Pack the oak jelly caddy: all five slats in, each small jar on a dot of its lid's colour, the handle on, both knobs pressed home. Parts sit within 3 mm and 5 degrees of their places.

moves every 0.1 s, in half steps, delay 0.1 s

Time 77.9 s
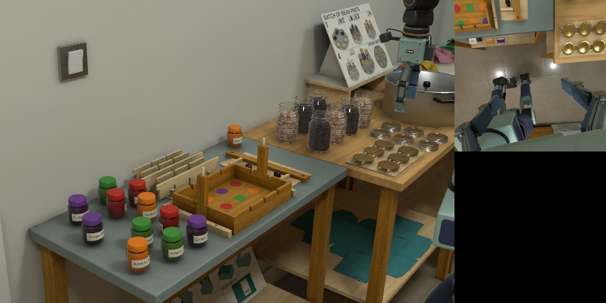C522 R621618630500600501547499588138e645514551

hold
B504501500
B513503500
B526506500
B539508500
B549510500
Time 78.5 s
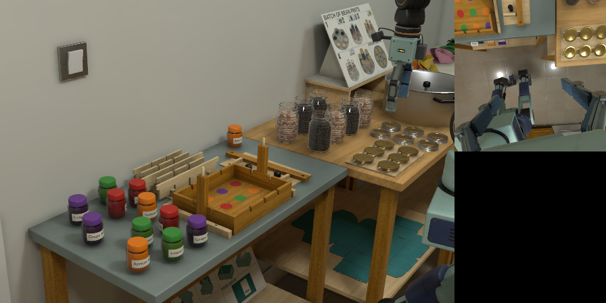C522 R613618632500600501547499588138e639514553

B556512500
B559513500
B561513500
B557512499
B551510499
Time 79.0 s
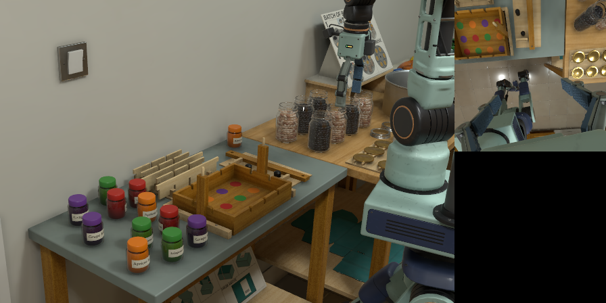C522 R582618641500600501547499588138e609514561

B542509500
B533507500
B520504500
hold
hold
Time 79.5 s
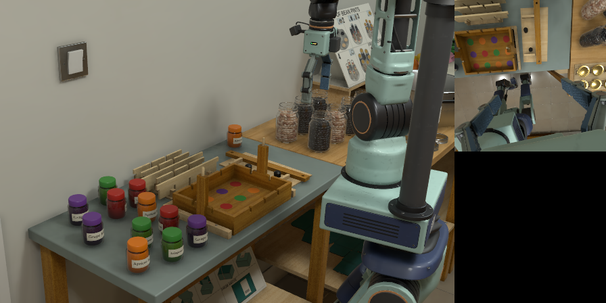C522 R564618646500600501548499588138e588514568

hold
hold
hold
hold
R471516502500488500460
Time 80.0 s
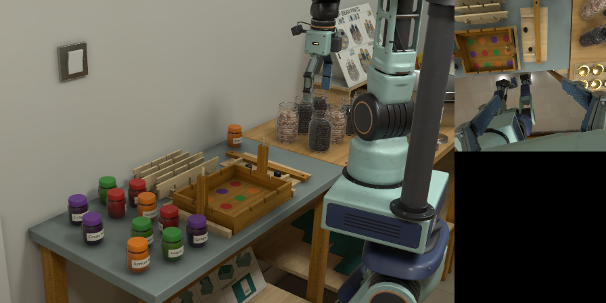C522 R565618646500600501548499588138e589514568

R439530505500474500460
R423540507500466500460
R418540508500466500460
R416542508500464500460
R412544507500462500460
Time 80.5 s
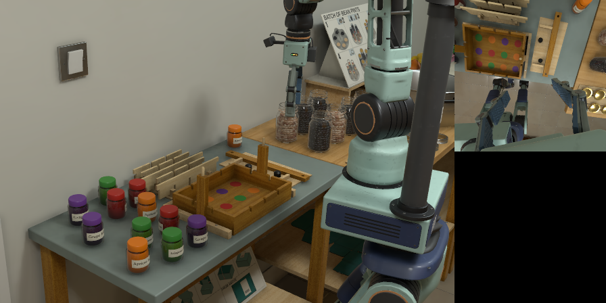C522 R547627648500600500523500597098e583515577

R412542507500464502460
R414540507502464502460
R416540508502464502460
R414540507500464502470
R412542509500464502500
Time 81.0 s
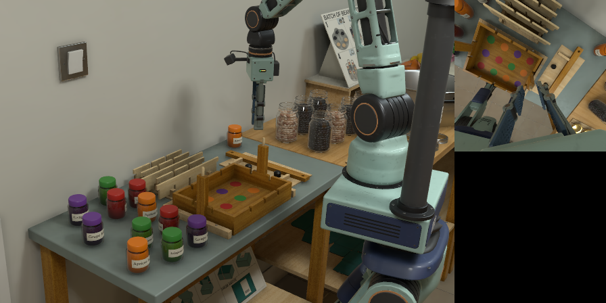C522 R523638650500600500488500599025e572519592

R414542509502464502500
R416542508502464502500
R416542508500464502500
R416542508500464500500
R416542508502464500500
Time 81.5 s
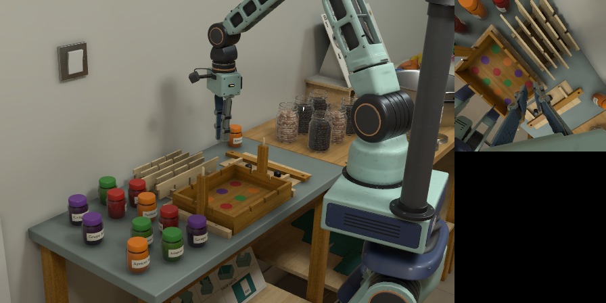C522 R499650652501600499455501589017e557529606

R416542508502464502500
R416544508502464502500
R423544507502466502500
R435540506500470502500
R458530505500480502500
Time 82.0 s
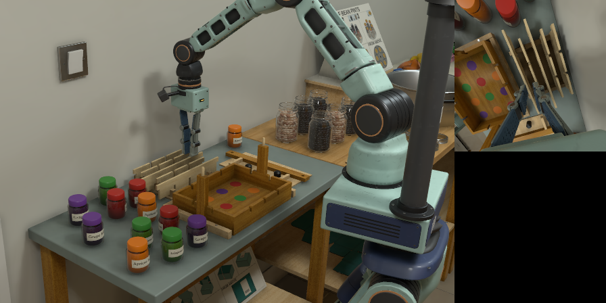C522 R477662654501600500428501569017e542544616

R477522503502488502500
R491512502502494502500
R498504502
hold
hold
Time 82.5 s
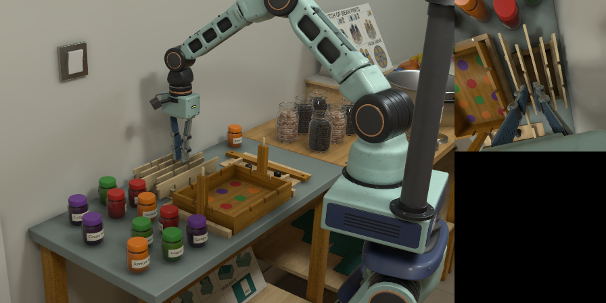C522 R472667655500600500422500563017e537550619

hold
hold
R501514494
R503526488
R502536490
R501536496500500500483
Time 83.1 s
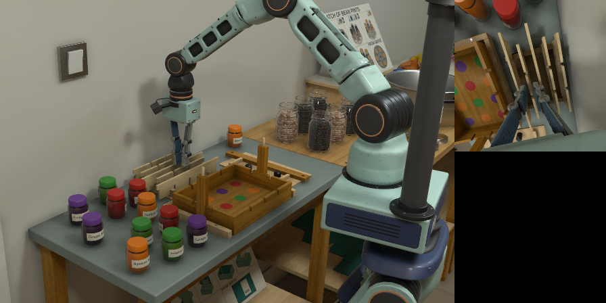C522 R472670653500600500422500563017e537551619

R500526500
R500512500
hold
hold
hold
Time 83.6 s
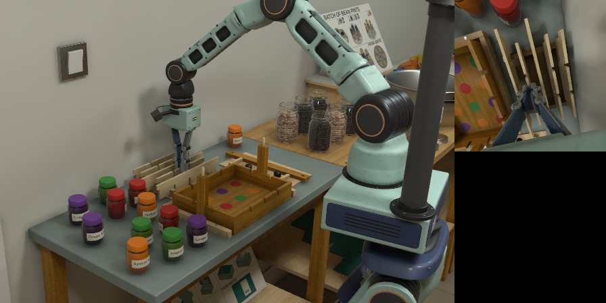C522 R472675653500600500422500563005e535553620

R500500500
R500478500
R500452500500502500500
R500438498500510500500
R501442496500518500500
R507452489500526500500
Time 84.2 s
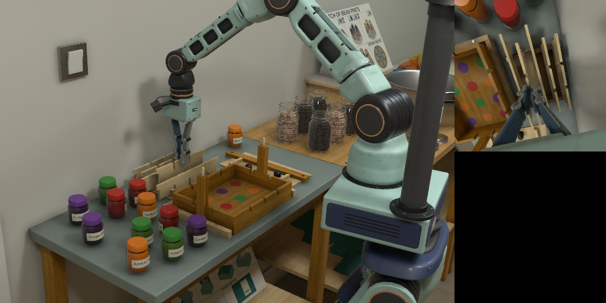C522 R473666653500600500424500565005e538549617

R512462482500534498500
R516470473500536498500
R521476470500536500500
R524482466498536500500
R524488464498536498500
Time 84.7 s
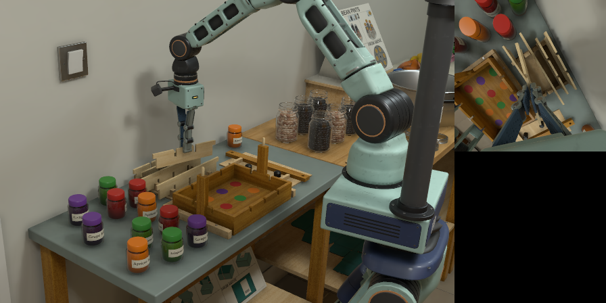C522 R476656647500600501448499585005e542540610

R523492462500536498500
R525496463500536500500
R525498463500536500500
R525500463498536500500
R525502463500536498500
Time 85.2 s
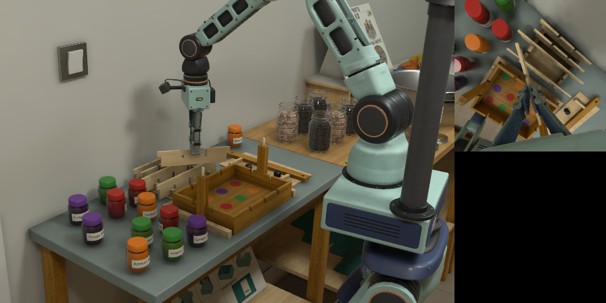C522 R483654637499600500480500598005e545533601

R525504463500536498500
R525506463498536498500
R525506463498536500500
R525508463500536500500
R524510464500536500500
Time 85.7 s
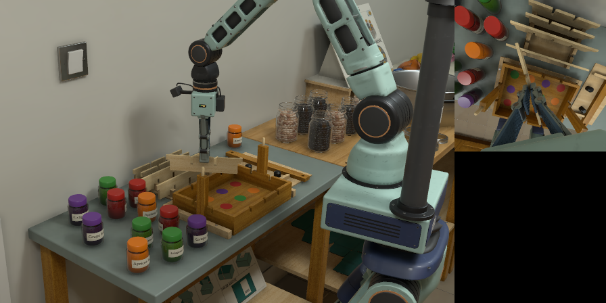C522 R490655626500600500516500599005e548528594

R524512464500536498500
R524512464500536500500
R524514464500536500500
R522516466500534500500
R516518473498530498500
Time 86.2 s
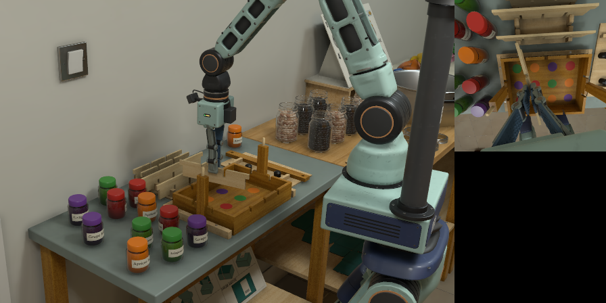C522 R496659617500600500548500588005e550525588

R512518482498524498500
R506514491500512500500
hold
R500502500500500500500
hold
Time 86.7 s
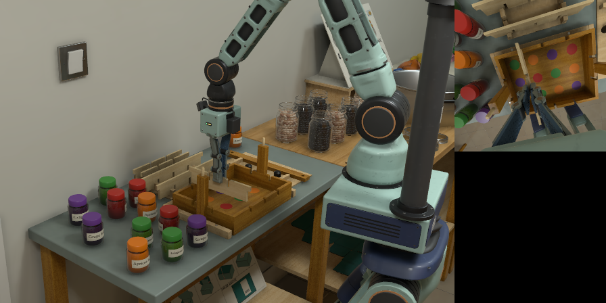C522 R499662612500600500563500578005e549525586

hold
hold
hold
hold
R504506491503500505500
R506514483506500510500
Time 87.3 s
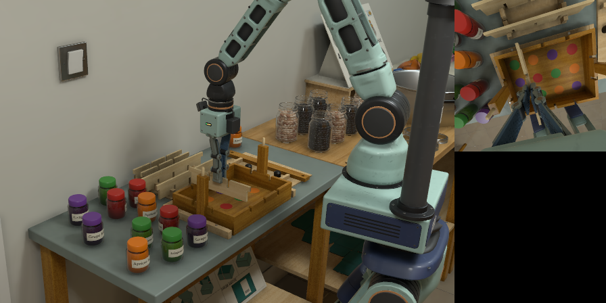C522 R499663612500600500563500578005e549525586

R505520487
R501524496
R500520500500500500500
R500512498
R502510498500500500500
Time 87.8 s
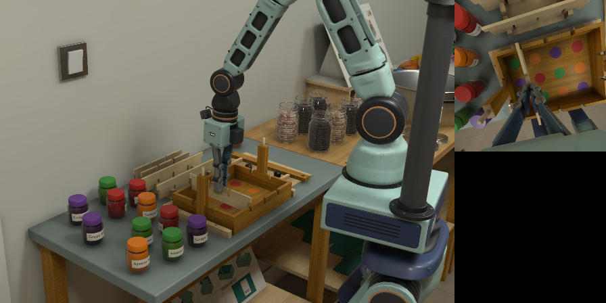C522 R500668610496600503563500578005e548526585

R500514500498500498500
R498522502497500495500
R497526503497500495500
R498526502
R498520500
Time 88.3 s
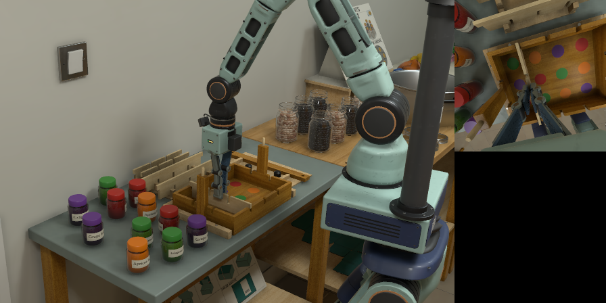C522 R499674610499600501563500578005e543529588

R500510500
hold
hold
R500500500500500500511
hold
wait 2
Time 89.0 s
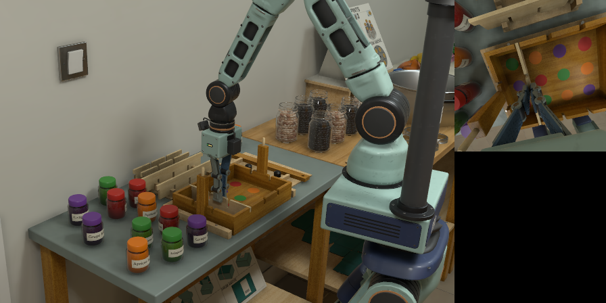C522 R499676610499600501563500578005e541530589

hold
hold
R500496500
R500478502500504500500
R497458505500510500500
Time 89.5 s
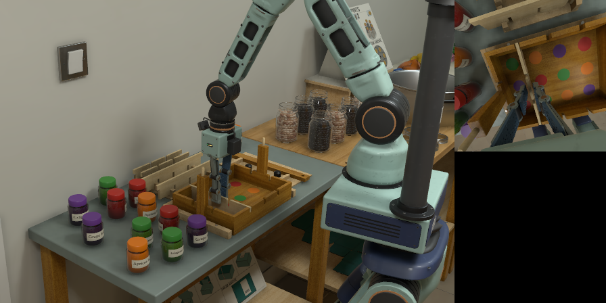C522 R499675610499600501563500578017e541530588

R486454517500522500500
R477466532500532500500
R468478542498536500500
R467484546498538500500
R467488546500538500500
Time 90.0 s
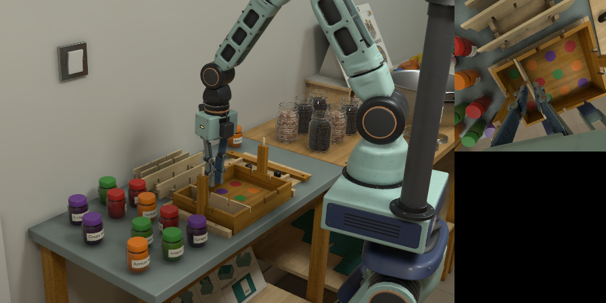C522 R495665616499600500579501561017e544528587

R465490545502538500500
R465494545502538502500
R465496547500538502500
R466496550500538500500
R465496547500538500500
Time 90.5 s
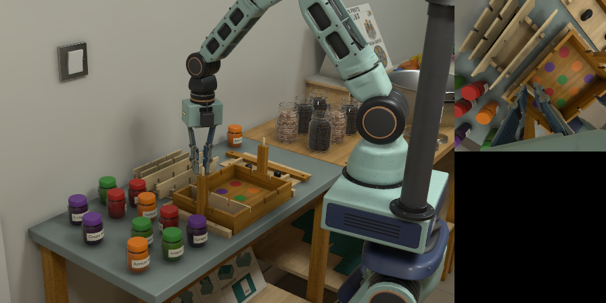C522 R486663629499600500596501529017e538533590

R465498545502538502500
R465500547502538502500
R464500549500538500500
R465502547500538500500
R467502548502538502500
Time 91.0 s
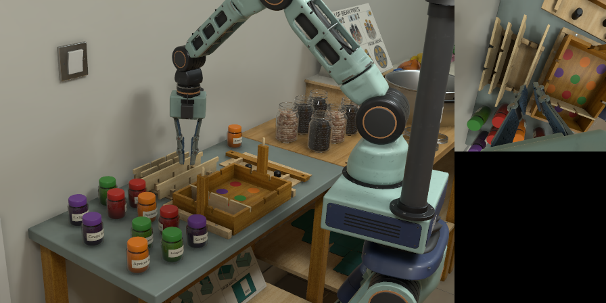C522 R476662642499600500600501493017e530541594

R465502547502538502500
R465504547500538502500
R465506547500538502500
R467508548502538500500
R468510544502536500500
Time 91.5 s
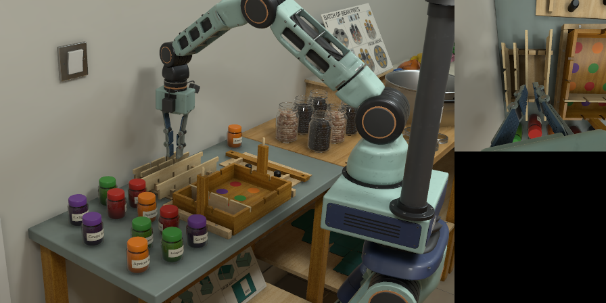C522 R467663656498600501590502457017e522552600

R474514535502530502500
R484514525500522502500
R493510513
hold
R498502500502500500500
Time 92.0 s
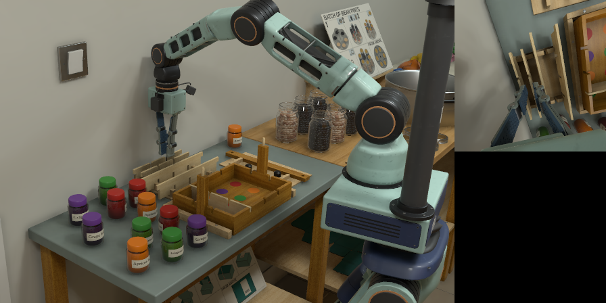C522 R461666664498600501578502437017e518561604

hold
R500500500
hold
hold
hold
R500512492
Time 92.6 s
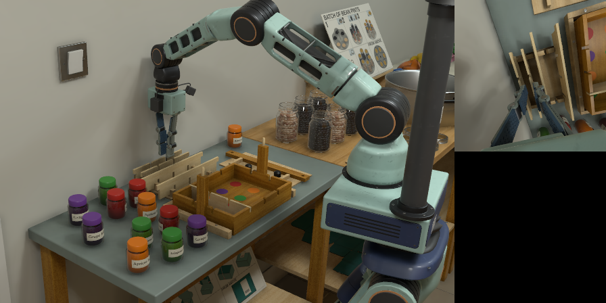C522 R461667664498600502578503437017e518561604

R500526484
R499538487
R499540496500498500483
R500528500
R500510500
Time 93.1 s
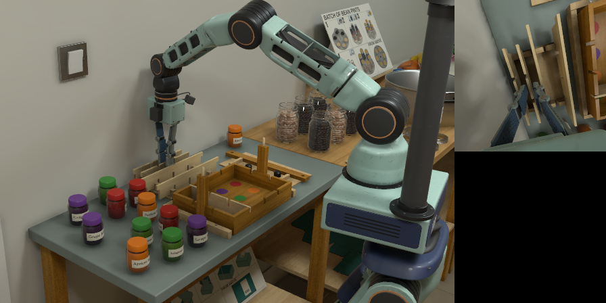C522 R461674661498600502578502438017e516564604

R500502500
hold
hold
R500498500
R500474500
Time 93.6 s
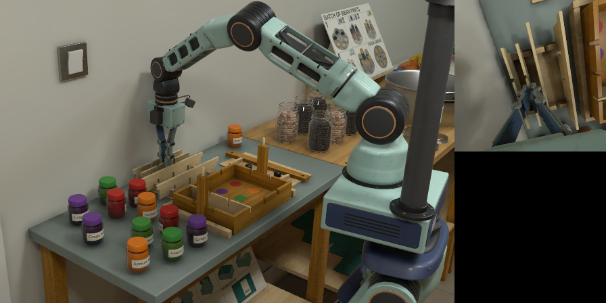C522 R461675662498600502578503438005e516564604

R502448500
R505436497500492500500
R508440494500480500500
R517450487498472500500
R527458479498466498500
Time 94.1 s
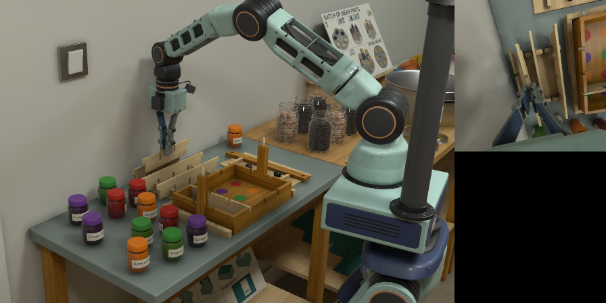C522 R461663661498600502582503444005e519557602

R535470471500464498500
R538478468500462500500
R542486466498464500500
R544490467498464498500
R542494466500464498500
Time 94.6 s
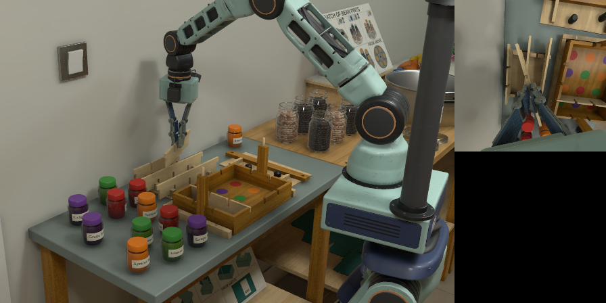C522 R471655653497600501597503474005e528544598

R542496466500464498500
R544498467498464498500
R545500465498464498500
R542502466498464500500
R544504467498464500500
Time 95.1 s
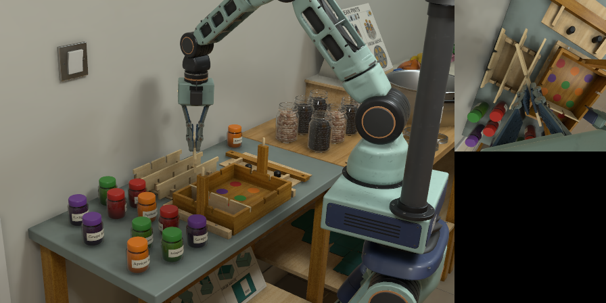C522 R483654644498600501600502509005e537535594

R545506465500464498500
R543508465500464498500
R541508464498464498500
R542508468498464498500
R542510468500464500500
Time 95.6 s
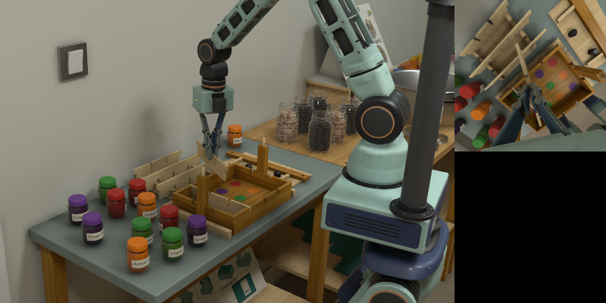C522 R495656634499600500590501543005e546528591

R544514467500464500500
R542514466498464498500
R540516470498466498500
R530518478500472500500
R520518486500480500500
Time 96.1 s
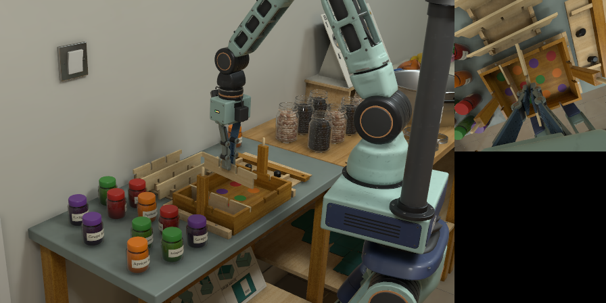C522 R506660625500600500570500571005e553524589

R508510492498488498500
R503506497
R500502500500500500500
hold
hold
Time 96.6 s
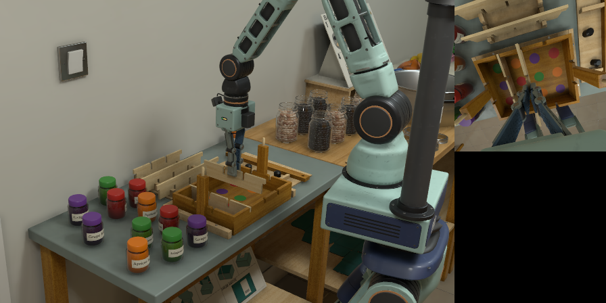C522 R509663623500600500563500578005e553524590

hold
R502508498503500505500
R505518497506500508500
R503524497
R500526500
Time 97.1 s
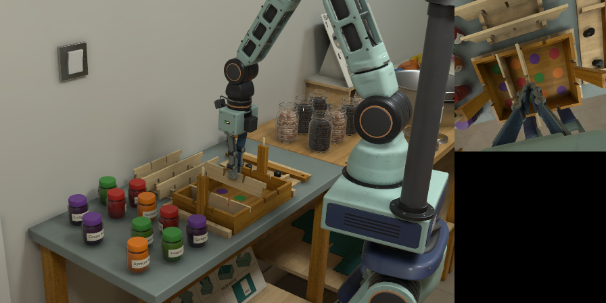C522 R509665623497600503563500578005e553524589

R500520500
R502512498
R502510498
R500514500
R498522502497500495500
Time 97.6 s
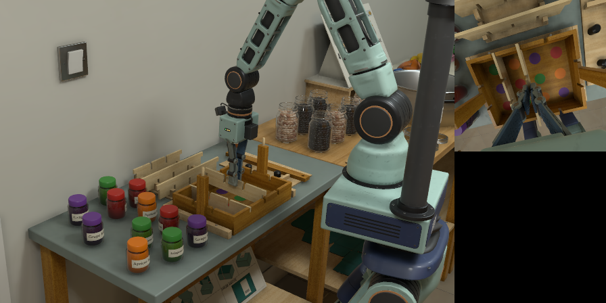C522 R510670623497600503563500578005e550526591

R498526502495500495500
R498526502
R500520500500500500500
R500510500
hold
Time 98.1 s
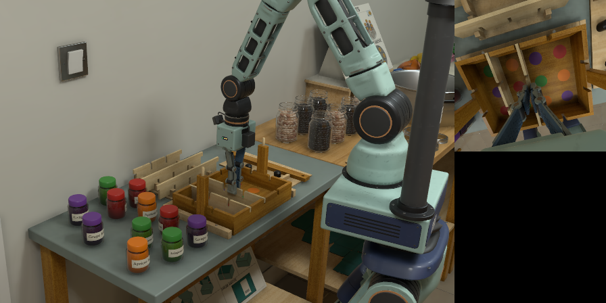C522 R509676623499600501563500578005e545530595

hold
R500500500500500500511
hold
hold
hold
R500488500500502500500
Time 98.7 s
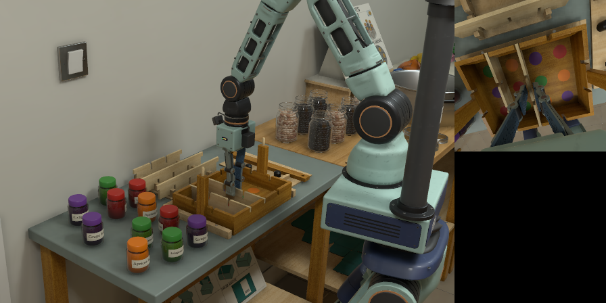C522 R509676623500600500563500578017e545530595

R500464500500506500500
R492446506500516502500
R480446516500528502500
R468458526500536502500
R460470532500538502500
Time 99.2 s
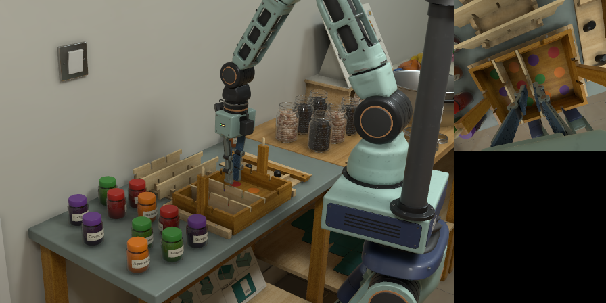C522 R507666625498600501572501569017e550526591

R455478537500538502500
R454484539500538502500
R452488540499538504500
R450492542501538504500
R450496540501538504500
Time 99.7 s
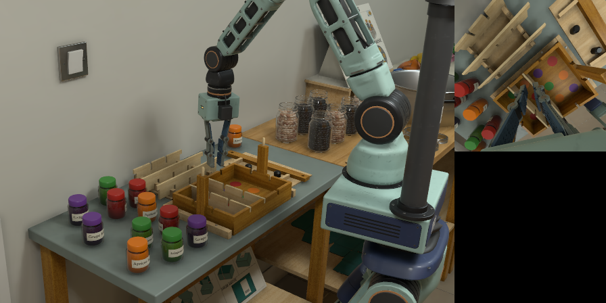C522 R495660635496600501592503539017e545529592

R450498540501538504500
R452500540499538504500
R452502542499538504500
R452504540502536502500
R450506540502536502500
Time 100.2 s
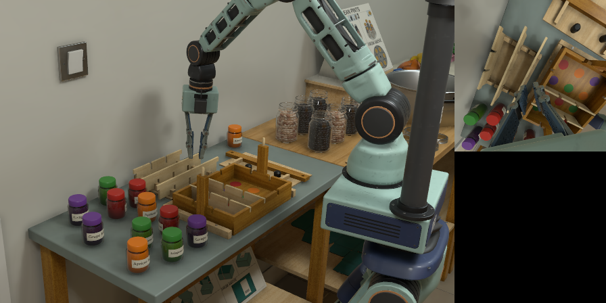C522 R482660646494600502600506503017e536536595

R450506540501538504500
R452508540501538504500
R452508539501536504500
R452510540499538504500
R452514540499538504500
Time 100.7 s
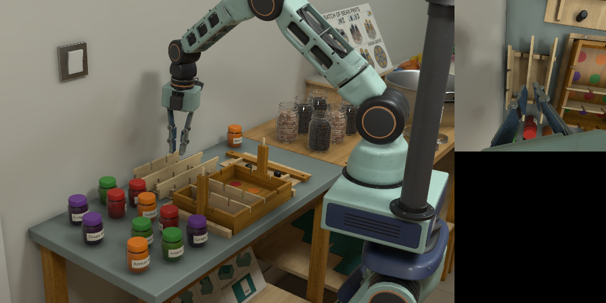C522 R468661657493600505594509468017e526547599

R454516541501538504500
R460516534501532504500
R472516524502524502500
R485514513502516502500
R493508505
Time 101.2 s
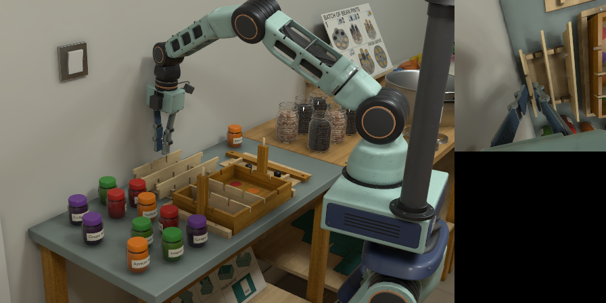C522 R457665667492599506579510440017e518561603

R498504502
R500502500
hold
hold
hold
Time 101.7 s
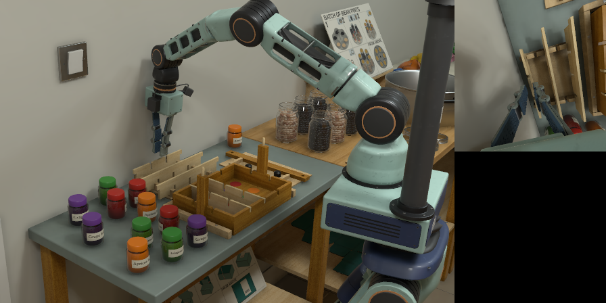C522 R456667667491599507577511437017e517562604

hold
R500512492
R499526487
R496536491
R496538499500498500483
R498526502
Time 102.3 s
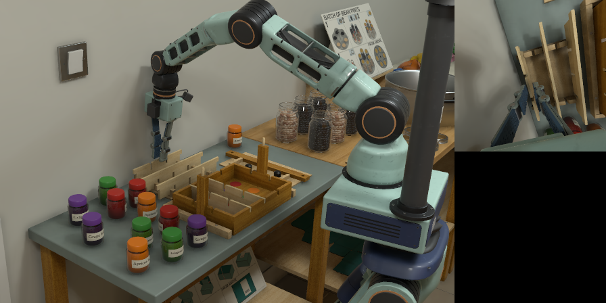C522 R456672666491599507577511437017e516563603

R500512502
hold
hold
hold
R500496500
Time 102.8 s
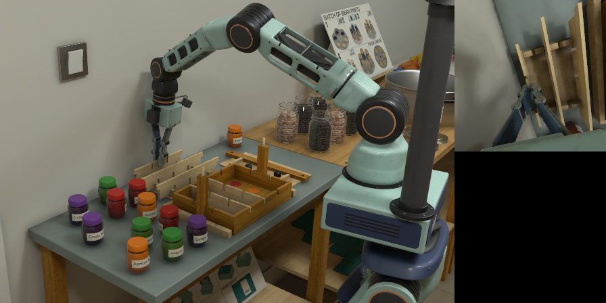C522 R456675666491599507578511438005e515565604

R502474498
R505448495
R510436494500490500500
R514436493500480498500
R525448487499472496500
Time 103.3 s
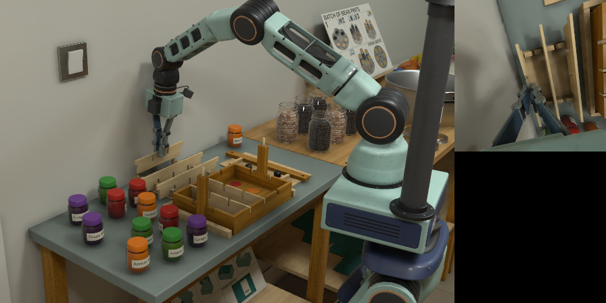C522 R457666665491599507580512441005e518559602

R539458482499466496500
R548472478498464498500
R552482477498464498500
R553488473501462496500
R555490475501464496500
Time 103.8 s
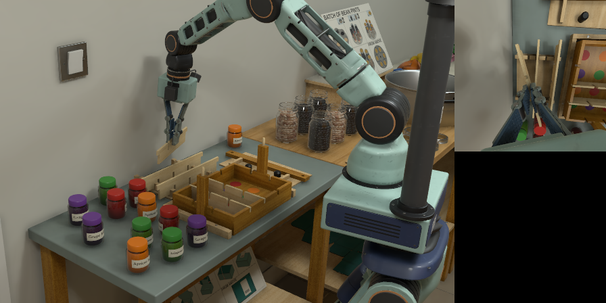C522 R467656660491600504594510468005e527546600

R555494473499464496500
R557496476499464496500
R555500473499464496500
R555502475499464496500
R555502473499464496500
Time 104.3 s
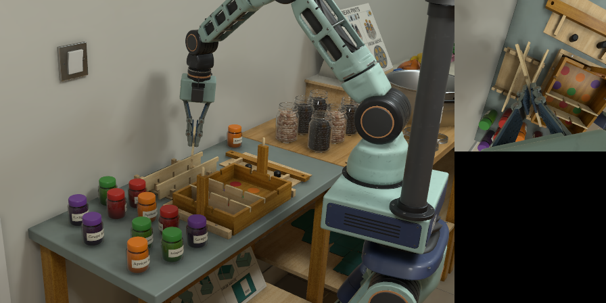C522 R483654653493600502600507503005e537536597

R557502476501464496500
R557506474501464496500
R555508473499464496500
R555508475498464498500
R555510475498464498500
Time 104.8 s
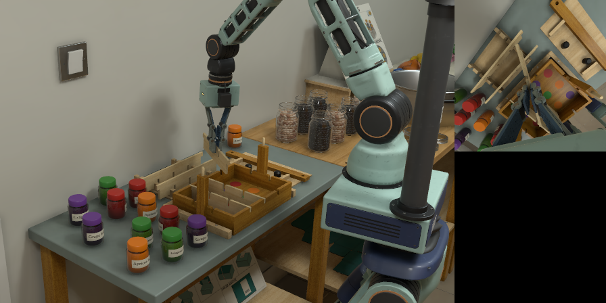C522 R498656646496600501593503537005e547529595

R555510475499464496500
R553512475499464496500
R553516475501464496500
R550518476501466496500
R539516482500472498500
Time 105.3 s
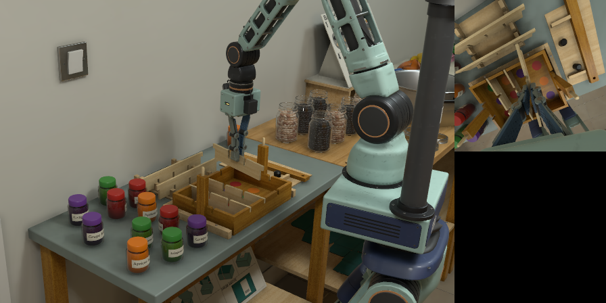C522 R513659639498600500574501567005e555525594

R523516489498482498500
R511510496498490498500
R502506498
hold
R500500500
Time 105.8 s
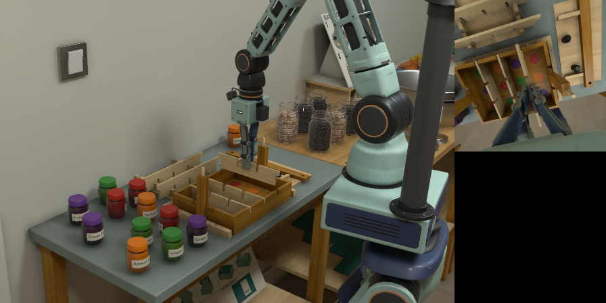C522 R519663636500600500563500578005e556524595

hold
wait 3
R500510498503500505500
R503520497506500508500
R502526498
R500526500502500502500
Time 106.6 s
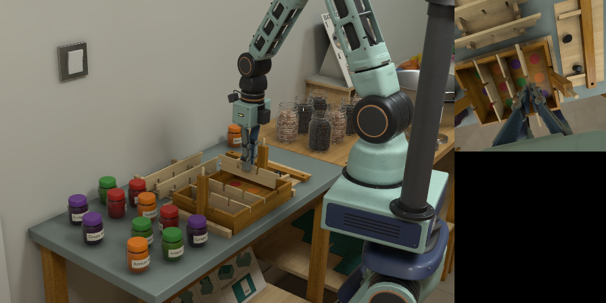C522 R519665636497600502563500578005e557524595

R500520500
R502512498
R502510498
R500514500498500498500
R498522502497500495500
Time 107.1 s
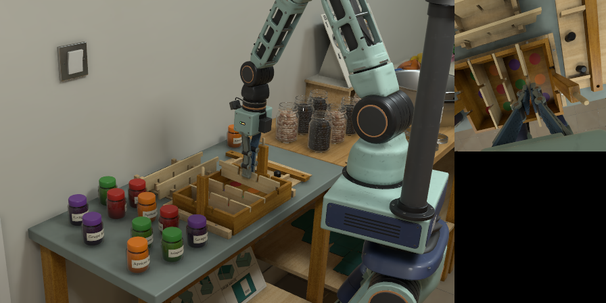C522 R520670635496600503563500578005e554526597

R496528501497500495500
R498526502
R500520500
R500510500
hold
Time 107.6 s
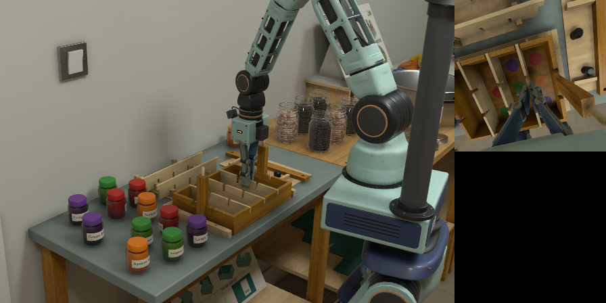C522 R519676636499600501563500578005e549530601

hold
R500500500
hold
hold
hold
R500500500500500500511
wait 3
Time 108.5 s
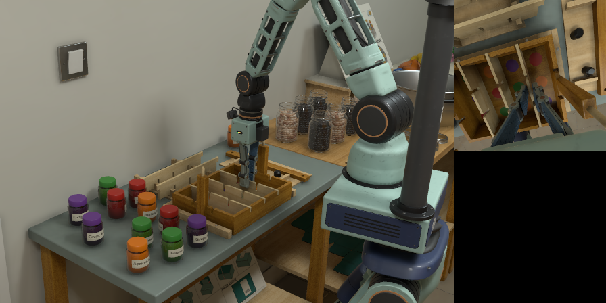C522 R519676636499600501563500578017e549530601

R500492500
R500474500500496500500
R500460500500488500500
R496456501500476500500
R488460506498466500500
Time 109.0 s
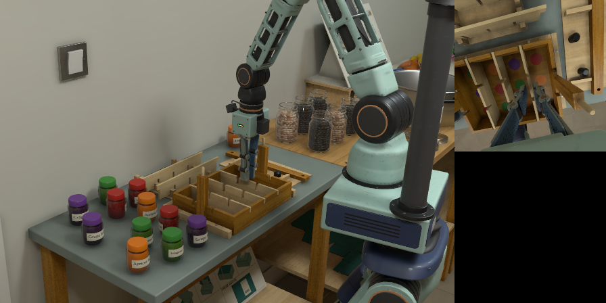C522 R519670636499600501558500582017e552528599

R481466510498462500500
R475470513500462500500
R470476514500462500500
R466482515500462500500
R465488517500462500500
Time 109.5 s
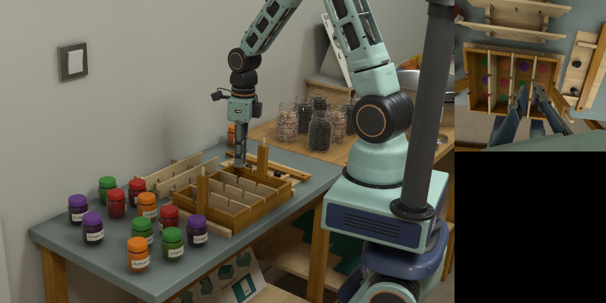C522 R513661639499600500525500597017e556526598

R464492516500464500500
R463494518500464500500
R463496518500464500500
R461500518500462500500
R462502516500462500500
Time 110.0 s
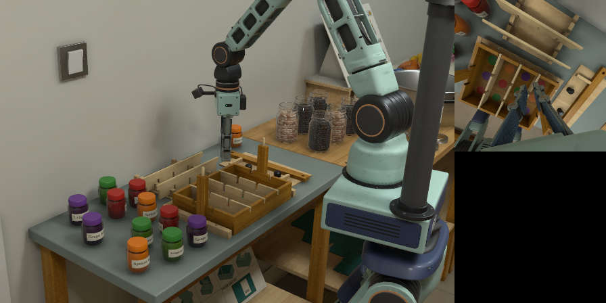C522 R502660644500600500490500599017e553529603

R462502516500462502500
R464504516500464500500
R463506518502464500500
R463508518502462502500
R464510516500462502500
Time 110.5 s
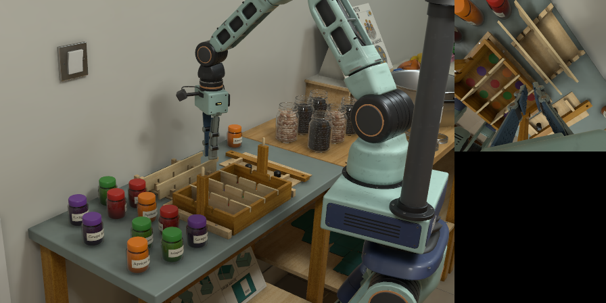C522 R492661648500600500455500589017e548535609

R463512518500462500500
R464514516500464500500
R468516515500466500500
R477518511500470502500
R484518509502478502500
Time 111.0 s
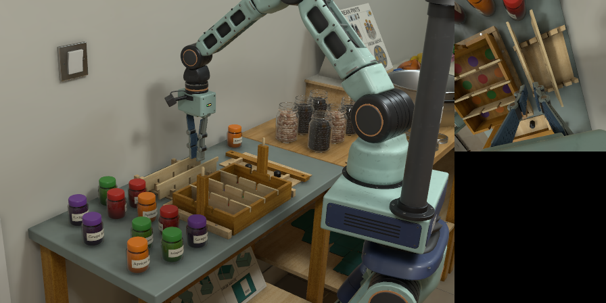C522 R483665653501600499427501569017e543542615

hold
R498504500500496500500
hold
hold
hold
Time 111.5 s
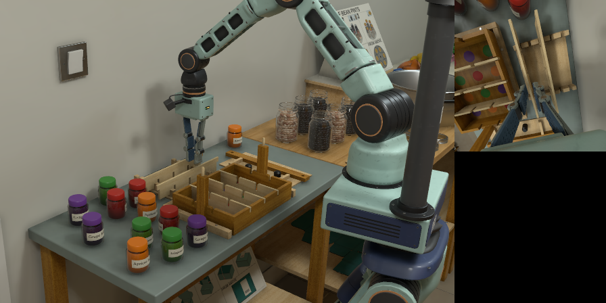C522 R481667654500600500422501563017e542545617

R498512491
R497526485
R500538490
R500540498500500500483
R500528500
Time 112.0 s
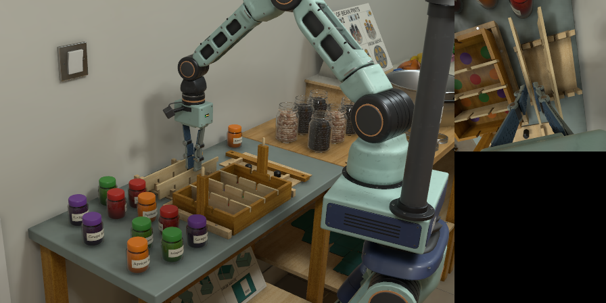C522 R481673652500600500422501563017e541546618

R498512500
hold
hold
hold
R500498500
R500476498
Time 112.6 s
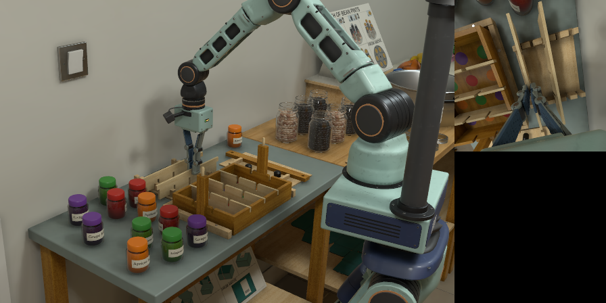C522 R481675652500600500422500563005e539548619

R505450495
R527440479
R551444462500500500500
R571456450
R581474442
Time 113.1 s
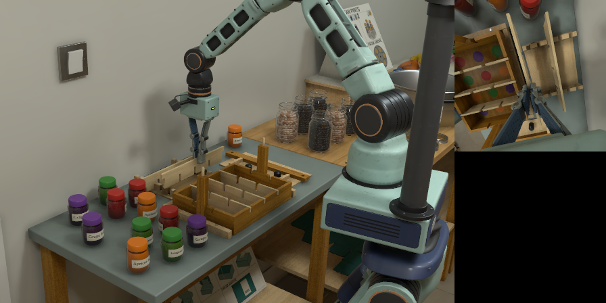C522 R487663647500600500422499563005e547538613

R576490445
R566502451
R547510465
R525514481
R510512492
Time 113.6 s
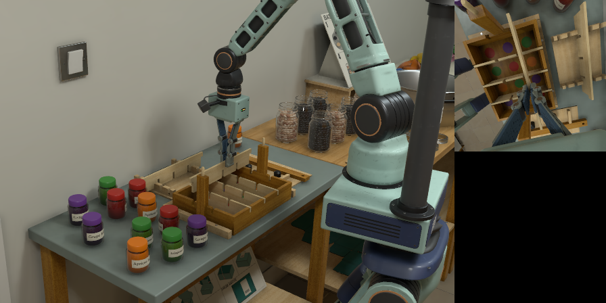C522 R505661634499600500422499563005e558527603

R502508498
hold
R500500500
hold
hold
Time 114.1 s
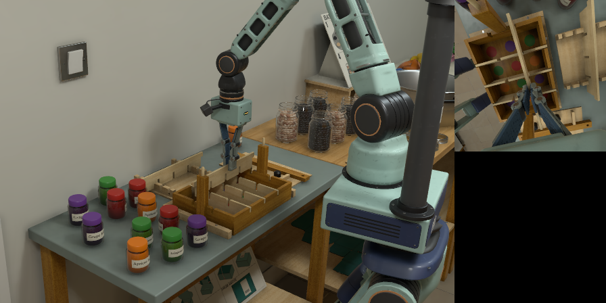C522 R506663633500600500422500563005e558528604

R500508498499500504500
R501516496497502505500
R501524496
R498528498500500502500
R500520502
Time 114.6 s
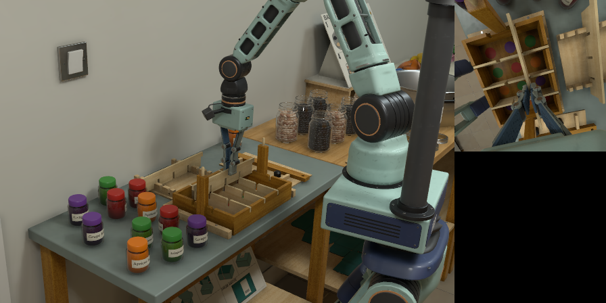C522 R506667632498600498423499563005e557529605

R502510502
R502508502
R500514500500500498500
R498522498503500497500
R498528498505500497500
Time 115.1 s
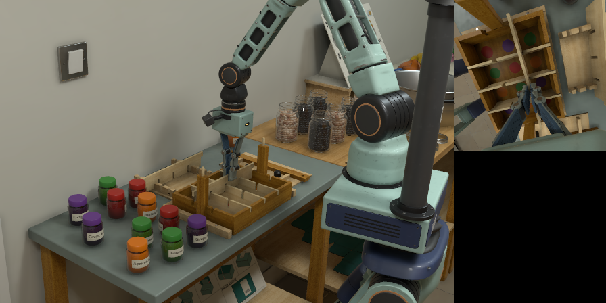C522 R506671632498600499423499563005e555531607

R500526500
R500518500
R500510500
hold
hold
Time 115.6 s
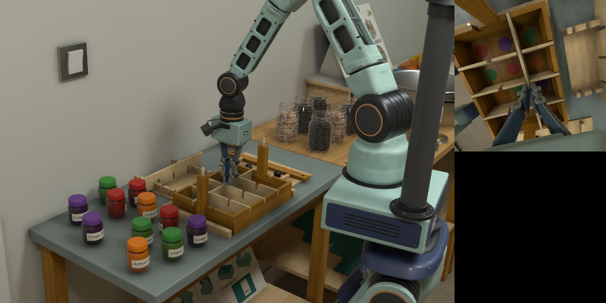C522 R506676632499600501422499563005e551533608

R500502500500500500511
hold
hold
hold
hold
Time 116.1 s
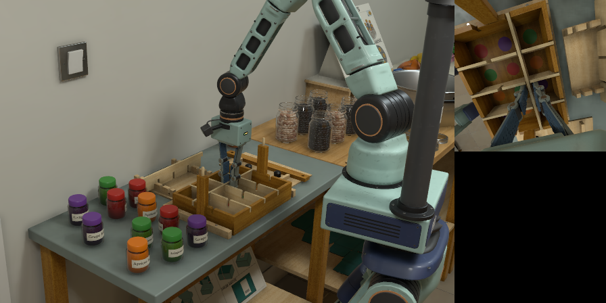C522 R506676632499600501422499563017e551533609

hold
R500488500
R500470500
R488460510
R468466526
R448474542
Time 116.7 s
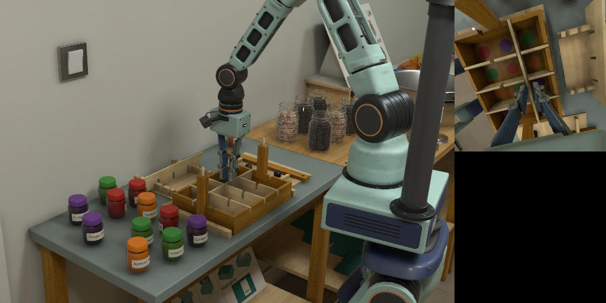C522 R504670634499600501422498563017e553531607

R437480553
R430484558498500500500
R425488559
R427492560
R427494561
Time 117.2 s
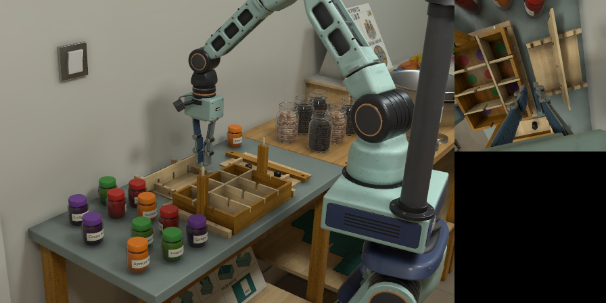C522 R486665649500600499422500563017e547539614

R430498558502500500500
R440502550
R455506537
R472510523
R485510511
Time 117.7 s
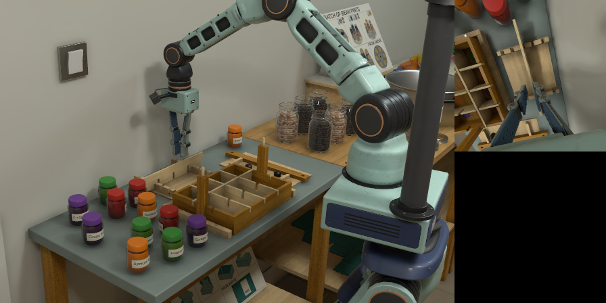C522 R470665662500600500422500563017e537553621

R493506505
R500504500500500500500
hold
R500500500
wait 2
R500512492
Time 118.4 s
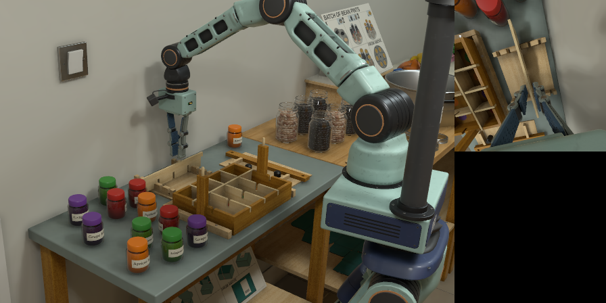C522 R469667663500600500422500563017e535555622

R499526485
R498538489
R498540498500498500483
R500528500
R500512500
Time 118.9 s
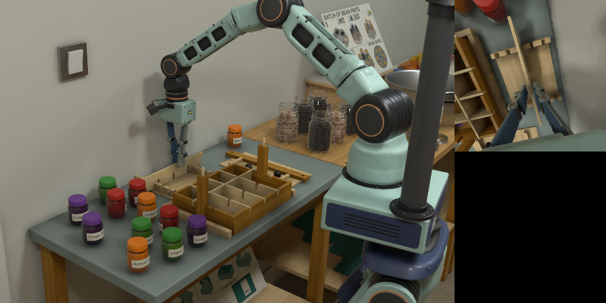C522 R469674661500600500422500563017e533558622

hold
hold
hold
R500496500
R500474500
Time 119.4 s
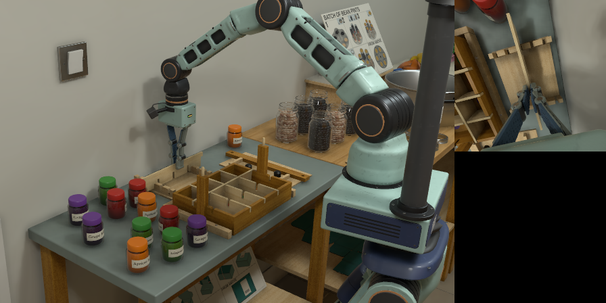C522 R469675661500600500422500563005e533559623

R505446497
R520422486
R534414475
R547414463
R557424455
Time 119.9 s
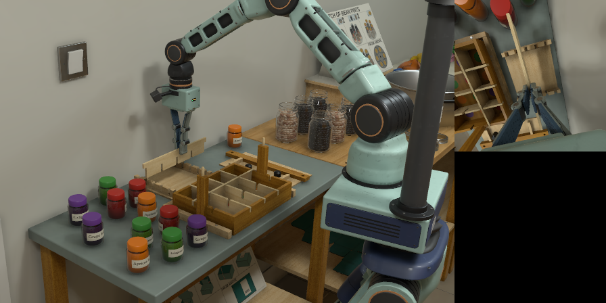C522 R473660658500600501422499562005e540547618

R562434452
R567440449
R571446446
R576450443498502498500
R577458439
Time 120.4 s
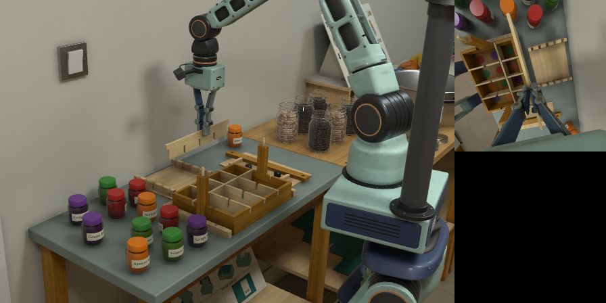C522 R490642645499600501422499562005e556528604

R579468440
R579486440
R580504438
R567536447
R550562462
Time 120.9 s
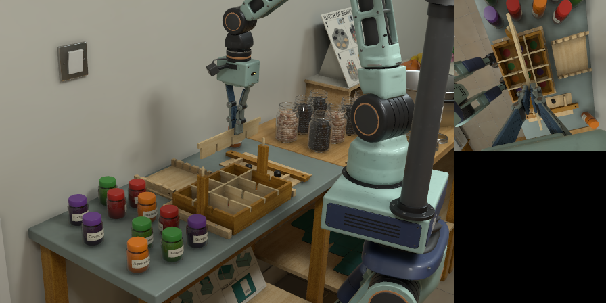C522 R511636628499600501422499563005e573517586

R527578481
R512582494
R502576498
R500564500
R500544498
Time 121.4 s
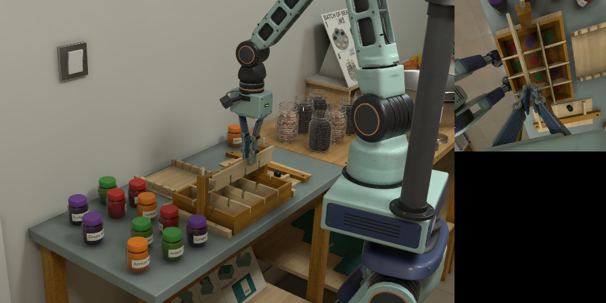C522 R518656623501600500422501563005e568520592

R500526500
R500510500
R500504500
hold
hold
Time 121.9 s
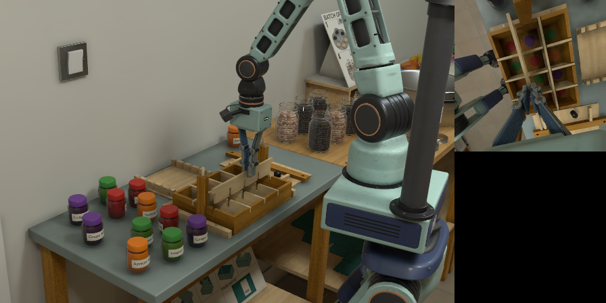C522 R519663622500600500422500563005e564522596

hold
R500510498497500503500
R501518496497500505500
R500526498497500505500
R500526500
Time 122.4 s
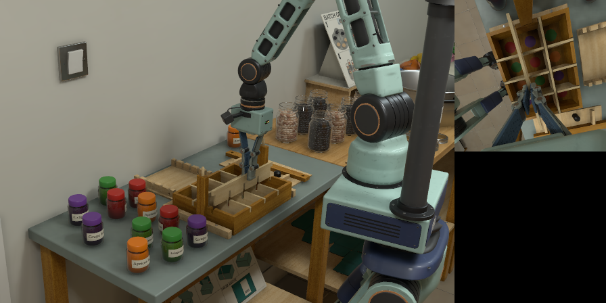C522 R519665622498600498422499563005e564523598

R502520500
R502512502
R502510500502500498500
R500514500
R498520500502500498500
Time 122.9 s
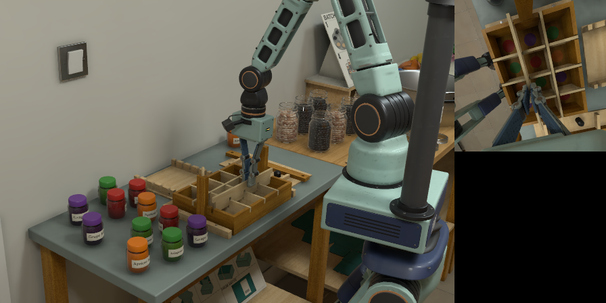C522 R519670622498600499422499563005e561525601

R498526500505500497500
R498526498
R498520500
R500510500
hold
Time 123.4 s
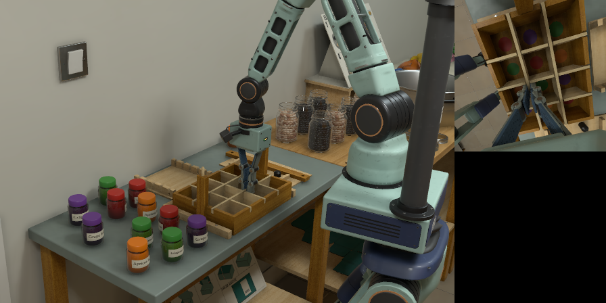C522 R518676622499600501422499563005e555528603

hold
R500502500500500500511
hold
hold
hold
R500484500500502500500
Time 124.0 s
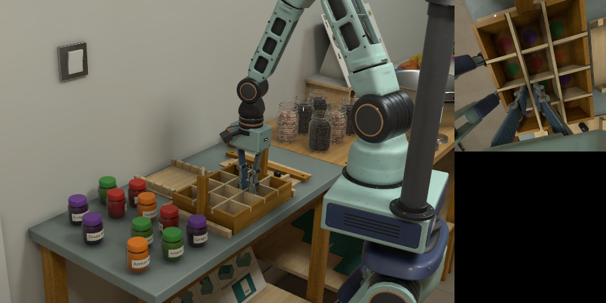C522 R518677622499600501422499563017e555528603

R500458500500504500500
R497436487500512500540
R488426462500526500500
R481432440500534500500
R475446421498536500500
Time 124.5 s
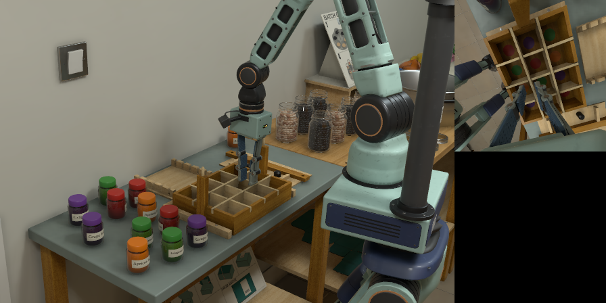C522 R517664618499600501430498571031e563522593

R471462411498536500500
R466472406498536498500
R462482405498534498500
R457490410498534500500
R452494411498536500500
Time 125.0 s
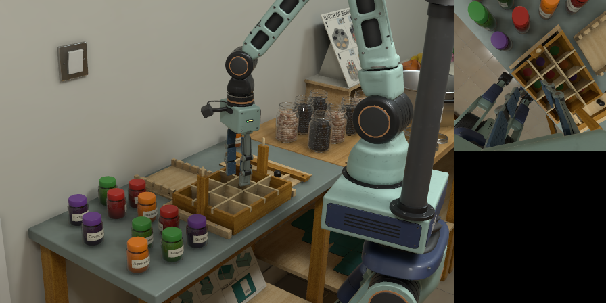C522 R508653594500600501457499590057e566518579

R444498412498536500500
R441502417500534500500
R434504422500536502500
R428506427498536502500
R423510432498536502500
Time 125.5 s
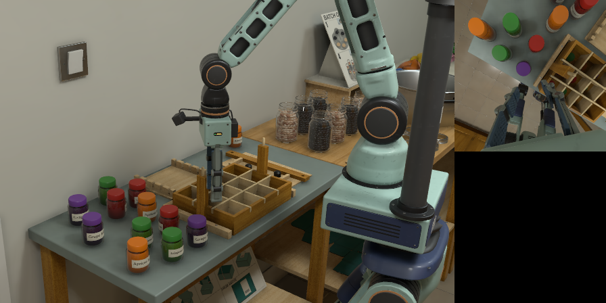C522 R493653571500600501489499599057e555521575

R418512436498536502500
R415514442500536502500
R414514446500536502500
R413518448500534502500
R418520455500532502500
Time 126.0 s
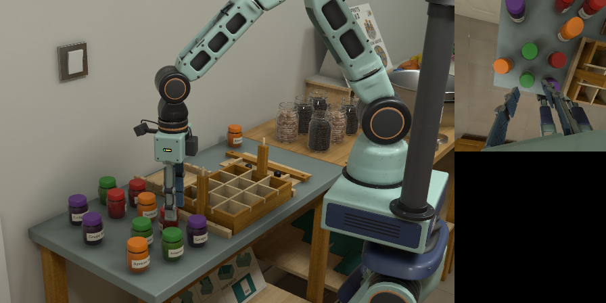C522 R470656554501600501524499597057e536530569

R430520464500528502500
R446516474500522502500
R467514484500514502500
R483512492500508502500
R495508497
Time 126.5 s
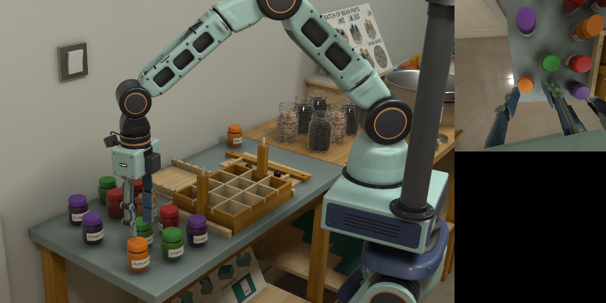C522 R454661545501600500546499589057e524542562

R498502500
hold
hold
hold
R502514490
R502526482
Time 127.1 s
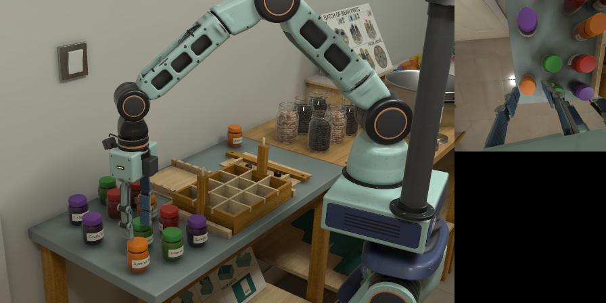C522 R453662545500600500547500588057e523542562

R501536486
R499534496500500502477
R500526500
R500512500
hold
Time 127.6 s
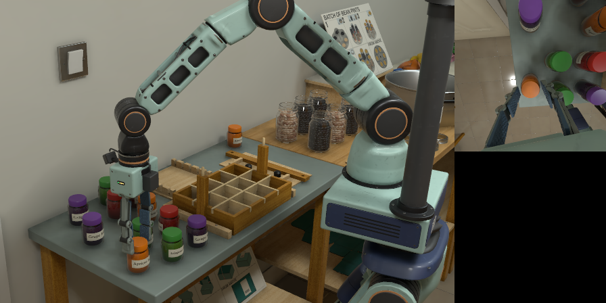C522 R453670542500600500547500588050e520546560

hold
hold
R502496500
R502474500
R502444502500504500500
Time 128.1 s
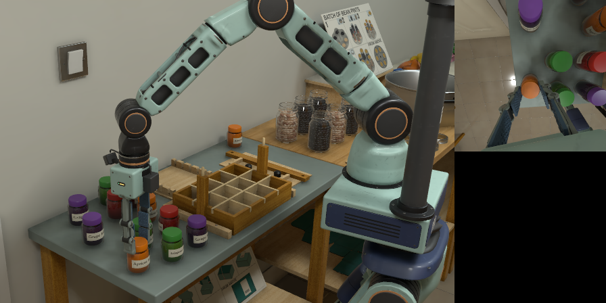C522 R453670542500600500547500588044e520545560

R510416508500514500500
R523406517500524498500
R542414530500528498500
R560428542500530498500
R572446553500530500500
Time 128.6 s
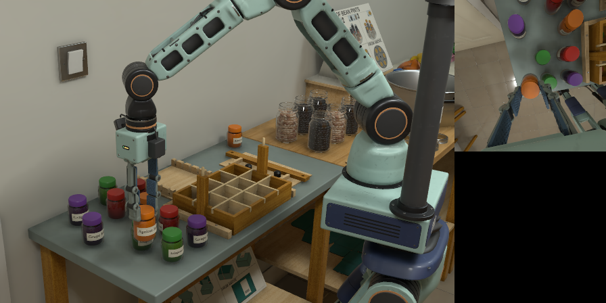C522 R458650546500600500560500580044e532534562

R579460561500530498500
R580474563500530498500
R579482567500530498500
R579488569500530498500
R576494574500530498500
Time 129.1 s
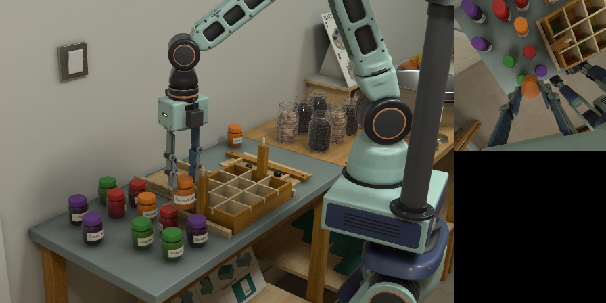C522 R479639562499600500580501559044e554521567

R571500575500528498500
R570502581500530498500
R566506582500530498500
R561510585500530498500
R554512588502528498500
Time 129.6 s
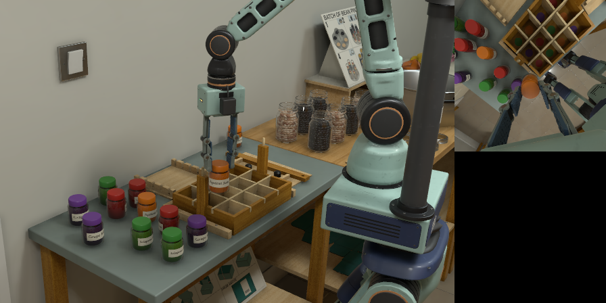C522 R500639584499600499594501534044e569516571

R549514591502528498500
R545516592500530498500
R542518596500530498500
R540522597502530500500
R534522596502530500500
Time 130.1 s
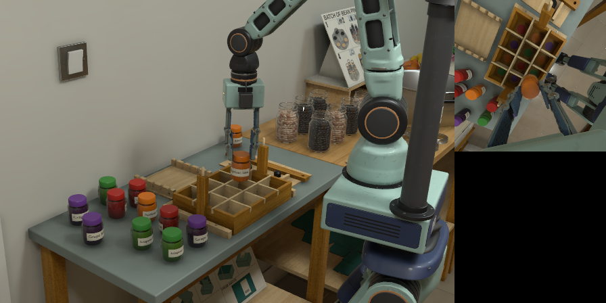C522 R513644609500600499600500506044e570516575

R530524597502530498500
R528526596502528498500
R524526583502524500500
R520524568502522500500
R512518546502516500500
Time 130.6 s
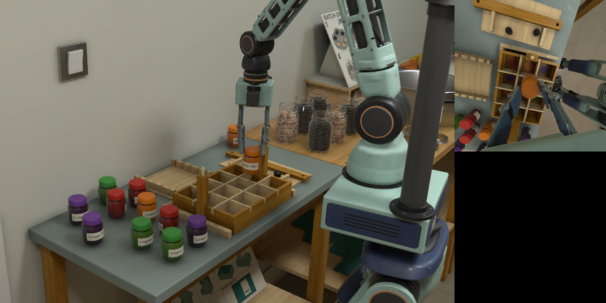C522 R522651635500600499598500479044e561520585

R506514526502508500500
R504508511502504500500
R502504502
hold
hold
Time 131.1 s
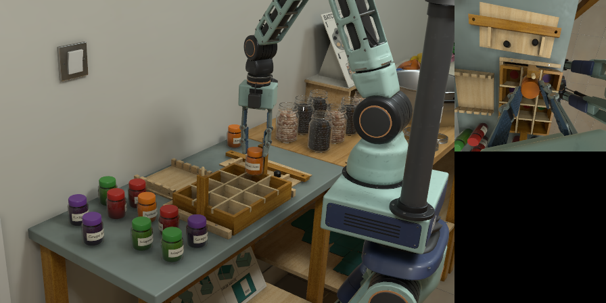C522 R524655642500600500596500471044e558522590

R500506498
R500512498
R500520498
R500528500
R500532500
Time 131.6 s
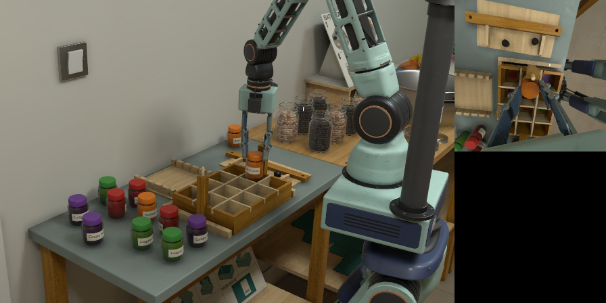C522 R524658642500600500596500471044e557523591

R500532500
R500532500
R500528500
R500520500
R500512500500500500513
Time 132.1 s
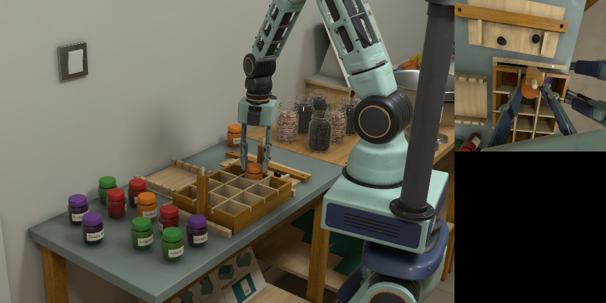C522 R524667642500600500596500471044e552527595

hold
hold
hold
hold
hold
R498480500
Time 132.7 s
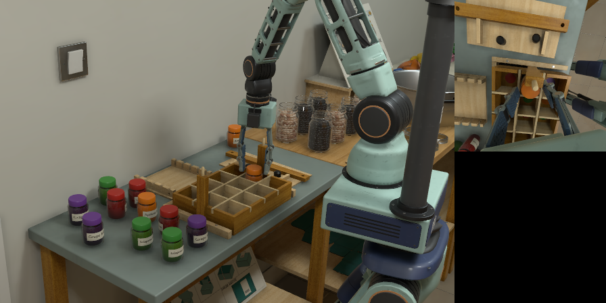C522 R524668642500600500596500471057e551527596

R489462495500496500500
R459464489500492500500
R426478481500486500500
R405486477500482500500
R400490471500482500500
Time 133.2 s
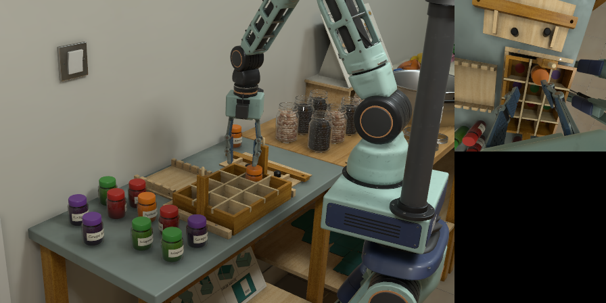C522 R513661639500600500598500479057e551526592

R396492470500482500500
R394494472500482500500
R395496472500482500500
R395498472500482502500
R397500473500480502500
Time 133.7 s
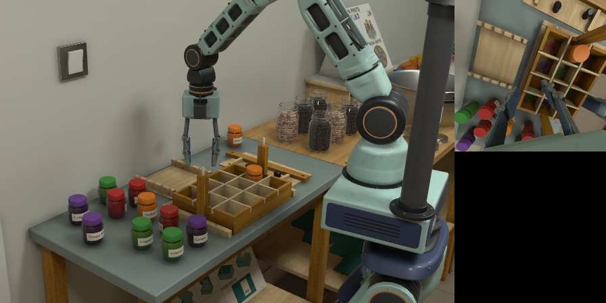C522 R484659631501600500600499496057e538532589

R397500473500480502500
R395502472500482502500
R397504473500482502500
R407506477500484502500
R422508481502486502500
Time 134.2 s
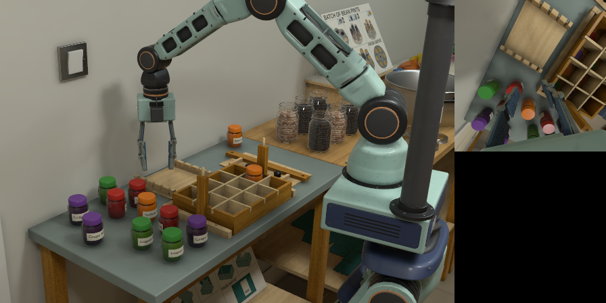C522 R455659624501600500599499514057e524544589

R446510486502490502500
R467512491500494502500
R484508496
R496506499
hold
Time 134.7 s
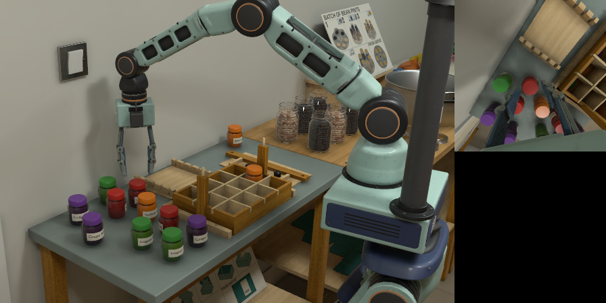C522 R444662621500600500598500521057e517554589

hold
hold
R499512494
R499526485
R501536488
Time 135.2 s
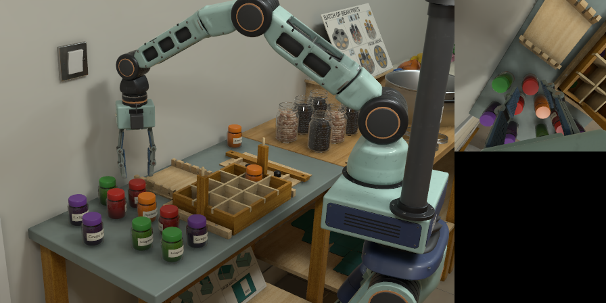C522 R444664620500600500598500521057e516554589

R501536496500500500477
R500524502
R500512502
hold
hold
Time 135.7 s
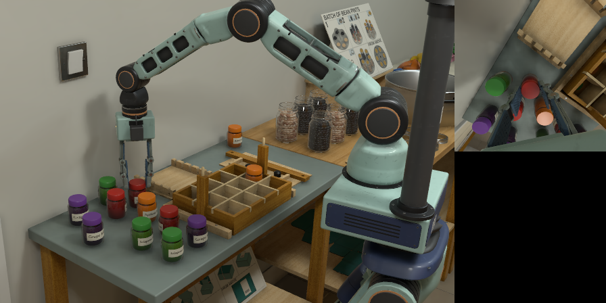C522 R444670619500600500598500521044e514557588

hold
R502498500
R507476504
R517452508
R539440519
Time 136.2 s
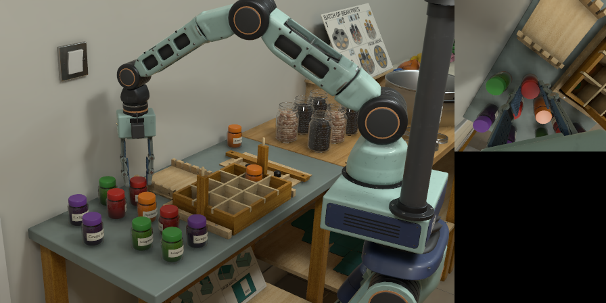C522 R445667620500600500598500521044e515555588

R563444531500498500500
R577454540
R585464542
R587474542
R588480544
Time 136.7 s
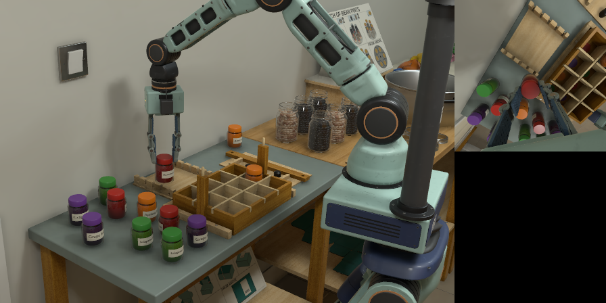C522 R464655629499600500598501522044e529540590

R588486544500498498500
R588490544
R588492544
R590496545
R590500545
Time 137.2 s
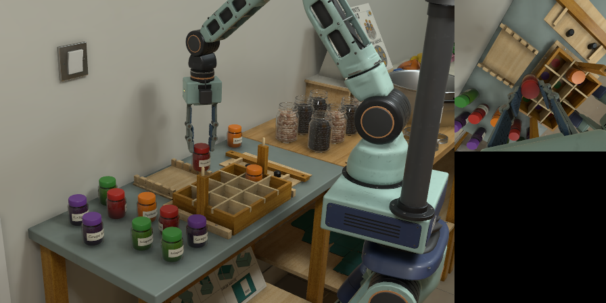C522 R489652641499600500597501522044e542531593

R587502542
R576504537
R564508533500498498500
R544510522
R524510512500500500500
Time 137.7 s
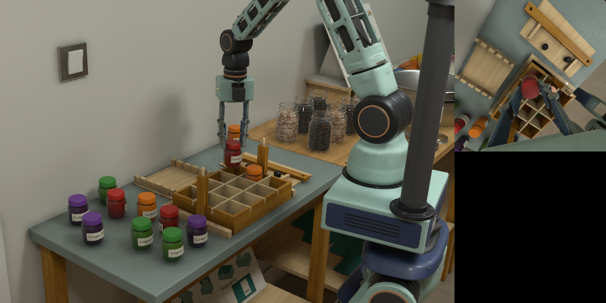C522 R510653651500600500597500523044e551527597

R509508504
hold
R500500500
R500500500
hold
hold
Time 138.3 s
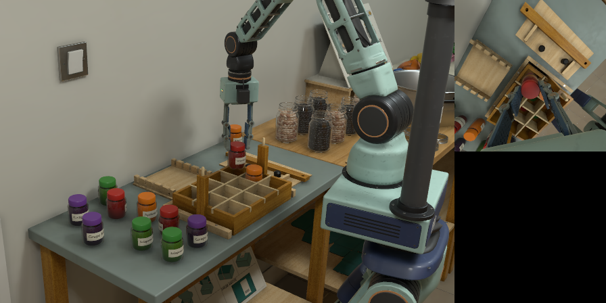C522 R512655652500600500597500523044e552528598

R500504500
R500512498
R498522498
R498528500
R500530500
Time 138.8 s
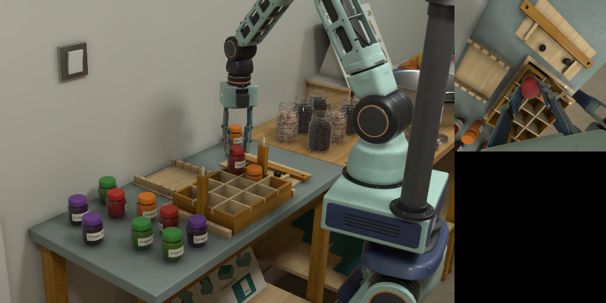C522 R512659652500600500597500523044e551529599

R502532500
R500530500
R500530500
R500522500
R500512498500500500513
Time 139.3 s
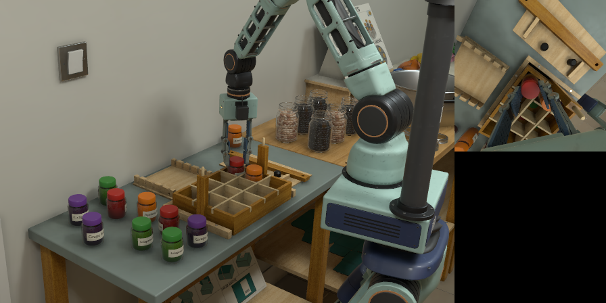C522 R512667652500600500597500523044e547532603

R500504498
hold
hold
hold
hold
R500474498
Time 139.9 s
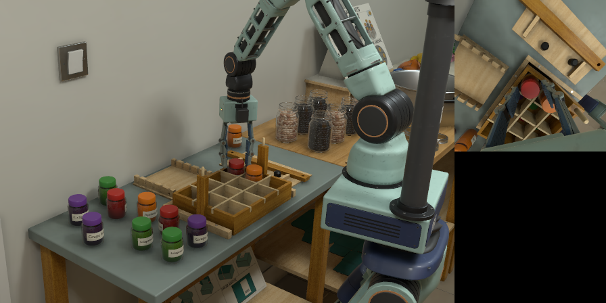C522 R512668652500600500597500523057e546533604

R502448490
R506440462
R511450435
R511462414
R510476400
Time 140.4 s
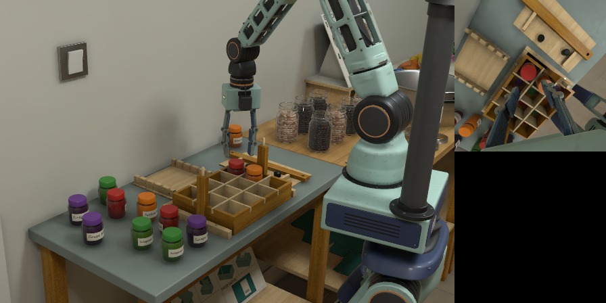C522 R513656642500600501597500523057e553526595

R507488397
R501494396498502498500
R491498393
R482502396
R471506401
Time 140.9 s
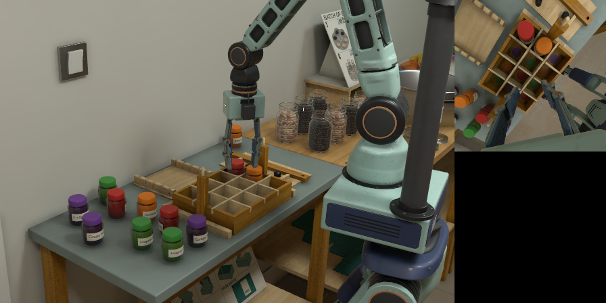C522 R513653613500600501598500522057e562519580

R460508403
R451512407
R444514412500502500500
R436516418
R433518424
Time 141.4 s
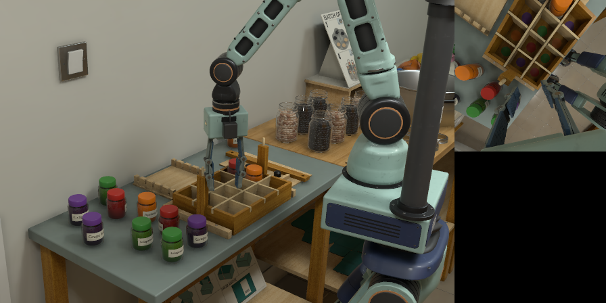C522 R500656587501600501598499521057e557520573

R437518433498500502500
R447518445
R463518463
R480514479
R492510490
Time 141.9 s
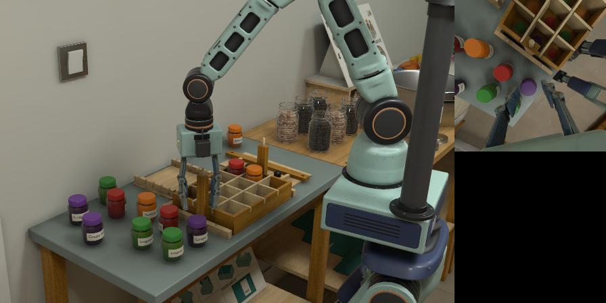C522 R486661572501600500598499521057e545525568

R497504497
hold
hold
hold
R500514492
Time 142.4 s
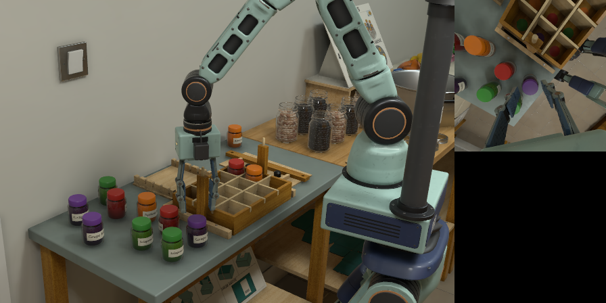C522 R485662572500600500598500521057e543526568

R497526485
R499534487
R499534496500500500477
R502526500
R500512502
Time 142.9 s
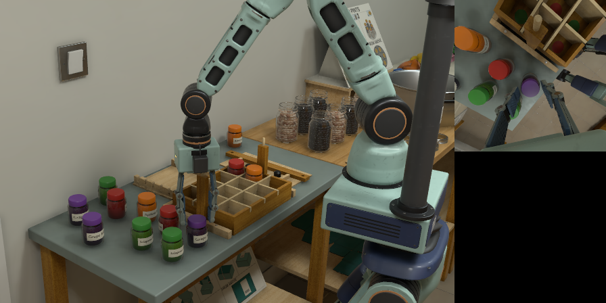C522 R485670569500600500598500521052e538529567

hold
hold
hold
R500498502
R502474502
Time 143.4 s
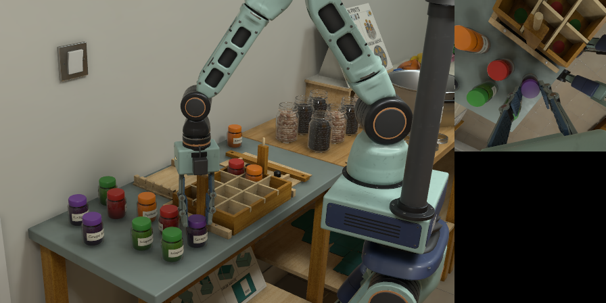C522 R485670569500600500598500521044e537530567

R506446508500502502500
R521428525500504500500
R535426543
R547440556500502500500
R555456566500504500500
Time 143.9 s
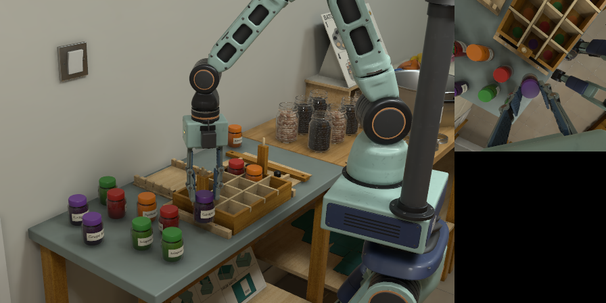C522 R490655576499600500598501519044e550523569

R558468572500504498500
R560478573500504498500
R559486575
R563492576500502498500
R563498576500504498500
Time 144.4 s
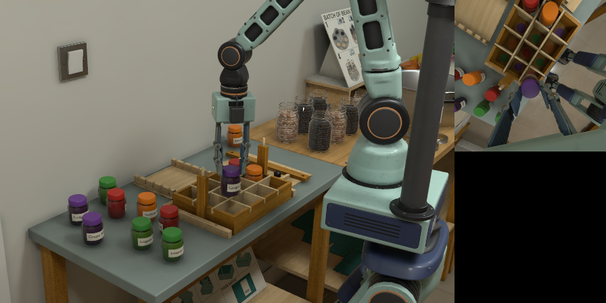C522 R507648596499600500599501516044e566517573

R561500575
R561504575502504498500
R561508577
R561512577500504500500
R558514572
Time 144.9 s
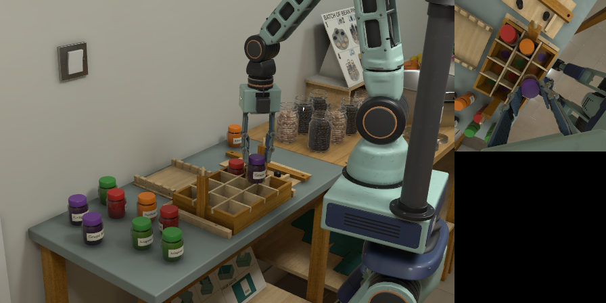C522 R525649617500600500599500513044e571516577

R551518565
R542518552502502498500
R527516535
R516514520
R506508508
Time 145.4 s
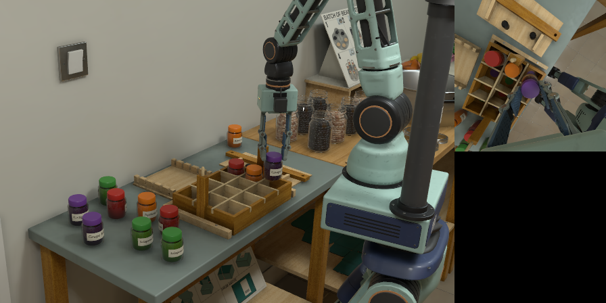C522 R536654632500600500599500511044e569518583

R502504502500502500500
hold
hold
hold
R500504498
R501512496
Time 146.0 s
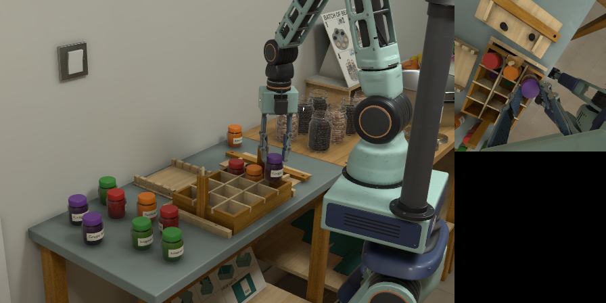C522 R537655632500600500599500510044e568518584

R500520498502500500500
R500528500
R500532498
R500532498
R500530500
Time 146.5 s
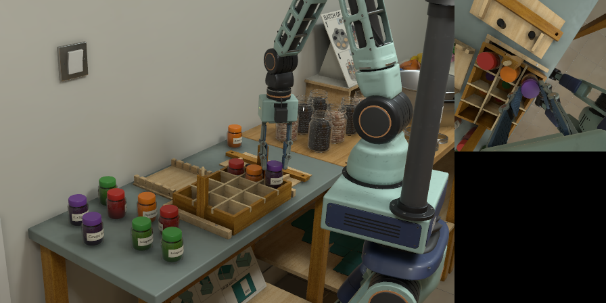C522 R537661632500600501599500510044e563520587

R500528500
R500520500
R500512500500500500513
hold
hold
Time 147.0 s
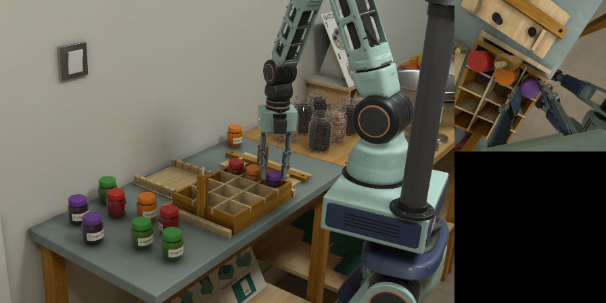C522 R537668632500600501599500510044e559523592

hold
hold
hold
R500470502500498500500
R498440508502494502500
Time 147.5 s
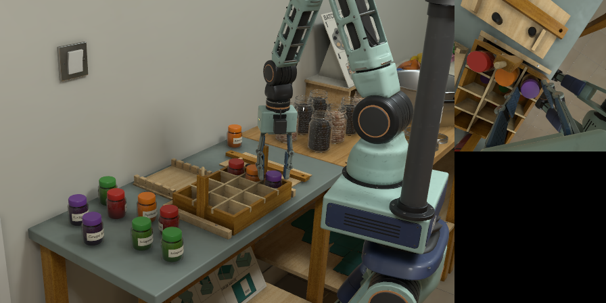C522 R537668632500600500599500510057e559523592

R493426529503488503500
R487428557504484501500
R482444582504484501500
R479462596504482501500
R477478603506482501500
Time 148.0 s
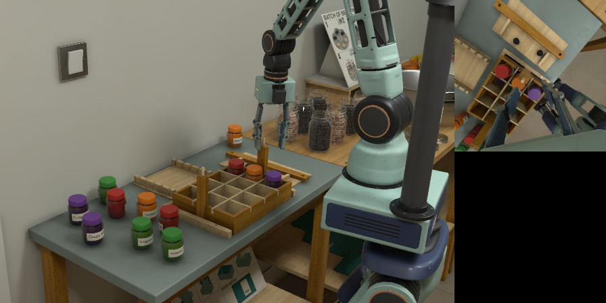C522 R534650646498600504597501523057e567519587

R476490605505482503500
R476498605505482503500
R476502607507482504500
R476508607507482504500
R476512605507484504500
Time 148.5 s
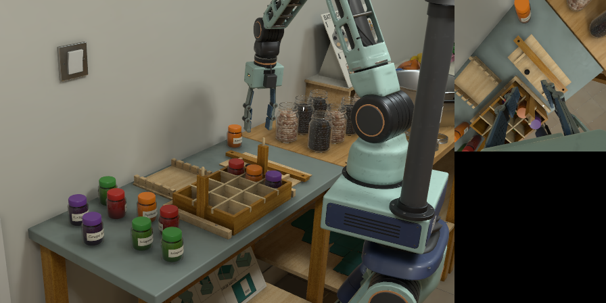C522 R528648675495600508592502539057e559526601

R476514605507484504500
R475516603507482504500
R477520603507482504500
R477522603509482504500
R477524603509482504500
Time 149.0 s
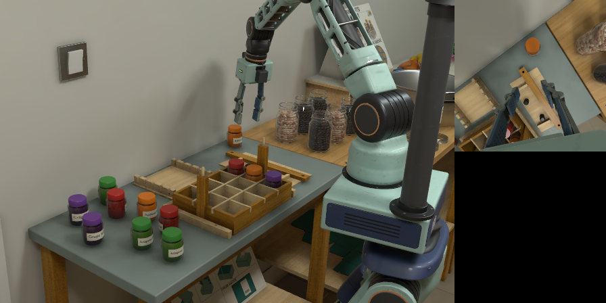C522 R521653704491599511584502554057e554540621

R478528600507484504500
R480530590507486504500
R483528574507486504500
R489522551505490503500
R493518529503494503500
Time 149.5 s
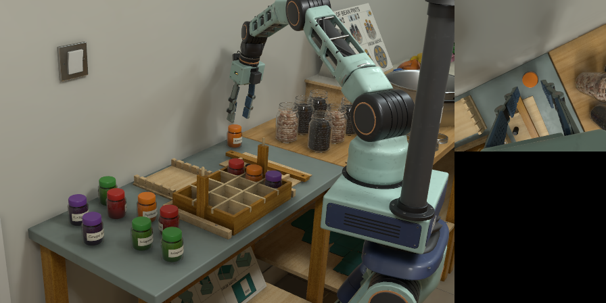C522 R517660727487598514575500566057e553560638

R495510511
R497504503
hold
hold
hold
R497514495
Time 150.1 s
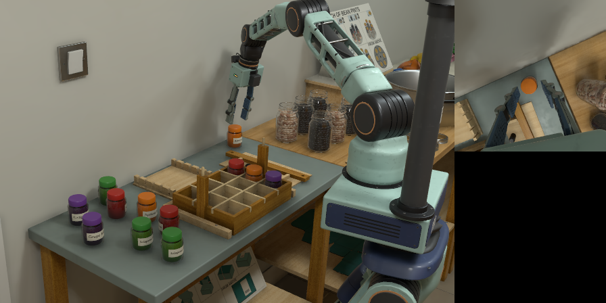C522 R516662730486598515574500567057e553564641

R496526491
R495534495
R496532501500500500477
R497524505
R499510504
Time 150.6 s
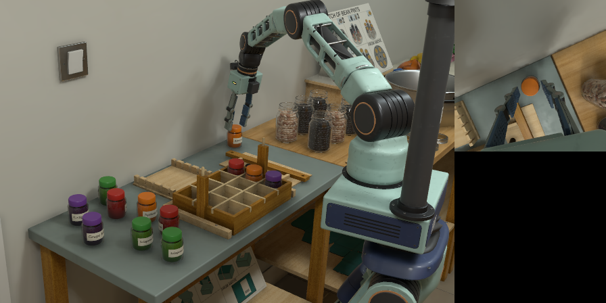C522 R515668729486598515574500567057e552567641

R500504500
hold
hold
R500498498
R498476489
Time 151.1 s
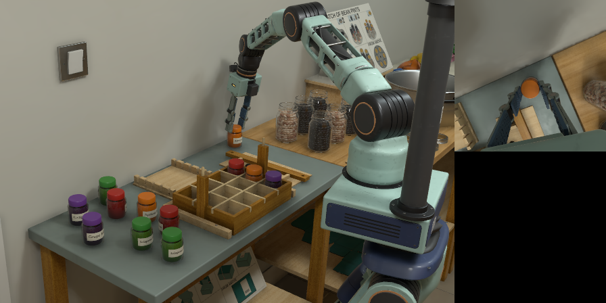C522 R514670729486598515574500567044e552568642

R495452476
R489440448
R483448420
R480460407
R479468401
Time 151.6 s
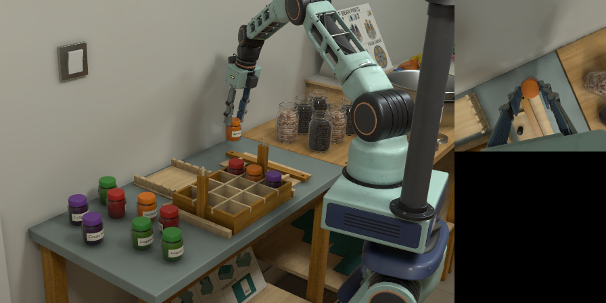C522 R512659718485598516574500567044e552554633

R480476397498498498500
R478480397
R478486399
R480488399
R480490397
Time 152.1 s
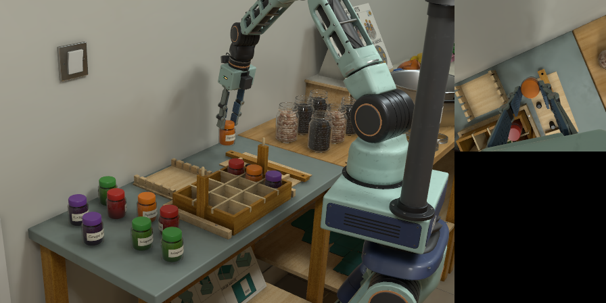C522 R506653690486598516574499568044e551537614

R479490395
R478494397498498500500
R480496399
R480498399
R480500397
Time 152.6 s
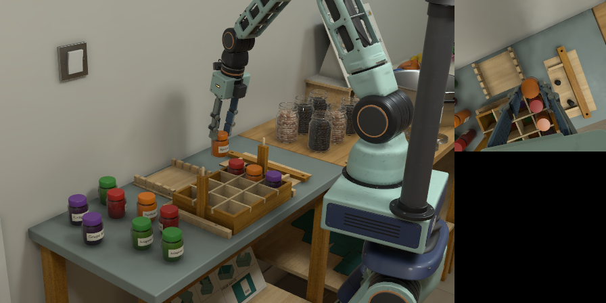C522 R500651662486598516573500568044e553527597

R480502397
R480502399
R481504410
R486508427500498500500
R489510448
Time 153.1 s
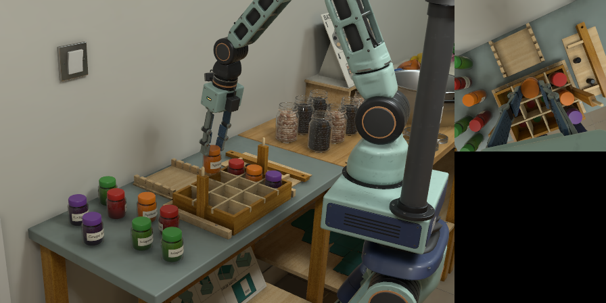C522 R494652635486598516573500568044e554523584

R494510470
R497508487498500500500
hold
R500500500
hold
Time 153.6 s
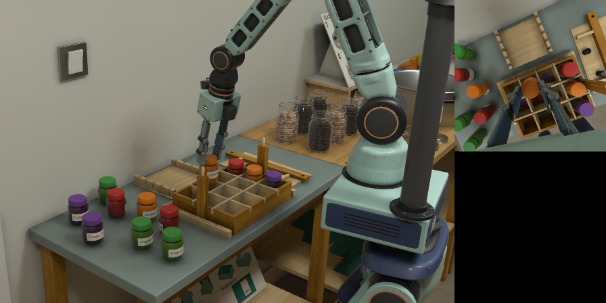C522 R492654627486598515573500569044e553522581

hold
R499506496
R499512494
R499520496
R500526498
R500532500
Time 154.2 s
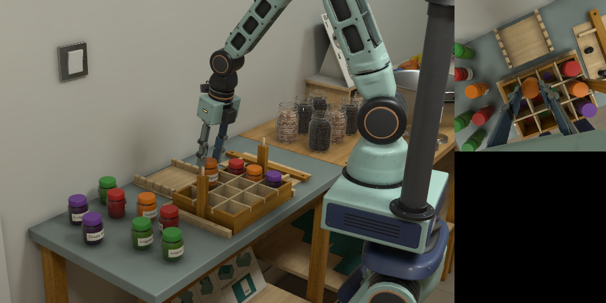C522 R492657626486598515573500569044e551523582

R500532500
R500530500
R500528500
R502522498
R500512500500500500513
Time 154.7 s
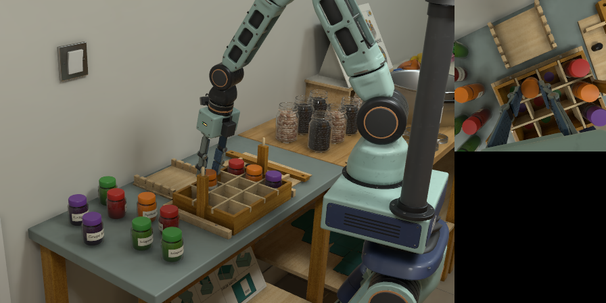C522 R492666626486598515573500569044e545527584

hold
R500500500
hold
hold
hold
R498480498
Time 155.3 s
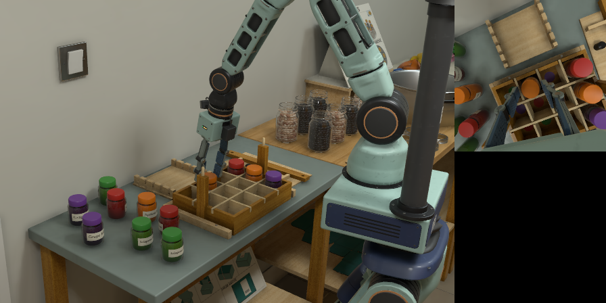C522 R492667626486598515573500569057e544528585

R493464494
R472466477498498498500
R448478460497496495500
R430488447497496495500
R423492442495496495500
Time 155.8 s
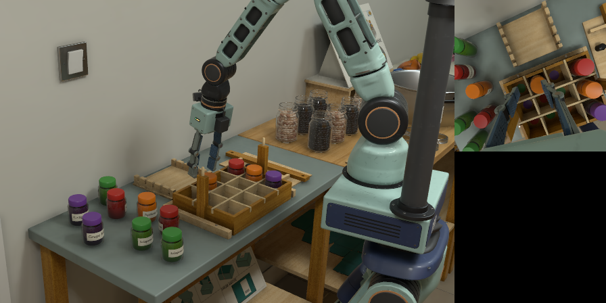C522 R486661621487598514572500570057e545526581

R419492439495494495500
R418494436495494495500
R420496437495496497500
R418498436495496497500
R419500439495494497500
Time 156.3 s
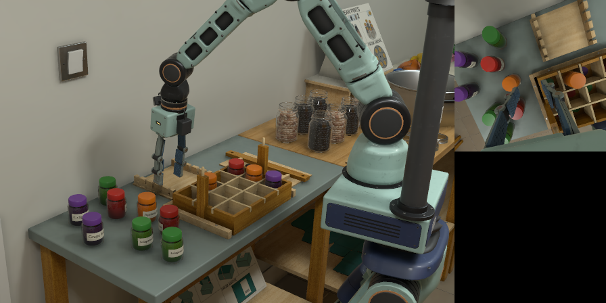C522 R464659604492599509569499573057e534533575

R417500438495494495500
R418500436495494495500
R420502437495494497500
R421504439495496497500
R421506441495496497500
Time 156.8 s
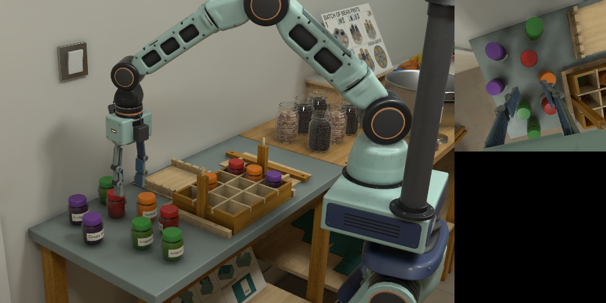C522 R441659587497600504564499576057e519546571

R430508447497496497500
R441510454496496499500
R459510470
R477510485498498500500
R489508493
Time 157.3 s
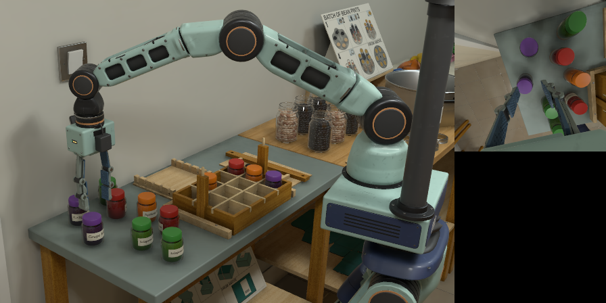C522 R424661574500600500562500578057e508563568

hold
R500500500500500502500
hold
hold
hold
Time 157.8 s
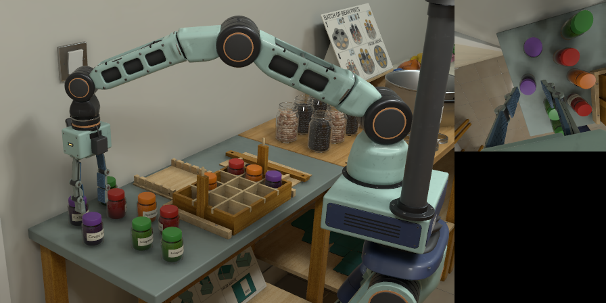C522 R423662573500600500562500579057e507565568

R500514490
R500526480
R500536484
R499536496500500500477
R500526502
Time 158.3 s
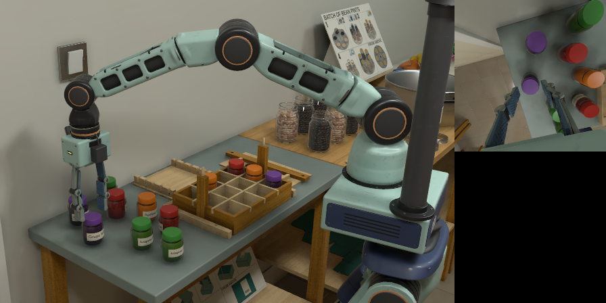C522 R423667570500600500562500579057e506567566

R500512500
hold
hold
R500502500
R502498500
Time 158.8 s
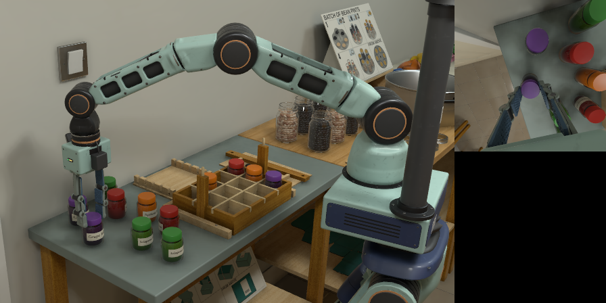C522 R423670570500600500562500579044e505569566

R507474506500504500500
R517446516500510500500
R539432535500516500500
R558436552500520500500
R570442563500522500500
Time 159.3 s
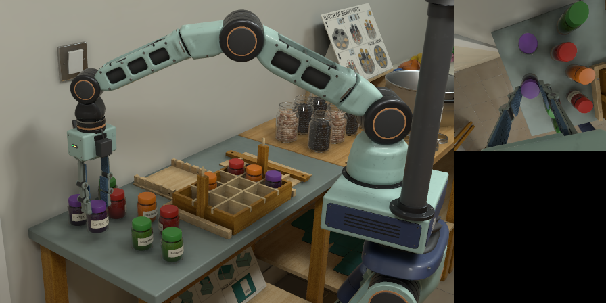C522 R427661574500600500567500574044e510560568

R574452564500522498500e551432511
R575460568500522498500
R575464568500522498500
R576466570500520498500
R579470569500520498500
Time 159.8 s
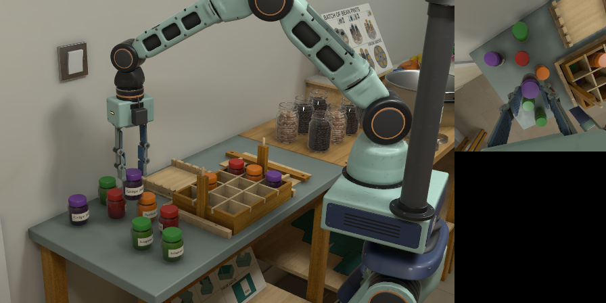C522 R447649592499600500581501559044e525540572

R579474569500522498500
R578478571500522498500
R578480571500522498500
R579484569500520498500
R580488571500520498500
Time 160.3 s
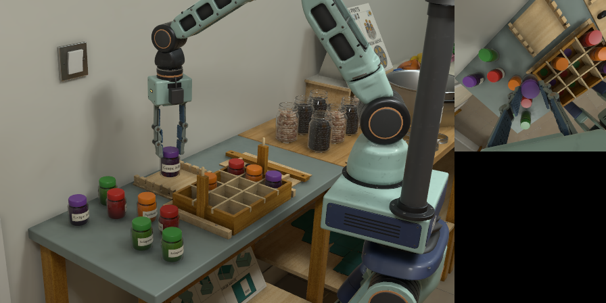C522 R469642611499600500591501541044e539529577

R580492571500522498500
R580496573500522498500
R577504568500522500500
R575518566500522500500
R566532560500520498500
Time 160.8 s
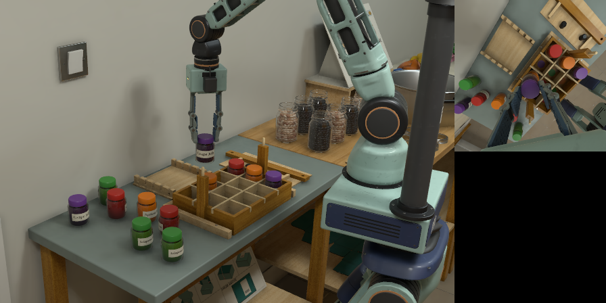C522 R491641631499600500598501522044e549524582

R543548538500514498500
R519558517500508498500
R505546505
R500528500
R500512500
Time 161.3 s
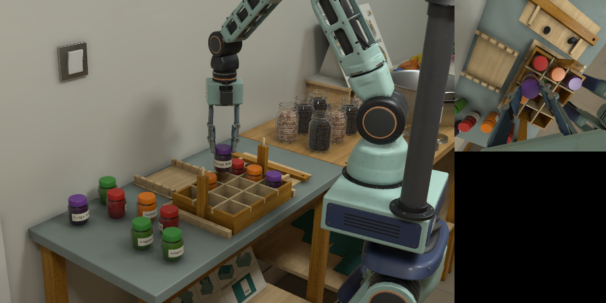C522 R502653640501600500599499510044e546527588

R500504500
hold
hold
R500504498500500502500
R501512496
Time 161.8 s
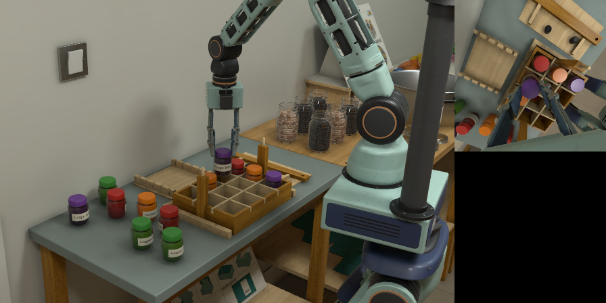C522 R502655640500600500599500510044e545528589

R500522498
R500528500
R500532500
R500532500
R500532500
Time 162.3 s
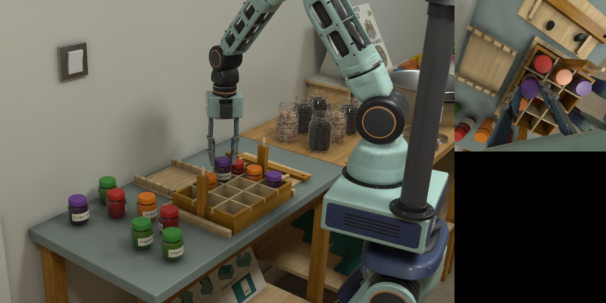C522 R502662639500600500599500510044e542530591

R500530500
R500520500
R500512500502500500513
hold
R500502498500500500500
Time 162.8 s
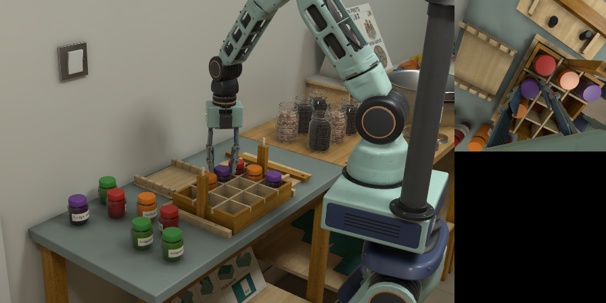C522 R502668639500600500599500511052e539533593

R500500500
hold
hold
hold
R498480500
R495462495500502500500
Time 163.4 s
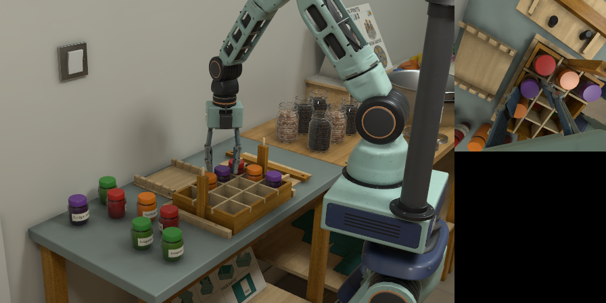C522 R502668639500600500599500510057e539533593

R474464478500504500500
R451476462500506500500
R432484448500510498500
R427490441500512498500
R424492438500510500500
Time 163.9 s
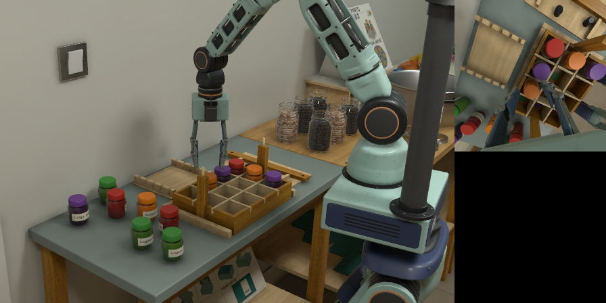C522 R490660630500600501600500504057e539531586

R423494440498510500500
R423496440498510500500
R421498439500510502500
R421500439500512502500
R425504440500512500500
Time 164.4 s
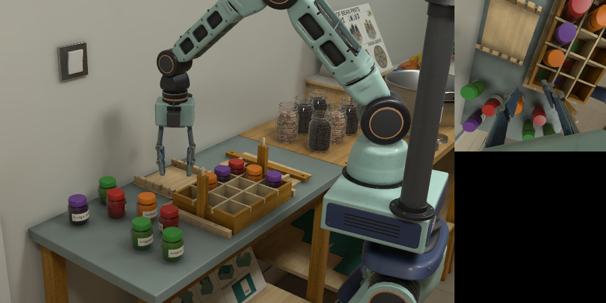C522 R468659613500600500600500494057e530536577

R432508448500508500500
R444510457500506502500
R463510471500506502500
R477510483
R492508492
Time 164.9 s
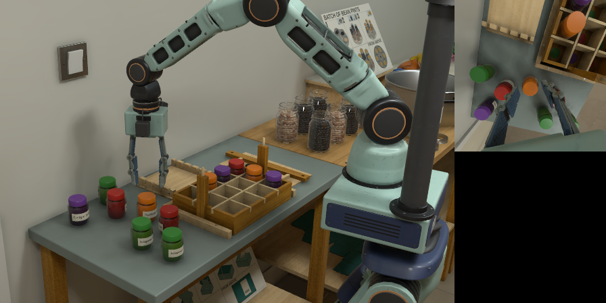C522 R453661601501600500599499487057e521544571

R498504500
hold
hold
hold
R500512492
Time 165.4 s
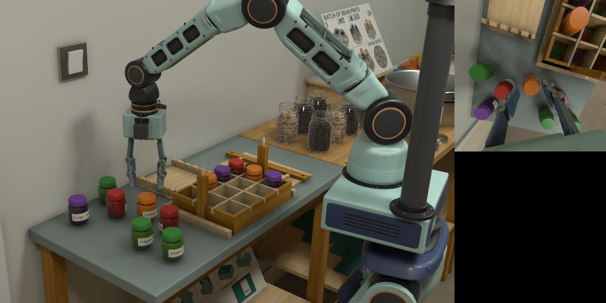C522 R453662601500600500599500487057e520545571

R500526484
R499536485
R499538496500502500477
R500526500
R500512500
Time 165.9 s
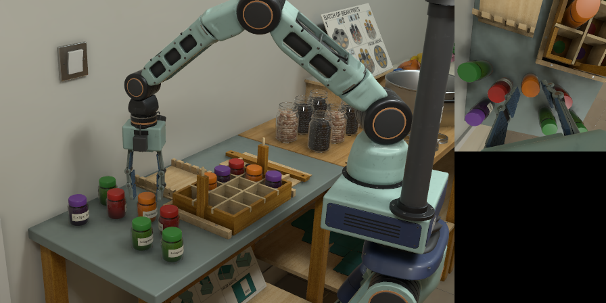C522 R452670599500600500599500486054e518548570

hold
hold
hold
R502498500
R504474501
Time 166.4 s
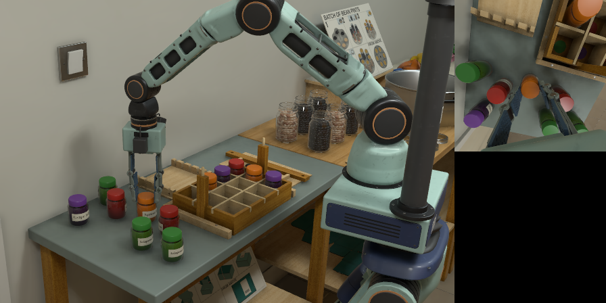C522 R452670599500600500599500486044e517548570

R509446506500502500500
R525426516
R545422527500504500500
R564430535500506500500
R575446539
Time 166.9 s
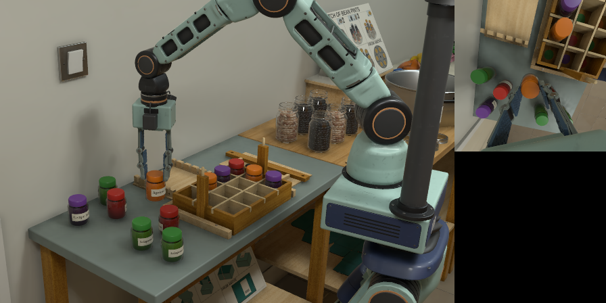C522 R460654603499600500599501483044e526539570

R581462543500504498500
R585472542500506498500
R588482536500506498500
R593488533500504498500
R596494528498504498500
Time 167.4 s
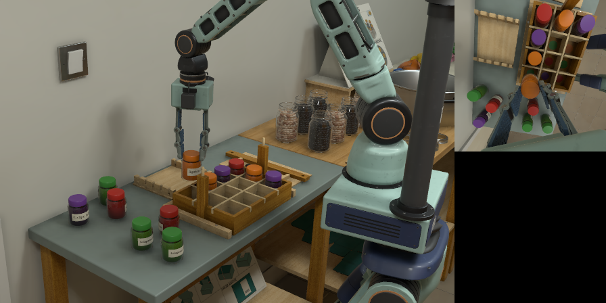C522 R483646614499600500598501479044e543527573

R597498524498504498500
R600502518500506498500
R597508514
R596516509500504498500
R593522506498506498500
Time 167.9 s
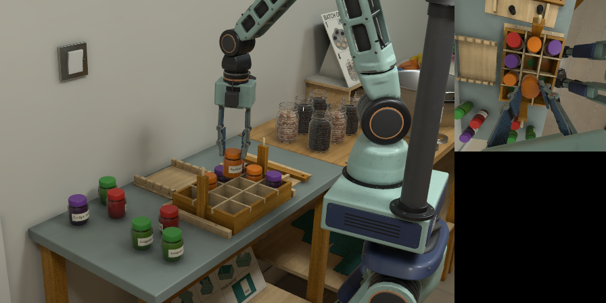C522 R510647619499600500597501475044e559519575

R577526503
R557528501500502498500
R533524501500502498500
R514516501500502500500
R504510501
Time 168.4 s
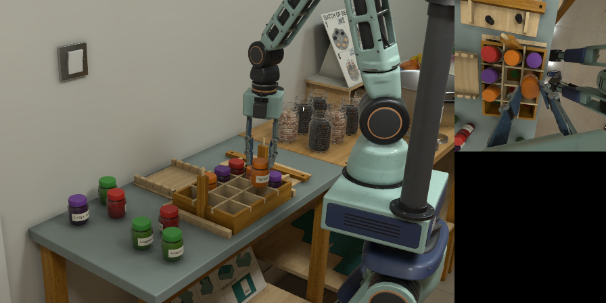C522 R526654620500600500596500472044e565518576

hold
hold
R500500500
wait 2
R500504498
R501512496
R500522498
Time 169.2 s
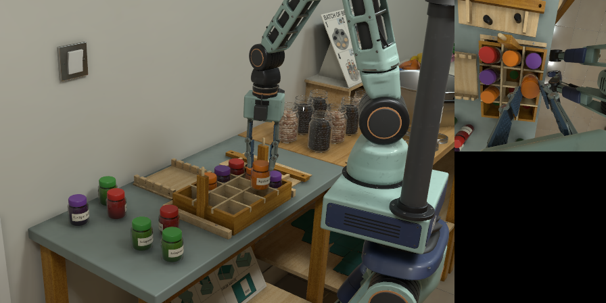C522 R527655619500600500596500471044e564518577

R500528500
R500530500
R500530500
R500530500
R500530498
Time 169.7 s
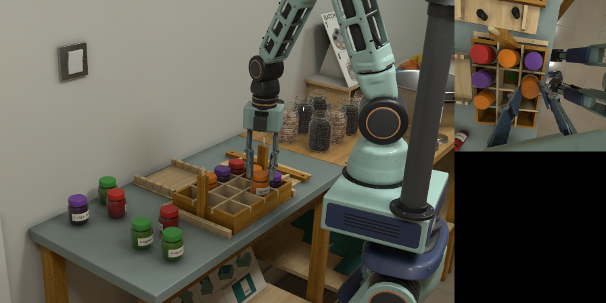C522 R527663619500600500596500471044e557521580

R502520500
R500512500500500500513
hold
hold
hold
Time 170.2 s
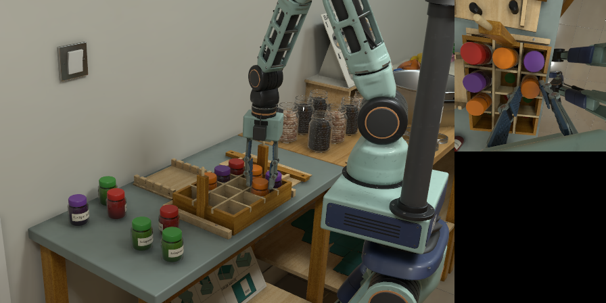C522 R527668619500600500596500471051e552523582

hold
hold
R500470500500496500500
R497440495500488500500
R484426478500478500500
R468428462500468500500
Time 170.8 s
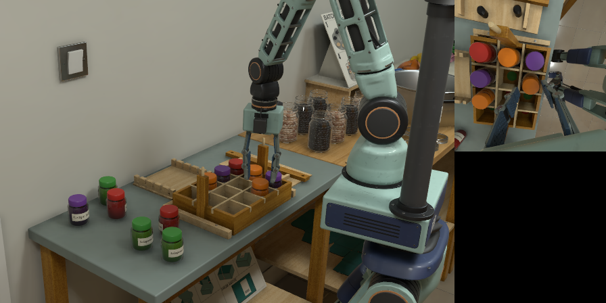C522 R526662619500600500597500475057e559520579

R451442444500462498500
R440460431500462498500
R433478424498462500500
R433492424498462500500
R432502421500462500500
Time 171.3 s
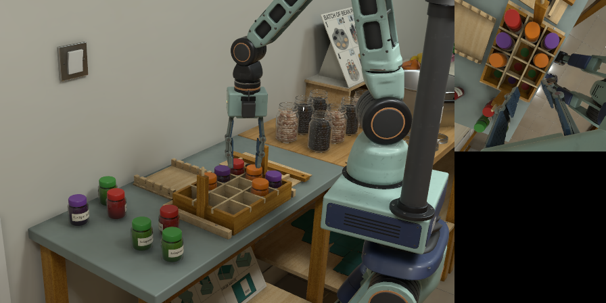C522 R513648603500600500600500508057e568517572

R432508419500462500500
R434512422498462502500e452514475
R433516424498462502500e450518475
R433520424498462502500e448520476
R433524424498462502500e446524478
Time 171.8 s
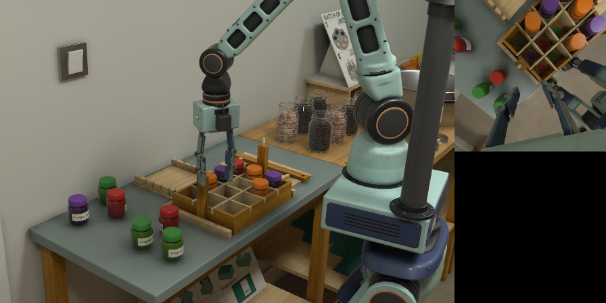C522 R494650582501600501590499543057e556520566

R433526424500462502500
R437528426500464502500
R443530434498468502500
R453530446498472502500
R467524464500480502500
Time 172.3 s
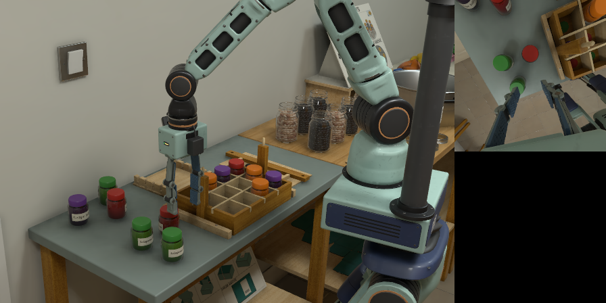C522 R476658561501600500570499571057e541528559

R482518480500488502500
R494512492500494502500
R498506500
hold
hold
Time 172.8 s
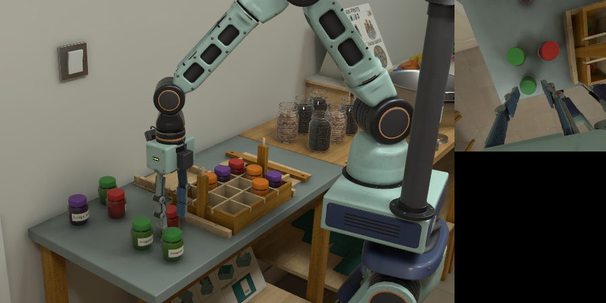C522 R471662556500600500562500579057e535532557

R500512492
R500526484
R501534486
R501534496500500500477
R500524500
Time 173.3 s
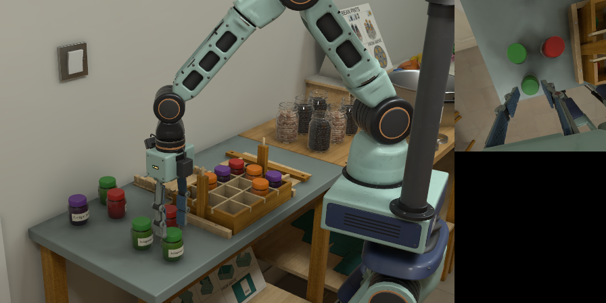C522 R471667554500600500562500579057e533534556

R498510500
R500502500
hold
hold
R502498500
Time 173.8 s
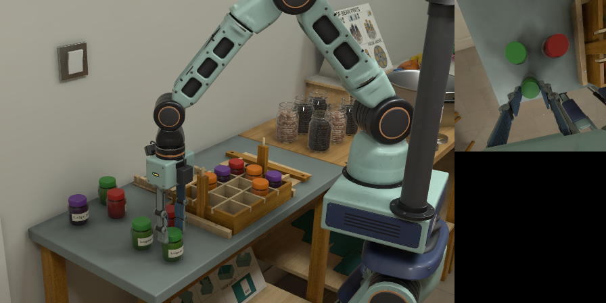C522 R471670554500600500562500579044e531536556

R506476508500504500500
R514450518500512500500
R533438536500518500500
R551442557500522500500
R558452570500524500500
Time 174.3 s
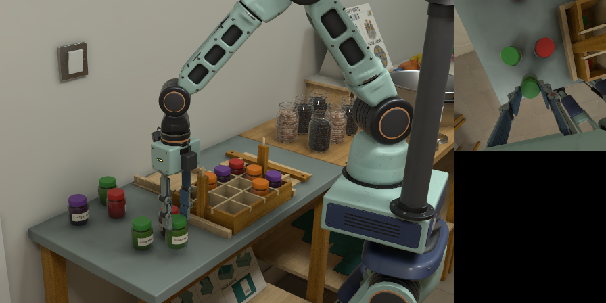C522 R475662558500600500568500574044e538530558

R561462575500526498500
R562472580500526498500
R560478581500524498500
R556480586500524498500
R554484590500526498500
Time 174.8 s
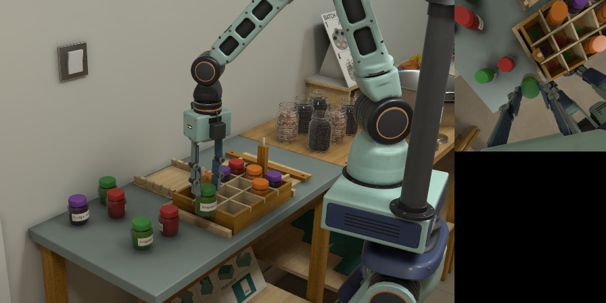C522 R492652579499600500583501556044e554521566

R550488589500526498500
R545492590500524500500
R540494595502524500500
R537498599502526498500
R533504598500526498500
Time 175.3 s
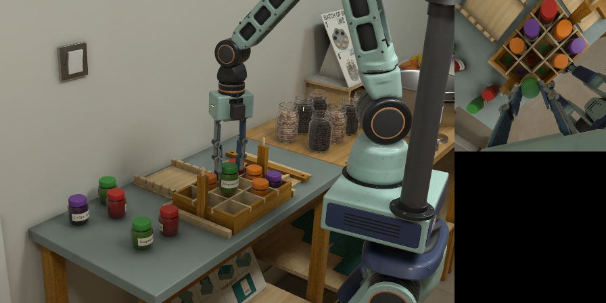C522 R505649604499600499594501534044e561518573

R530508595500524500500
R526514584502520500500
R520520566502518498500
R510520539502512498500
R505516515502506500500
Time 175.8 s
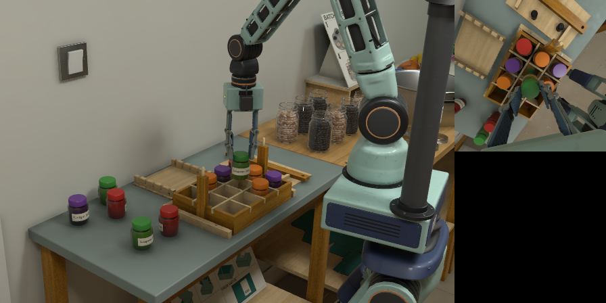C522 R514652628500600499599500513044e556521580

R501510504
hold
hold
R500500498
hold
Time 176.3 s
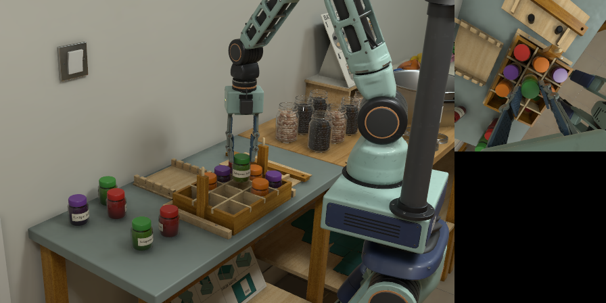C522 R514655630500600500599500511044e554522582

hold
R500504498
R500510498
R500520498
R500530498
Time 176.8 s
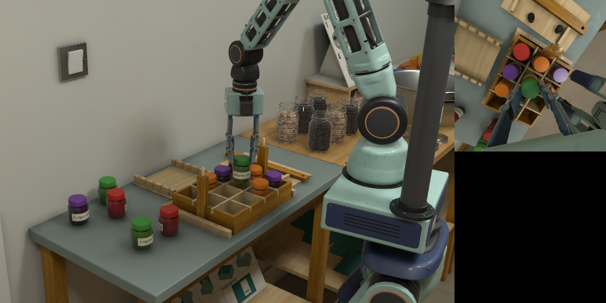C522 R514656630500600500599500511044e553523582

R500534500
R500532500
R500530500
R500530500
R500522500
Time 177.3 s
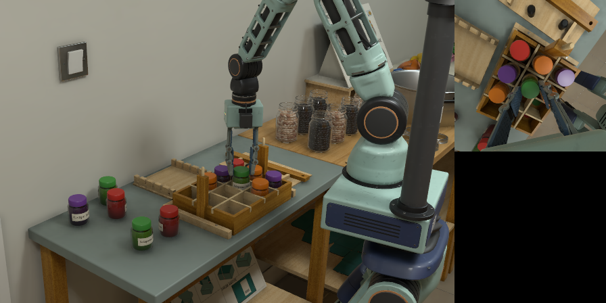C522 R514665629500600500599500511044e547526585

R500512500500500500513
R500504500
hold
R500500500
hold
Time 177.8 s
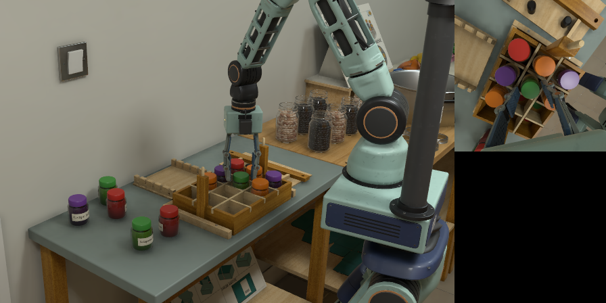C522 R514668629500600500599500511057e545528587

hold
R498480500
R495460495
R480450479500502500500
R462450461
R446452447500502500500
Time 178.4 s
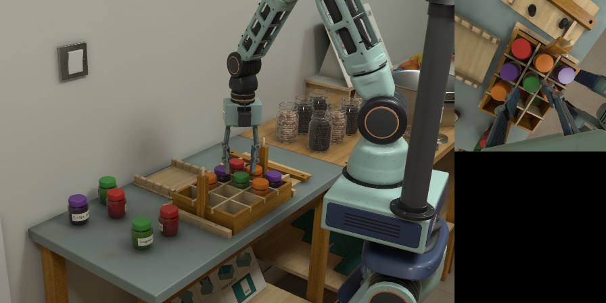C522 R512661628500600500600500510057e549525583

R442452440
R438454439500502500500
R436458437
R433464434498502500500
R433468434498504500500
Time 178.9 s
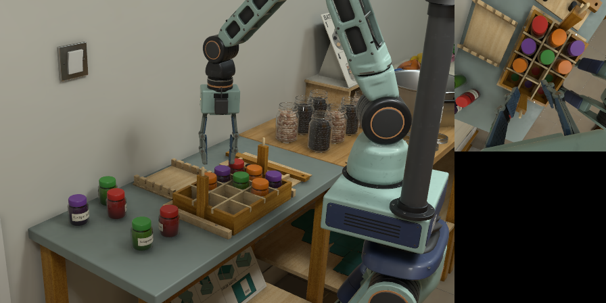C522 R496648611500600500600500508057e552522573

R433476432e478510468
R431484431500502500500
R431498431
R433516434500502500500
R448544447
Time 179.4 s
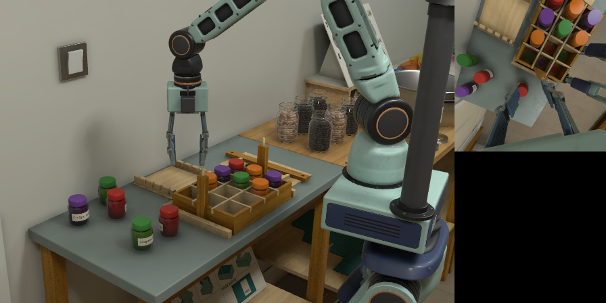C522 R477643592500600500600500506057e546525565

R461568463500502502500
R480572481500502502500
R493562494
R500542502
R502526500
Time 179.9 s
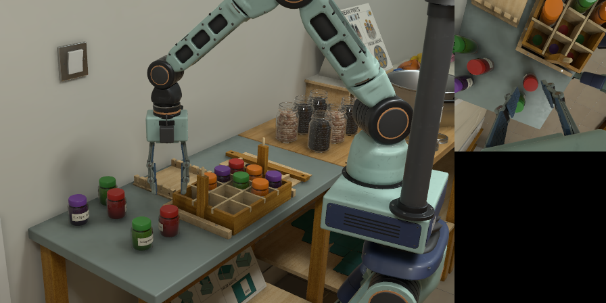C522 R468658584501600500600499504057e533533562

R500512500
R500506500
hold
hold
hold
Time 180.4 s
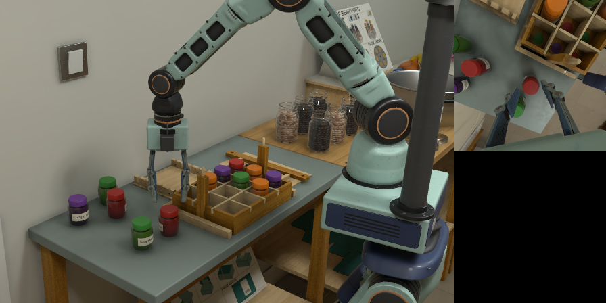C522 R468662584500600500600500504057e531535562

R500512492
R499526485
R500536490
R500536498500500500477
R500524500
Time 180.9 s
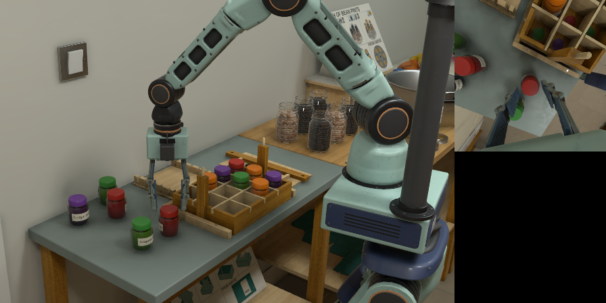C522 R468668582500600500600500504057e529537561

R500510498
R500502500
hold
hold
R500498502
R500478510
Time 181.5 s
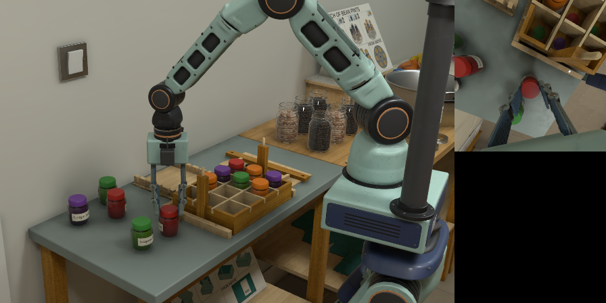C522 R468670582500600500600500504044e527538561

R501454525
R505442550500498500500
R510440576
R517446588498498500500
R528452586500496500500
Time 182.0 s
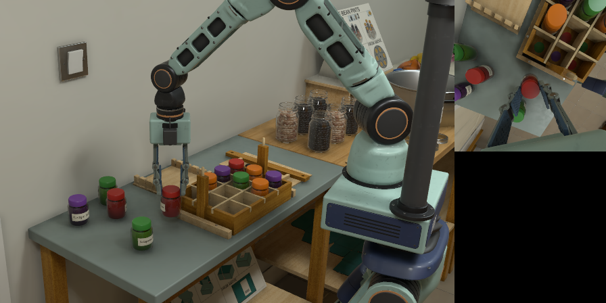C522 R469659592500600500600500505043e532533566

R543458581
R560462573500498500500
R577470558500498500500
R589480541500496500500
R595496525500496498500
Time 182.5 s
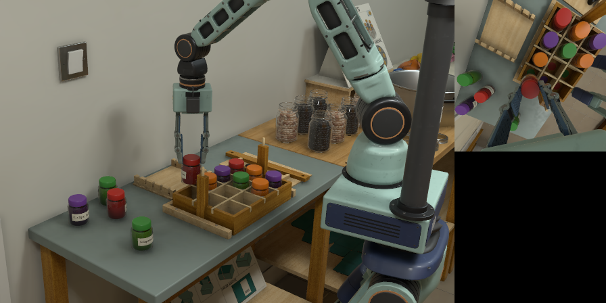C522 R483648613499600500600501507043e543526574

R591512516
R568528507500498498500
R540534503
R518526502
R504516499
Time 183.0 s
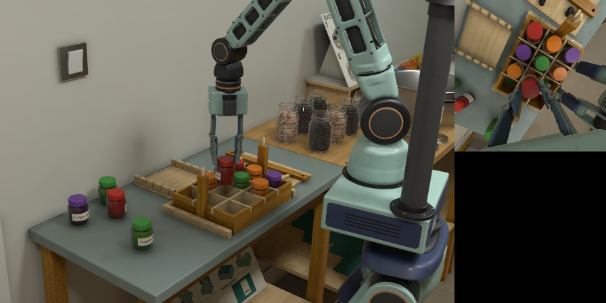C522 R503652617499600500599501510043e553522576

R500508498
hold
hold
hold
R498506500
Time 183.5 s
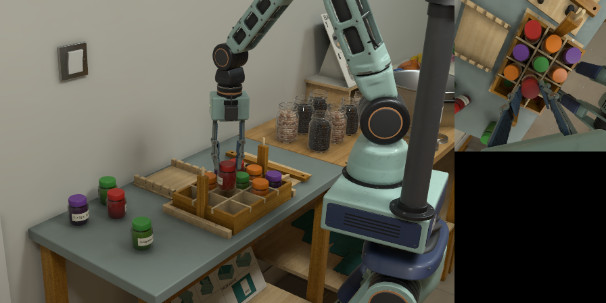C522 R504655617500600500599500510043e552522577

R498512498
R500520498
R500528500
R500532500
R500532500
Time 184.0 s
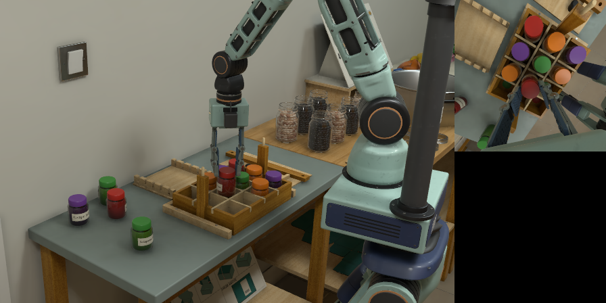C522 R504660617500600500599500510043e548524578

R500532500
R500530500
R502522498
R500512500500500502513
R500504500
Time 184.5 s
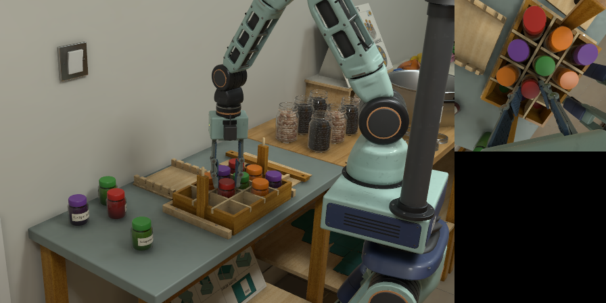C522 R504668617500600500599500510043e543527580

R500500500500500500500
hold
hold
hold
R498480500500498500500
R490462498500494500500
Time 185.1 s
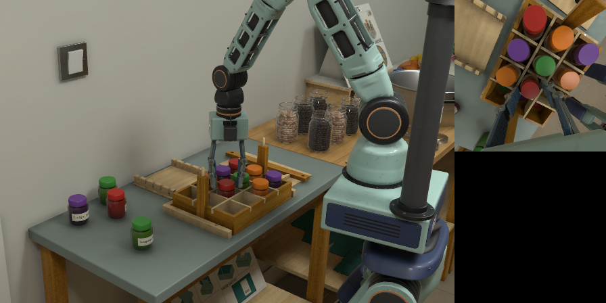C522 R504668617500600500599500510057e542528581

R463464490500484500500
R432478483500474500500
R411488476500468498500
R406490471500464500500
R406492462500462500500
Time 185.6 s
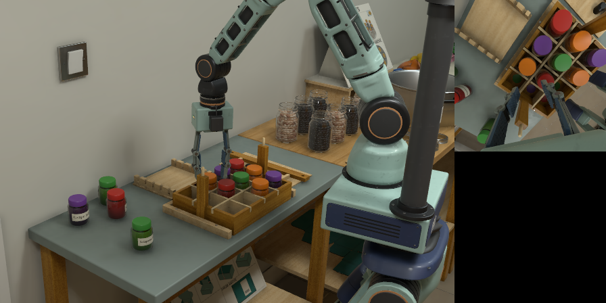C522 R491661614500600500596500527057e541528578

R414494456500464500500
R416496444500464502500
R427496434500464502500
R435498424500464502500
R446500414500464502500
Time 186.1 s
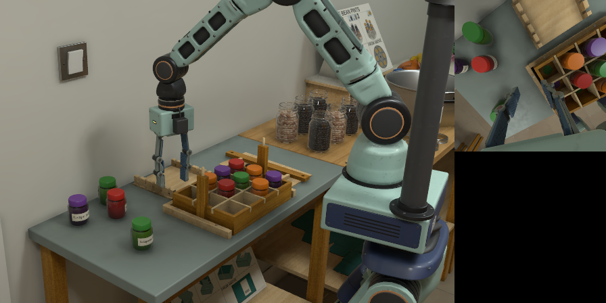C522 R467659600500600500581500559057e531535574

R455502410500464502500
R465504410500464500500
R472506416500468500500e486514464
R478508425500472502500
R487510450500480502500
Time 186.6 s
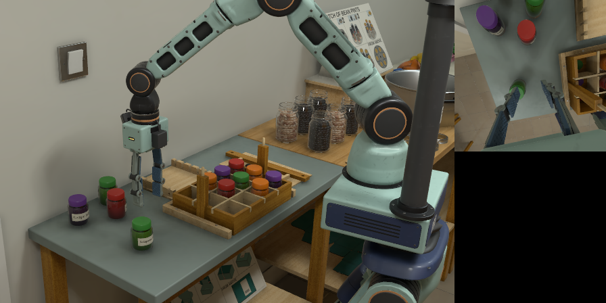C522 R455660576501600500556499583057e526539566

R492510470498488500500
R495510487498494500500
hold
hold
hold
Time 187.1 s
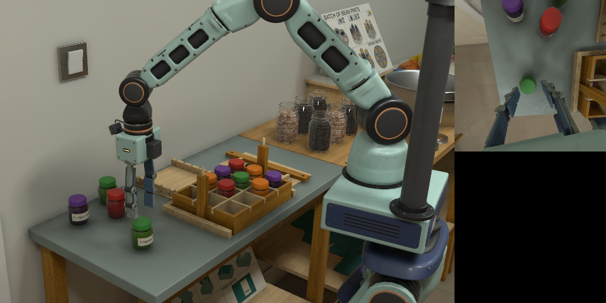C522 R453662568500600500547500588057e524541563

hold
R500514492
R502526484
R501536486
R501536496500500500477
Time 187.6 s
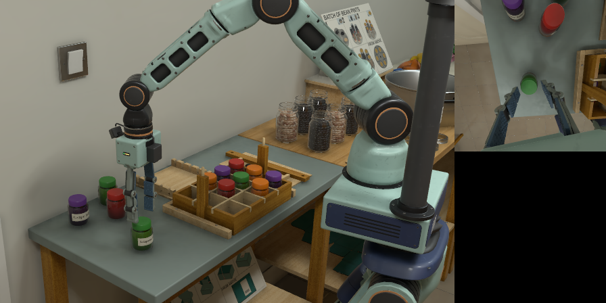C522 R453665566500600500547500588057e523542562

R500526500
R500512500
hold
hold
hold
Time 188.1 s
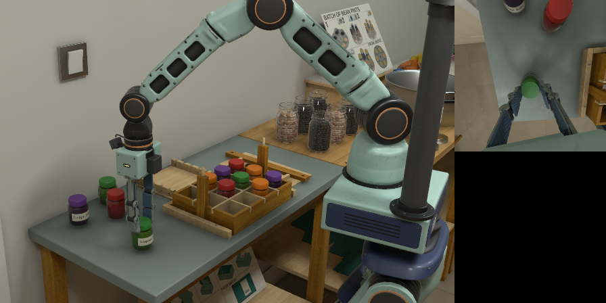C522 R453670566500600500547500588044e521545562

R502496500
R508474502
R519448506
R546436516
R572438526
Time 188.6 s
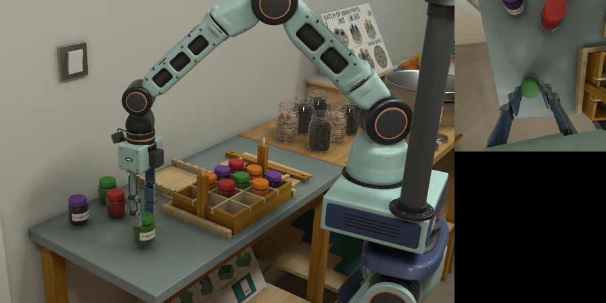C522 R455665566500600500547500588043e524541562

R585448533500496500500
R590460539500490498500
R591472541500482498500
R594476548500474498500
R591480553500470498500
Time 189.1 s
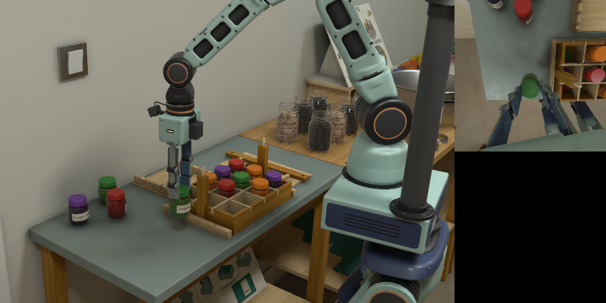C522 R477652575499600500540501592043e545525567

R588486557501470496500
R582492564501470496500
R581494569500470498500
R578500573500470500500
R572508572500472500500
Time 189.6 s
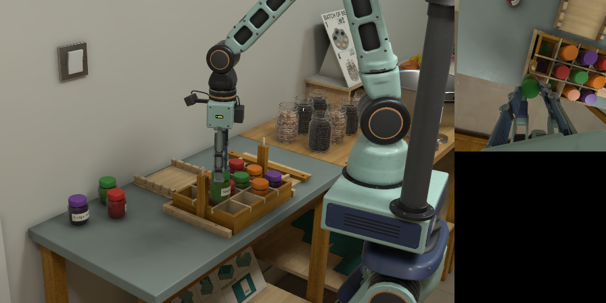C522 R501649592499600500513500599043e563518573

R559516565500476498500
R546520549500480498500
R526520530500486498500
R513518513502492498500
R503510505502496498500
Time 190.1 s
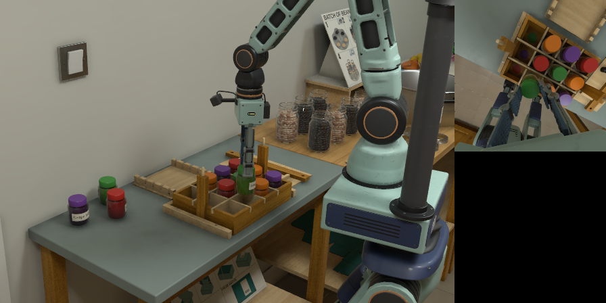C522 R516653607500600499491501600043e566517577

R500504500
hold
hold
hold
R500506500500500502500
R500512498
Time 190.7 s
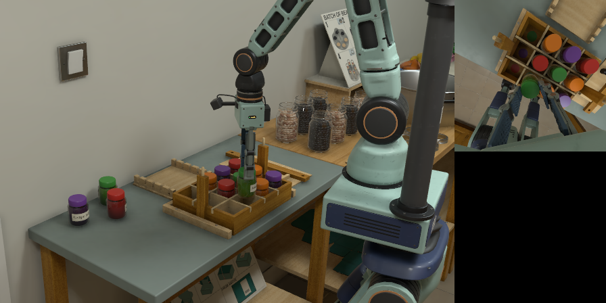C522 R516655607500600500490500599043e565518577

R500522498
R500528498
R500532498
R500532500
R500530500
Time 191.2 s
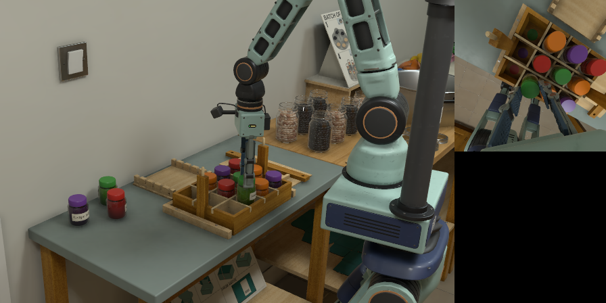C522 R516661607500600500490500599043e560520580

R500530500
R500520500
R502512500500500500513
R500504500
hold
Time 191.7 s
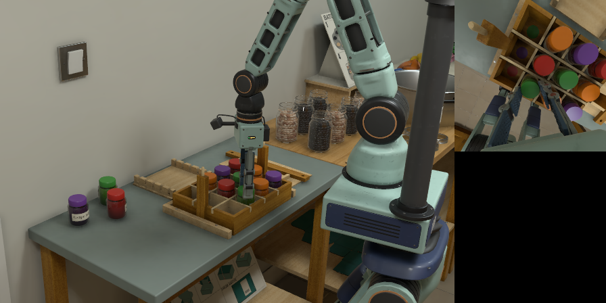C522 R516668607500600500490500599047e554522582

R500500500
hold
hold
R500474500
R494444499500498502500
R473428492499496504500
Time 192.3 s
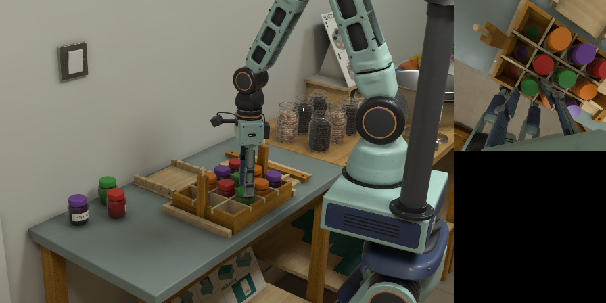C522 R516664607499600500489500599057e556521582

R448428484499494504500
R425444479499492504500
R411460476499492504500
R405478475497492505500
R401488476497494505500
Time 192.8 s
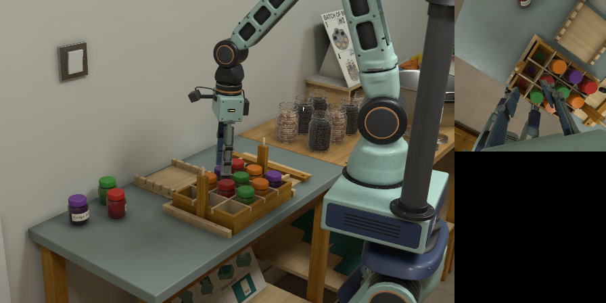C522 R498649602495600499483500599057e562519577

R399494477499494506500
R400498480499492506500
R399504484498492508500e440528501
R398508487498494508500
R398510489498492508500
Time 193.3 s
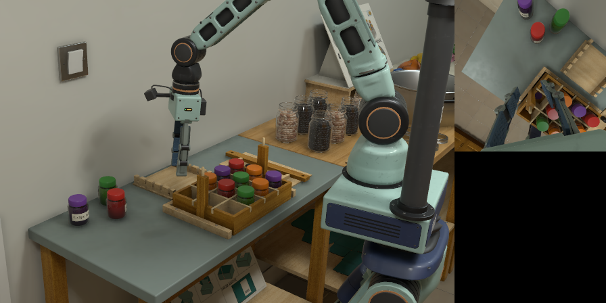C522 R471648597491600497477501597057e546525578

R399512492498492508500
R398514496498494508500
R398518498498494508500
R397520502498492508500
R399522504498492508500
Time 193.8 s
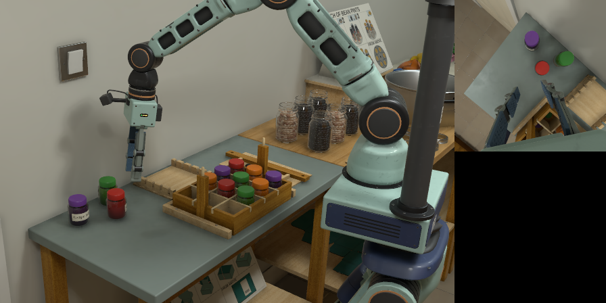C522 R442652595487599494470501595057e528538581

R402524507500494508500
R402526509500494508500
R414526507499494506500
R433524507499496506500
R454520506
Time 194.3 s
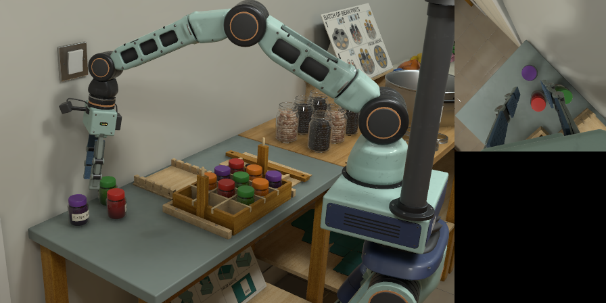C522 R418659597483598492464501593057e512559584

R472516504501498504500
R487510501
R496504501
hold
hold
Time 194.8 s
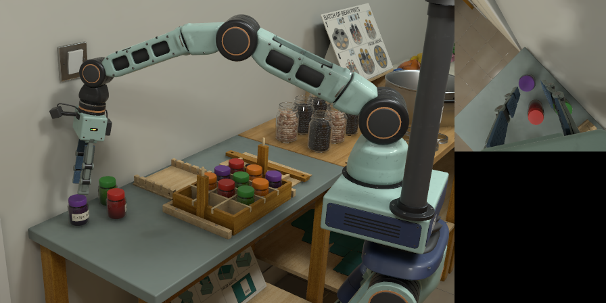C522 R412662597481598493463500593057e508567585

R498512489
R496524481
R494536482
R492536492500500500477
R494526499
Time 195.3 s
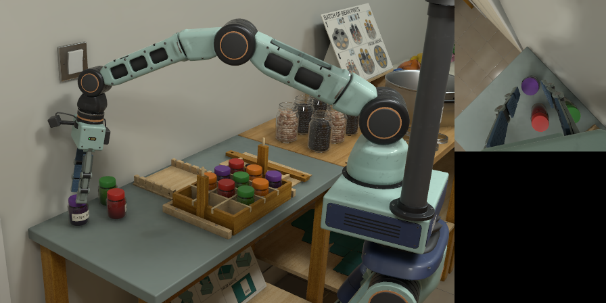C522 R411668594481598493462500593056e507569584

R498512500
hold
hold
hold
R500498500
R504470501
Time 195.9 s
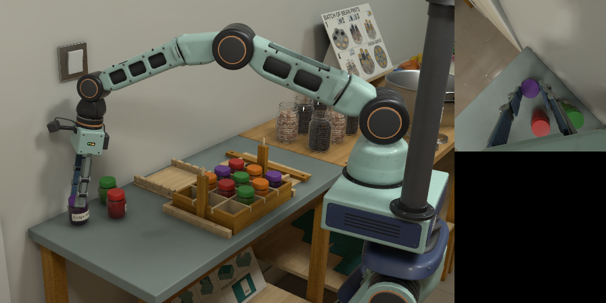C522 R411670594481598492462500593044e506572584

R512438503500498500500
R528410504
R544406506500498500500
R560408507500496500500
R570412509
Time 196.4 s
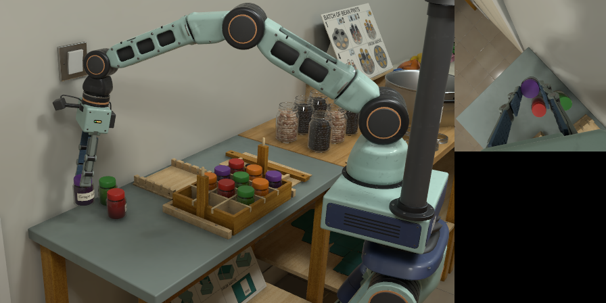C522 R416653595480598492462499592044e512558584

R575422511498496498500
R582430510
R588434511498496498500e574430490
R590438512e576436488
R593444513500496498500
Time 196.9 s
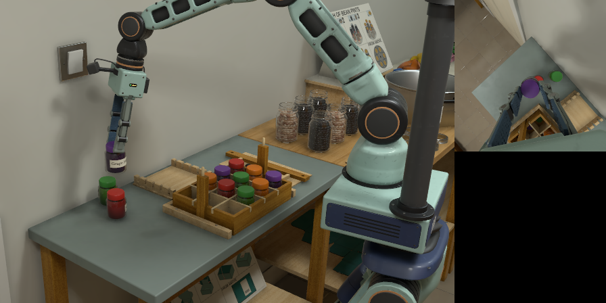C522 R438632598480598491459500591044e532535583

R599450514
R601458515498498498500
R604466513498498498500
R606478513500496498500
R607490516500496498500
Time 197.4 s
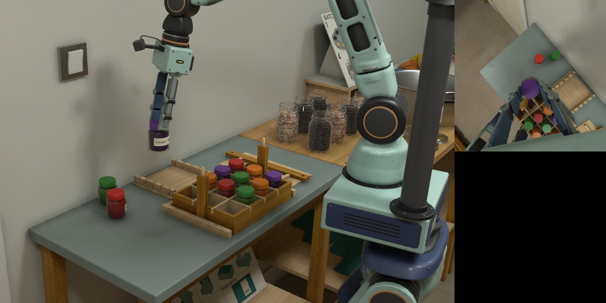C522 R464620601480598491456500590044e556521580

R605514515
R595538513498496498500
R575566511
R552584507500498498500
R528592504500498498500
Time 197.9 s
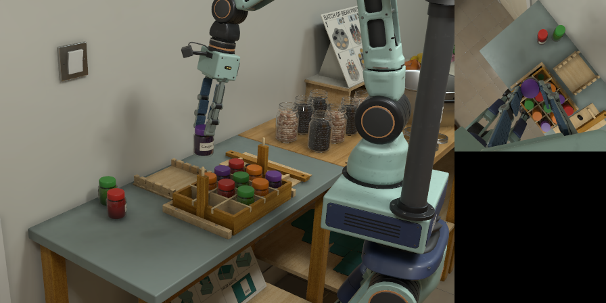C522 R491627605481598490453500588044e572516576

R512588501
R504578501
R502570500
R500548500
R500526500
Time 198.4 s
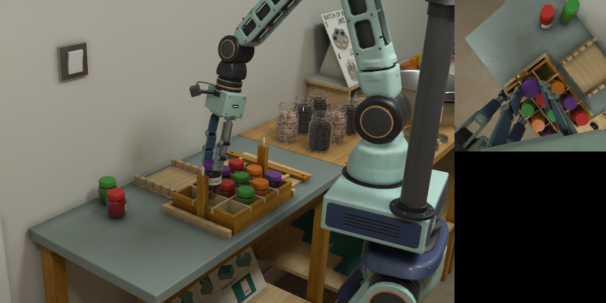C522 R495650605482598490453500588044e562519582

R500510500
R500504500
hold
hold
hold
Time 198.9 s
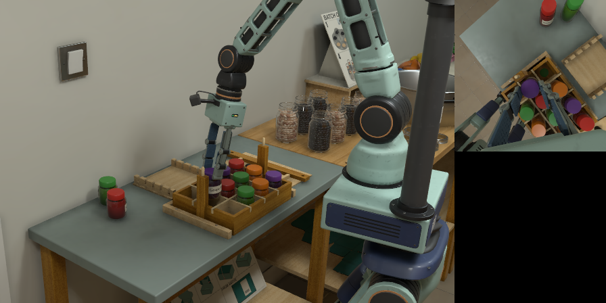C522 R494654605482598490453500588044e559520584

R502504498
R503512495
R501522496
R500528498
R500532500
R502530500
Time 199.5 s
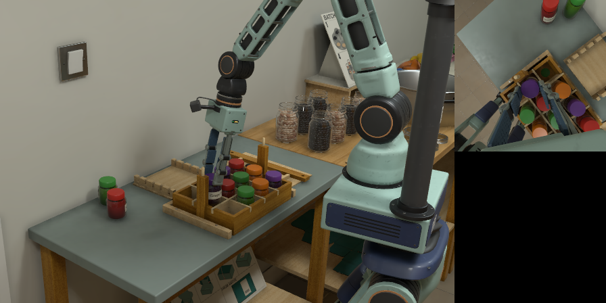C522 R495659605482598490453500588044e556522586

R502530500
R500528500
R500520500
R500512500502500500513
hold
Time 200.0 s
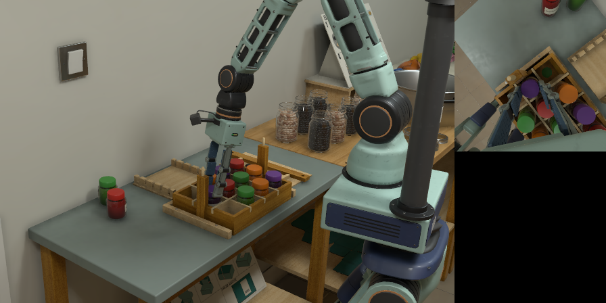C522 R495667605482598490453500588044e551525590

hold
R500500500
hold
hold
hold
R500474500
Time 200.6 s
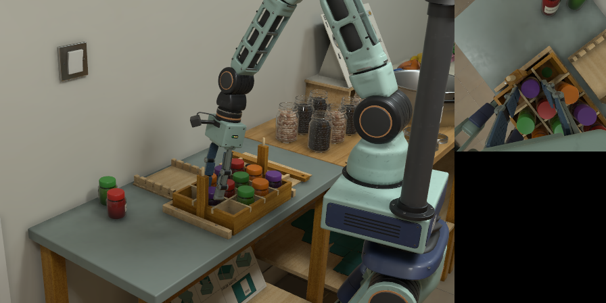C522 R495668605481598491453499588057e551525590

R500448500
R502432500
R498422502
R485416501499504496500
R471418500502508492500
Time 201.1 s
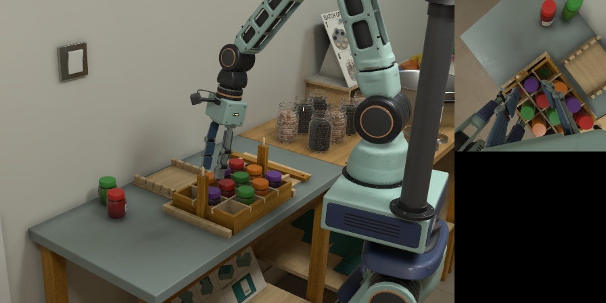C522 R494651605481598491453499588057e560520583

R443438499502510490500
R418464500502510492500
R403492501502510492500
R398510500504512493500
R402526498504512493500
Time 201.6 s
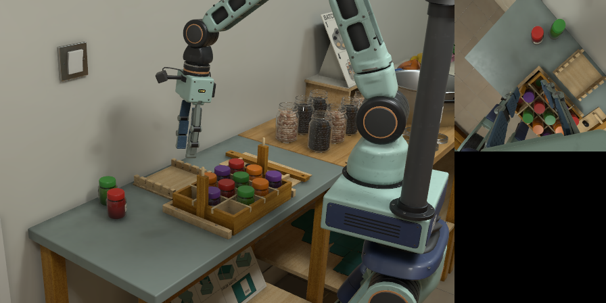C522 R475640605489599494462501592057e554522581

R404534499503510495500e408554500
R406540499503510495500
R408542500503510495500
R412546501503512495500
R414550501503512497500
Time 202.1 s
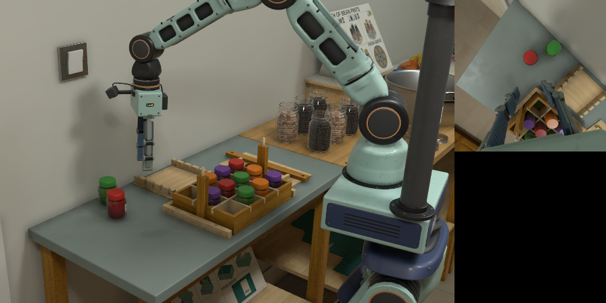C522 R449650605496600498472501596057e529538582

R426548500503508497500
R441544499503506497500
R461534499502506498500
R480524500
R492512500500502502500
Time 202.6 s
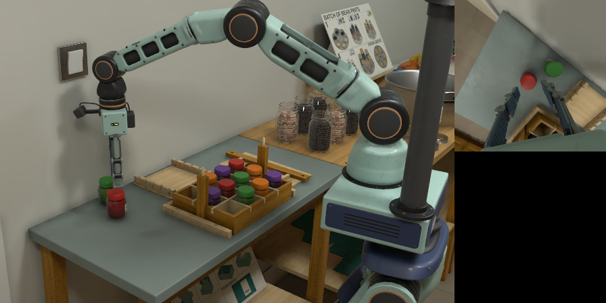C522 R433661605501600500479500598057e512558582

hold
hold
R500500500
hold
hold
R501514496
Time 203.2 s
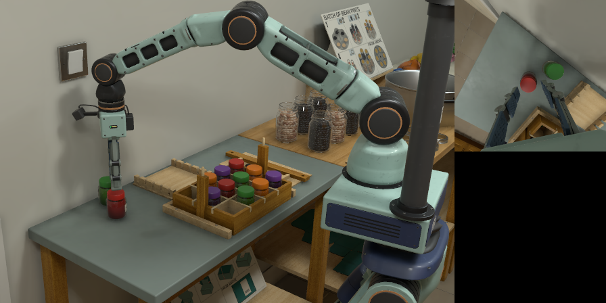C522 R432662605500600500479500598057e511560582

R502526492
R502536492
R501534496500500500477
R500524500
R500512500
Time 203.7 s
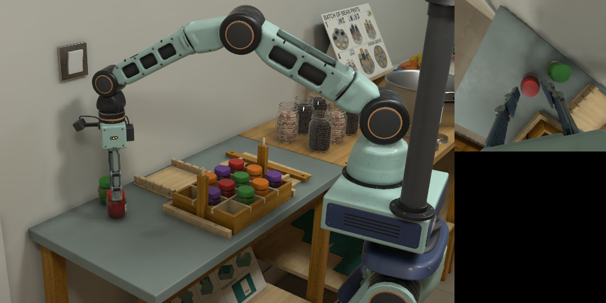C522 R433669603500600500479500598055e510562582

hold
hold
hold
R502498498
R511484488
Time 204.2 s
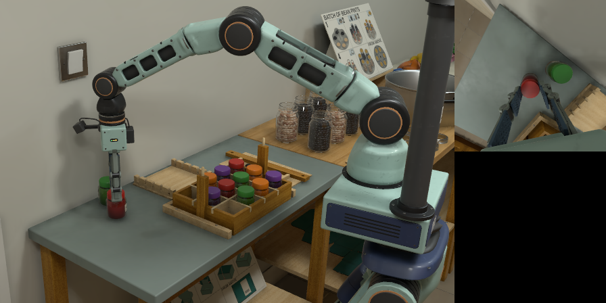C522 R433670603500600500479500598044e509563582

R523468472
R544458450500502500500
R562458434500504500500
R572460428500504498500
R575462433500504498500
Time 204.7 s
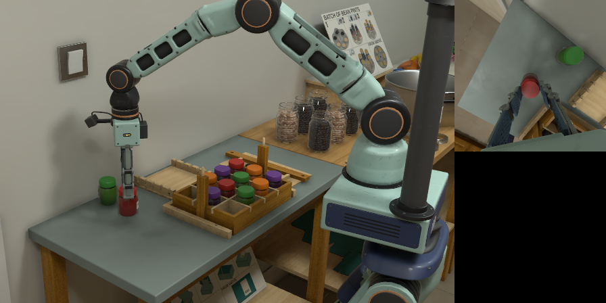C522 R443661591499600500481500598043e517549576

R580464438
R588464448498502498500
R596466464498504498500
R600470484500504498500
R603472505501504496500
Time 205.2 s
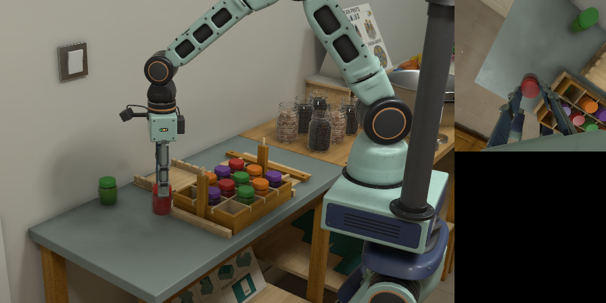C522 R467652577499600500484500599043e536531568

R602476521499504496500
R598482538498504498500
R595490550
R588500557500504498500
R579510557
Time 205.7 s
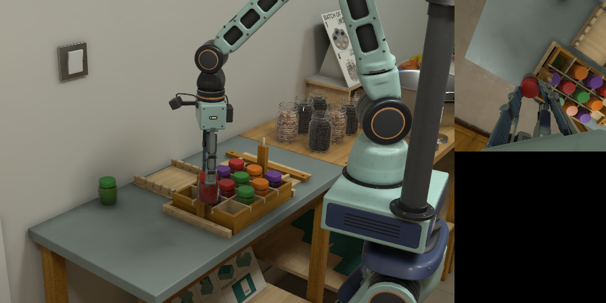C522 R494648586499600500487500599043e557520570

R562522545500502498500
R542530530500502498500
R519526517
R505516505
R502508500
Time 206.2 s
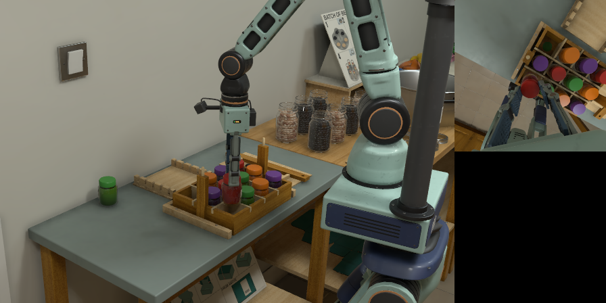C522 R506654595500600500489500599043e562518573

R500502500
hold
hold
R498506498
R499512496
R499522496
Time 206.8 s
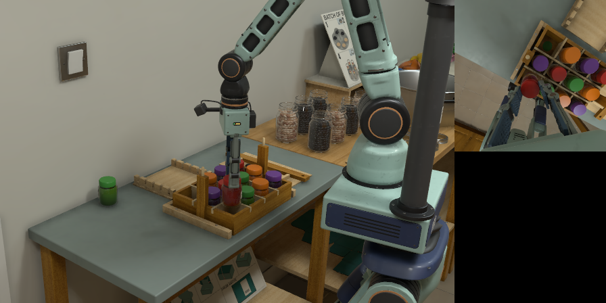C522 R506655595500600500489500599043e560519573

R500528498
R500530500e471510500
R500530500e471510500
R500532498e472512504
R502530500e474512506
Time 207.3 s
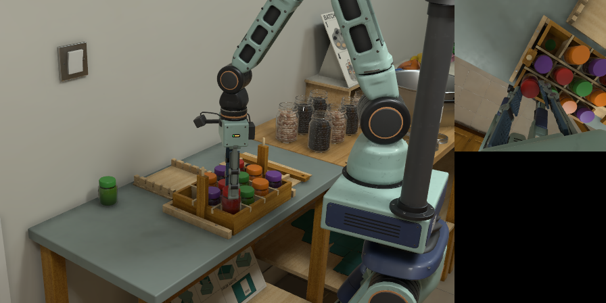C522 R506663594500600500489500599043e553521574

R500520500e483508504
R500512500500500502513e491506502
hold
hold
hold
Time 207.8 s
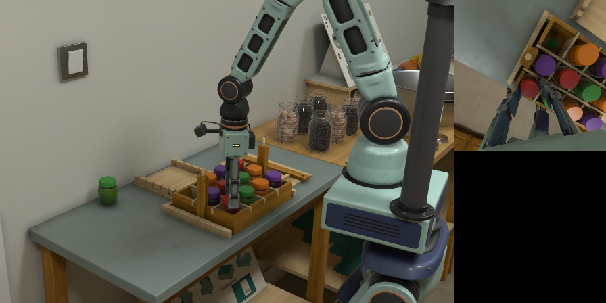C522 R506668594499600500489500599056e549523575

hold
hold
R498472500500502500500
R494442501500504502500
R472424504501508504500
R447426507501512504500
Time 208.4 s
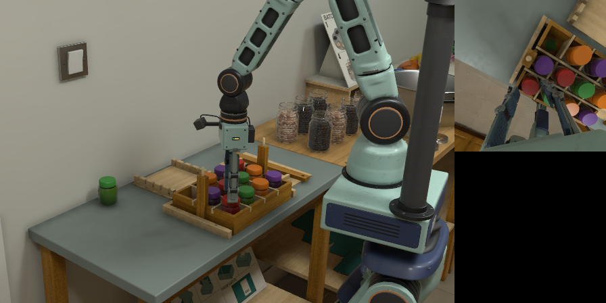C522 R506662594498600500491500600057e555521574

R420440509501514504500
R405460512501514506500
R398480516501512506500
R395492520501512506500
R396502524501514506500
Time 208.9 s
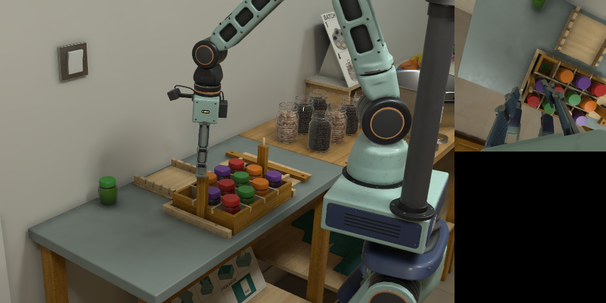C522 R484648597493600501503499600057e552522572

R397508528500514508500
R398514533500512508500
R399516537502514509500
R404520542502514511500
R406524546502514511500
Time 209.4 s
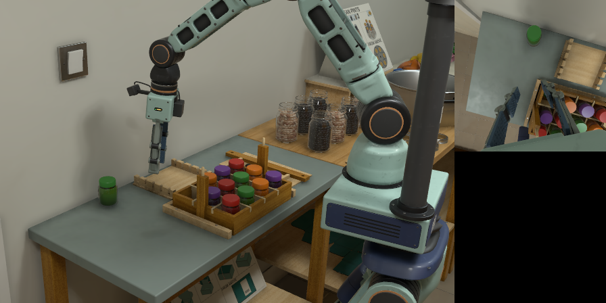C522 R457650605489599503515499599057e534533576

R407528551502512509500
R413530550500512508500
R424530545500512508500
R438530539502510509500
R457524527503506507500
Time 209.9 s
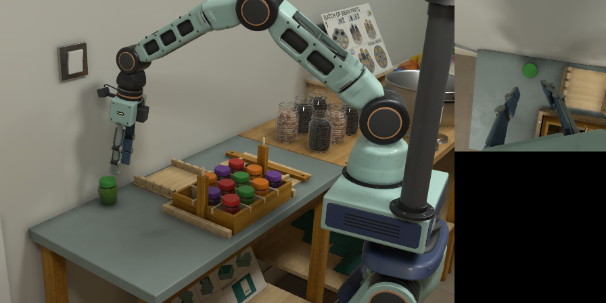C522 R433657618483599505527500596057e517551583

R476520517501504504500
R490512508501502504500
hold
R500500500
R500502500500500500500
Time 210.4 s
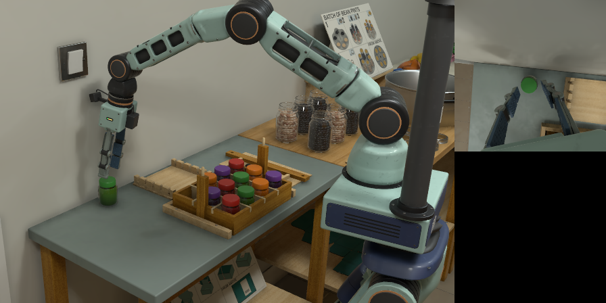C522 R426662622480598506531500595057e513557585

hold
R500500500
R500502500
R499512496e494506490
R497526493
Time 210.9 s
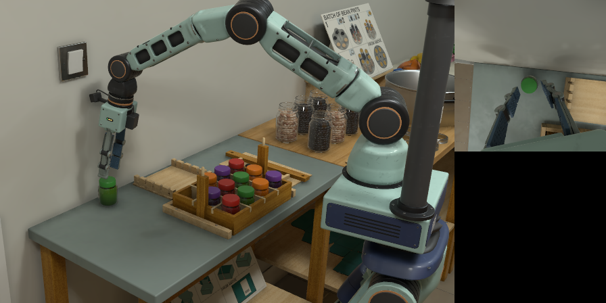C522 R426662622480598506531500595057e513557585

R495534495
R494532501500500500477
R495522503
R498510502
R500502500
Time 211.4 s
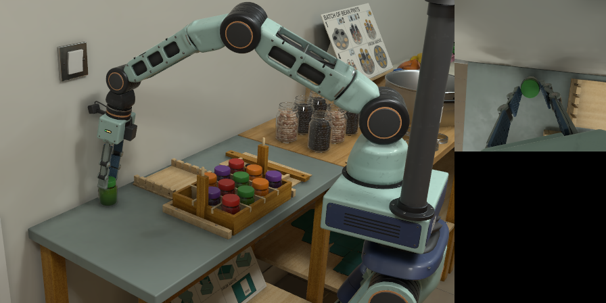C522 R425670621481598506530500595044e510561584

R500502500
hold
R502498500
R511480498500496500500
R525458497500492500500
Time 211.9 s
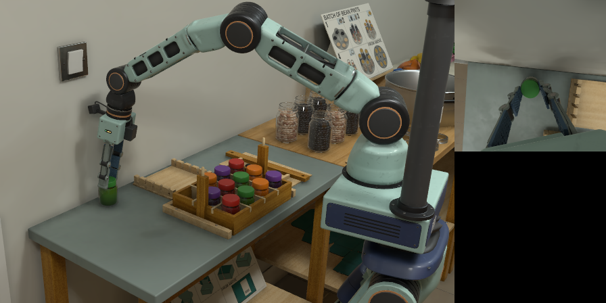C522 R426669621481598506530500595044e511561584

R552446495500488500500
R580452491500482500500
R595460488500480500500
R597466489498480498500
R601474490498480498500
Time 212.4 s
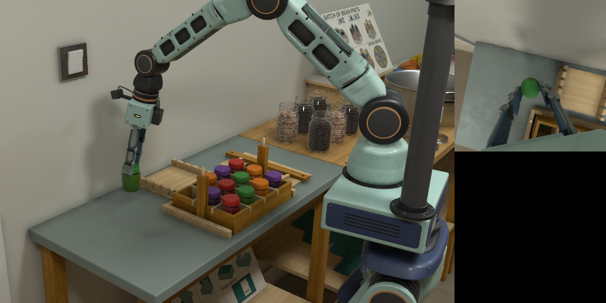C522 R444657619479598504516499599044e524543584

R601478488498480498500
R603482488498480498500
R601486490498480498500
R590494490498482498500
R578498491500486498500
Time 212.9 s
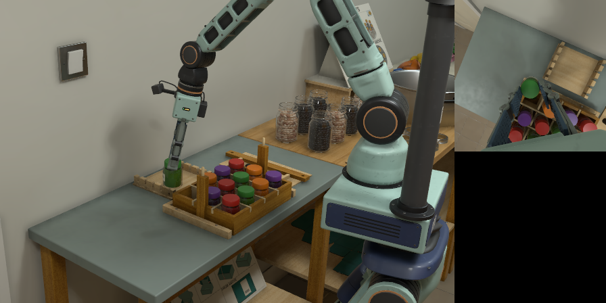C522 R472653616479598500497500600044e544528585

R552504495500490498500
R531508497498492498500
R513508499
R502504500
hold
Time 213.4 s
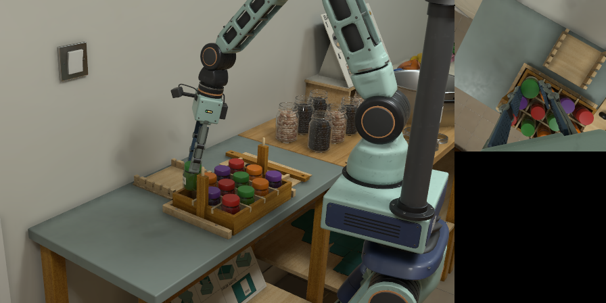C522 R482654615480598498489500599044e552524586

hold
hold
R502506498502500502500
R503512497
R503520497
R500526500
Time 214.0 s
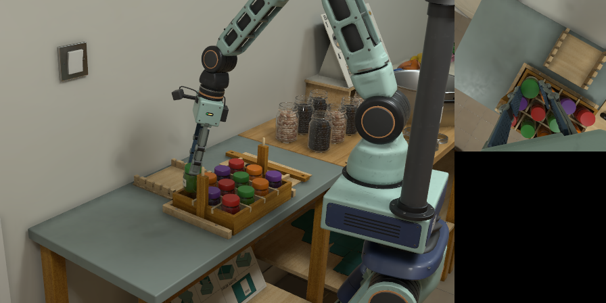C522 R483656614479598498489499599044e551524586

R500532500
R500532500
R500530498
R500528500
R502520500
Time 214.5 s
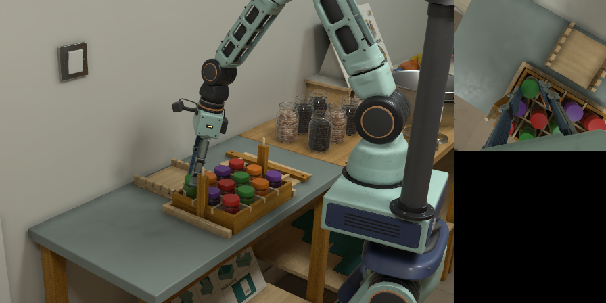C522 R482664614479598498489499599044e546527589

R500512500500500500513
R500506500
hold
hold
hold
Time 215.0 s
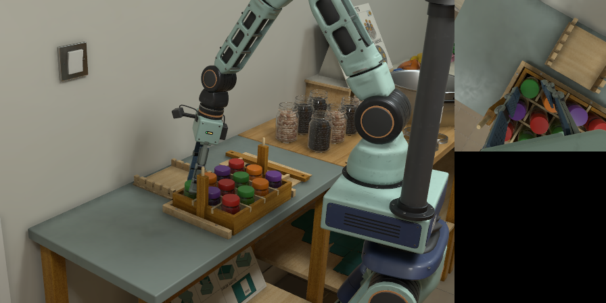C522 R483668614479598498489499599057e544529591

hold
R502474500500502500500
R505450505498506500485
R519446525498512498500
R535456547499518496500
R549470564497522493500
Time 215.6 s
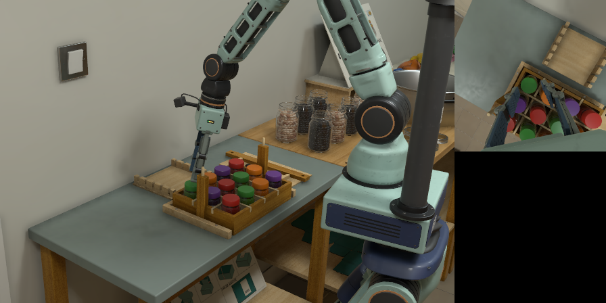C522 R484659617479598499494500600057e550525588

R557484574497522493500
R558496581497522493500e505502515
R560504581498524491500e498508520
R560510581500524492500e496510528
R560514581499524494500e495512532
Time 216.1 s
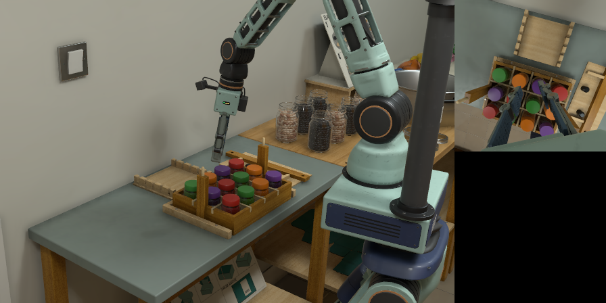C522 R500655637485599500516502599042e554524591

R558518579499524494500
R557520576499524494500
R557522576499522494500
R559524577497522493500
R558528579500524492500
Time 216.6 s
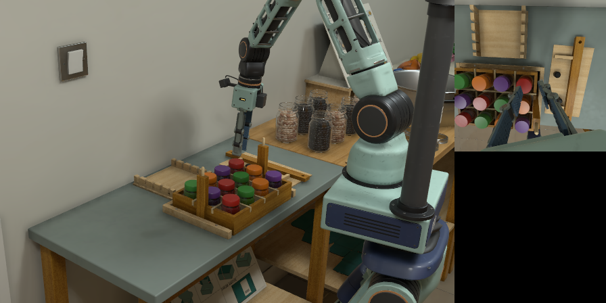C522 R516660658491600501537502593042e552529602

R559532577500524492500
R556534572499522494500
R552536569499522494500
R543538557499520496500
R530536541501516496500
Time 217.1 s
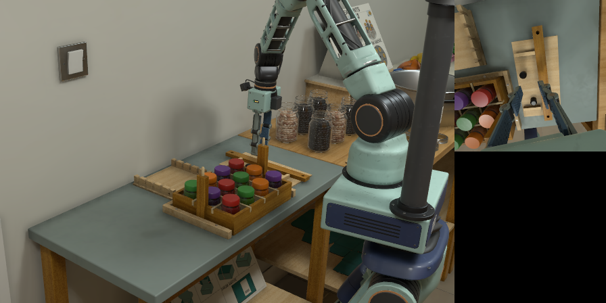C522 R532669679498600500557501582042e550539616

R515526524503510497500
R506518510502506498500
R503512503
R502506500500500500500
hold
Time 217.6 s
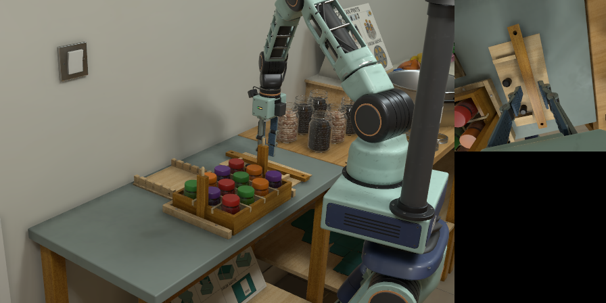C522 R537676685500600500564500577042e548545623

hold
R500512498
R500524498500498500500
R500530498
R500526500500500500476
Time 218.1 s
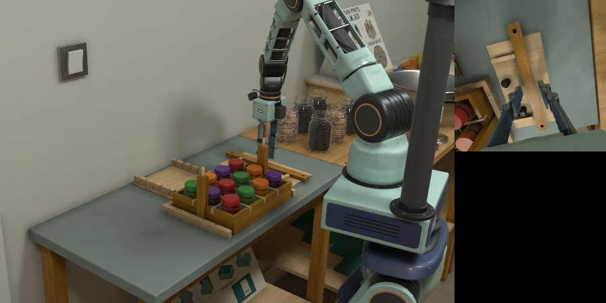C522 R537679685500600500564500577042e548546624

R500516500
R500510500
hold
hold
hold
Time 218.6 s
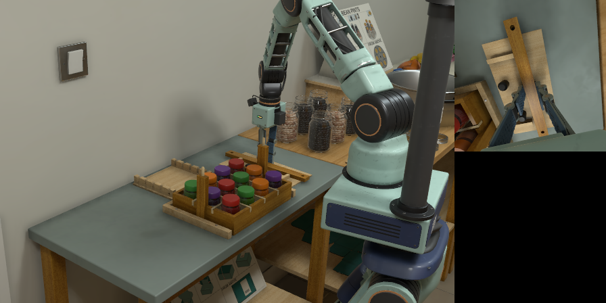C522 R537683685500600500564500577027e547548625

R500498500500502500500
R500474498500510500500
R501444494500522500500
R503426486500530500500
R502422480500534500500
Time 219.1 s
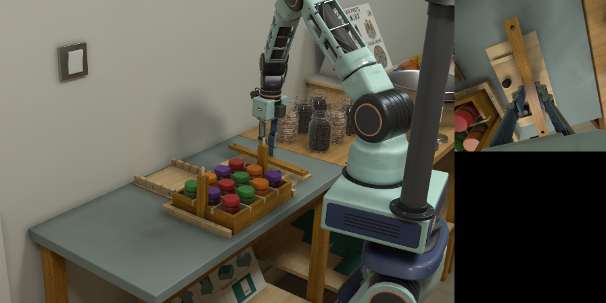C522 R537674684500600500572500569027e548545622

R503424468498536500500
R505426458498538498500e504456437
R507434450498538498500e507458434
R504440446498538500500e514460436
R503446439498538500500
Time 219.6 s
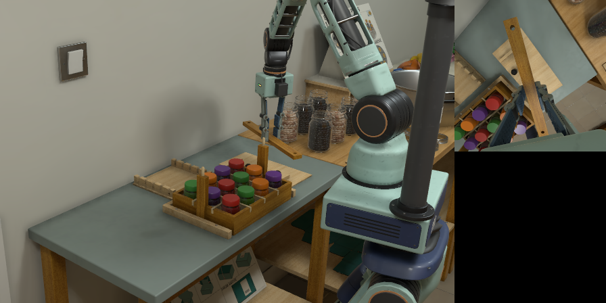C522 R538655673500600501592500540027e550532606

R502450435498538498500
R499456430498536498500
R493462429498536500500
R484466427498538500500
R475470427498538498500
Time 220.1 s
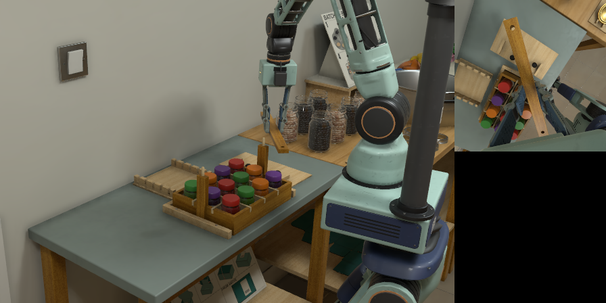C522 R538642654499600501600501505027e559522588

R467476429498536498500
R458482433498538500500
R450486438498538500500
R444492440498538500500
R439498445500538500500
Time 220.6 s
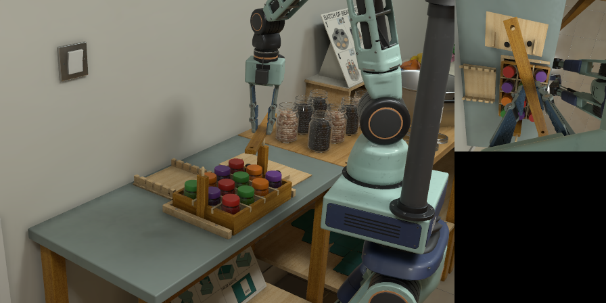C522 R526637636500600500595500469027e567517577

R437504451500538500500
R440514458500536500500
R445520463500532502500
R464522478500522502500
R484518490500514502500
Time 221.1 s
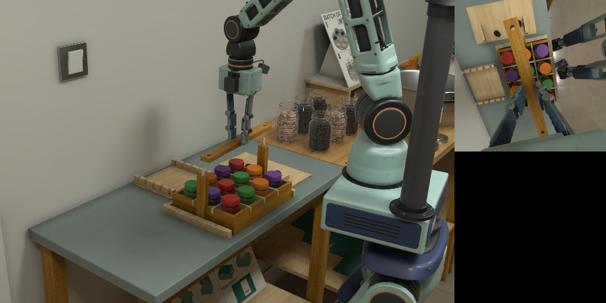C522 R510640624500600500580500440027e561519573

R497512497
hold
hold
hold
R500506500
R500512498
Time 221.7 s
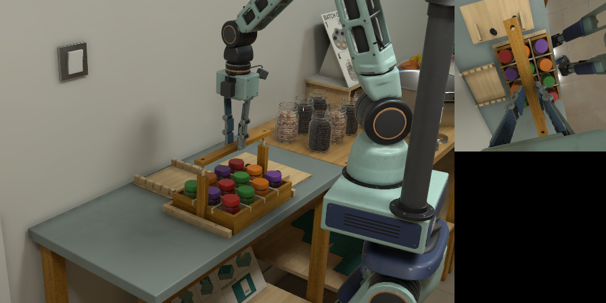C522 R509642623500600500578500437027e558519572

R500520498
R500522500
R500524500
R500524500
R500518500
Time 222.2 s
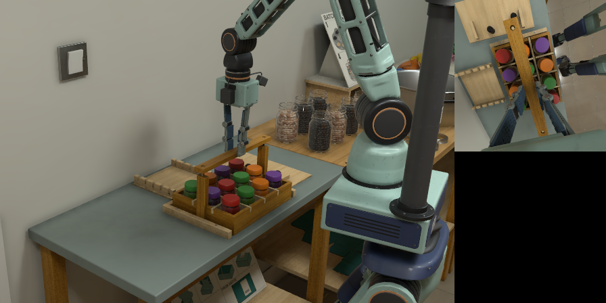C522 R509647623500600500578500437027e555521573

R500510500
R500504502
hold
hold
R500500500
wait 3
R500500500500500500515
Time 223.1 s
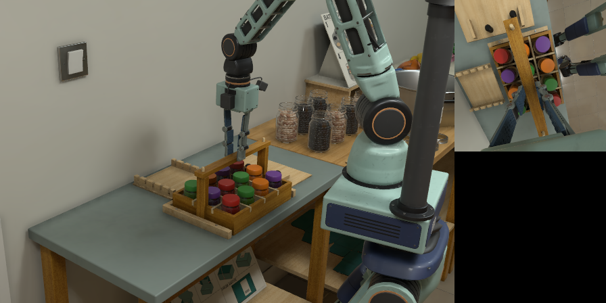C522 R509650623500600500578500437027e553522573

hold
hold
hold
R500490502
R499468506
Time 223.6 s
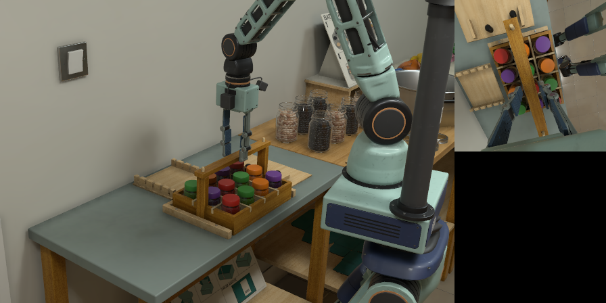C522 R509650623500600500578500437042e553522573

R497454522500500500490
R496464552
R494488581
R497514598500502500500
R502532601500504500500
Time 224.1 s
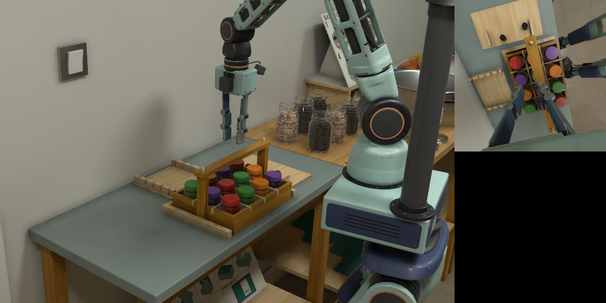C522 R508643637500600500578500437032e553522576

R511542599
R520552595
R529556591502502500500
R534560586
R538564578502502502500
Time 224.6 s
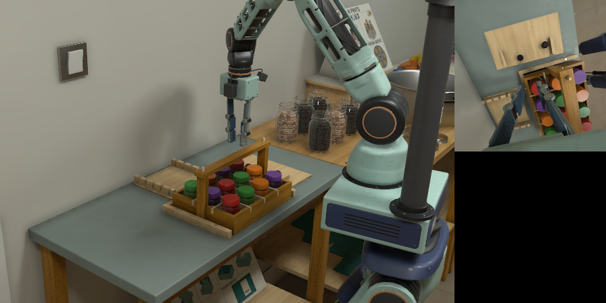C522 R514656663501600499576499435032e539534594

R538566568502504502500
R535562555
R523552536
R512536519
R505520507
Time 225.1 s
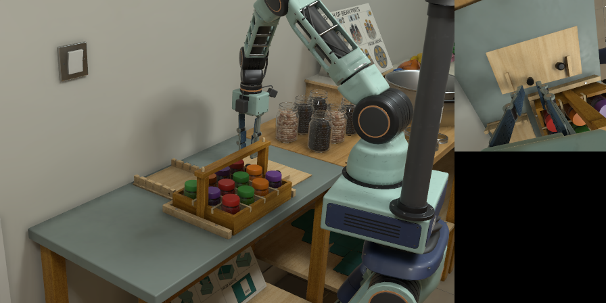C522 R522672678500600499575500434032e536545611

R502510502
hold
hold
hold
R501512496
R501526496
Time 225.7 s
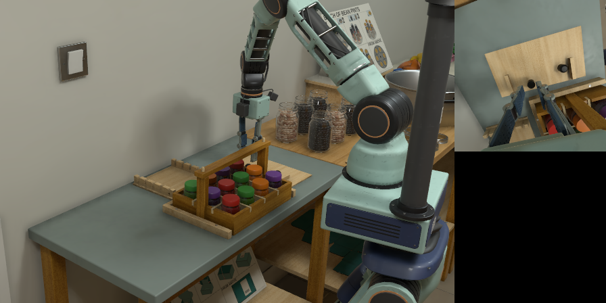C522 R523674678500600500575500434032e535547612

R503538497
R500540500500500500480
R500528500
R500512500
hold
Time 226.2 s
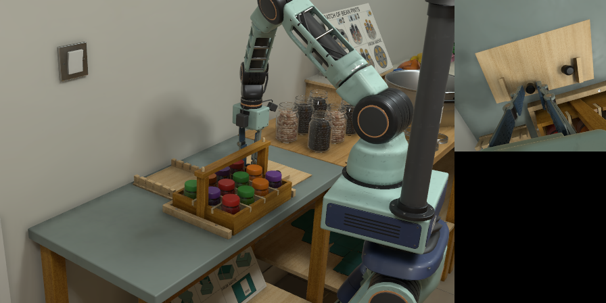C522 R523682677500600500575500434032e534551615

hold
hold
R500494500
R500468500
R501438496
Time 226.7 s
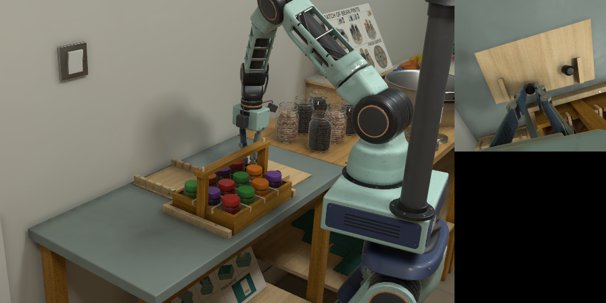C522 R523682677500600500575500434021e534551615

R505414487500498500500
R506400475
R510400463498498498500
R512406454498496498500
R516416440
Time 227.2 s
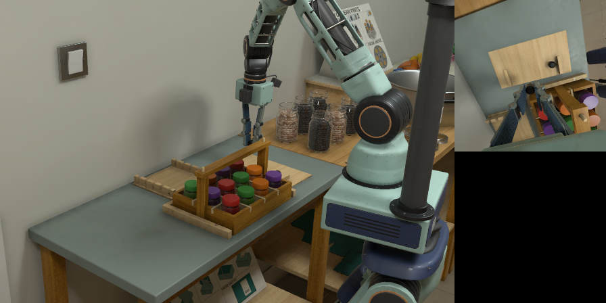C522 R524659672500600501576501435021e541536603

R520424431498498500500
R521438427
R520454431498498498500
R516480448
R509500467
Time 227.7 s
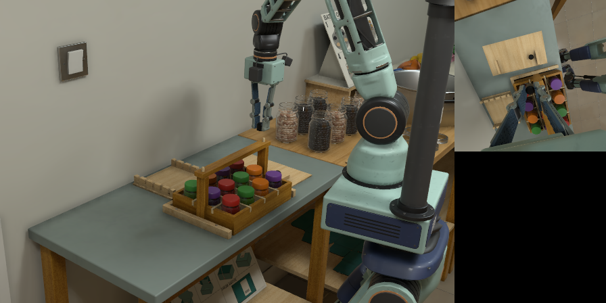C522 R529640654499600501577501437021e557522585

R504506484
hold
R498502500
hold
hold
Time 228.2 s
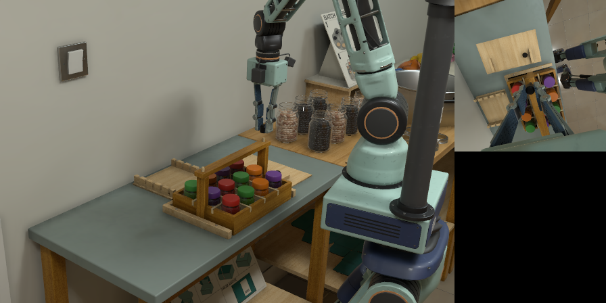C522 R530640650500600500577500437021e559520583

hold
R502510498
R502520498
R500522500
R500516500
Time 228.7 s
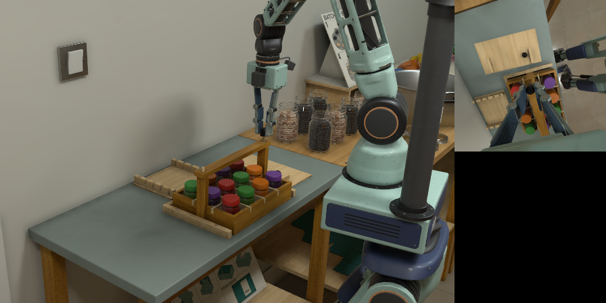C522 R530643649500600500577500437021e558521584

R500514498
R500514498
R500514500
R500514502
R500512502
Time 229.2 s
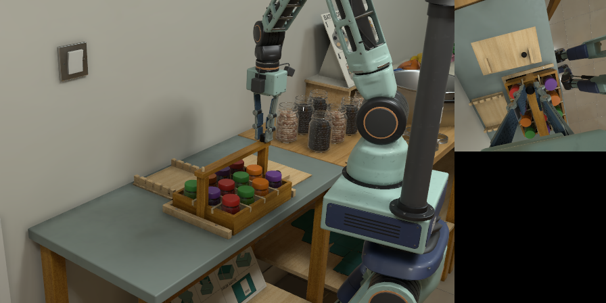C522 R530647649500600500577500437021e556522585

R498514502
R498516502
R498514502
R500504502
R500496502
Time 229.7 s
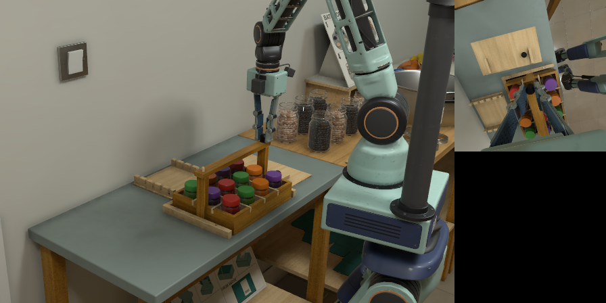C522 R530647649500600500577500437021e555522585

R500494502
hold
hold
R500500500
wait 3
R500500500500500500511
hold
hold
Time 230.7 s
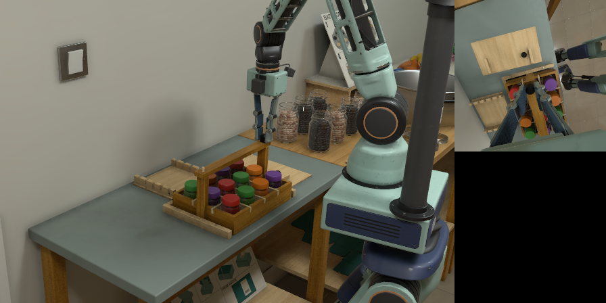C522 R530647649500600500577500437023e556522585

hold
R500490500500498500500
R500468500500496500500
R499452504500490500500
R498454510500478500500
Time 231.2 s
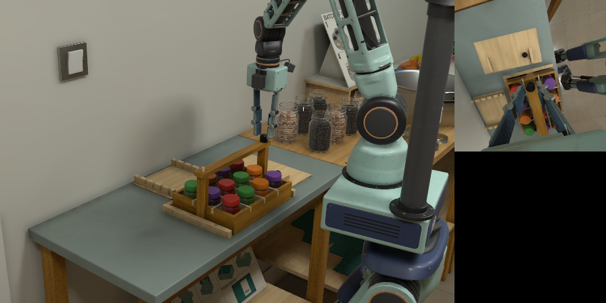C522 R530642649500600500579500438032e558521584

R498470518500466500500
R500492529498462500500
R501514533498462500500
R501526531500464500500
R504530528502464502500
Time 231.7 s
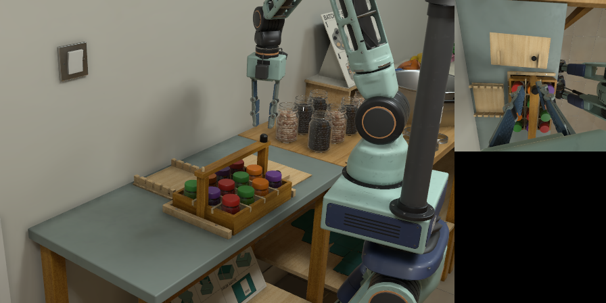C522 R530639656500600500594499467032e558521587

R507534524500464502500
R507536522500464500500
R508536520502464500500
R513536515502462500500
R515536514500462502500
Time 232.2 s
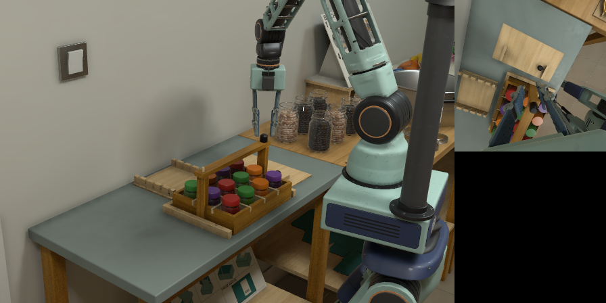C522 R532649662500600500600500501032e554525595

R516536512500464502500
R518538510502464500500
R519538508502464500500
R519536506500464500500
R519536506500464500500
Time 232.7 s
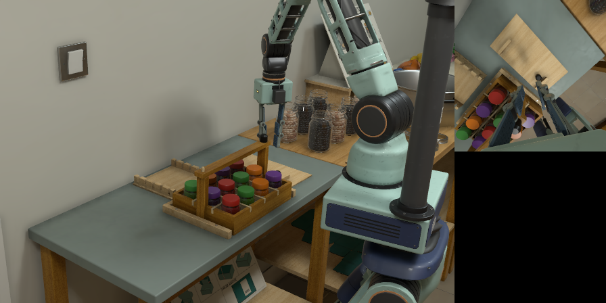C522 R537659665500600500593500536032e554529602

R520536504500462500500
R520536504500464500500
R518538504500464500500
R516536504502466502500
R514530501502472502500
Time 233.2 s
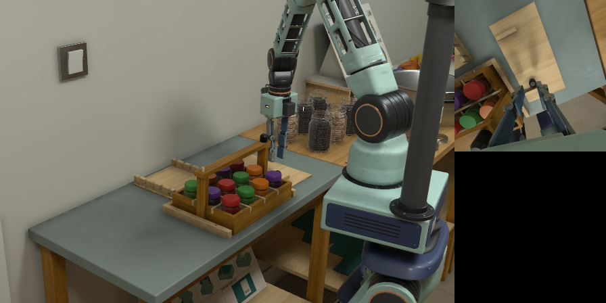C522 R542670666500600500575500566032e555532610

R510522500500480500500
R502512500500488500500
R500504502
hold
hold
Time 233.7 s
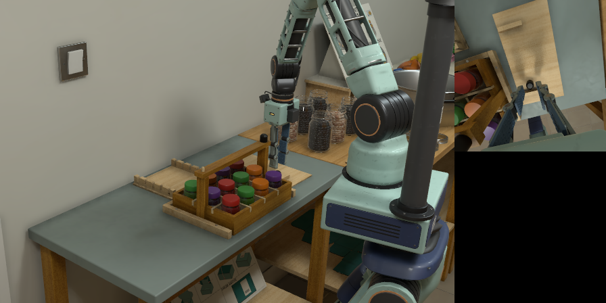C522 R544674666500600500566500575032e557534614

R500514498
R501526496
R501536496
R500538498
R500526500
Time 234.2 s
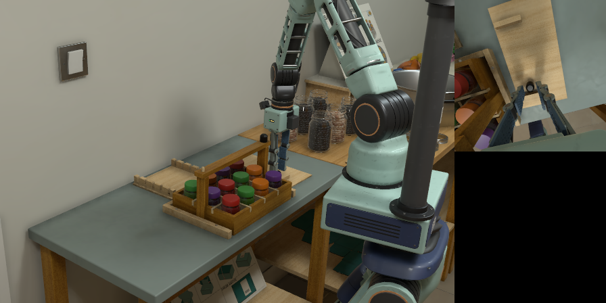C522 R544680666500600500566500575032e556536617

Re510504510
R500500500500500500480e521498509
R502500500e513500507
R500504500e503502505
Re500502502
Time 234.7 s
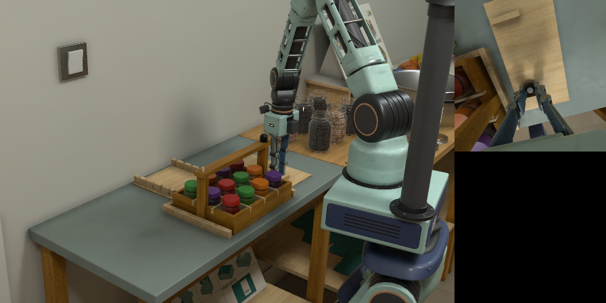C522 R544682666500600500566500575021e558538620

hold
hold
R498498500
R498476500
R500448500
R500426498500496500500
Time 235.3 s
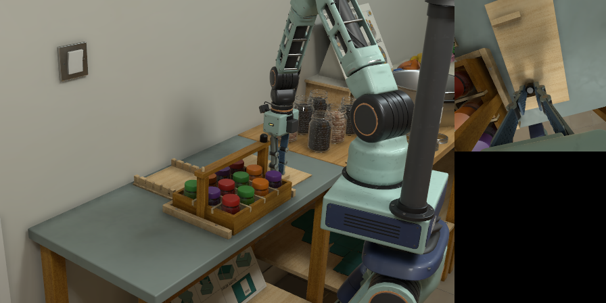C522 R544680666500600500566500575021e558537619

R501416494500490500500
R502408482500480498500
R500408465498472498500
R498414446498470500500
R499426430498470500500
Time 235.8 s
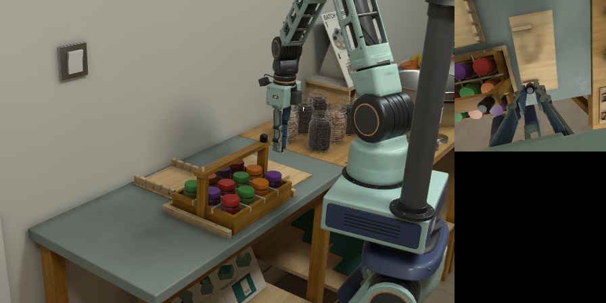C522 R544657662500600501555499584021e566525603

R498440420498468500500
R493450412498468500500
R488460407498470500500
R485466404498470500500
R474472404498468500500
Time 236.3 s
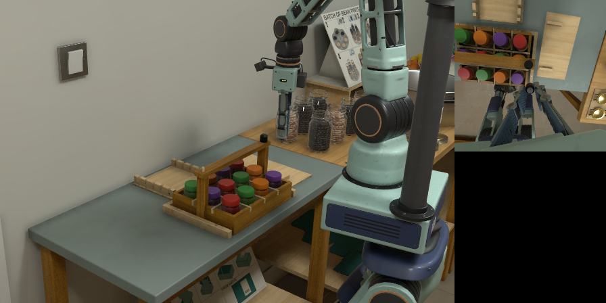C522 R542641640500600501529499596021e579516580

R464478404498468500500
R450486411498468500500
R438490420496470499500
R425496432496470499500
R413500440498468502500
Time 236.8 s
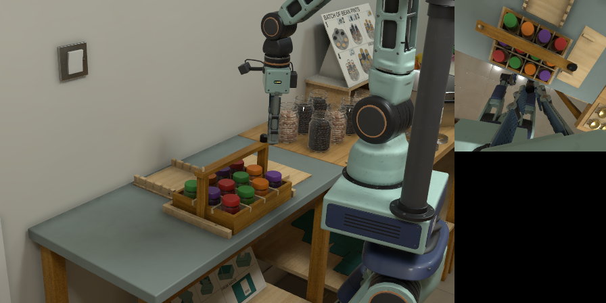C522 R531635615500600501499499600021e586515568

R407502450498468502500
R402506460498470502500
R399510465500470502500
R400514471500470502500
R411514478500472502500
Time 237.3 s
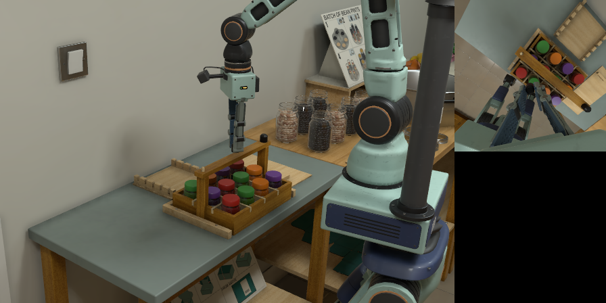C522 R506636602501600500470500595021e573516575

R426516483500476502500
R449514489499484504500
R471512493499492504500
R488508499500496502500
R498506502
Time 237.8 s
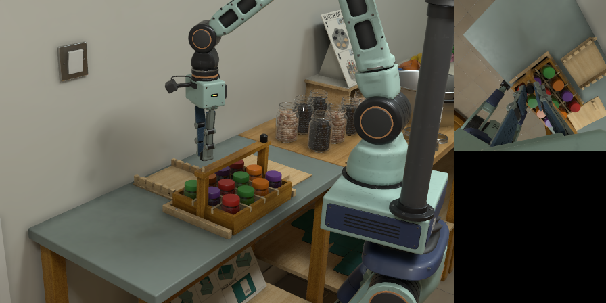C522 R489640598500600500453500588021e559520581

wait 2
R500500500
hold
R500502500
R499510496
R500520492
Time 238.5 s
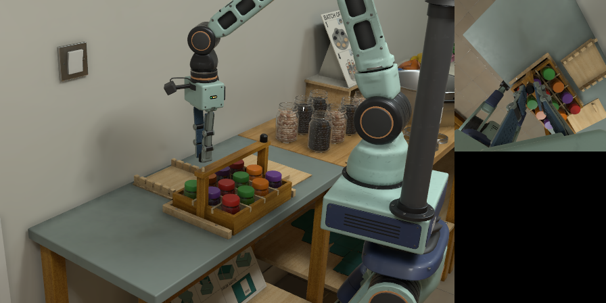C522 R488640598500600500452500588021e559521581

R499520494
R498516498
R500514500
R500514500
R500514502
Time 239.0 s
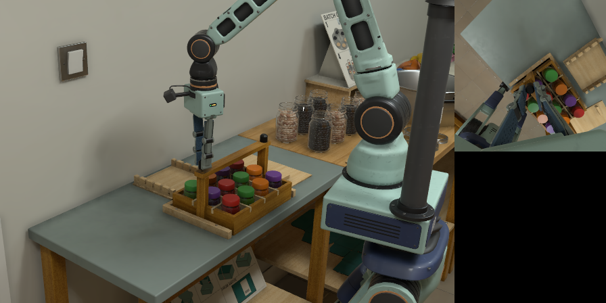C522 R488645597500600500452500588021e556522582

R500514500
R500514500
R498518502
R498518502
R498516502
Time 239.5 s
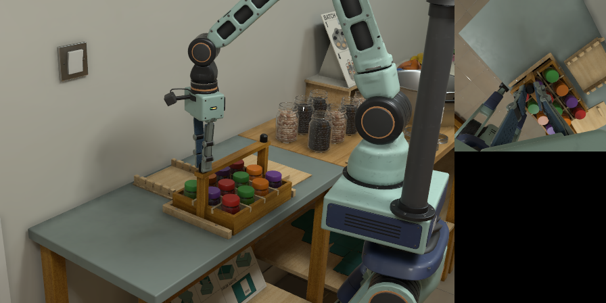C522 R488647596500600500452500588021e555522583

R498506502
R498498502
R498496502
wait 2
R500500500
hold
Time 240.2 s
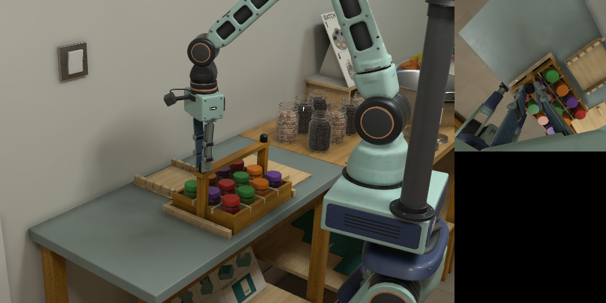C522 R488647596500600500452500588021e555522583

hold
hold
R500500500500500500511
hold
hold
hold
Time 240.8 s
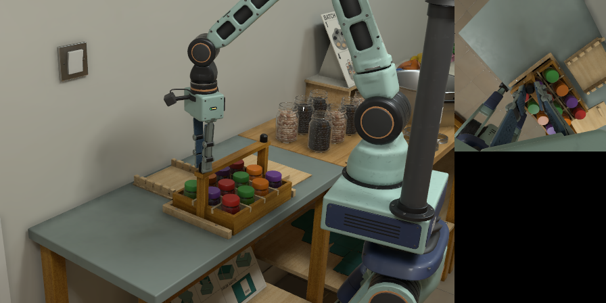C522 R488647596500600500452500588029e556522583

R500492500
R500472502
R498450502
R498432500
R500426500500500500538
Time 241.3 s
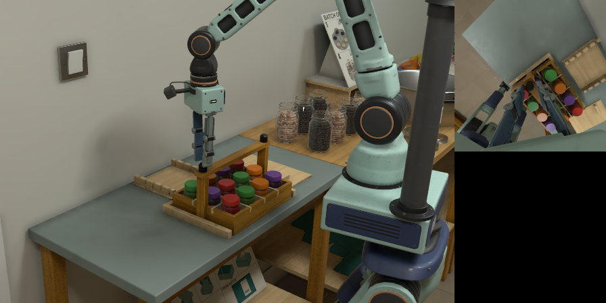C522 R488641597500600500452500588032e559521581

R500434500
R500448500
R500464500
R500476500
hold
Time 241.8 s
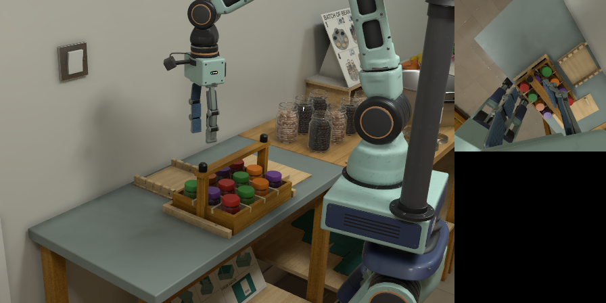C522 R488625597500600500452500588070e566518577

hold
hold
hold
hold
hold
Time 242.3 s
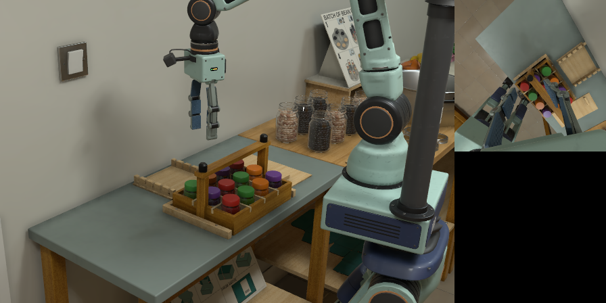C522 R488623597500600500452500588070e566518577

hold
hold
hold
hold
hold
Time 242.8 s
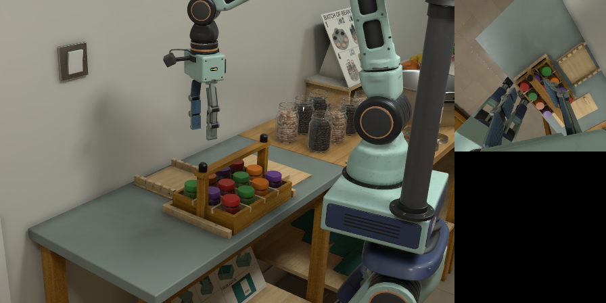C522 R488623597500600500452500588070e566518577

done
